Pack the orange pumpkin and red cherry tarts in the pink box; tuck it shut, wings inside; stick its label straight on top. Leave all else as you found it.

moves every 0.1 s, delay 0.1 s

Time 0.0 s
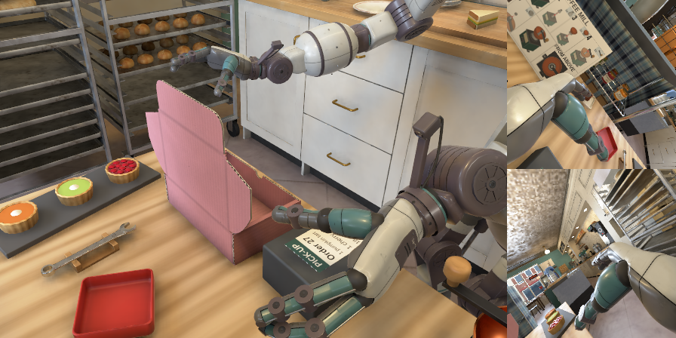C532 R465600521444518419420464548119t521486652i530630654m506630655e621579586 L507591343407529523516475596119t521514652i530370654m506370654e668612364

hold
L500489500
L500472500
L500457500e483497485
L500451500e478496481
L500456500e478496482
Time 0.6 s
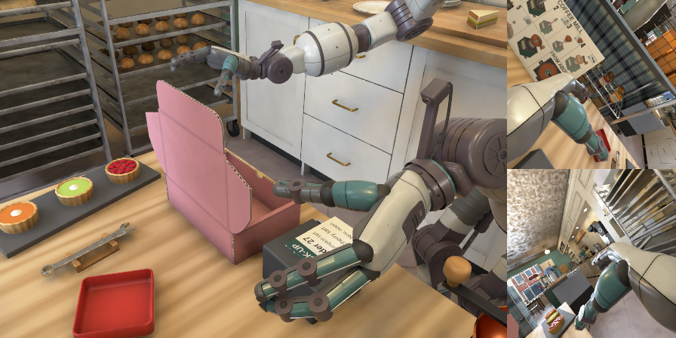C532 R465600521444518419420464548119t521486652i530630654m506630655e621579586 L507576343407528523516475596119t521514652i530370654m506370654e662611359

L499466500e481497487
L499479500e487498492
Le495499496
hold
L500500500
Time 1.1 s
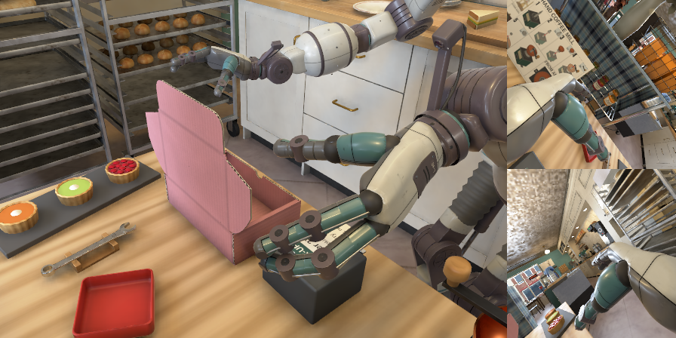C532 R465600521444518419420464548119t521486652i530630654m506630655e621579586 L507566343407529523516475596119t521514652i530370654m506370654e656610356

hold
B500499500
B500497502
B500494503
B499490505
B499486507
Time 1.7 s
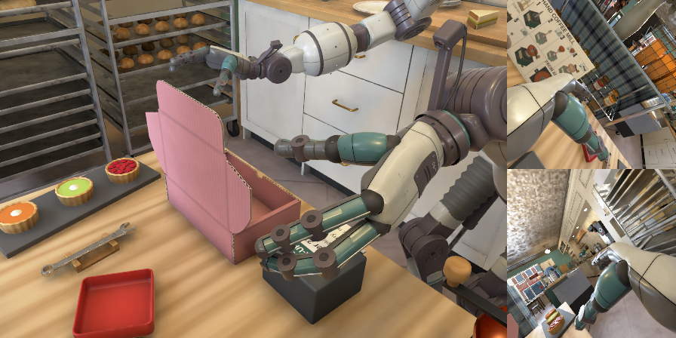C532 R464600521444518419420464547119t521486652i530630654m506630655e620579587 L507566343407529522515475596119t521514652i530370654m506370654e656610357

B499483509
B499481510
B498478511
B498475513
B498472514
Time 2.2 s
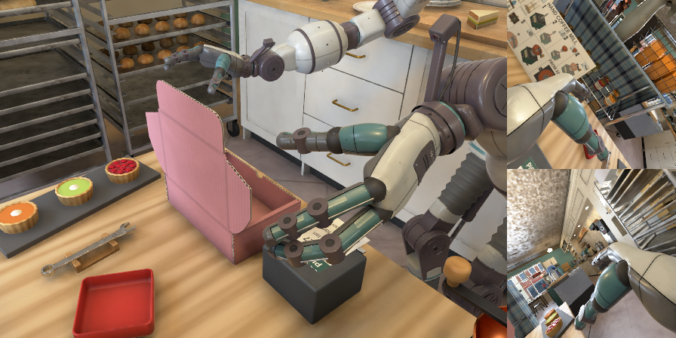C532 R460600524447518417418464544119t521486652i530630654m506630655e614579595 L509566348406529519512475596119t521514652i530370654m506370654e657610366

B498470516
B498468517
B498466518
B498464518
B498462519
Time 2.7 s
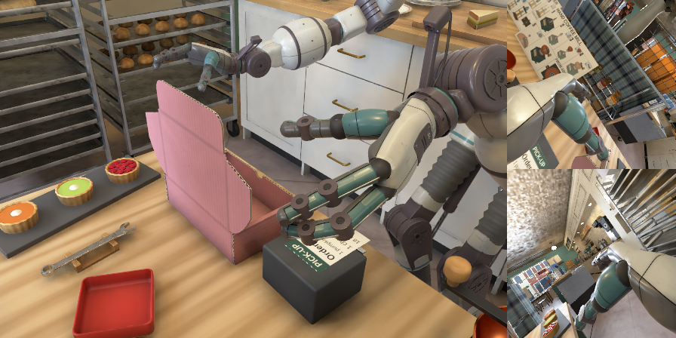C532 R451600530453518414415464539119t521486652i530630654m506630655e599579611 L512566357405529513506475597119t521514652i530370654m506370654e659610386

B498461520
B498460521
B498459521
L500500500 B498459521
B498459521
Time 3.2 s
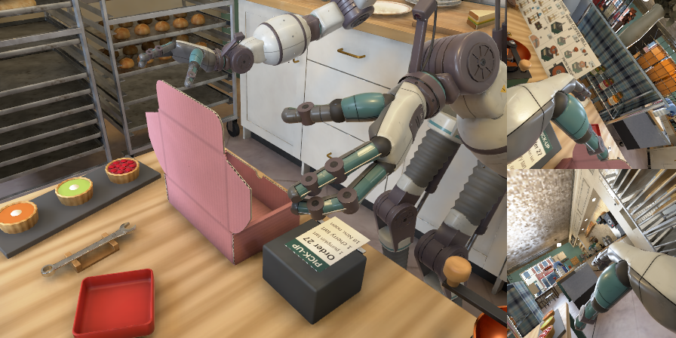C532 R441600535459518411413464533119t521486652i530630654m506630655e582579627 L514566367404529506498475597119t521514652i530370654m506370654e659610407

B497459522
B497459522
B498460521
B498460520
B498461519
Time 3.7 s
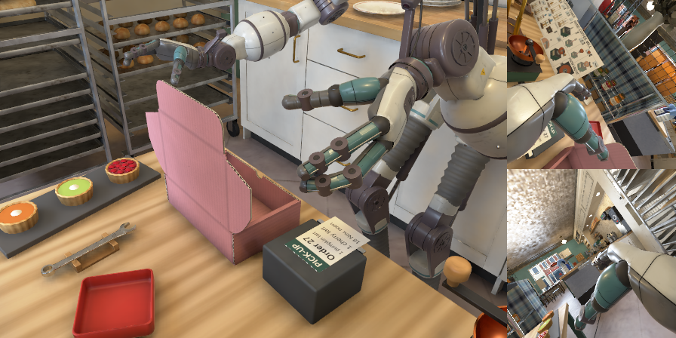C532 R430600539466518408410464526119t521486652i530630654m506630655e564579642 L516566378404529498491475597119t521514652i530370654m506370654e657610428

B498463519
B498465518
B498467518
B498469516
B498471515
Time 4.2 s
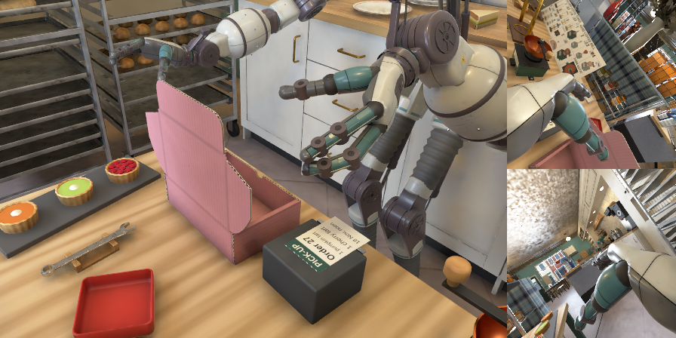C532 R421600542472518406409464520119t521486652i530630654m506630655e550579651 L517566386404529492485475596119t521514652i530370654m506370654e655610443

B498474513
B498476512
B499479511
B499482510
B499486508
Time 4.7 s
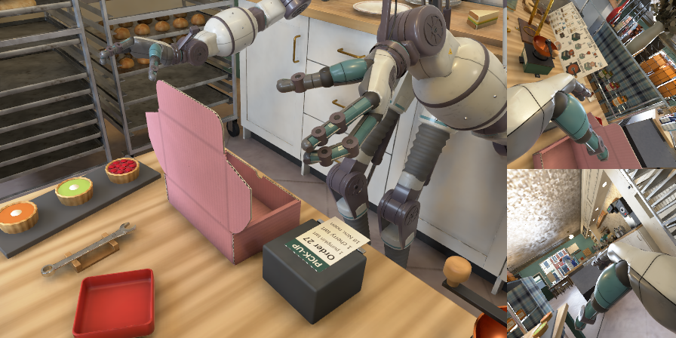C532 R414600544476518405408464516119t521486652i530630654m506630655e538579659 L517566392405529488481476595119t521514652i530370654m506370654e652610456

B499489506
B500492504
B500495502
hold
hold
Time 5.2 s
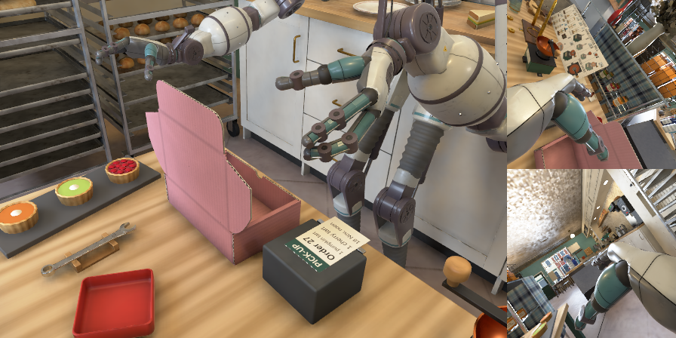C532 R412601545478518404408464515119t521486652i530630654m506630655e532579662 L517566395405529487479475595119t521514652i530370654m506370654e651610462

hold
hold
Li498500500m500512500
Li495500500m500542491
Li493500499m501567464
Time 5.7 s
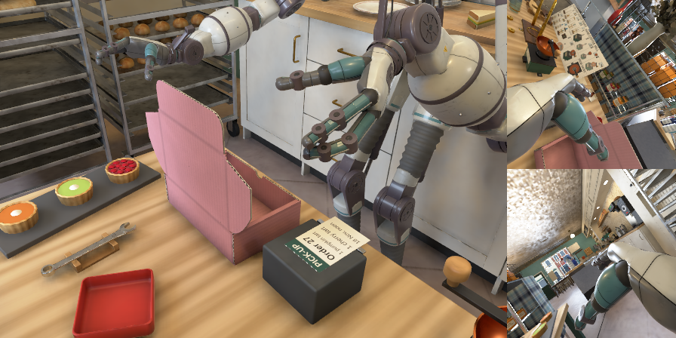C532 R412600544478518404408464515119t521486652i530630654m506630655e532579662 L517566394405529487479475595115t521514652i528371654m506386654e651610462

Li494500499m502559445
Lm501532454
Lm500509474
Lm501503491
Lm501501495
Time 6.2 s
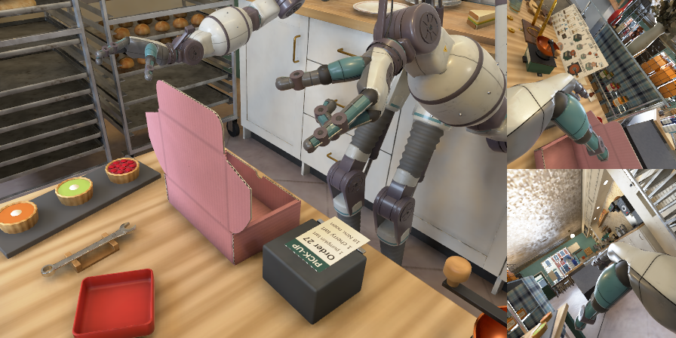C532 R412600544478518404408464515119t521486652i530630654m506630655e532579662 L517566394405529487479475595086t521514652i522371653m508445596e651610462

hold
Ri498500500m500488500
Ri495500500m500458491 Lm500500499
Ri493500499m501433464
Ri494500499m503440445
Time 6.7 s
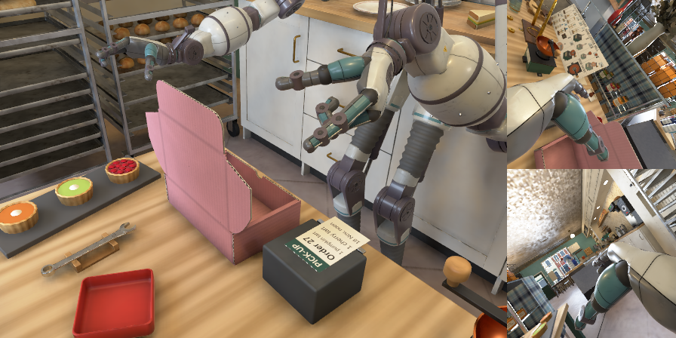C532 R412600544478518404408464515108t521486652i527629653m506601651e532579662 L517566394405529487479475595085t521514652i522371653m509446593e651610462

Rm501468454
Rm500491475
Rm501497491
Rm501499494
hold
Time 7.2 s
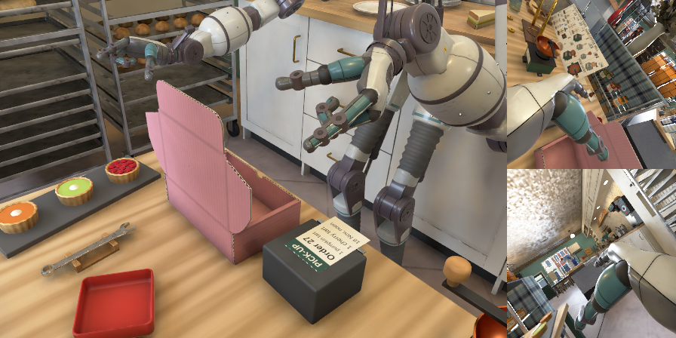C532 R412600544478518404408464515085t521486652i522629653m508554596e532579662 L517566394405529487479475595085t521514652i522371653m509446593e651610462

hold
hold
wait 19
R504499482509497499500
R509499463517493497500
R513497448523491494500
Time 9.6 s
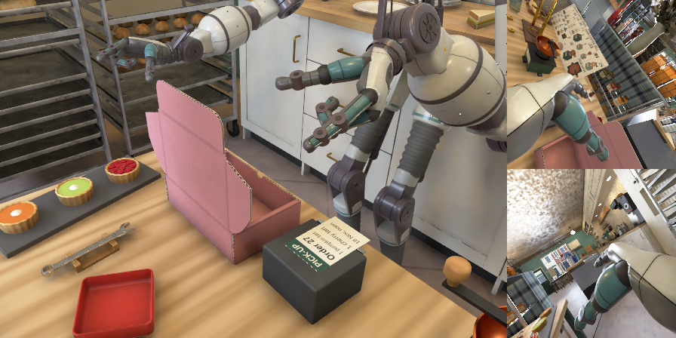C532 R413601540481526405407464509085t521486652i522629653m509554593e532578662 L517566395405529487479475595085t521514652i522371653m509446593e651610462

R514499441524492489500
R515500436523494484500e472516464
R514501436520496480500e465517455
R514501437518500481500e466520444
R515503437517503483500
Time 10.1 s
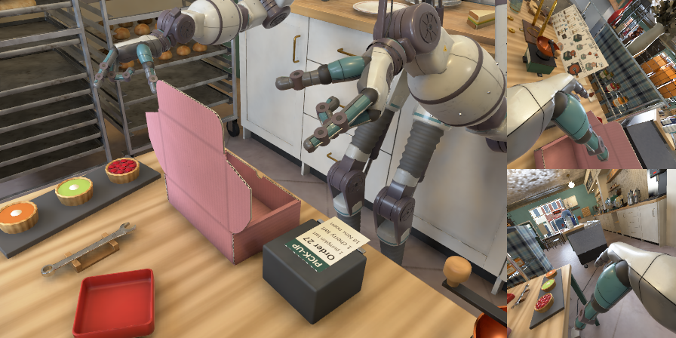C532 R421603509503560420401490489085t521486652i522629653m509554593e518584648 L517566394405529486479475595085t521514652i522371653m509446593e650610462

R517503436515507488500
R517504438514509494500t500502501i500498501
R516504448511510499500
R513502461507509502500i500496501e502516450
R509503475504506502500t500503501
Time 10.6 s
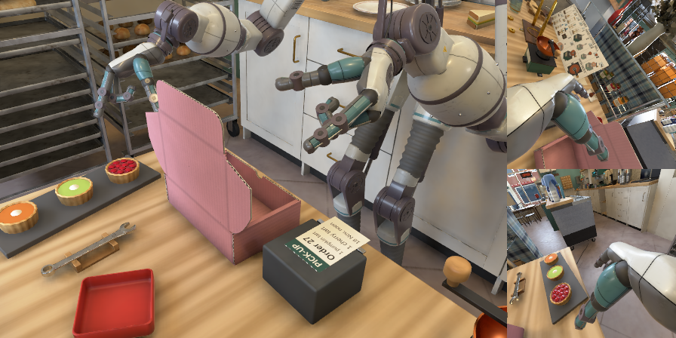C532 R429606478502576435400506504082t522488652i522627654m509554593e510599608 L517566394405529487479475595085t521514652i522371653m509446593e651610462

R505502485502503502500i500495501
R503502491502502502500t500505501
R503502492501502502500t500504501i500494502m500500499
R503501492501502501500t499500500i500497500m499500500
R503501493501502501500t500502500i500496500
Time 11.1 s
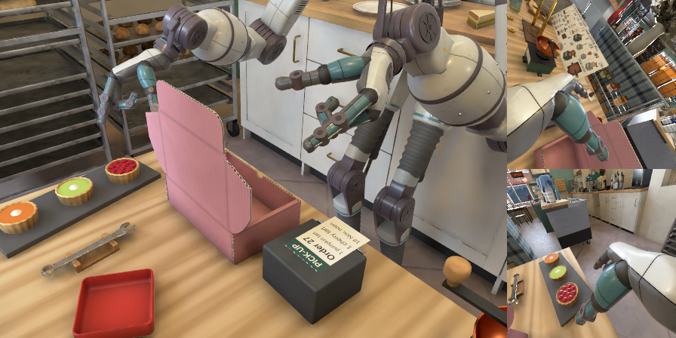C532 R431607472497578438400503508074t521493654i522620655m509554592e512601601 L517566394405529487479475595085t521514652i522371653m509446593e651610462

R502500494t500503499i499498499m500500501
R503501494500502502500t500505500i499496500
R503501494i500495500
R503501494501501501500t500504500i500496500
R501500496501501501500t500504500
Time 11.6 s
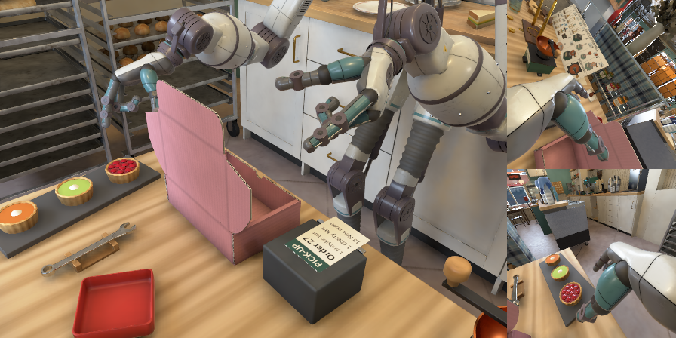C532 R432607470494578438401501511066t521497654i521614655m509554593e514603597 L517566394405529487479475595085t521514652i522371653m509446593e651610462

R500500498t500504500
Rt500499500i500499500
Rt500503500i500495500m500500498
Rt500501500i500501500m500501500
Rt500501500i500499500m500501500
Rt500501500i500503500m500500501
R499505493
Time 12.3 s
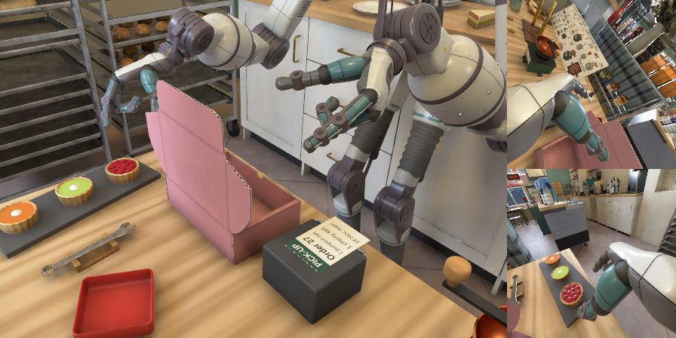C532 R432607469492579439401500512061t522502654i521612655m509555593e514603596 L517566394405529487479475595085t521514652i522371653m509446593e651610462

R497513481
R496521470e499502476
R495526465t500499500
R495526469
R497524478t500503500i500496500m500500499
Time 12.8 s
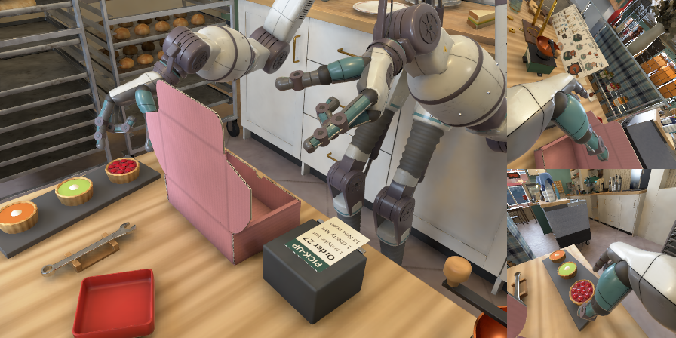C532 R430617455493579439401500512061t522502654i521613655m509554593e514604584 L517566394405529487479475595085t521514652i522371653m509446593e651610462

R498520487t500500499i500499500m499500500
R499519492t500504500i500496500m499500500
R500514496t500506500i500494500m500500501
R500507498t500509500i500491500m501500500
Rt500511500i500490500
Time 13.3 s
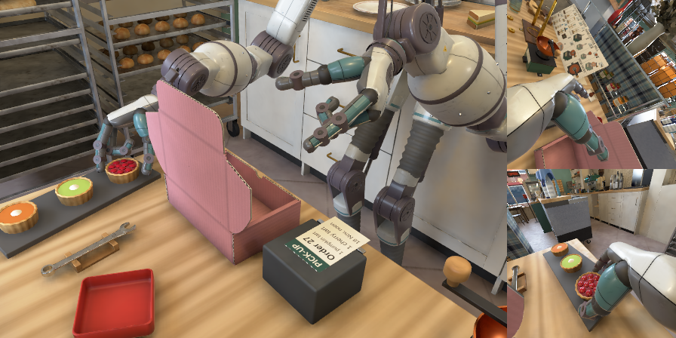C532 R429625451493579439401500512050t522509653i521605655m508554593e516605580 L517566394405529487479475595085t521514652i522371653m509446593e651610462

Rt500501500i500498500
Rt500505500i501495500m500500498
Rt499500500i500498500m499500500
Rt500504500i500494500m500500499
Rt500507499i500492499m500500496
Rt501509499i501491499
R500497500t500509499i501491499m500500496 L501500499500501500500t500498501i500502501
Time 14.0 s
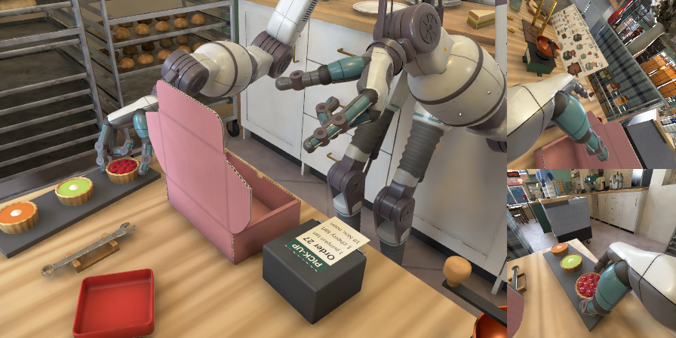C532 R429625451493579439401500512041t521515653i521598655m509555590e516605580 L517566394405529487479475595085t521514652i522371653m509446593e651610462

R499485499i501493500m500500496e493496500 L503500496498506498500
R498471496t500506500i500494500m500500496e489494496 L505501493496512497500i500504502
R496461491t501505500i501495500m500500496e486492488 L507501491495514496500t500496501
R499462491500501499500t501504500m500500496e489493486 L508501491495515496500t500498501i499500500
R513471508500502500500i501496500m500500498e500500503 L508500492495515496500t500495501i499500500
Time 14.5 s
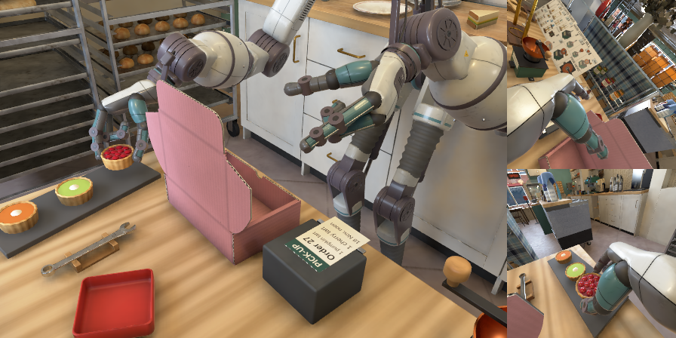C532 R428613448492579439401500512039t521516653i522598655m509555584e512603578 L519567392405533500493481598079t521510653i522376655m509446593e661605452

R529485527500502500500t500503500i500497500e514509523 L507501492495515496500t500495500i500503500
R541494535500502500500m500500501e523513532 L507501494495515496500t500496500
R545492531500502500500m500500502e525512529 L507498493495515496500i500505500
R549493518t500504500i500496500e527511518 L507499491495515496500t500499500i500504500
R551497504e527511506 L507501491496515495500t500497500i500505500
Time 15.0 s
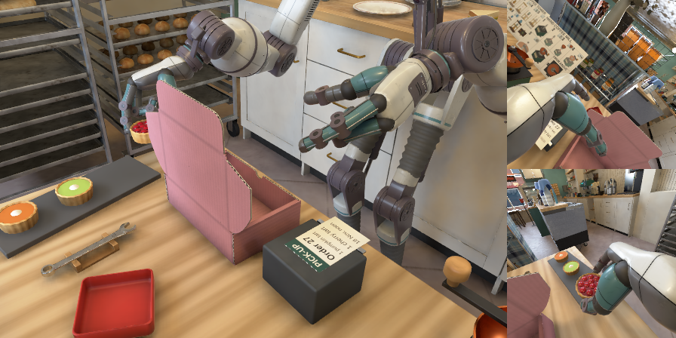C532 R446605461490579439401499516039t521516653i521597655m509555583e519606587 L522567390411540521518490598072t521506653i522380655m509446593e678587433

R549497486e524510488 L506501491496515496500t500495499i500504500
R545498472500501499500t501504500m500500501e521508474 L506500492495515496500t500502500i500503501m500500499
R539499462e512504466 L506501492495515496500t500499500i500505500m500500496
R534499456e490495468 L505499491495515496500t500498500i500503500m500500501
R531500455e475489471 L505501492496515495500t500492499m500500501
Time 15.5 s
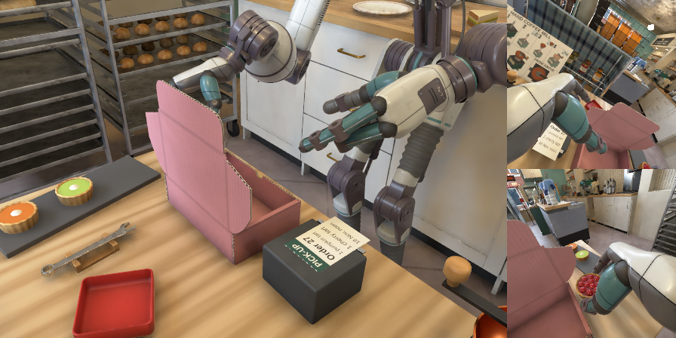C532 R468604449489578439401500517038t522517653i521597655m509555585e530611580 L525568386422549539543496590066t522503654i522388655m509446591e690561414

R530500455e471486469 L505500492495515495500t500492499i500503499
R530500455e473485466 L506500492495514496500t500492500
R530500455500500500500e487489461 L507500491495514496500t500497500i500504500
R529499456e504494458 L507500491496514496500t500496500i500504500
R529499458e513496459 L506500492496515496500i500506501
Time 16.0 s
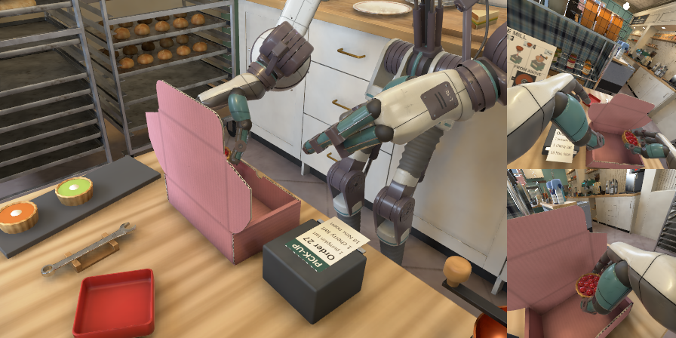C532 R485604423489579439402499518038t522517653i521597655m509555585e520604559 L529569383439559553566499575053t522492654i522393655m509446593e691533399

R523499466e512496467 L505500494496514496500t500497500i500505500
R516499476e509497476 L503499496496512497500t500496500
R508499488 Lt499500500i499500500
L500500500t500497500i500503500m500500498
Lt500499500i499500500m500500501
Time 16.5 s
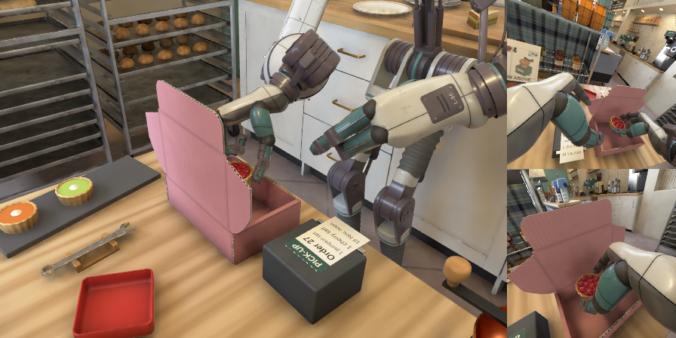C532 R492604412489579439402500518038t522517653i521597655m509555585e524603548 L531570381451564559577500564047t521489653i521398655m509446592e688536399

Li500501500m500500501
R501503499 Lt500498500i500499500
R502515494 Li500499500
R503528489 Lt500499500
R504535488e507502498
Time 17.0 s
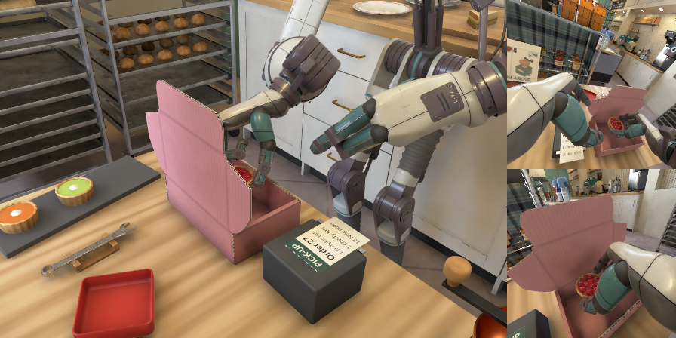C532 R493610410489579439402500518038t522517653i521596655m509555585e526604548 L531570381451564559577500564044t522486653i521398655m508446593e688536399

R503534489e505501498
R502530492t499503500e505501499
R501526495e505502501
R501521498e504502501
R501518499t500502500
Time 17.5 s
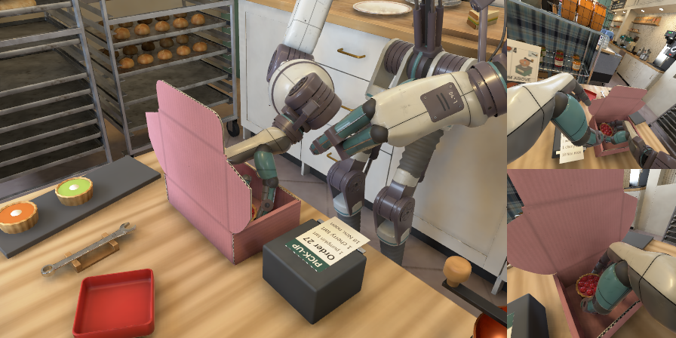C532 R494625406489579439402500518038t521517653i521596655m509555585e529605547 L531570381451564559577500564044t522487653i521398655m508446593e688536399

R501511499t500501500i500499500
Rt501500500i500501500
Rt501499500
Rt500498500i500501500
Rt500498500i500501500
Rt500496500i500504500
Rt500493500i500508500m500500503
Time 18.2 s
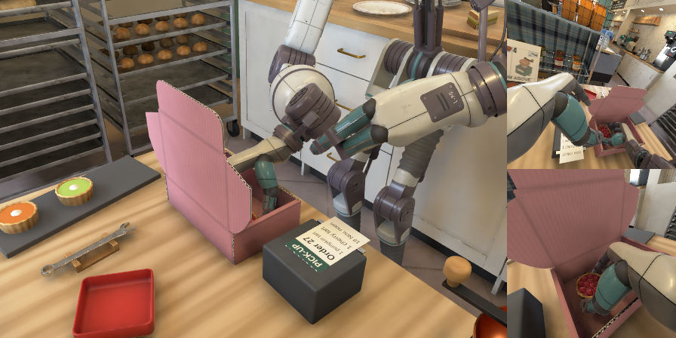C532 R494628406489579439402500518041t521515653i521598655m509555585e529605548 L531570381451564559577500564044t522487653i521398655m508446593e688536399

Rt500493500i500509500m500500505
Rt500496500i500506500m500500506
Rm500500505
hold
hold
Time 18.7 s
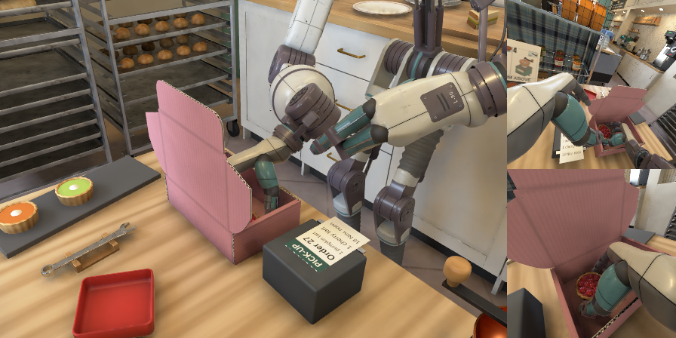C532 R494628406489579439402500518052t521509653i521607655m509554593e529605548 L531570381451564559577500564044t522487653i521398655m508446593e688536399

Rm500500501
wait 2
R499485502 Lt500499500i500501500
R499468505e494497498 Lt500497500i501503500m500500499
R497455509e489495499 Lt500499500i500501500m500500499
R494454515e487496502 Lt500497500i500503500m500499500
R484462528e484499515 Lt500497500i500503500m500500499
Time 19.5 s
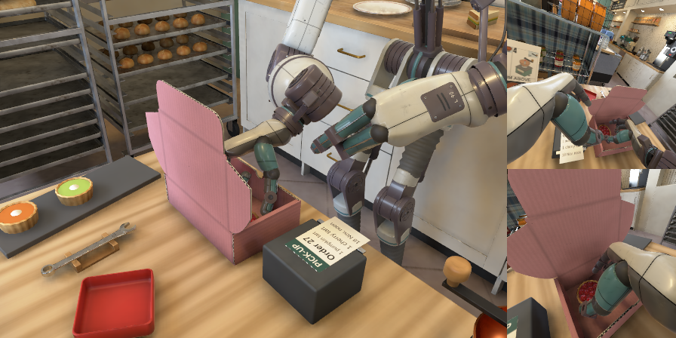C532 R494617408489578439402500518052t521509653i521607655m509554593e527604548 L531570381451564559577500564042t522485653i522400655m509446592e688536399

R475473541501500500500e481500530 Lt500499500i500501500m500500501
R467484550e479501542 Lt500497500i500502500
R464491553501499500500e478500548 Lt500497500i500504500m500500499
R464497554e479499551 Lt500499500i500501500m499500500
R463496553t500499500e480496552 Lt500497500i500503500m500500501
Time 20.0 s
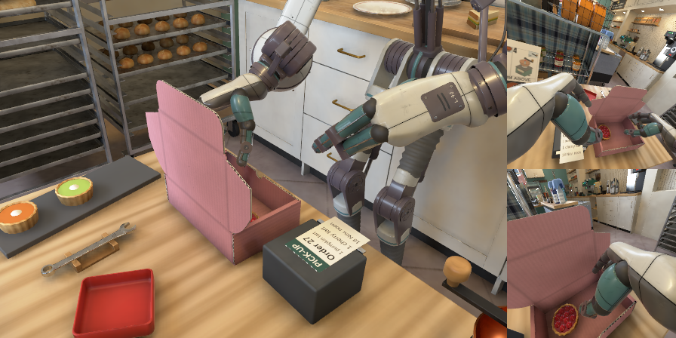C532 R481604429489579440401500517052t521509653i521607655m509554593e518604564 L531570381451564559577500564037t522482653i521403655m508446593e688536399

R463495552501500499500e481493552 Li500503500m500500501
R462497551501499499500e481491550 Lt500494499i500507499m501500497
R455496543501499500500e479487543 L500500500t500499500i500502500m500500499
R448497532502499500500e477484532 Lt500499500i500502500
R442495511e475482510 Lt500496500i500504500m500500499
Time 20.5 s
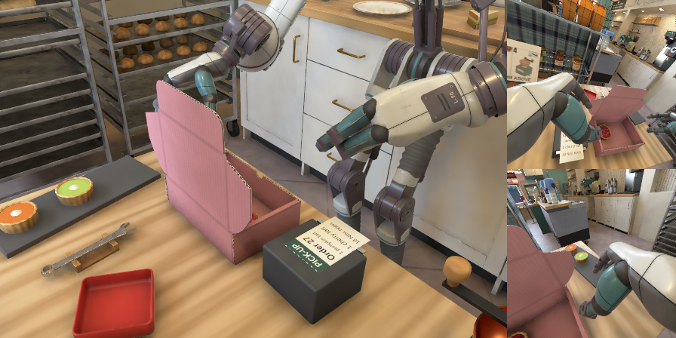C532 R462602455491580441401500516052t521508653i521607655m509554593e508600590 L531570381451564559577500564030t522477653i522409654m509446591e688536399

R441498492501499500500i500501500e474483491 Lt500498500i500502500m500500501
R443501476501499500500e475485474 Lt500498500i500502500
R445500467501499500500t500499500e477485464 Lt500495499i501505499m500500499
R446501464i500501500e479484459 Lt500498500i500501500m500500501
R446502464501500501500t500498500i500502500e481482458 Lt500497500i500502500m500499500
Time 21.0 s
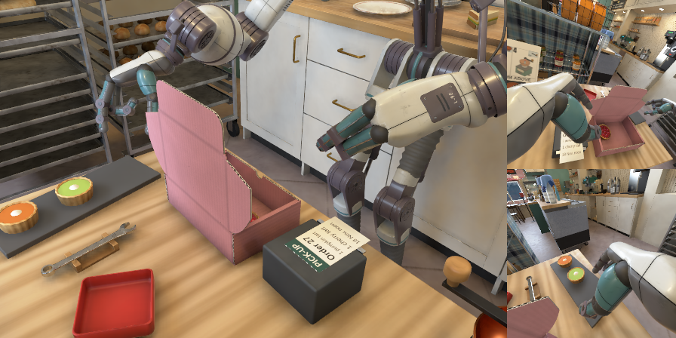C532 R432601451493581442401501513053t521508653i521608655m509554593e495592585 L531570381451564559577500564026t522474653i522411654m509446592e688536399

R447505465501499501500t500498500e482480458 Lt500501501i500499501m500500502
R447506466501499501500t500497500i500503500e483478458 Lt500499500
R449509468501499500500t500497500e485478459 Lt500495499i501505499m500500499
R453510470t500497500i500503500e487477460 Lt500497500i500503500m500500501
R462508476500500501500 Lt500498500i500503500m500499500
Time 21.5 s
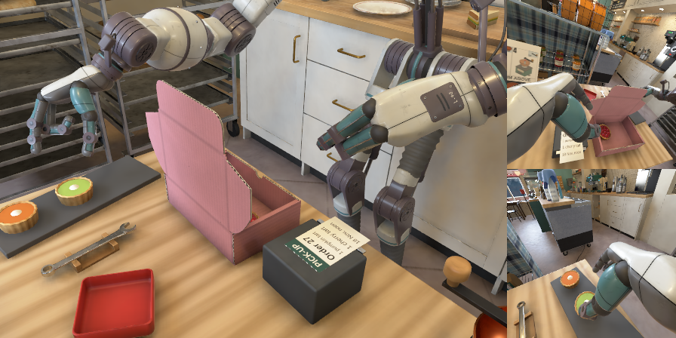C532 R401605432495583444401501511058t521504653i521611655m509554593e483578559 L531570381451564559577500564020t522470653i523414654m509446592e688536399

R474505483 Lt500496499i500504499m500500498
R487503491500500501500 Lt500501500i499500500m500500501
Lt499500500i500499500m500500501
hold
hold
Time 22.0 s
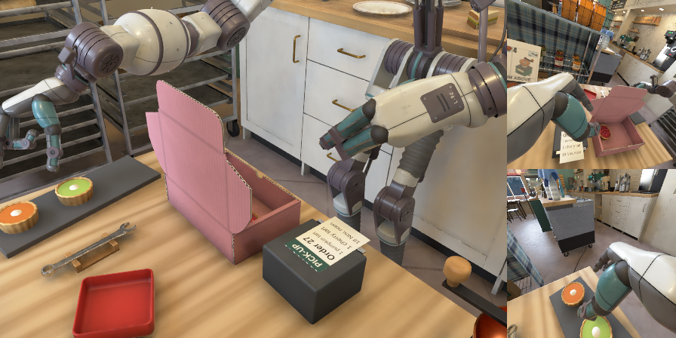C532 R392606426495583444401501511060t521503653i521613655m509554593e482574552 L531570381451564559577500564018t522469653i523416655m509446593e688536399

hold
hold
R500501499
hold
hold
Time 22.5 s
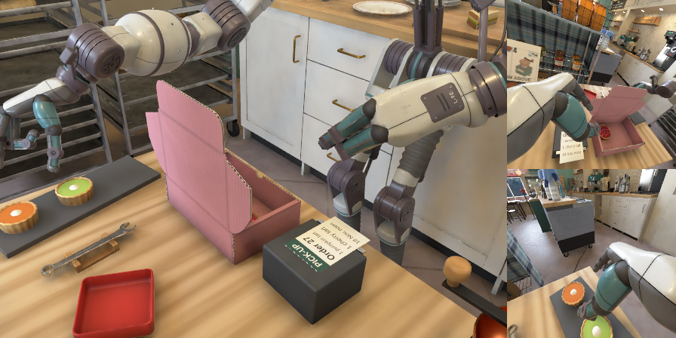C532 R392607426494583444401500511060t521503653i521613655m509554593e482574552 L531570381451564559577500564018t521469653i523415655m509446593e688536399

hold
R498513485
R496526471t500501500
R497535465
R496533470t500505500i500497500m500500498
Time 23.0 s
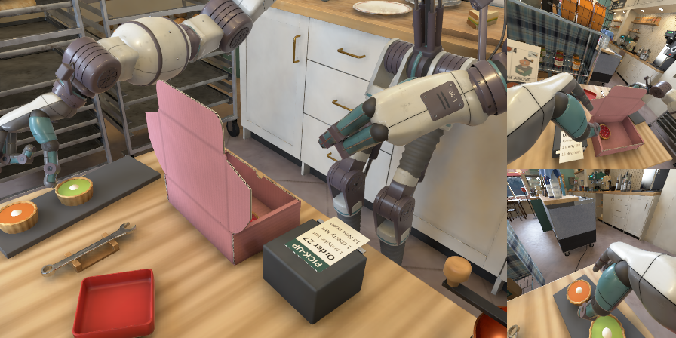C532 R390615417495583444401501510060t521504653i521613655m509554593e484571541 L531570381451564559577500564018t521469653i523415655m509446593e688536399

R498530479t500502500i500499500m499500500
R499524488t500505500i500496500m500500501
R500515496t500506500i500494500m500500501
Rt500510500i500491500
Rt500509500i500490500
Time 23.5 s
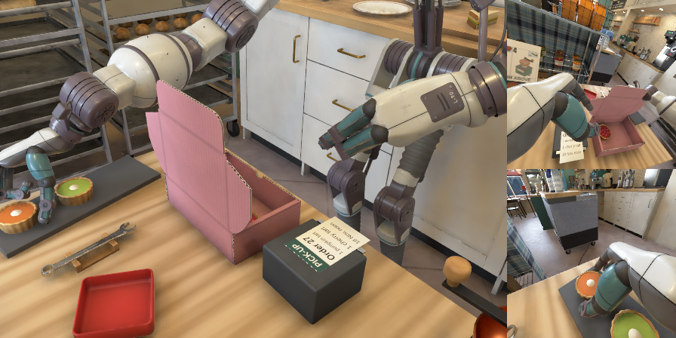C532 R390626411494583444401500511050t521510653i521607655m508554593e487569532 L531570381451564559577500564018t521469653i523415655m509446593e688536399

Rt500503500i500497500
Rt500502500i500497500
R500500499t500500499
Rt500504500i501494500m500500497
Rt500508499i501491499m500499496
hold
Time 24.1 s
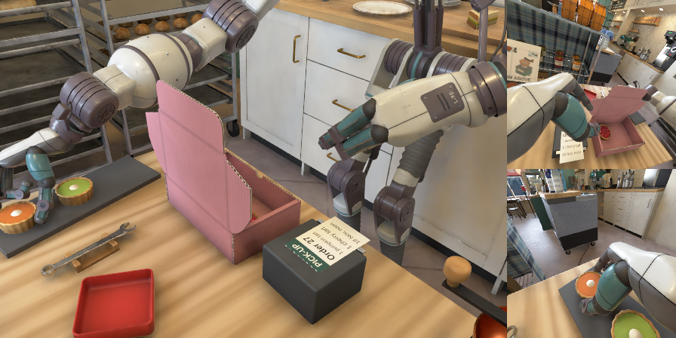C532 R390626411494583444401500511041t521515653i521600655m508554591e487569532 L531570381451564559577500564018t521469653i523415655m509446593e688536399

Rt501511499i501490499m500500496
Rm500500496
R500499501i501490499m500500496
Rt501508500i501491500m500500496
Rt501506500i501494500m500500496
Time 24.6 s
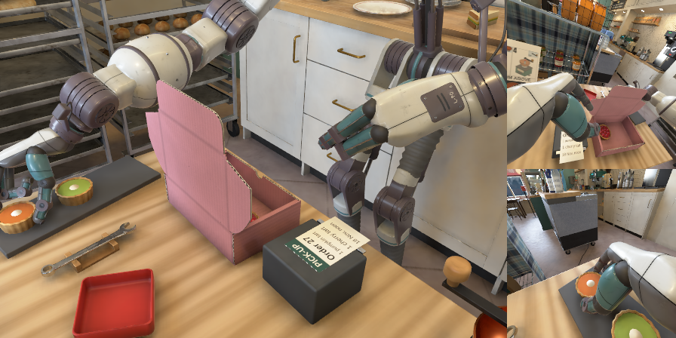C532 R390625411494583444401500511037t521518653i521598654m508554585e487569532 L531570381451564559577500564018t521469653i523415655m509446593e688536399

Rt500504500i500496500m500500496
Rt500503500i500498500m500501498
R500493500t500502500m500501501
R501480501m500501503e493498508
R506468508500499500500t501504500i500496500m500500503
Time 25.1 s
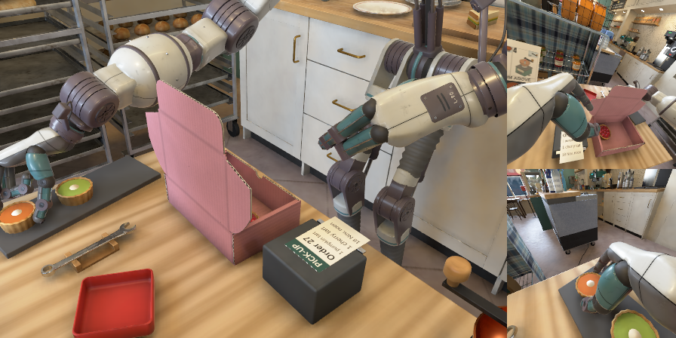C532 R390624411494583444401500511037t521518653i521598655m508555582e486569533 L531570381451564559577500564018t521469653i523415655m509446593e688536399

R515464519501498500500
R525472529500494500500
R531482536500489500500
R534492540500485499500e494519564
R535496540500482499500e492512565
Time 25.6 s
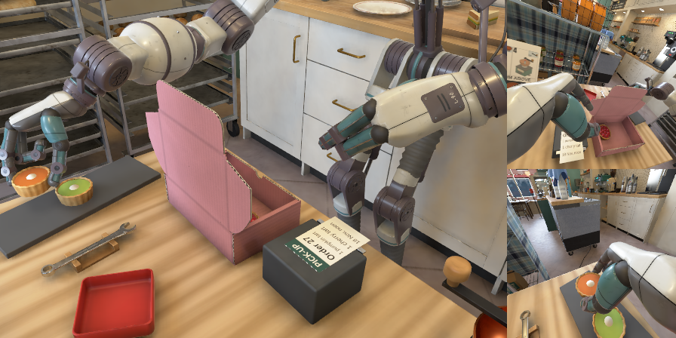C532 R399610421497583444400499503037t522519653i521597655m508555584e484576551 L531570381451564559577500564018t521469653i523415655m509446593e688536399

R536497539500481499500e493506563
R537497539500482499500e495503560
R538496537500483498500e496499557
R540498536500483498500e497496554
R541496534500483498500
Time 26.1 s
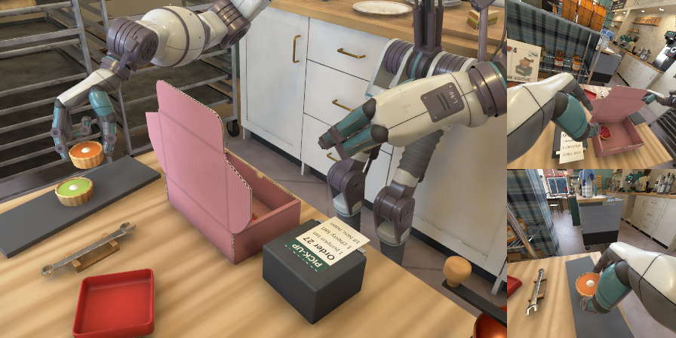C532 R419608441513583446403499474036t522519653i521597655m508555584e482580583 L531570381451564559577500564018t521469653i523415655m509446593e688536399

R542496534500484499500
R543497531500484499500
R545497527500484498500
R548496518500484498500
R550496506500483499500e496491517
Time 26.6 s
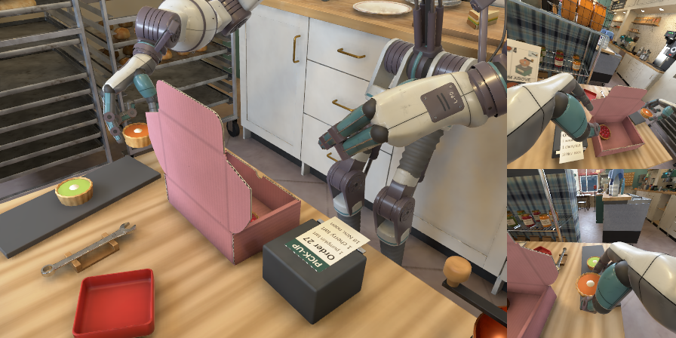C532 R442606457528583452414499449036t522519653i521597655m508555584e483577606 L531570381451564559577500564018t521469653i523415655m509446593e688536399

R550497491500484499500e495495500
R546497477500486499500
R542498466500488499500
R537500460501490499500
R533500458500491499500
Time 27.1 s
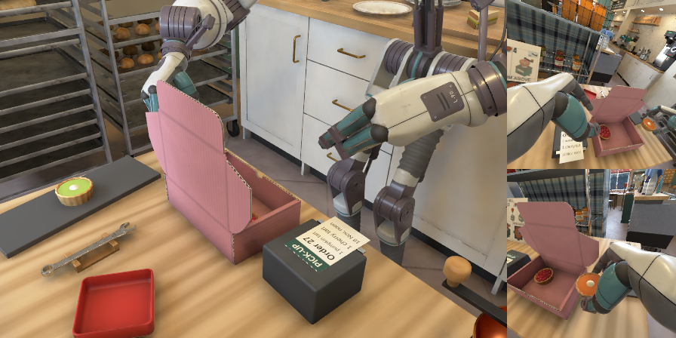C532 R466604451539583460430499429036t522519653i521597655m508555584e482577604 L531570381451564559577500564018t521469653i523415655m509446593e688536399

R531498458500492500500
R527499464500493500500
R521498471500495500500
R513500482500497500500e500500482
R506499492e499499493
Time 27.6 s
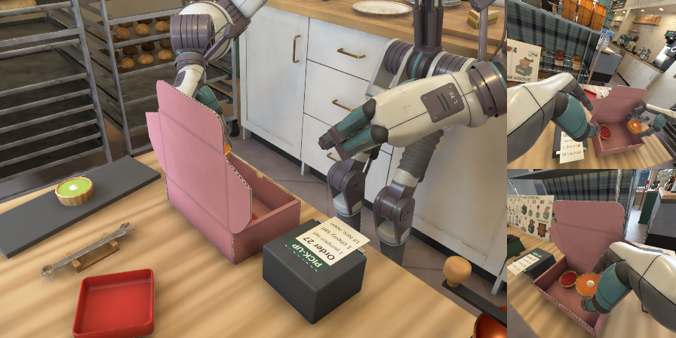C532 R482604431545583467440500420036t522519653i521597655m508555584e482580582 L531570381451564559577500564018t521469653i523415655m509446593e688536399

hold
hold
hold
R502513495
R504528491
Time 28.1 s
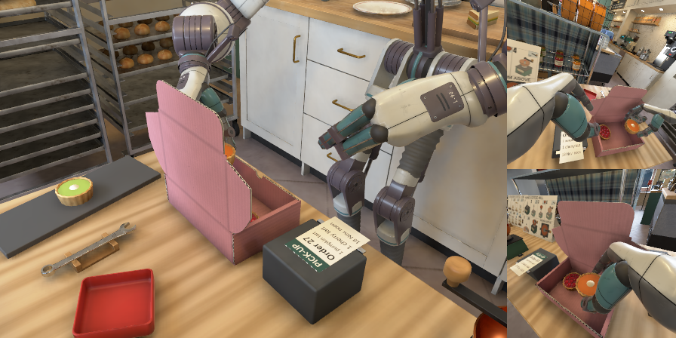C532 R483604430545583467441500420036t522519653i521597655m508555584e483581582 L531570381451564559577500564018t521469653i523415655m509446593e688536399

R506536489
R504533491
R503529494
R502525496
R502522497
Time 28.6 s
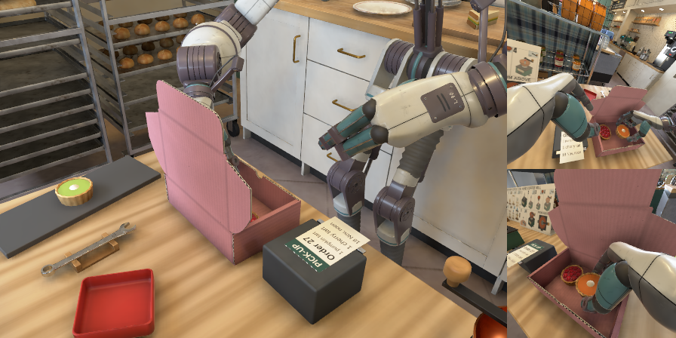C532 R485621425545583467441500419036t522519653i521597655m508555584e488586578 L531570381451564559577500564018t521469653i523415655m509446593e688536399

R501519498t500503500i501497500m500500501
R500512499t500501500i500499500m500500501
Rt500499500i500501500m500500499
Rm500500499
Rt500499500i500501500
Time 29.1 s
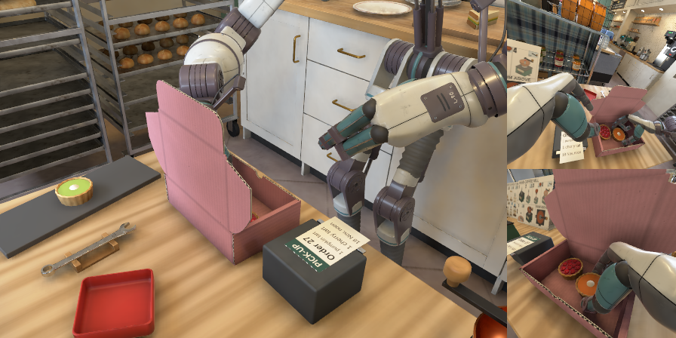C532 R485627424545583467441500420037t521519653i521598655m508555585e490587578 L531570381451564559577500564018t521469653i523415655m509446593e688536399

Rt500499500i500501500
Rt500496500i500503500
Rt500493500i500507500m500500503
Rt500491500i500508500m500500506
Rt500494500m500500507
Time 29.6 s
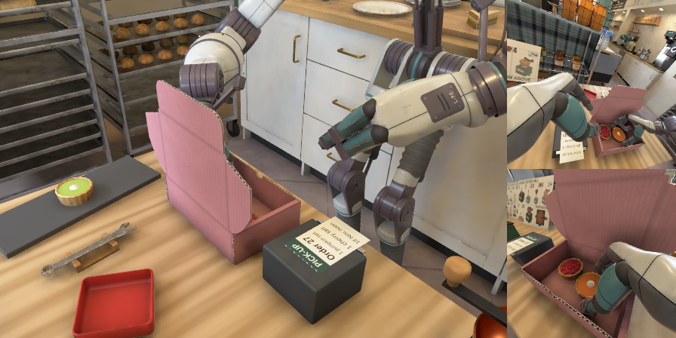C532 R485627424545583467441500420048t521512653i521605655m508554587e490588578 L531570381451564559577500564018t521469653i523415655m509446593e688536399

Rm500500505
Rm500500503
hold
hold
R500485502
R499469504e489490504
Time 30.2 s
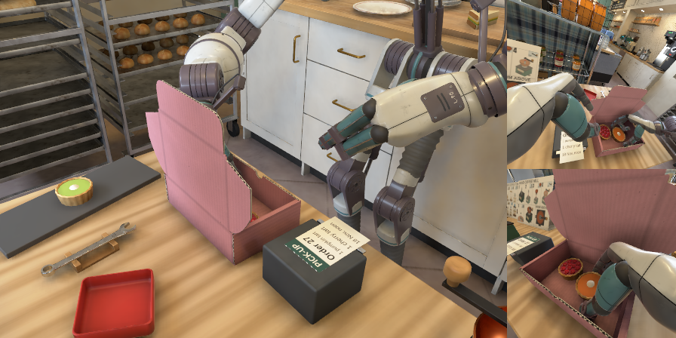C532 R485625425545583467441500420052t521509653i521607655m508554592e490587578 L531570381451564559577500564018t521469653i523415655m509446593e688536399

R497457507e484485507
R497454510t500501500i500501500
R498450508500500503500t500503500i500498500
R499446503501502508500t500504500i500496500
R502445495501504512500t500504500i500493500
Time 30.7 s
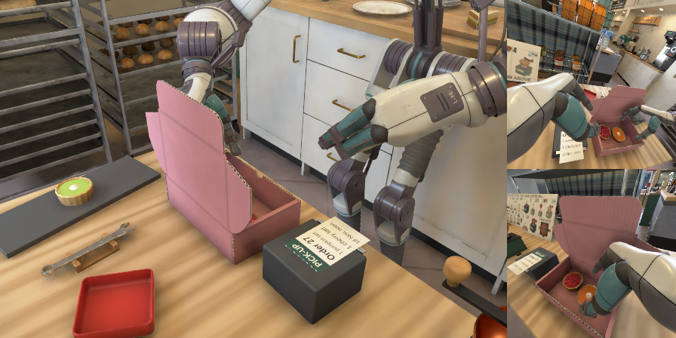C532 R484604428541584466440498420050t521510653i521607655m508554592e484582581 L531570381451564559577500564018t521469653i523415655m509446593e688536399

R504445490501504515500t500505500i500497500
R505446487502505516500t500507500i500496500e487483471
R504446487502505517500t500505500i500496500
R504446486502505517500t500506500i500492500 L500500500
R503448486502505518500t500508500i501490500
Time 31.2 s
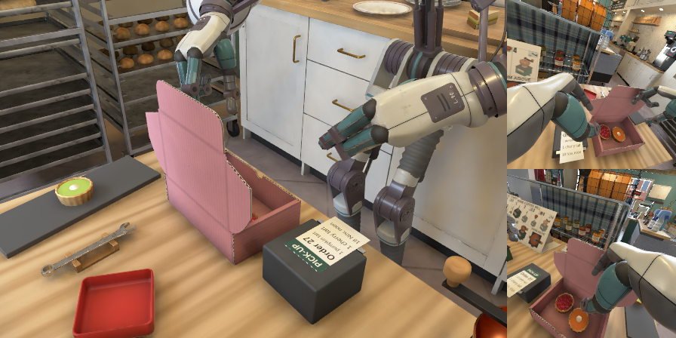C532 R484576423514593466436482425039t521518653i521599655m508554592e478574570 L531570381451564559577500564018t521469653i523415655m509446593e688536399

R501453484501505518500t500510500i501494500
R498461483501505517500t500510500i501494500e492476465
R493469480502506517500t500503500i501493500e493476466
R488476477501506517500t500503500e496478468
R485490479501504513500t500500499i500497499
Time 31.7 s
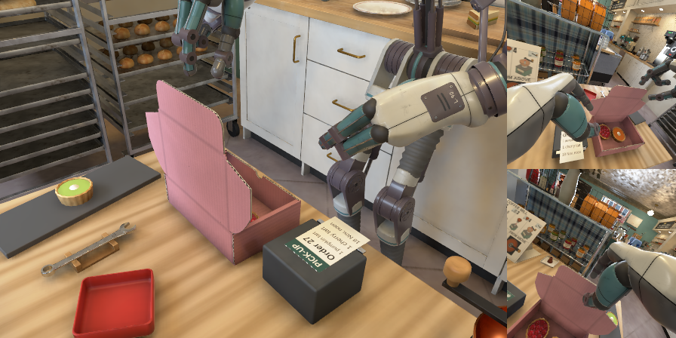C532 R480554413479593469437463432022t521528654i523587655m508554592e473561548 L531570381451564559577500564018t521469653i523415655m509446593e688536399

R485500484501502507500t501507499i501493499m500500499
R490504491t500502500i500498500m500500501
R496501497499500501500t500502500i500497500m500500501
Rt500506499i500493499m500500497
Rt499500500i500501500m500500501
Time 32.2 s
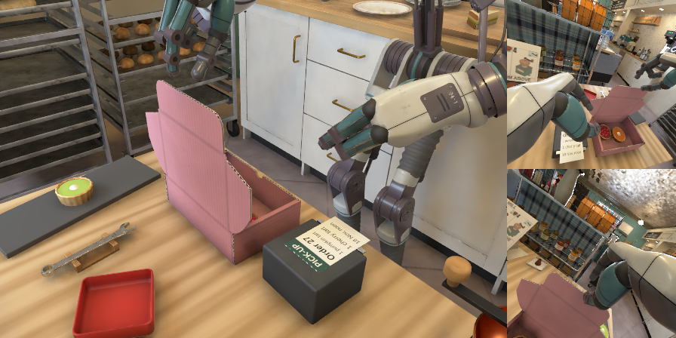C532 R475554409473591470439459432016t522532653i523583655m508554593e473559545 L531570381451564559577500564018t521469653i523415655m509446593e688536399

Rt500499500m500500501
hold
R499505499501500499500t500500501i500501500
R498512500502500499500i500499500
R497518500502501498500t500503500i500497500
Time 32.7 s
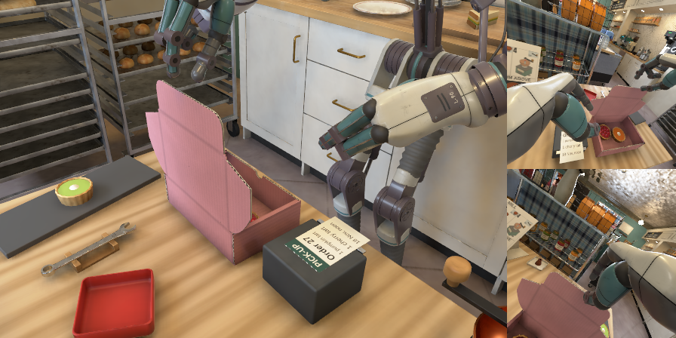C532 R475556409473592471438461432015t521533653i523583655m509554593e473560545 L531570381451564559577500564018t521469653i523415655m509446593e688536399

R496519500502501498500t500506500i500496500
R496519499502501498500t500506500i500496500e501503502
R497518499503500498500i500495500
R498514499502500498500t500505500i501495500
R499507500t500505500i501495500
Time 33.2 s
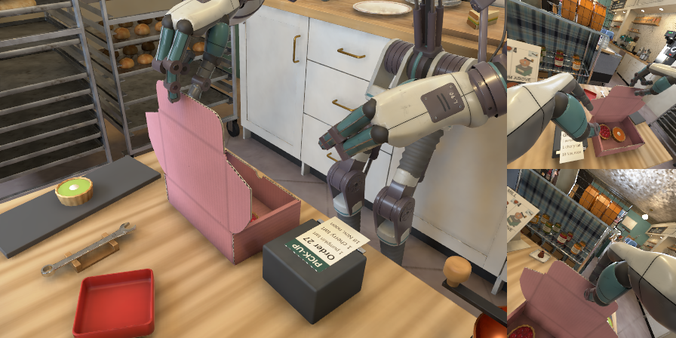C532 R474565409476594475436466431006t522539654i523578655m509554593e474561546 L531570381451564559577500564018t521469653i523415655m509446593e688536399

Rt500505500i501495500
Rt500505500i500496500
Rt500505500i500495500
Rt499505500i500495500
Rt500505500i501495500
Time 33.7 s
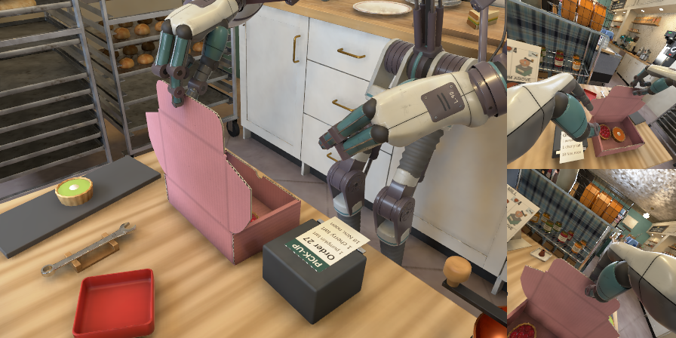C532 R474566409477594475436466431000t522547654i524570655m509554593e475562547 L531570381451564559577500564018t521469653i523415655m509446593e688536399

Rt500502499i500498499
Rt501507497i501493497m500500497
Rt501512495i502488495m500499496
Rt501514495i502486495
R504500503497500503500m500500496
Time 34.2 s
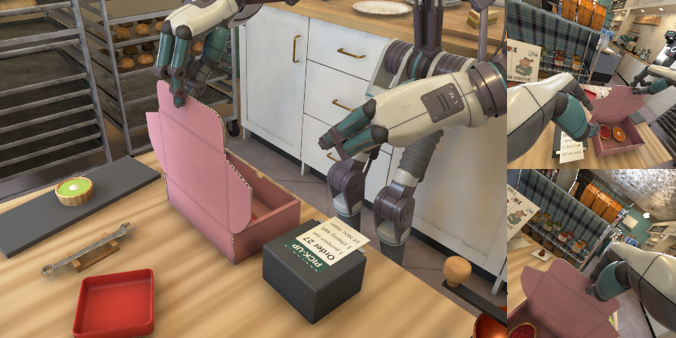C532 R474566409477594475436466431000t522549653i525569654m509554590e475562547 L531570381451564559577500564018t521469653i523415655m509446593e688536399

R512501510491500508500m500500496
R517504514486500513500i502488496m500500496
R516506515484500515500m500500496
R514508512484500515500e510523529
R512510510484500515500i502487495m500500496e512522528
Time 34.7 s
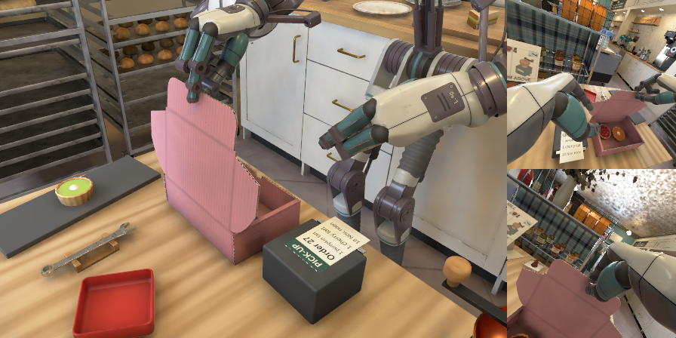C532 R480567413459580456445440442000t522549653i524569655m509554584e479572558 L531570381451564559577500564018t521469653i523415655m509446593e688536399

R510512509483500516500e514524527
R509515508483500516500m500500497e517525525
R507518506484500515500t502511496m500501498e518524522
R504521504484499515500e519522519
R502527502485499515500t502508498m500502498e518520515
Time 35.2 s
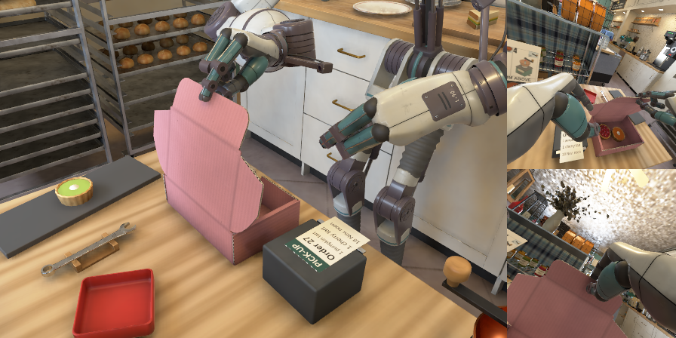C532 R484570417442554438463416461000t521552652i524572655m509555580e485582568 L531569381451564559577500564018t521469653i523415655m509446593e688536399

R500532500486500513500t502508497e516517510
R499532499490500509500t500503499i501491497m500500499
R499527499t500499500i500499500m500499501
R499520500501500500500i500499500
R500516500503500498500t500500499i500499500
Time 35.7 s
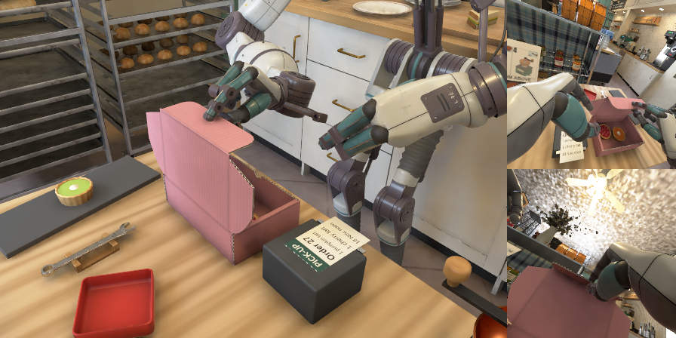C532 R484582417436533431477406476000t521552652i523576656m509555579e493589573 L531570381451564559577500564018t521469653i523415655m509446593e688536399

R499515500503500497500
R497516498503500497500i500496499
R495517497504500497500t501499500i501496498
R494517496504500497500t501495500i501498497m500500502
R494513497t501489501i501498497m500501505e498498499
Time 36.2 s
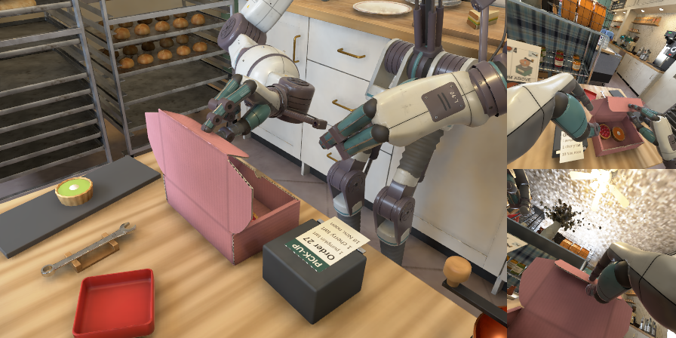C532 R484588417437538432474408472000t521548652i523582657m509555580e494590573 L531570381451564559577500564018t521469653i523415655m509446593e688536399

Rt500487501i501496497m500499505
R497504499t500492501i501495497m500497506
Rm500498506
Ri500494499m500499505
R500498501502500499500t500497501i500498500m500502505
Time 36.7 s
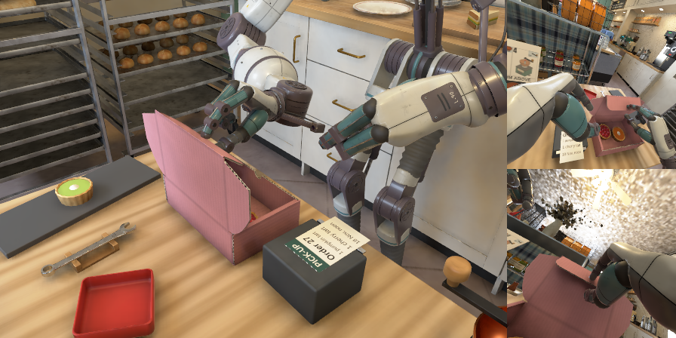C532 R483590416438539433473408471010t522537653i524582653m509553588e493590573 L531570381451564559577500564018t521469653i523415655m509446593e688536399

R504488504503500498500t500497500m500500503
R506476506504500496500t500495500i499501500m500501502
R507467507505500495500i499502500m500501501e491492500
R507463511505500493500t500497500i499503500e488489502
R509466521504499490500e488490511
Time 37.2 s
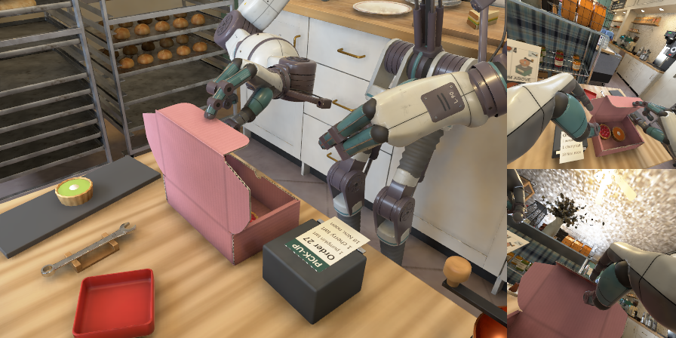C532 R486580419440547435468412466016t521532653i523583654m509554592e491588574 L531570381451564559577500564018t521469653i523415655m509446593e688536399

R503475530503497485500i500501501e487490523
R490486533502495479500i500501501e483486534
R478493534502494475500e480480542
R473497533502494473500e478474545
R472499532501494473500e478470546
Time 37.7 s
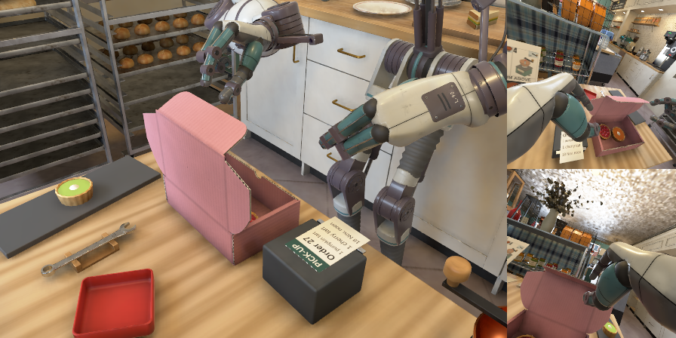C532 R482572436469568434440432458019t521531653i523585655m509555593e481579592 L531569381451564559577500564018t521469653i523415655m509446593e688536399

R470500531501494473500e478466546
R468502529502494473500e479462545 L495503497
R465504525502494473500e480458541 L483507490
R459508519502494473500 L471513483
R453513513502493473500 L463517479
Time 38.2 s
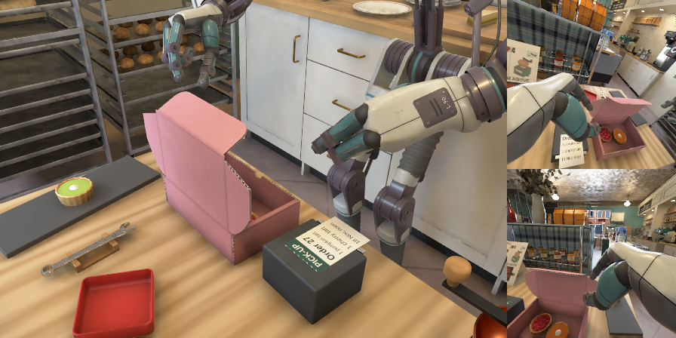C532 R470573449506575434422463451019t521531653i523585655m509555593e473564610 L527571379451564559577500564018t521469653i523415655m509446593e685539398

R450515507502494475500 L463517479
R452514502501495478500 L467514481
R457514498501496481500 L472512484
R466511492501497486500 L476510486
R477509484501498492500 L480509488
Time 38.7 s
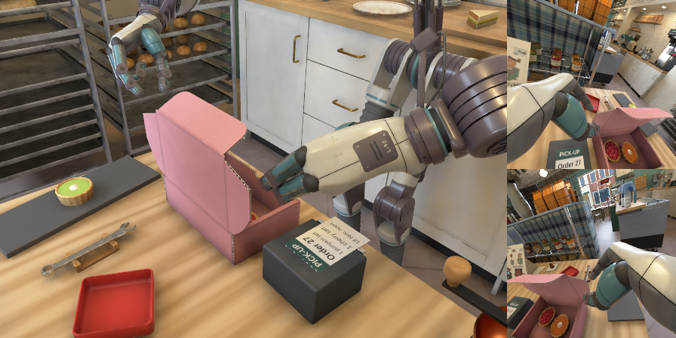C532 R448580451541566437418496443019t521531653i523585655m509555593e464546616 L509579369451564560577500563018t521469653i523415655m509446593e663554397

R488507483 L486507491
Re497500490
hold
hold
hold
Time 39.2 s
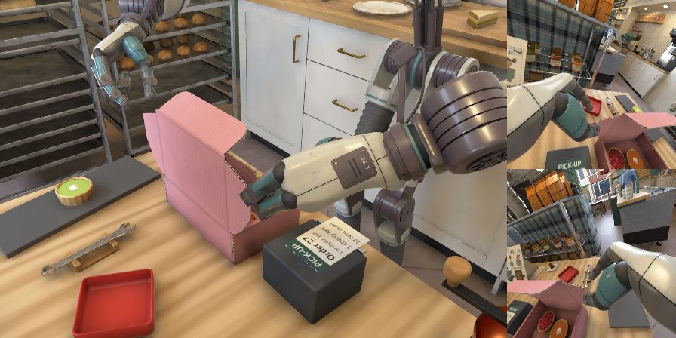C532 R444581446545564438419500441019t521531653i523585655m509555593e461543609 L504581366451564559577500564018t521469653i523415655m509446593e656557397

hold
hold
R499501498 L499501499
R500501499 L500501499
hold
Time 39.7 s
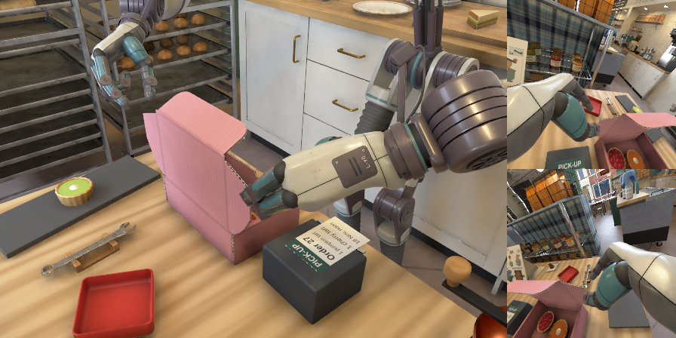C532 R444582446545565438419500441019t521531653i523585655m509555593e462544609 L504581366451564559577500564018t521469653i523415655m509446593e656558397

hold
hold
R504504493t500502500i500498500 L495504506t500499500i500501500
R509507485t500504499i500496499 L490507512500499500500t501498500i500502500m500500499
R512510481t500501500i500498500 L486510516t501494499i501506499m500500497
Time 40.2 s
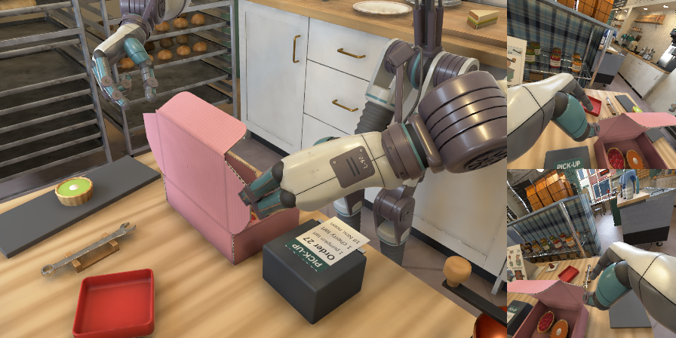C532 R446583443545565438419500441016t521532653i523584655m509555593e462546606 L503583369451564559577500564017t521468653i523416655m509446593e655559398

R511509481500499500500t500503500i500496500 L487508515500499500500t500499500i500501500m499500500
R511509483t500503501 L488508515t500497501i500503501m500500501e495503501
R510507485i501495500 L489507513500499500500i500502501
R506505491t500504500i501495500 L493504508t500497500i500504500
Rt500505500i501495500 Lt500495500i501506500
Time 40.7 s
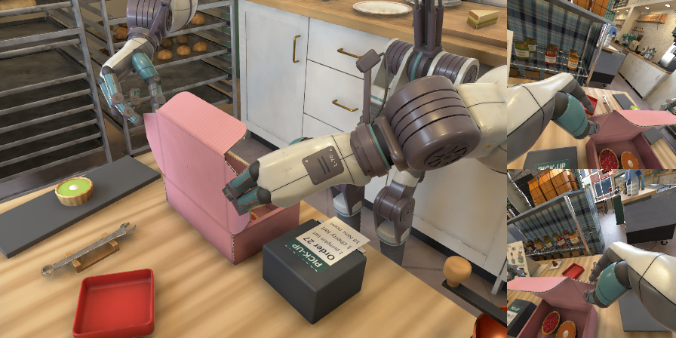C532 R450587435546565439420500441010t522536654i524578655m509555593e463550599 L497587375450564558576500565011t522464653i523420655m509446593e652561398

Rt500505500i500495500 Lt499495500i500506500
Rt500505500i500495500 Li500505500
Rt499505500i500495500 Lt500495500i501506500
Rt500505500i501495500 Lt500495500i501506500
Rt500505500i501495500 Lt500495500i501506500
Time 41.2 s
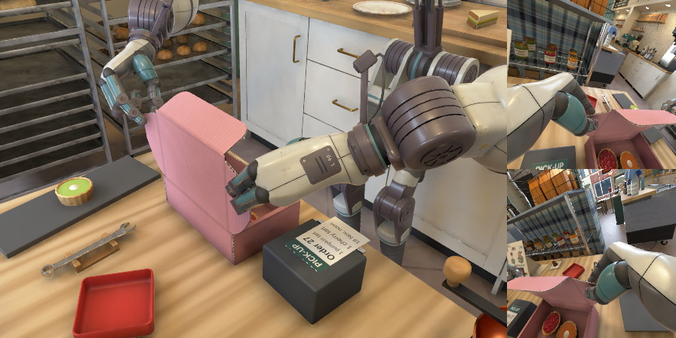C532 R450587435545565439420500441000t521544654i524571655m509555593e463550599 L497586376450564558576500565000t521457653i524429655m509446593e652561398

Rt500505500i501495500 Lt500495500i501506500
Rt500505500i500495500 Lt500495500
Rt500502499i500498499 Lt500495500
Rt501506497i501493497m500500499 Lt501495498i501506498m500500499
Rt501511496i502488495m500499496 Lt501490496i501512496m500500496
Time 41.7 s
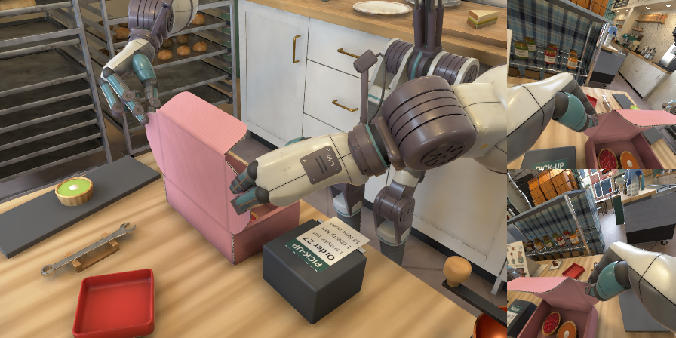C532 R450587435545565439419500441000t521546654i525565655m509555592e463550599 L497586375450564558576500565000t521453654i525433656m509446593e652561398

R501500500t501516494i502489495 Lt501486495i502516494
R501499500t502518495i502491496m500500496 Lt501486495m500500496
Rt501516495i501492496m500500496 Lt502485495m500500496
Ri501492496m500500496 Lm500500496
Ri501491496m500500496 L500500501m500500496
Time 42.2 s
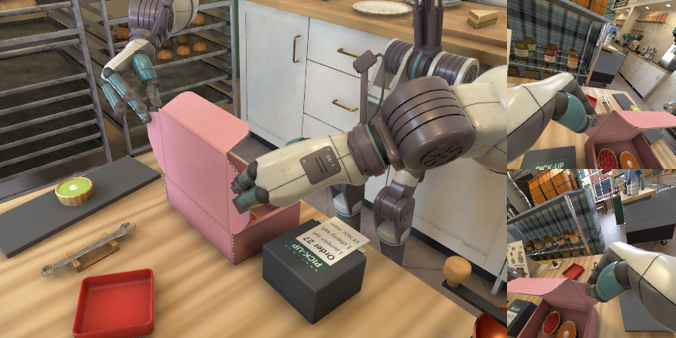C532 R451587435545565439419500441000t521546654i525563655m509554586e463550599 L497587375450564558576500565000t521452653i525435655m509445586e652561398

hold
R503500501499504500500t502516495i502492496m500500496 L502500502500496500500m500500496
R507500503499512500500 L505500505500488500500
R511501506499518499500i502492496m500500496e521535506 L507500508500482501500t502486495m500500496
R513500506498522499500e525541503 L508500511501479502500
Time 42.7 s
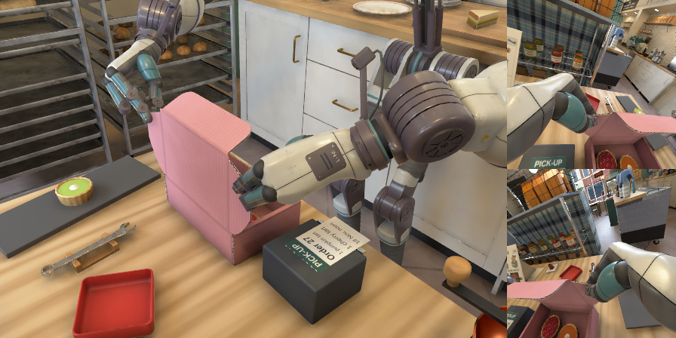C532 R451587436539564434414500450000t521546654i526563655m509554581e465555600 L498587376444564552568500573000t521452653i525435655m509445581e656560399

R513499504497523500500i501492496m500501498 L507500512501479502500m500499498
R513501502497523500500 L505502512502479503500
R513500501496522499500 L503501512502479504500
R514502500495522499500 L503502514501478504500
R515501499495522500500e535539478 L502502515501478505500
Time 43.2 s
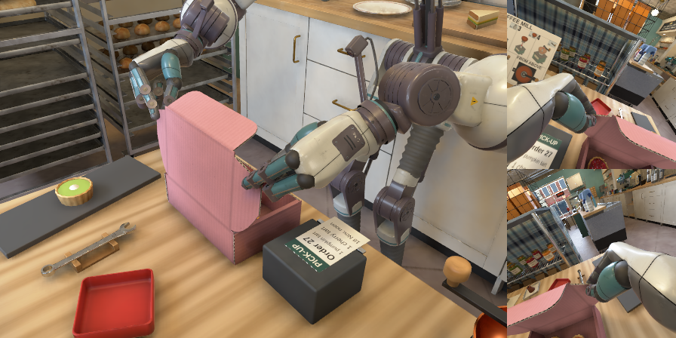C532 R456587439511560421401500486000t520547653i525564655m509555579e479575599 L501586380426560529536500593000t519450652i525433655m509444579e663572409

R515501498494523501500e536536474 L501503515501479506500
R515501496493522501500e537535471 L500503515501479506500
R515503495493522501500t505515495i502490495m500501500e539534469 L499504515501479506500
R515503495493522502500e539531467 L498504515500479507500
R514501495492522503500e539526466 L498503514499479508500
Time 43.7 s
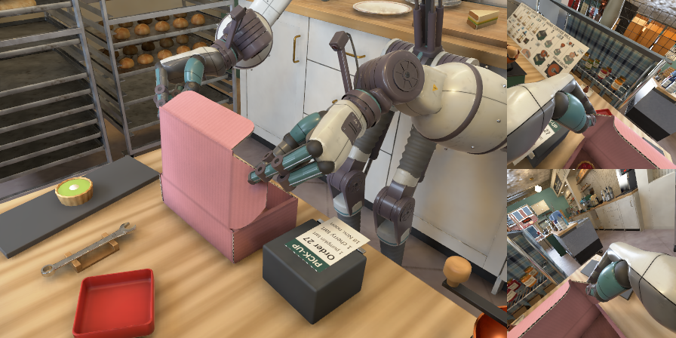C532 R461587439479552417403500525000t521549653i525567656m509556578e497593588 L503586384414552500500500600000t519449652i525433656m509444579e656597435

R516502494493519503500t504511496e536522467 L497504516499482508500
R517501492494515503500e530516470 L496504518499486506500
R518502489496510502500e523511475 L494503519499490504500
R519503487e516507480 L491504521
R521506491499501501500e513506490 L494507522499499502500
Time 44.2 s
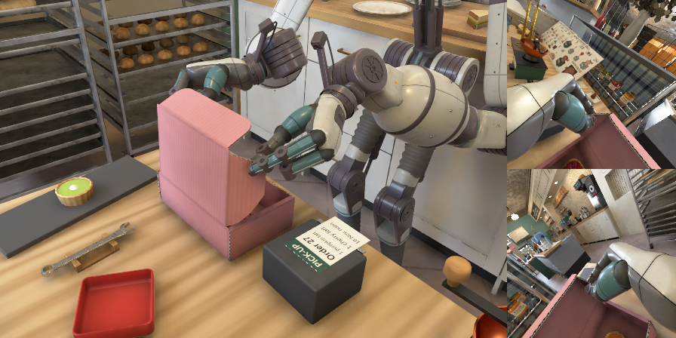C532 R468588435455542421413500549000t523549653i525570656m509556579e514603571 L501587392412542477474500597000t520450652i524432656m509444579e641612463

R523510499497499502500t500511496i502483494e513507504 L503512522499500503500
R525516507495499503500e514509516 L512519522499501505500
R526523512493498503500e516510524 L517526522498502507500t500486495i503519493
R523528512492498504500e516509527 L517531520498502508500
R520532511492498504500e514507527 L514534516498502509500
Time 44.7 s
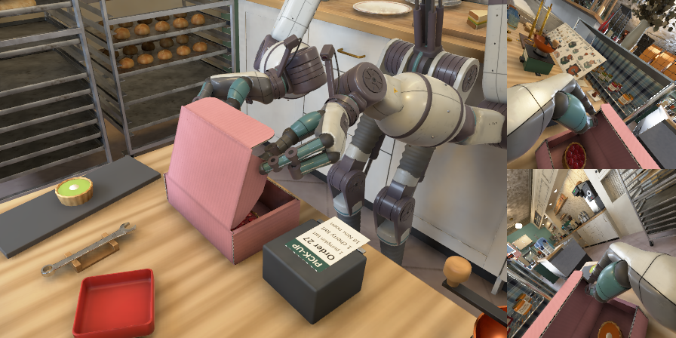C532 R477594439453534419414500550000t523548653i524572656m509556579e520606576 L507593400409534475473501596000t521453653i524431656m509444579e649614475

R515533509492498504500e512505523 L511534513498501509500e523500529
R512533507493498503500e511504519 L508534510499501508500e519499522
R509529505494498503500e508503514 L506530507499502507500e513499516
R507526503495498502500e506502510 L504528505499502505500e511498510
R505521502497498501500t500507498i501491497e504501507 L502522504499502503500t500492498i501509498e508498502
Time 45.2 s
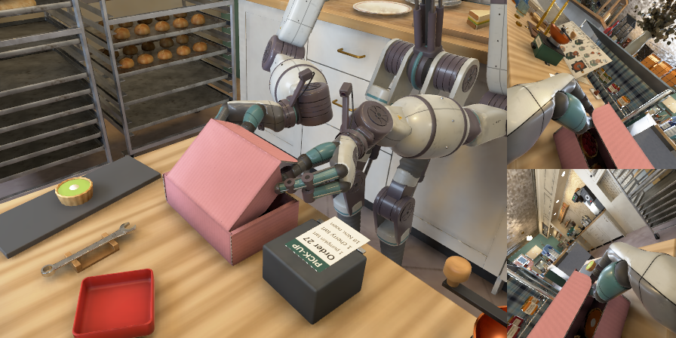C532 R484609444451519415413499550000t522547653i524570656m509556579e527610588 L514609405405518474474500596000t520454653i524432656m509444579e661614491

R503511500t501500500i500501500e501500503 L500512503500501501500t501500500i500499500e505498498
hold
Rt500499500i500501500 Lt500500499i499497500
Lt500500499i500497500
R500501499500500500500t500498500i500501500 Li499495500
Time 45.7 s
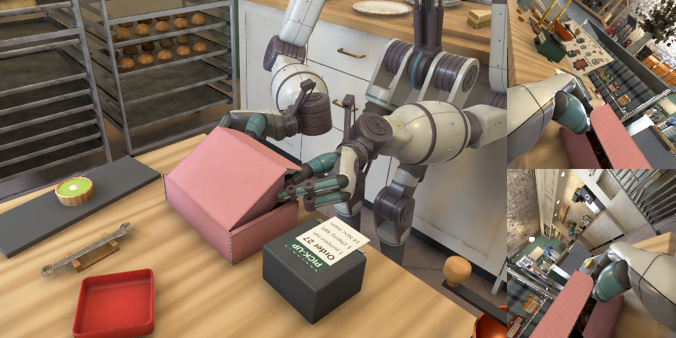C532 R484612444452517414413500549000t523546653i524573656m509556579e527610589 L514611406405517474474500597000t521457654i524432656m509444579e662614491

Rt500495500i500504500 Lt500503500i499490500m500500501
Rt500496500i499504499 Lt500504500i499488498m500501506
Rt500498500 Li499489497m500502509
L499501500t500501500i499491497m500501509
Rm500500502 Lt501498500i500499500m500499505
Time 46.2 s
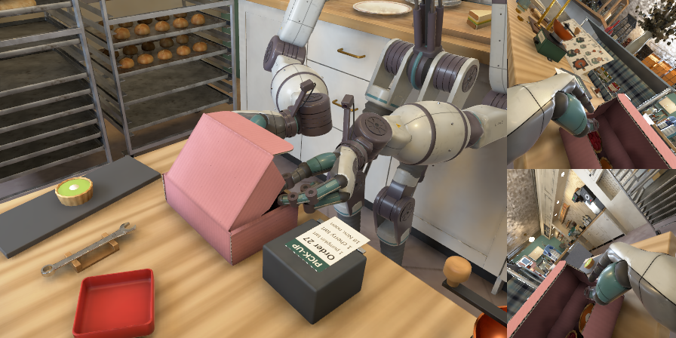C532 R484612444452517414413500549004t522542653i523577655m509556579e527610588 L514612406405517475474500597008t521461653i523420654m509446586e662614491

Rt499499500i500499500m500498508 Lt500498500i500505501m500499504
Ri500498500m500499506
Rm500499508 Li500505501m500500503
Rm500501505
R502499504500499500500i500499500m500502504 L505500502500501500500m500500502
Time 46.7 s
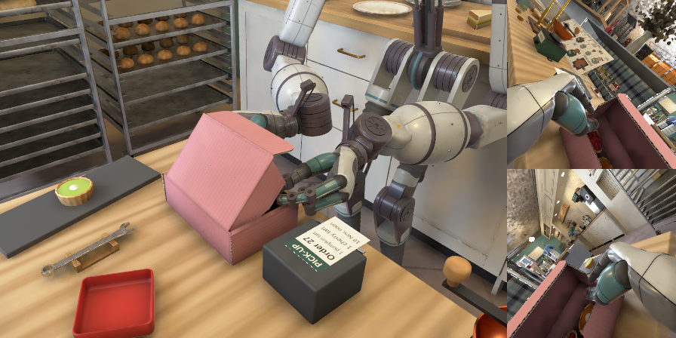C532 R484612444452517414413500549003t522541653i524576655m509555588e527610588 L514612406405517475474500597004t521459653i524424655m509445592e662614490

R507498510500497500500m500500503 L513498505500504500500
R506495518500493500500t500499500i500501500m500500502 L521495501500509499500t500501500i500499500e536488481
R500492523501488499500i500501500m500499503 L525490491500515498500e548479458
R492491524503485499500t500498500i500502500e478483549 L524486482500519497500t500502500i500498500e552469437
R487491522504484499500t500498500e483482549 L519485479498519495500i500498500e549461426
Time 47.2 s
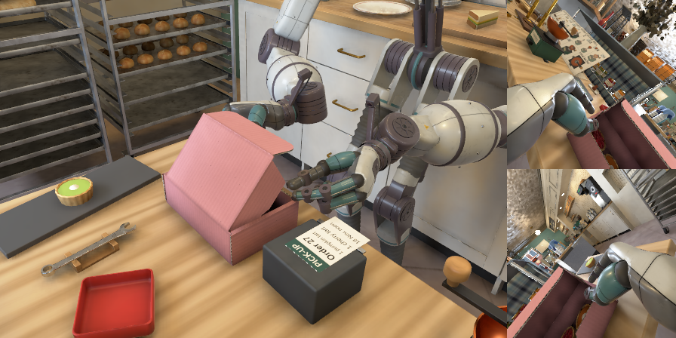C532 R486609451463519409408500538004t522541653i524576655m509555592e523607599 L522609405402519490489500599005t521460653i524424655m509445593e674609483

R484490520504483499500e484481547 L515484479497519494500e542455423
R483488519504484500500e482478542 L511480480495519492500t501501500e534449422
R483487518506486500500e482479534 L505476483491518490500e526443420
R482486515507488499500t500501500i500499500e476475528 L501473486487517488500e518436420
R481486512509490499500t500503499i500497499 L498472488485517486500t500501500e511431422
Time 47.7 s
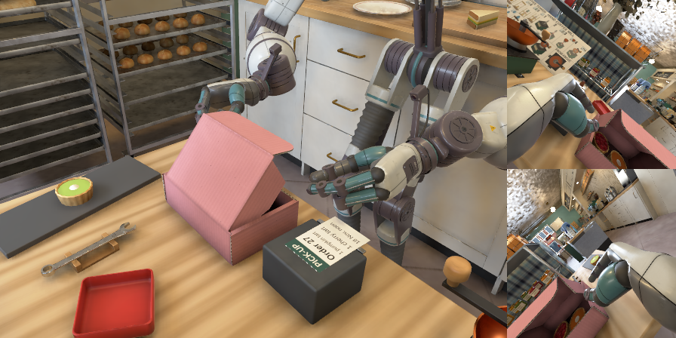C532 R479604462490529405401499510007t521539653i524577655m509555593e512595623 L528598396409535520525512596008t522462653i524422655m509445593e695580436

R480484510511491500500t501507498i501493498m500499498 L496469489484517485500e504425426
R481485510512491500500t500503500i500498500m499500500 L494470491484516485500t500501500i500499500e497424433
R483485509511492500500t500502500i500498500m500500499 L492471494485514486500e492432445
R486488508510493500500t499496501i499504501m500500501 L492475497486512487500e488443457
R487489507509494500500t499500501i500499501 L491476498486511488500e486452466
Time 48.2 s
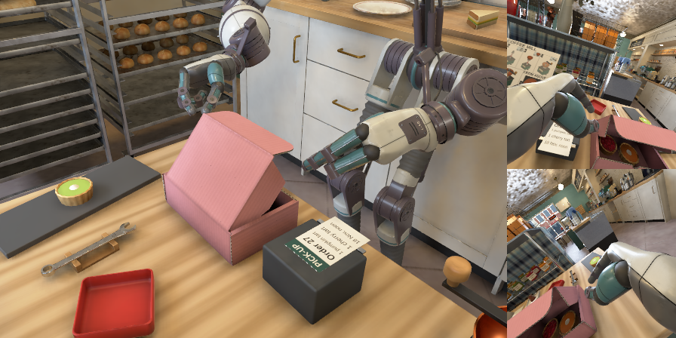C532 R470597467503546411400499496001t522543653i524573654m509555592e492576630 L525585393427563528554527580009t521463653i524421655m509445593e693546406

R487488506509494500500t500501500i500499500 L486475501486511489500t500503500i499497500e482466473
R488490505508494500500t500501500i500499500 L480475506486510489500e476484479
R489491505508495500500t500501500i500499500 L476476510486509489500t500499500i500501500e471500484
R491492504505496500500 L469472515484509488500t500501500i500499500e461519489
R496496502503498500500t500501500 L461471522481508487500t500499500i500501500e445538494
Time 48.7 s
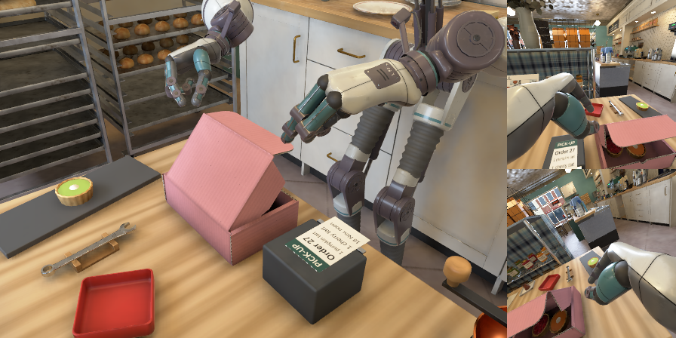C532 R465592469510557418401500487000t521543653i524573655m509554593e482563632 L515573396446582519572533561011t521464653i523420655m509445593e679541396

L455474528480508486500t500503500i500496500e430541494
L454480530481506486500t500506500i499493500
L458493531484503485500t500506500
L465508532487499485500
L474516529490497487500
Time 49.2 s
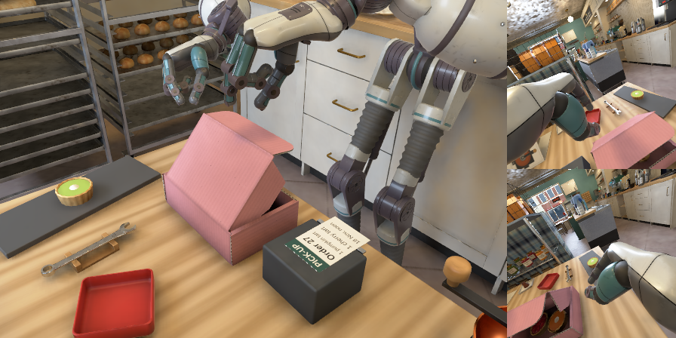C532 R465593469511558419401500487000t522544653i524572655m509554593e481562632 L496567409467594498584530545020t521470654i522413655m509445593e649555394

L481517524493497490500
L489511514496498494500
L495505506
hold
hold
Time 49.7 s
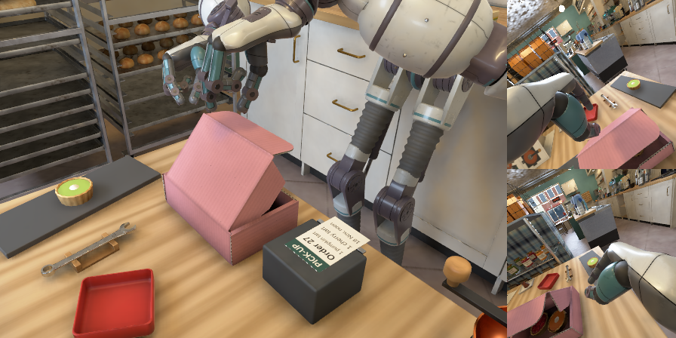C532 R465593470511558419401500487000t522544653i524572655m509554593e481562632 L490572417479597489586524545021t521470653i522413655m509445593e628561397

L505512502499500503500
L509525505497501506500i500501500e525510506
L513534507496501507500e531514509
L513532506496501507500e531514511
R500499500 L513533507496501507500e530516513
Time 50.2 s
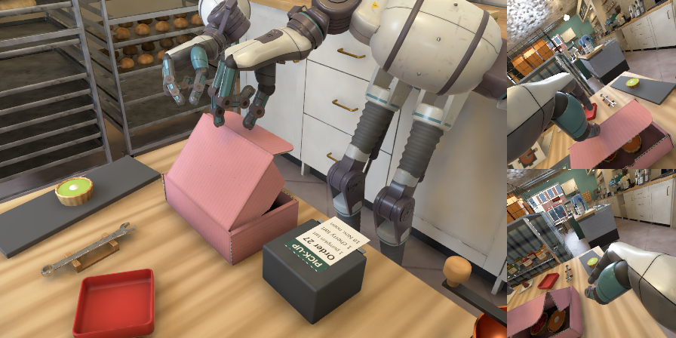C532 R465593470511558419401500487000t522544653i524572655m509554593e481562632 L493582419472595485584532544021t521471653i522413655m509445593e636564399

L512533506496500508500t500499500i500501500e530516515
L510530505495500511500
L507522504493500514500t500498500i500502500
L508521505491500517500t500498500
L508521506490500518500t500498500
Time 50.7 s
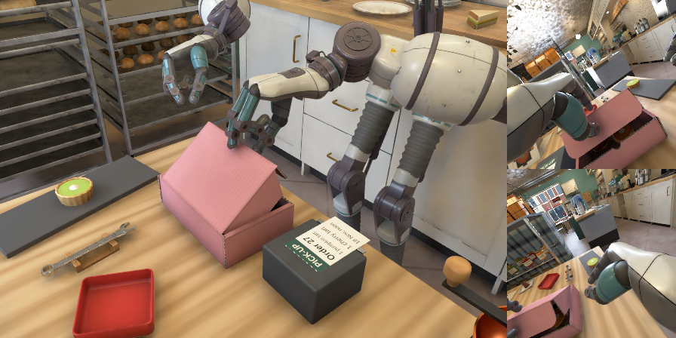C532 R465592470511558419401500487000t522544653i524572655m509554593e481562632 L498596422452584475575554539018t521469653i522415655m509445593e654576410

L509523506490500518500
L509524506491500517500t500498500i500502499e529532545
L508524506494501512500i500503499e522524537
L507521505t500500499i500502499e514515524
L505514503499500501500t500502499i500501499e507506510
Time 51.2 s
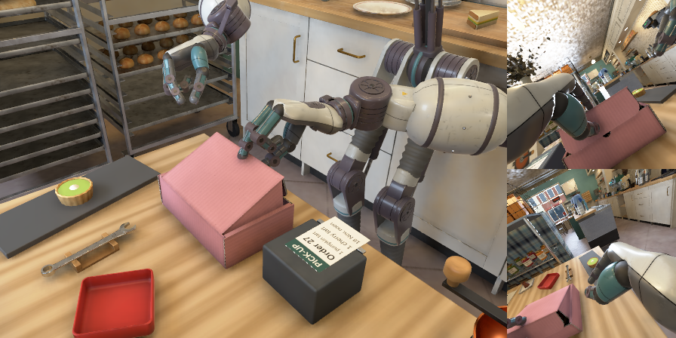C532 R465592470511558419401500487000t522544653i524572655m509554593e481562632 L501605424434568467560574531018t521468653i522414655m509445593e666587425

L504509502501499498500e503500501
L504505501501499497500t500505500i500499499e502495496
L505505500502500497500e502494495
L505507501502500496500t501508501i500496500
L505509502502500496500
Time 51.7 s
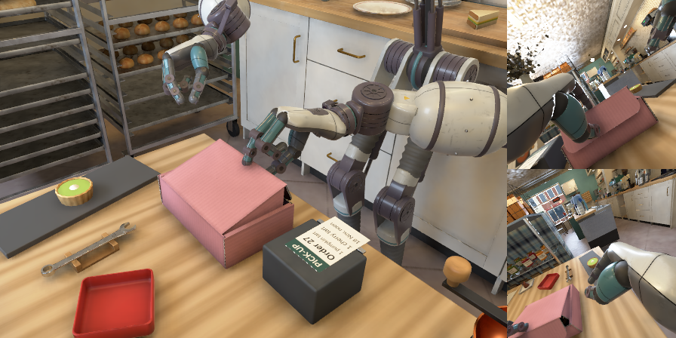C532 R465593470511558419401500487000t522544653i524572655m509554593e481562632 L504609425438571468564570533026t521473653i522410654m509445593e668587426

L505513503502500497500t500509501i499495500
L505518503502500497500t500505500i499496500
L504520503t500501500
L503520501
L502519500t500498500i500502500e502505507
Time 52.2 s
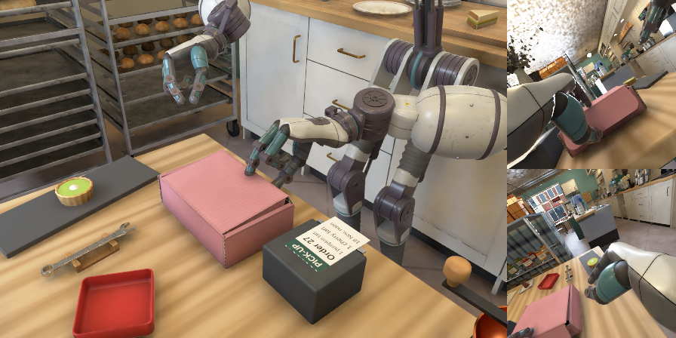C532 R465592470511558419401500487000t522544653i524572655m509554593e481562632 L507617427440574470566567534036t522480653i521401655m509445593e670588429

L501517500e500503504
L500514499t500495499m500500499e499502502
L499512498t500494499i501511500m500500497e498502501
Lt500494499m500501496e497501499
Lm500501496
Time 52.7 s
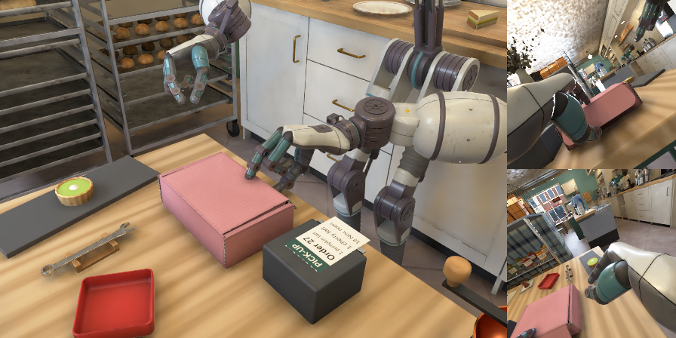C532 R465592470511558419401500487000t522544653i524572655m509554593e481562632 L508620428439573469565569533036t521476653i520394654m509445591e671589431

R497500496 L497507497m500500496
R490502482502497499500 L499499498
R482504466505493499500t500501500i500499500 L501488500
R476504452507491499500e474491454 L503479501
R474505447509490498500e471486446 L505472503
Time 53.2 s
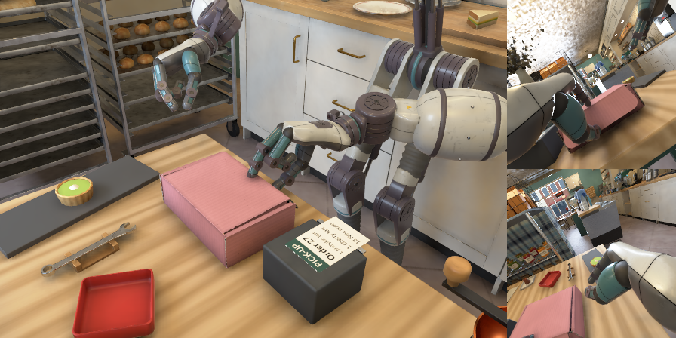C532 R460594461516561422402502481000t522544653i524572655m509554593e478562626 L508617428440574469566568534031t522475653i521402655m509445587e671588429

R473505445509489498500e471482441 L507470506499500501500t500494500i501505500m500500499
R473506445509489499500e474480439 L509473508498501503500t500492499i501505499m500500498
R475507445509489499500 L509482510497501506500t500495500i501506500
R479510445509490499500 L509490511496501508500t500495499i500507499m500500497
R489517448509491499500 L509497511496501509500t500504501i500498501m500500508
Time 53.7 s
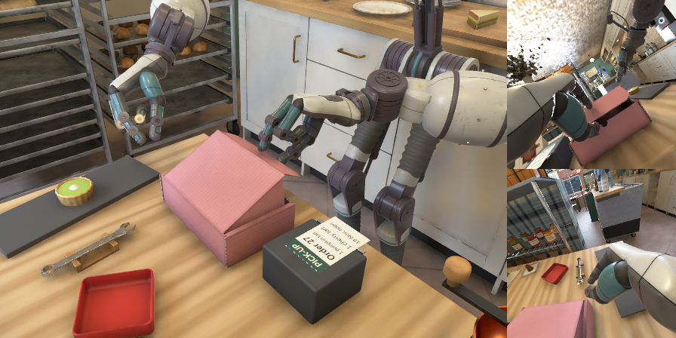C532 R447599430534571439408510461000t522545653i524572655m509554593e463552589 L512604432435568467561573531018t522467652i522412654m509445584e676585429

R500522452507492499500e497493442 L509498510496501508500i500499501e514508520
R512526459506493499500e503499450 L506499507497500505500t500502501i500500501e508505513
R519530466505495500500e508506458 Lt500494499i501508499m500500499
R522529475504497500500e510511469 L500500500500500501500t500501500i500501500m500500501
R520525482502498500500e510512479 Li499500500
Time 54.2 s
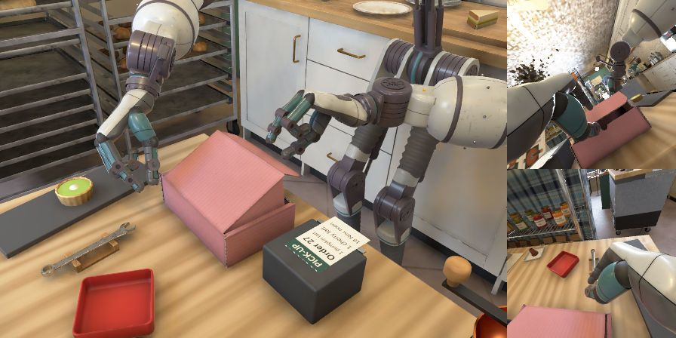C532 R452610412542576450414516452000t522545653i524572655m509554593e463551568 L515603435430562465555579527017t522467653i523415654m509446591e680588435

R517520490e508511488
R515516495
R509510499
R504503499
hold
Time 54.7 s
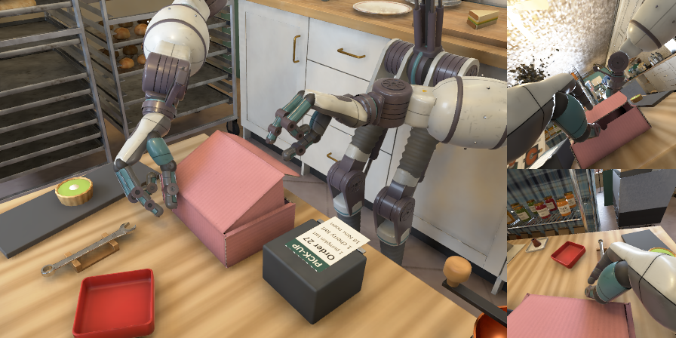C532 R459618407542577451414516451000t522545653i524572655m509554593e467556561 L515603435429562465555579527021t522471653i522413655m509446593e680588435

hold
R502501502 L496503499497500507500
R504499504500501500500 L491506498494501513500
L488509497492501515500e492523531
L486505495492501515500
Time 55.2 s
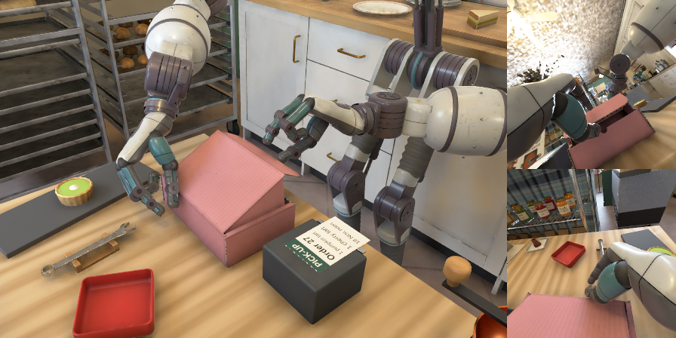C532 R460618408542577451414516452000t522545653i524572655m509554593e467557563 L511604434421549462543587521022t522471653i522413655m509446593e680594444

L484501492494501513500
L483495489496500509500
R500501500 L487486490497500505500
L491479494
L494475495500500499500
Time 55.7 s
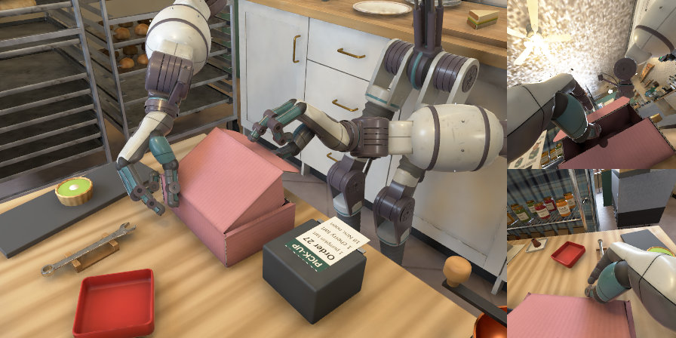C532 R460618408542577451414516452000t522545653i524572655m509554593e467557563 L504599429415534459531594515022t522471653i522413655m509446593e672597444

L493474495502500497500
L492475494502500497500
L493477495502500496500
L501483501503500495500
L509487507503500494500
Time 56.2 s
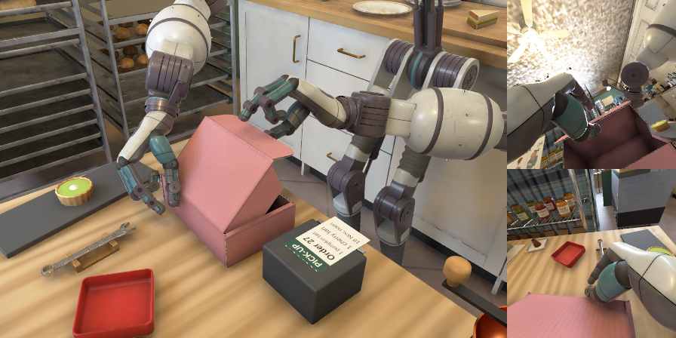C532 R460618408542577451414516452000t522545653i524572655m509554593e467557563 L501587427418541461537591518022t522472653i522413655m509446593e670597442

L513488510505500491500
L511484509506500488500
L503482504507500485500
L495483498508500483500i500499500
L488486493509500482500e469469450
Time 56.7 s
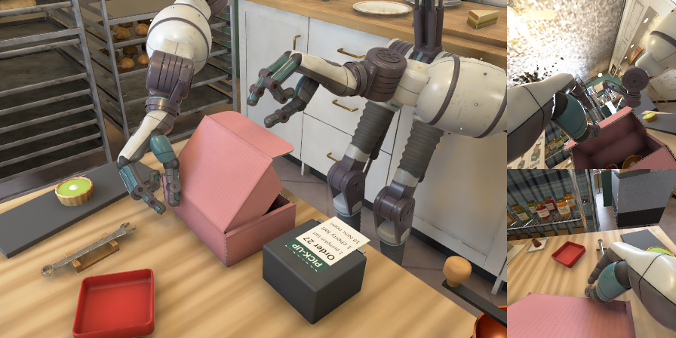C532 R460618409542577451414516452000t522545653i524572655m509554593e467557563 L505581431427559465553581526022t522472653i522413655m509446593e671589430

L485489491509500483500t500501500e465471456
L485491490508500484500
L487494491507500486500
L492496494504500492500
hold
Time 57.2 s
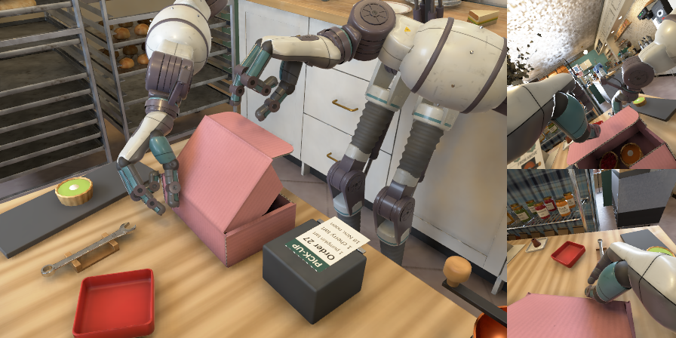C532 R460618408542577451414516452000t522545653i524572655m509554593e467557563 L499577427446580474572560535023t521472653i522412655m509446593e654576411

L500500500
hold
hold
hold
R501500502 L497503498502501497500t500503500i500497500
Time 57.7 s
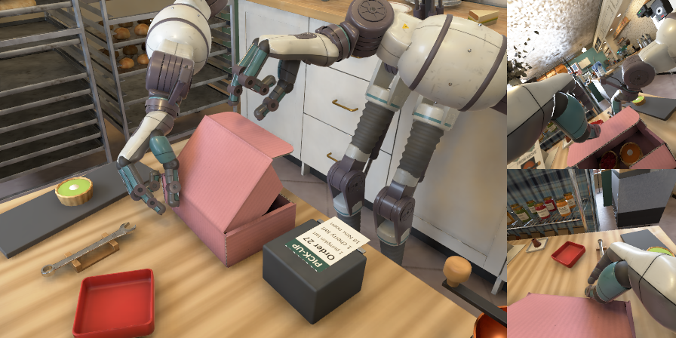C532 R460618408542577451414516452000t522545653i524572655m509554593e467557563 L499577426447581474572559535023t521472653i522412655m509446593e653575409

R502499504500501500500 L495506497503501495500t500502500i500498500
L494507496503500494500t500505500i499495500
L494509496503500493500t500501500i499499500
L495512496503500493500t500504501i499496500
L496516497503500494500t500501500i500499500
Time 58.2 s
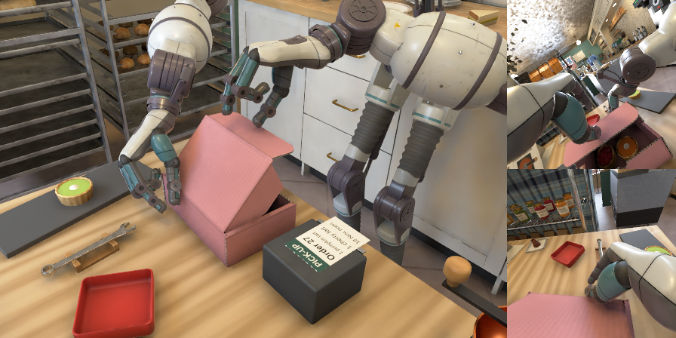C532 R460618409541577451413516453000t522545653i524572655m509554593e467557564 L496581425455586478578550537029t521476653i522408655m509446593e649574407

Rt498500501 L496521497502500496500t500503500i500497500
L496521497t500499500i500501500e501503502
L497521498499500502500t500499500
Rt499499500 L498517498498500505500t500498500i500503500
L498516498497500507500
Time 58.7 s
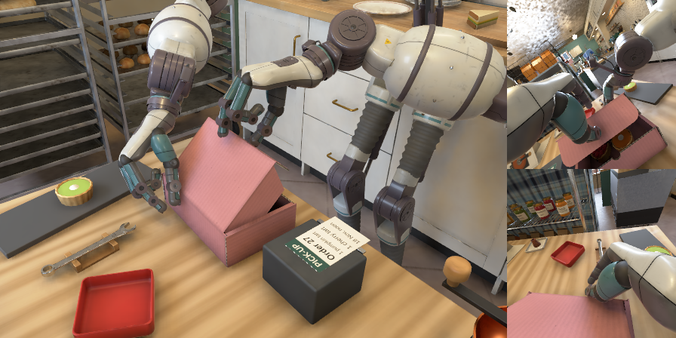C532 R460618409542577451414516453000t521546654i524572655m509554593e467557564 L495592424457588479579548538030t521477653i522408655m509446593e648576409

Rt499499499 L499513498496500509500t501495499i501505499m500500498
L502513501494500511500t501490499i501509499m500501496
L504512503494500512500t501492499i501506499
L504509503496500508500m500500496
Rt499498501 Lt500496500i500502500m500500497
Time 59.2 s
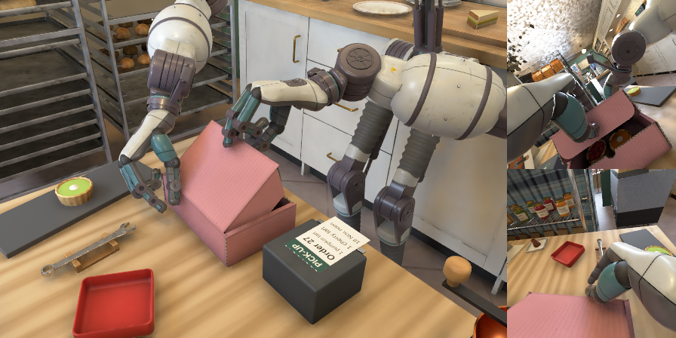C532 R460618409541577451414516453000t521546653i524572655m509554593e467557564 L495597424443578473570563534018t522469652i523416654m509446589e656584419

L499501499t500498500m500499497
Rt500497501
Lt500503501i500497501m499500506
L502505501498500505500t500499500i500501500
L506513504495501511500t500496500i500504500m500500502e519518528
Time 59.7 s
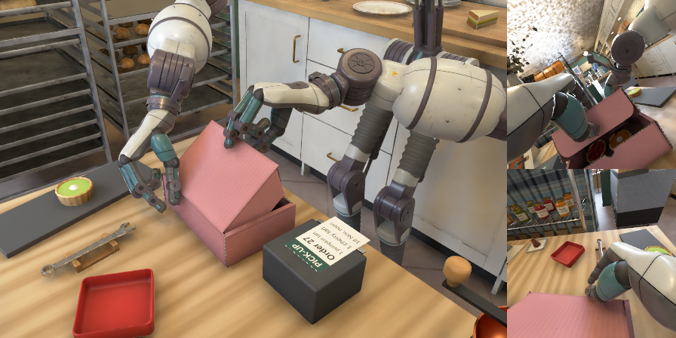C532 R460618409542577451414516453000t521545653i524572655m509554593e467557564 L495597424441576472568565533020t521470653i523415655m508446591e658585421

L510520506493501513500i500505499m500500497
L510520506494501511500t501495499i501505499
Rt499497500 L508518505t501495499i501506499m500500497
L505513503500500500500i501505499
L504509502501499497500t500499500i500502500m500500499
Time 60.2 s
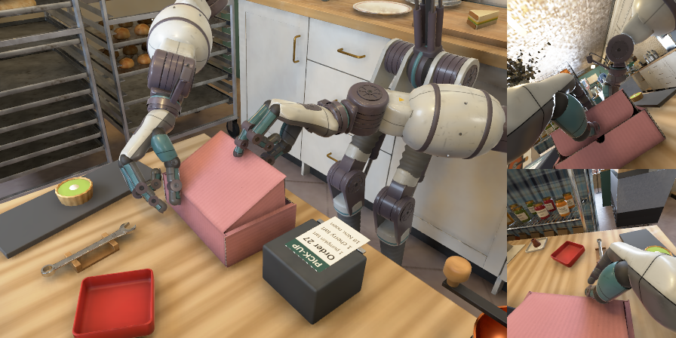C532 R460618410541577451414516453000t521544653i524572655m509554593e467557564 L499605427432566468560575528015t522467653i523417655m509446587e667594435

L504505501502500496500t500501500i500499500m500500501
L505505501502500496500t499501500
L504504500502500496500t499500500i500501500
Rt500501500 L504507501502500496500t500501500m500500501
L505508502502500496500t500501500i500502499
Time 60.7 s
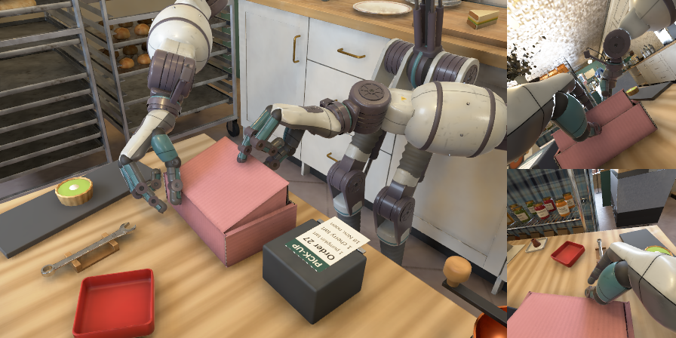C532 R460618409541577451414516453000t521543653i524572655m509554593e467557564 L501608427436571470564571530018t521468653i523414655m509446588e667591432

L506512503502500496500t500504500i499498499e503496495
Rt500501500 L505516503t500508500i499493499m500500501e503498499
L504518503501500498500t500508500i498491499m500500503e503502504
L503519502t500506501i499493500e503505508
L502519501i499495500m500500503e502506509
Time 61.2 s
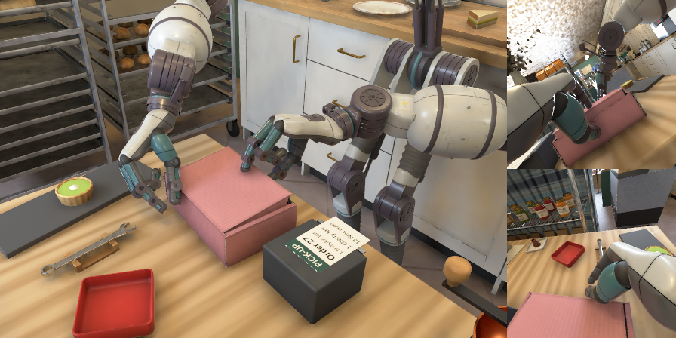C532 R460618409541577451413516453000t521545653i524572655m509554593e467557564 L504616429439574472567567532031t521476653i521404654m509446591e669591432

L501516500e501505508
L500511499t500501500i499500500e500503505
Li500502500
hold
L499503500i500505501
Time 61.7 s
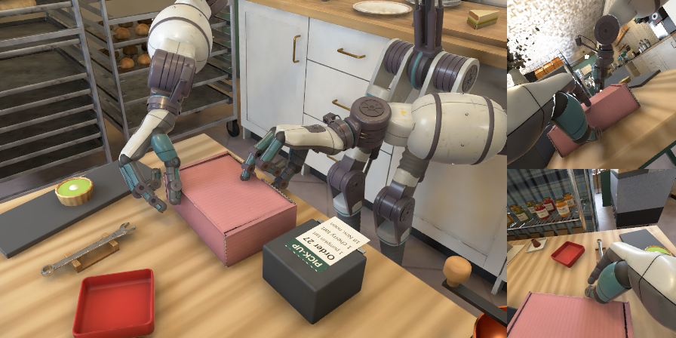C532 R460618410541577451413516453000t521545653i524572655m509554593e467557564 L505620429439574472567567531034t521478653i521401654m509446593e670592435

Li500506501
R498496499 L500492499i500507500
R494489498 L502476499i500503500
R492482500499501500500 L508462493500499500500t500498500i500502500e506481477
R493478504498501500500 L517457485t500501500i500501500
R497477510496502501500e495495516 L527466477500497502500t500497500i500504500
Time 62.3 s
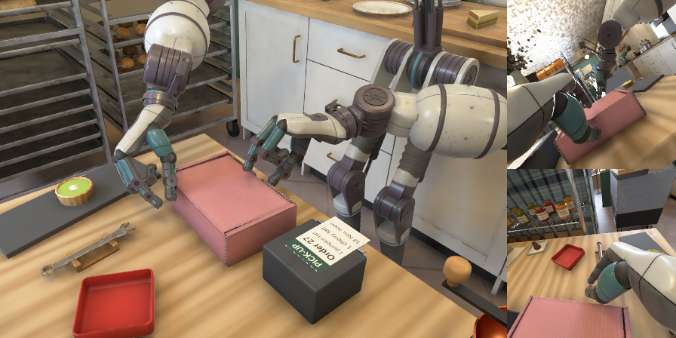C532 R458614409541576450413516453000t521545653i524572655m509554593e466556564 L506612428439574471567567532032t521478653i521405655m509446593e671589430

R501474514493503502500t500501500i500499500e497500524 L534479471501494503500i500505499
R505477520492504502500e500507532 L539490467501492504500t501493499i501508499m500500497
R509482525491504502500e503512536 L541495465500491504500t500498500i500503500m500499500
R512488527492503502500 L541497465500491504500t500496500i500503500
R514493528492503502500 L541499465500491504500i500502500m500500502e535485513
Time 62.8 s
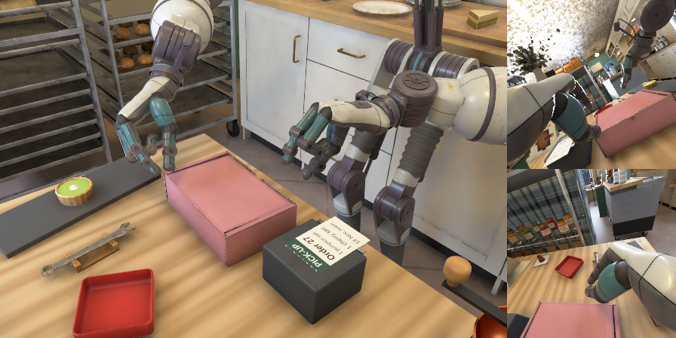C532 R460601418535571438410507457000t521545653i524571655m509554593e466558581 L525601410439571465559570540025t522473653i522412654m509446591e691575427

R514496526493503501500 L540499465500490504500t500496500i501504500e532485513
R514499523495502501500 L539499467500490504500t500496500e529487514
R511500518496501501500 L534499471500492504500t500496500i501503500e524490514
R509502513497501500500 L527500477500494503500t500499500i500501500
R505500508498501500500 L517501485500495501500t500496499i500504499m500500498
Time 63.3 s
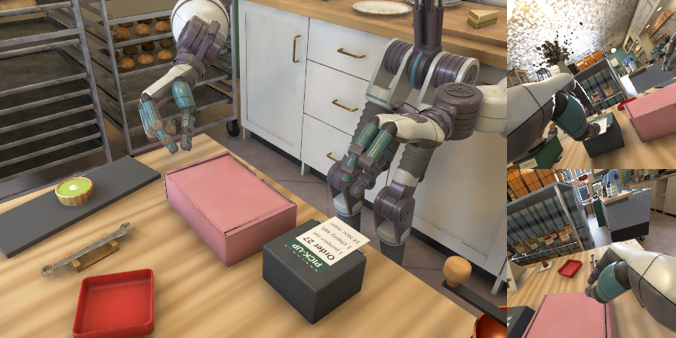C532 R466599429530566431408501460000t521546653i524571655m509554593e470564593 L543599395439568458548573548018t522469653i523415655m509446593e703568432

L507501493t499499500i499500500m500499500
L501501498500499500500t500499500
R500502500 Lt500496500i500503500m500500499
Lt500499500i500500501m500500501
Lt500499500i500501500
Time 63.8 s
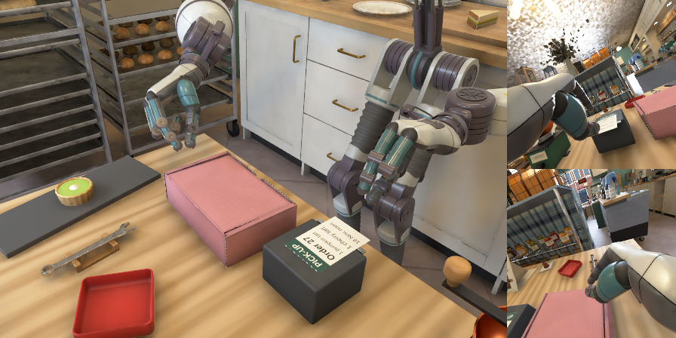C532 R467599431530565430408500461000t521546653i524571655m509554593e471565595 L547599390440567456546573550013t522465653i523418654m509445592e706568434

L500504500
L497517498i500501500
L493528495t500499500i500502500e489521512
L489529492500499500500t500496500i501504500e485522510
L486521489i501505500e483519504
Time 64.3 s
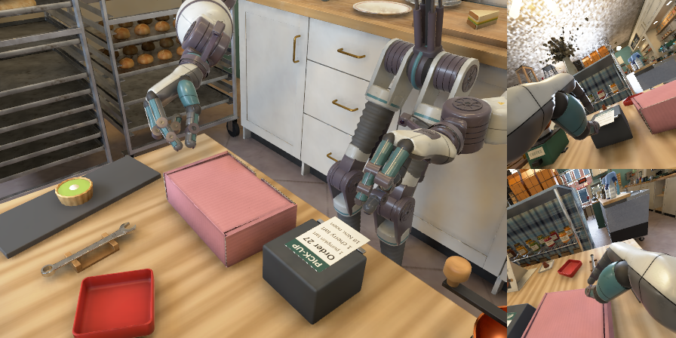C532 R467599431530565430408500461000t521546653i524571655m509554593e471565595 L546606390440567456546573550013t522465653i523418655m509445593e704572437

L485512489t500496500e484513499
L487506490t500496500i500504500e486508495
L492499493i500505500
Lt499496500
Lt499496500i500505500
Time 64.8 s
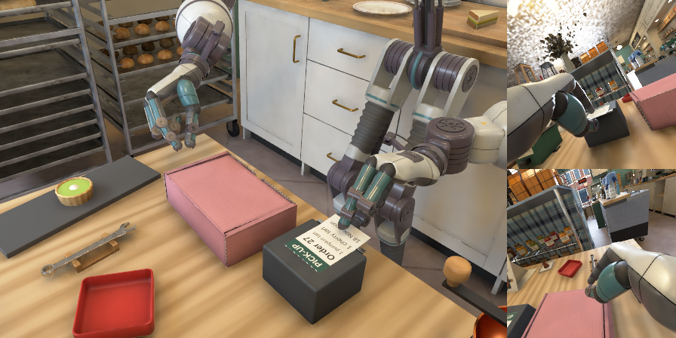C532 R467599431530565430408500461000t521546653i524571655m509554593e471565595 L539612385441567456545573551004t522459653i524424655m509445593e697579437

Lt500496500i501505500
Lt500496500i500505500
Lt500496500i501505500
Lt500496500i501505500
Lt500499500i500501500
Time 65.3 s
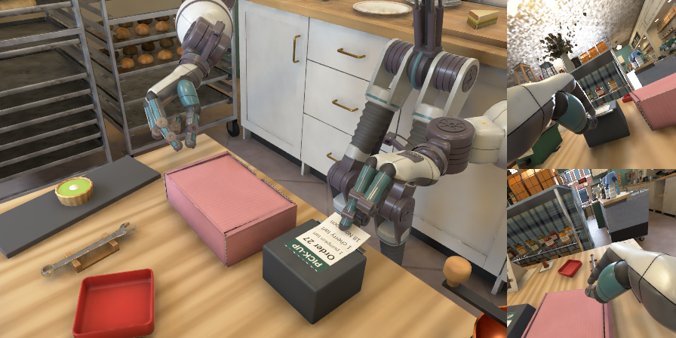C532 R467599431530565430408500461000t521546653i524571655m509554593e471565595 L540612385441567456545573551000t521454653i525432655m509445593e697578437

Lt501496498i501505498m500500499
L499501500t501492497i501509496m500501496
Lt501489496i502512495
Lm500500496
L499497499m500500496
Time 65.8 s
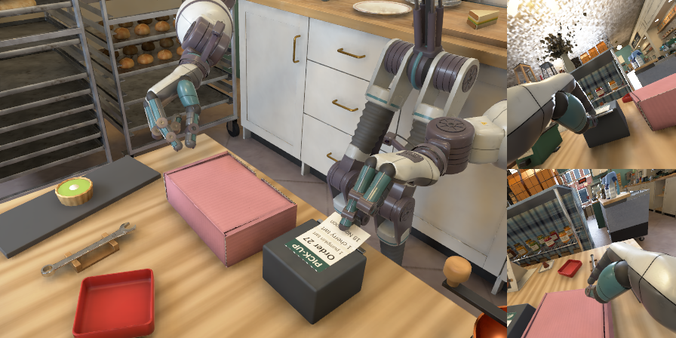C532 R467599431530565430408500461000t521546653i524571655m509554593e471565595 L539611385441567455545574551000t521452652i525433655m509446590e697579437

L497491498m500500496
L495484496m500500496
L494479496t501493498m500500496
L495475497m500500496e499485482
L496472497m500500496e499483480
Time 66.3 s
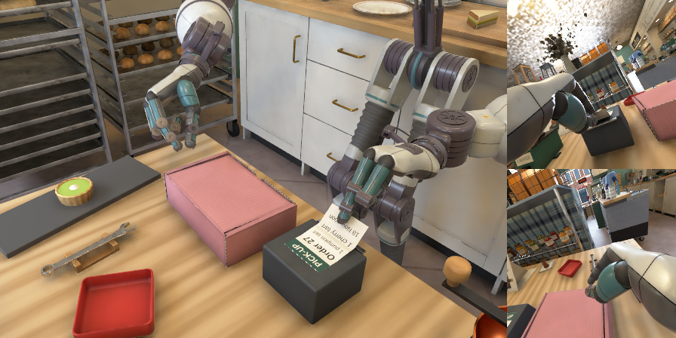C532 R467599431530565430408500461000t521546653i524571655m509554593e471565595 L537605383441567456545573551000t522450652i525434654m509446583e696575431

L496468498m500500497e500482480
L496465501e499482480
L488465508499500501500m500499498e492491484
L478473517499500502500
L468484525498500503500
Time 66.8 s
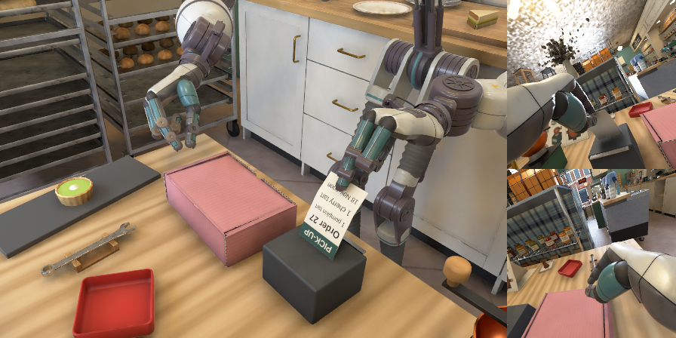C532 R467599431530565430408500461000t521546653i524571655m509554593e471565595 L533588385440566455545574550000t522450652i525434654m509445579e692570423

L463494531497501504500e465537514
L460502534496501504500e462541520
L460504534496501505500e461541524
L460505535497501505500e460540527
L460505534496501505500e460536527
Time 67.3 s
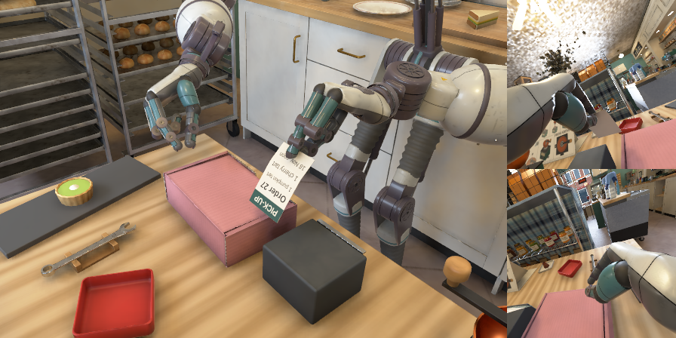C532 R467599431530565430408500461000t521546653i524571655m509554593e471565595 L514586401435560452540580546000t522450652i525434654m509445579e672590433

L461505533496501505500e461531527
L462505532497501505500e463527527
R501500500 L467504529498502504500e468521524
R504501501500502500500 L474503522498501503500e475515518
R504501502 L485503513498501502500
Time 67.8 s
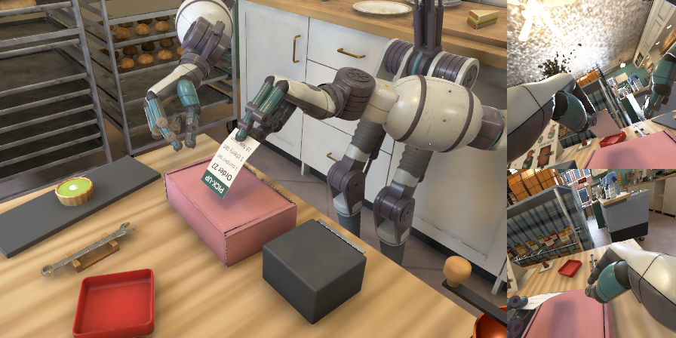C532 R467599431530565430408500461000t521546653i524571655m509554593e472566595 L495588417430552450534585541000t522450652i525434654m509445579e654603446

R503501501
L500500501
hold
hold
L499509500
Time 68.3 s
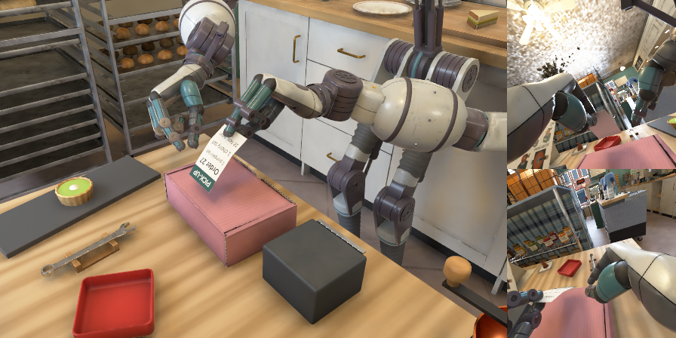C532 R468599432528565429407500463000t521546653i524571655m509554593e472567595 L492588420429550450533586539000t522450652i525434654m509445579e653604447

L498521501500501500500
L500529504
L505527506e508503510
L509524507e511502508
L510522507e512501508
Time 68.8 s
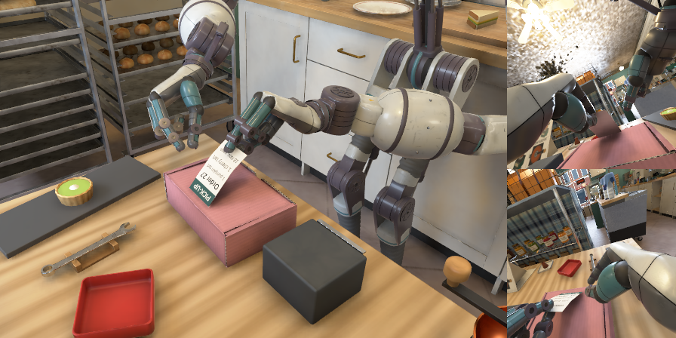C532 R468599432528565429407500463000t521546653i524571655m509554593e472567595 L493599422429550451533586539000t522450652i525434654m509445579e656606452

R506505490 L509520506
R514511475 L507516505
R522519464e513520464 L506514503
R524521460e515520461
R521520467e515518467
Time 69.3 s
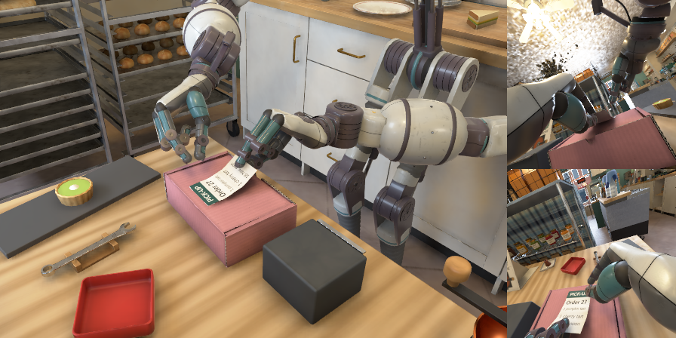C532 R473603423529565429407500462000t521546653i524571655m509554593e475572587 L497607424429550451533586539000t522450652i525434654m509445579e660606455

R516519477e514516477
R509513488e510511487 L500500501
Re505505495
hold
R500500500
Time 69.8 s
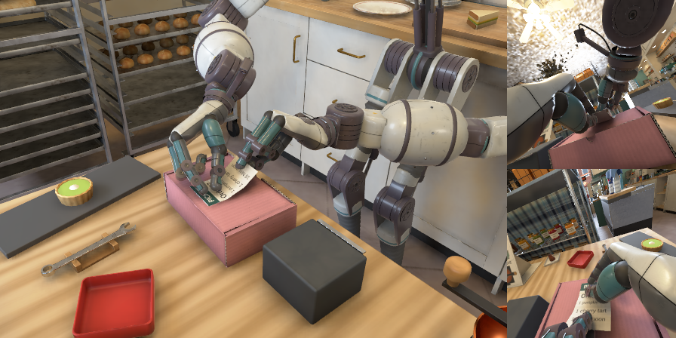C532 R480611412529565429407500463000t521546653i524571655m509554593e480578576 L497608424429550451533586539000t522450652i525434654m509445579e660606455

hold
R500502500
R499505500
R500507500
R500508500
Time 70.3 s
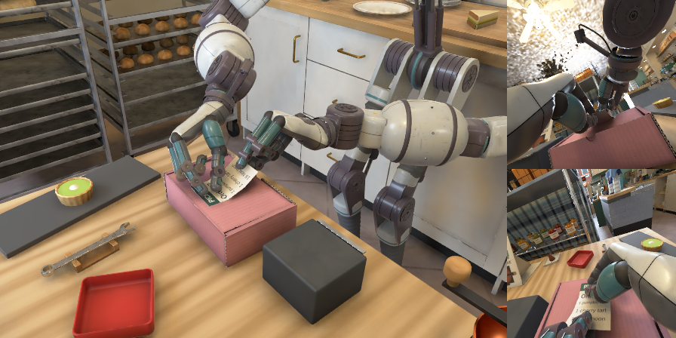C532 R480612412529564429407500463000t522546653i524571655m509554593e481578576 L497608424429550451533586539000t522450652i525434654m509445579e660606455

R500508500t499501500
R500508500500500500500t497500500
hold
Rt496500500 L499500500
Rt495500500
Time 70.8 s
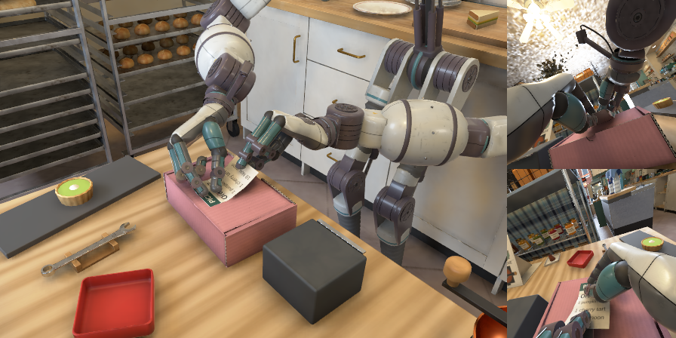C532 R480612412529564428407500462000t524546653i524570655m509554593e481579576 L497608424429550451533586539000t522450652i525434654m509445579e660606455

hold
Rt494500500i500499500 Lt502493498
R500509499 L499499499501500499500t501497499i501504499
Rt493500500i500499499 L499499499502500497500t500501500i500499500
L500499499503500496500
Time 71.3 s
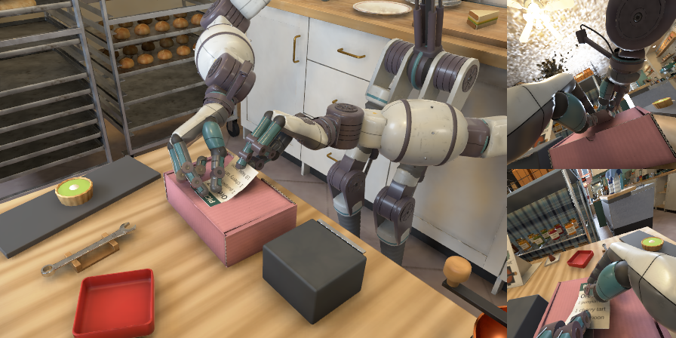C532 R480612412529564428407500462000t524546653i524570655m509554593e481579576 L497607424429551451534585540000t521450652i525434654m509445579e660606455

Rt492499499 L500499499503500496500t500501500
Rt491499499 L499498499503500496500t500501500i499499500
R499509499 L499498499503500495500t500501500i499498500
R499509499t490499500i500501501 L500499499504500495500t500504500i499496500
Rt495503499i500499500 L500499499504500495500
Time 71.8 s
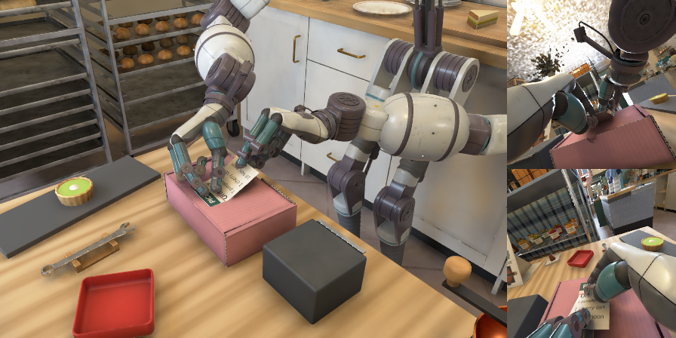C532 R480612412529564428407500462000t524547653i525569654m509554593e481579576 L497607424433558454540581544000t521453652i525432654m509445579e659605453

R500510499t497507498i501494498m500500497 L500499499503500495500t500503499i500498500
Rt498510497i501492497m500499496 L500499499503500495500i500499500
Rt497507498i501495499 L501499500503500495500
Rt496505498i500498499m500500496 L501499501503500496500
Rm500500496 L501499501504500496500
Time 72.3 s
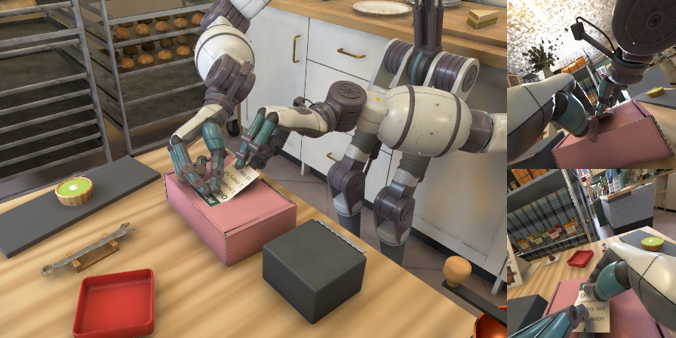C532 R480613412529563428407500462000t526549653i525565653m509553589e482579576 L497607424439567457547574548000t522457652i524429654m509445579e658604448

R500509499t496503499i499500500m500500496 L501499501504500495500t500499500
Rm500500496 L501499501503500495500
Rt496506498i500496499 L502499501503500495500
Rt496507498m500500497 L501500500503500496500t500500501i500498501m500501506
R500510499t496505498i500498499m500501497 Lt500502501i500497501m500501505
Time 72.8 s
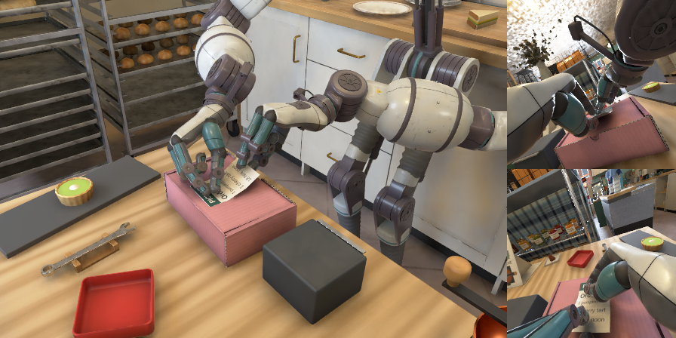C532 R480613412529563428407500462000t526549653i525565653m509554583e482579576 L498607425444573461552567552000t522456652i524429654m509445579e656602445

Rt496504499i500499500 Lm500501510
Rt496503499i500501500 Li499498500
Rm500500501 Lm500499505
Rt496502499m500500502 Lm500499504
L498501498t500501500
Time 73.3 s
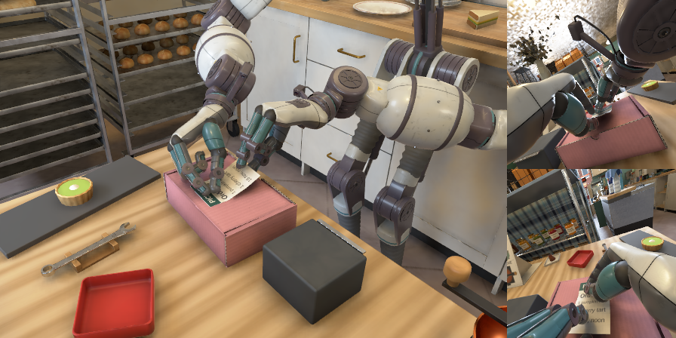C532 R480613412529563428407500462000t526549653i525565653m509555581e482579576 L498607425445574462553566553002t522458653i524426655m509446589e656602444

Rt496505498i500497499 L498501497
Rt496508498i500495499m500501499 Lm500500501
Rt497509497i501494498m500501498
Ri501494498m500501497
Rt496507498i500496499
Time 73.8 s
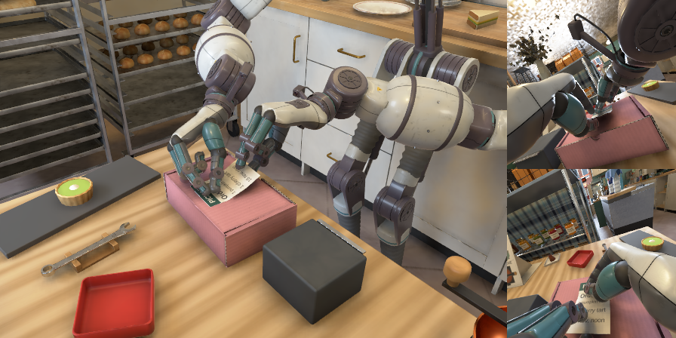C532 R480613412529563428407500462000t526549653i525565653m509556581e482579576 L498607425445574462553566553003t521459653i524425655m509445592e656602444

R500507499t496506498i500497499 L501501500
R500496500t496502499i500501500m500499503 L506500504e507498499
R499486504501501500500t495496500i499507501m500499508 L510496507e510496498
R494482518501503500500t497492500i499509501m500499511 L504482502499502500500e503494491
R491486535501505500500t498492501i499508501m500500505 L492473495498503500500e492492482
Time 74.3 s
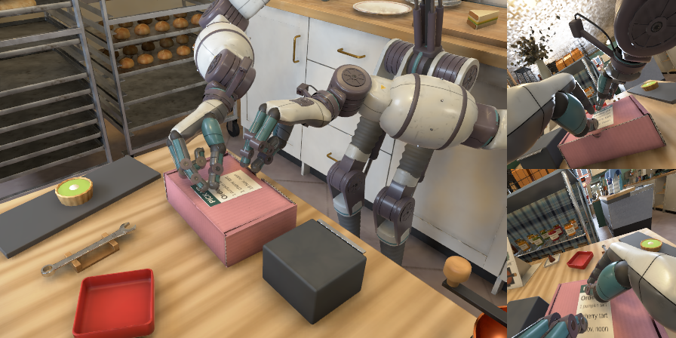C532 R479609413528564428407500463000t522548652i525569654m509555585e481579577 L501606426445574462553566553003t521459653i524425655m509445592e658601444

R488495545501506500500m500500503 L476481484497506500500e482489474
R487500542500506500500m500500503 L464494475495509500500i500499500e477487471
R490509528501504500500m500499504 L460504470495511499500e476486471
R495515514501502499500m500500503 L462508471495510499500e476487474
R498516505 L469511476496507500500e480491484
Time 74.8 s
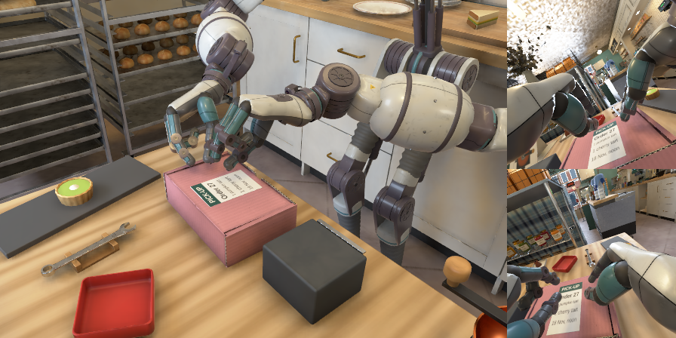C532 R473608432521565427404500472004t521541653i524576655m509554592e480578593 L485600416441572464560569540003t521459653i524425655m509445592e649596432

R500515502500500500500 L477515482498505501500
R500509501 L484517489
L489516493500501500500
L494511497
Rt497500500 L498505499
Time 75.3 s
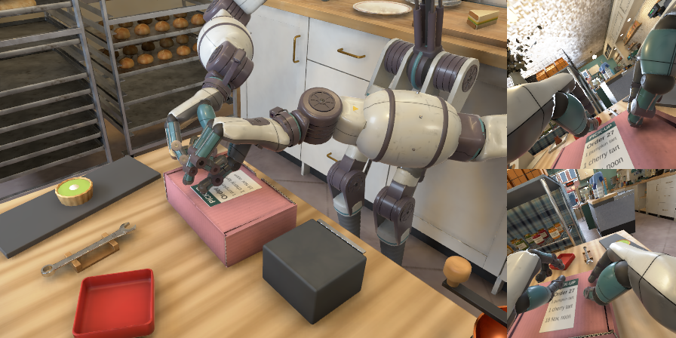C532 R473612433521565427404500472003t524541653i524575655m509555593e482579595 L475607409438571466562571534003t521459653i524425655m509445592e641594429

L500502500
Rt496500499i499500500
hold
Rt495499499
Rt495500500
Rt498502500i500497500 L500500501
Rt499507498i501493498m500500497
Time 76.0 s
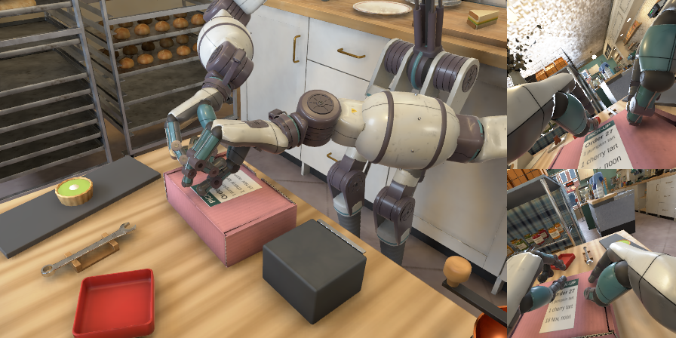C532 R473612433521565427404500473003t523541653i524575655m509555593e482579595 L475607409438571466562571534003t521459653i524425655m509445592e640595429

Rt500511497i502489497m500499496 L500501500
Rt499509498i501493498
Rt497496502i499507502m500500503
Rt496491502 L500501500
R500504500t496490502 L500503500
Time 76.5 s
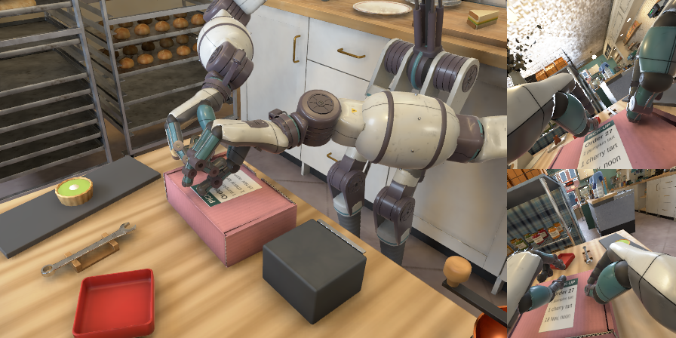C532 R473612433521565427404500473000t524546652i524572654m509554592e482579595 L475607409438571466562571534003t521459653i524425655m509445592e641595429

Rt495491502i499505501 L500506500
Rt495492502 L500506500
Ri499505501 L500506499
Rt494492501 L499506499t500502501
R501504499i499504501 L501506501
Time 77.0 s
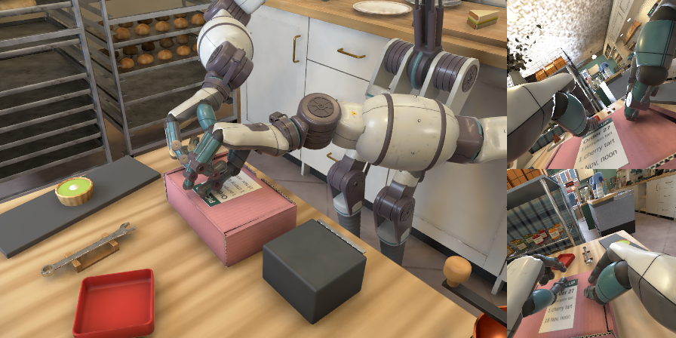C532 R473612433521565427404500473002t524542653i524574655m509554593e482579595 L476609409438571466562571534001t522456652i524425655m509445592e641596430

Rt493492501i499504501 L504505503t499505502
R501505499 L508504506t500508502
R501505500 L513503508t499511503
Rt493494500 L516504510t499512503
R501504500 L518504512t499514503
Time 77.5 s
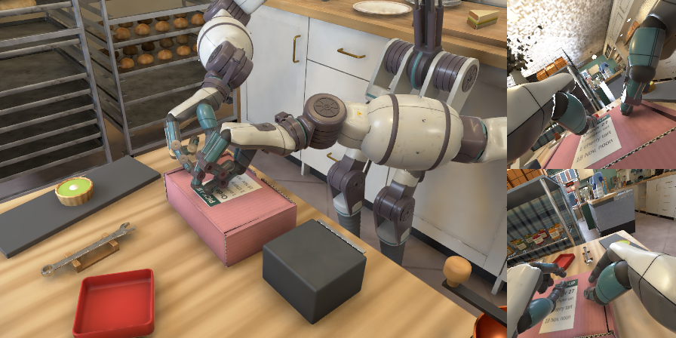C532 R473612433521565427404500473005t523540654i524576655m509554593e482579595 L480610412438571466562571534000t522452652i524425655m509445592e644597432

Rt492494500 L518504513t499515503
L518504513t499516503
Rt493495500 L517505512t499517503
Rt493496500 L517505511t499517503
Ri500501500 L517505511t499518504
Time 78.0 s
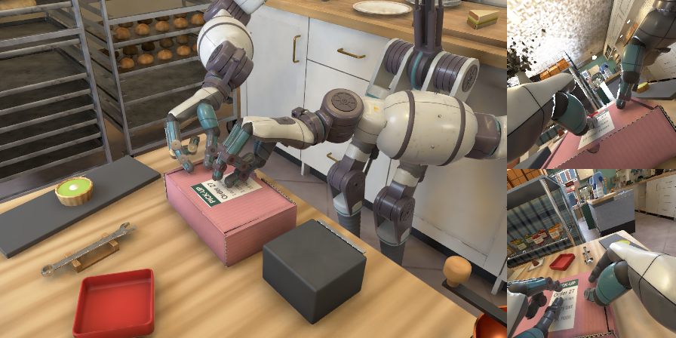C532 R473612433521565427404501473006t522539653i523577655m509554593e482579595 L489610419438570466561571534000t522454652i524425655m509445592e653598436

R501504500 L516505511t499519504
Rt493497501i499500500 L514505510t499519504
Ri500499500 L511505508t499520503
Rt492497501 L506505505
Rt492497500 Lt500521503
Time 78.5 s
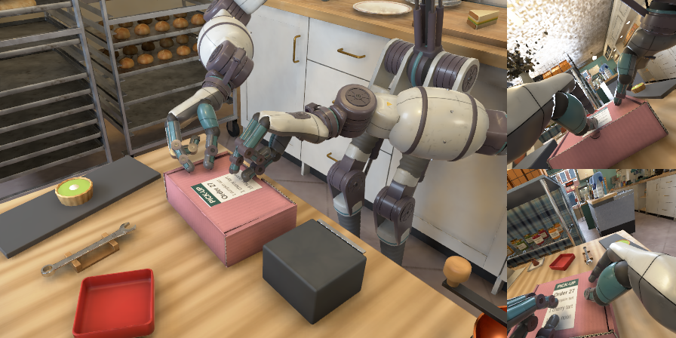C532 R473612433521565427404501473005t522540654i523577655m509554593e482579595 L496610423438570465561571534002t521457653i524425655m509445592e661598440

Ri500499500 L501506500
Rt493497500 Lt500521503
hold
R499496500 L501495498t499522503
R499482501t493498500i500499500 L504477495t499523503i500499500e502488481
R494470506t495495499i500503499 L511466483t499523502i500496500e509478470
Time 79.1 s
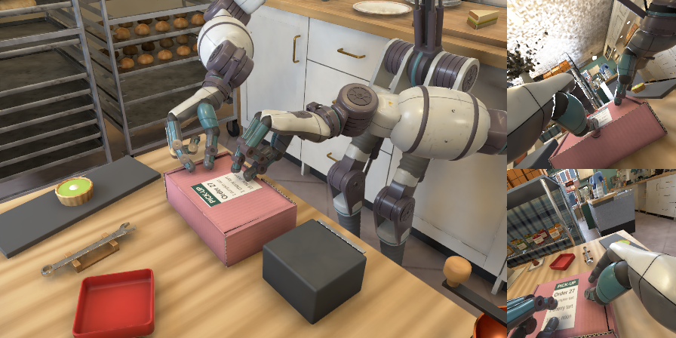C532 R473611433521565427404501473005t519539654i524576655m509554593e482579595 L497609423438570466561571534005t522461653i524425655m509445592e661598439

R488465514t504501500i500501500 L520466468t499502500i500499500e520469466
R482468521t506500500i500502500 L527473458t500489498i499497500e528464466
R479471524t506502500i500501500 L528475454t500484498e530462469
R478475525t503497500i499504500 L528477454t500491498i499495500e530461472
R479477524t501497500 L527477455t500496499e529460475
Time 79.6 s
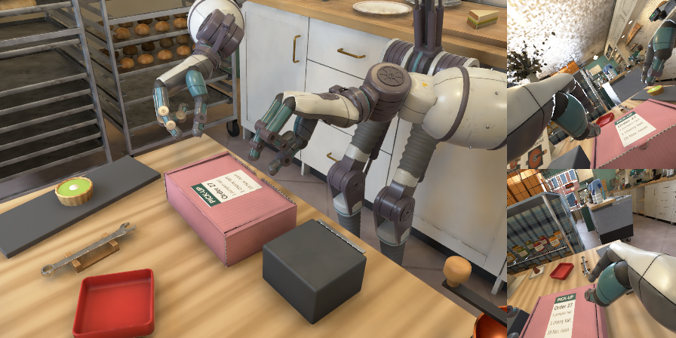C532 R467595441521565427404500473007t520538654i524577655m509554593e475569603 L507593407438571466562571535016t521470654i523421655m509445592e671583423

R483481521t500498500 L524481461t500501500i499496500e525464480
R486483516t500496500i499504500 L518484469t500505500i499494500e518472485
R491490510t500493500i499507500 L511491481t500506500i499494500e511483491
Rt500493500 L505498492
hold
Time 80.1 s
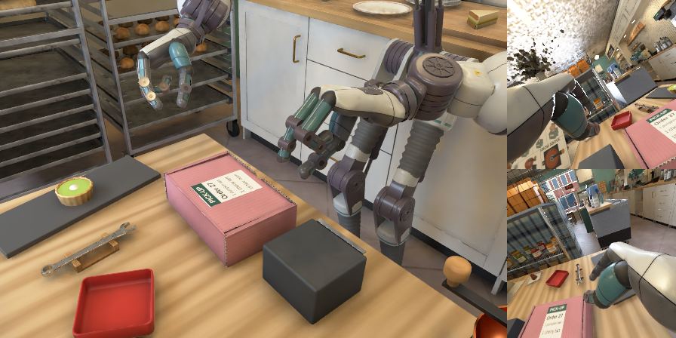C532 R459586450521565427404500473016t521533654i523584655m509554593e471560613 L517584389438571466562571534020t521470653i522414655m509445592e682566413

hold
hold
hold
hold
hold
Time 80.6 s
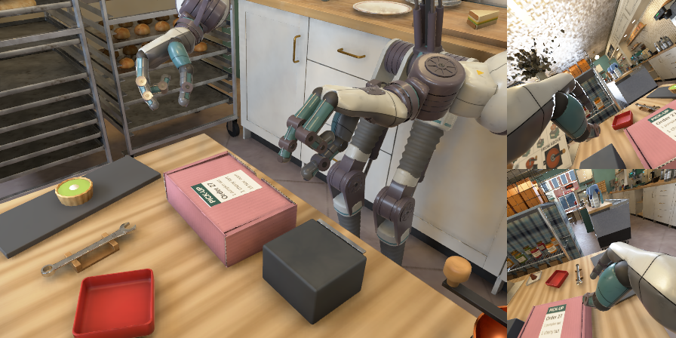C532 R458586450521565427404500472022t521528653i522588655m509554593e471560613 L517584389438571466562571534023t521472653i522412655m509445592e683566413

hold
hold
L500500500
hold
hold
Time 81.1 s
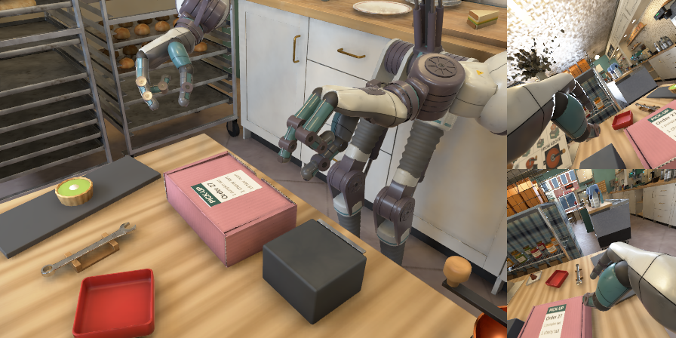C532 R458586450521565427404500472022t521528653i522588655m509554593e471560613 L517584389438571466562571534023t521472653i522412655m509445592e683566413

done
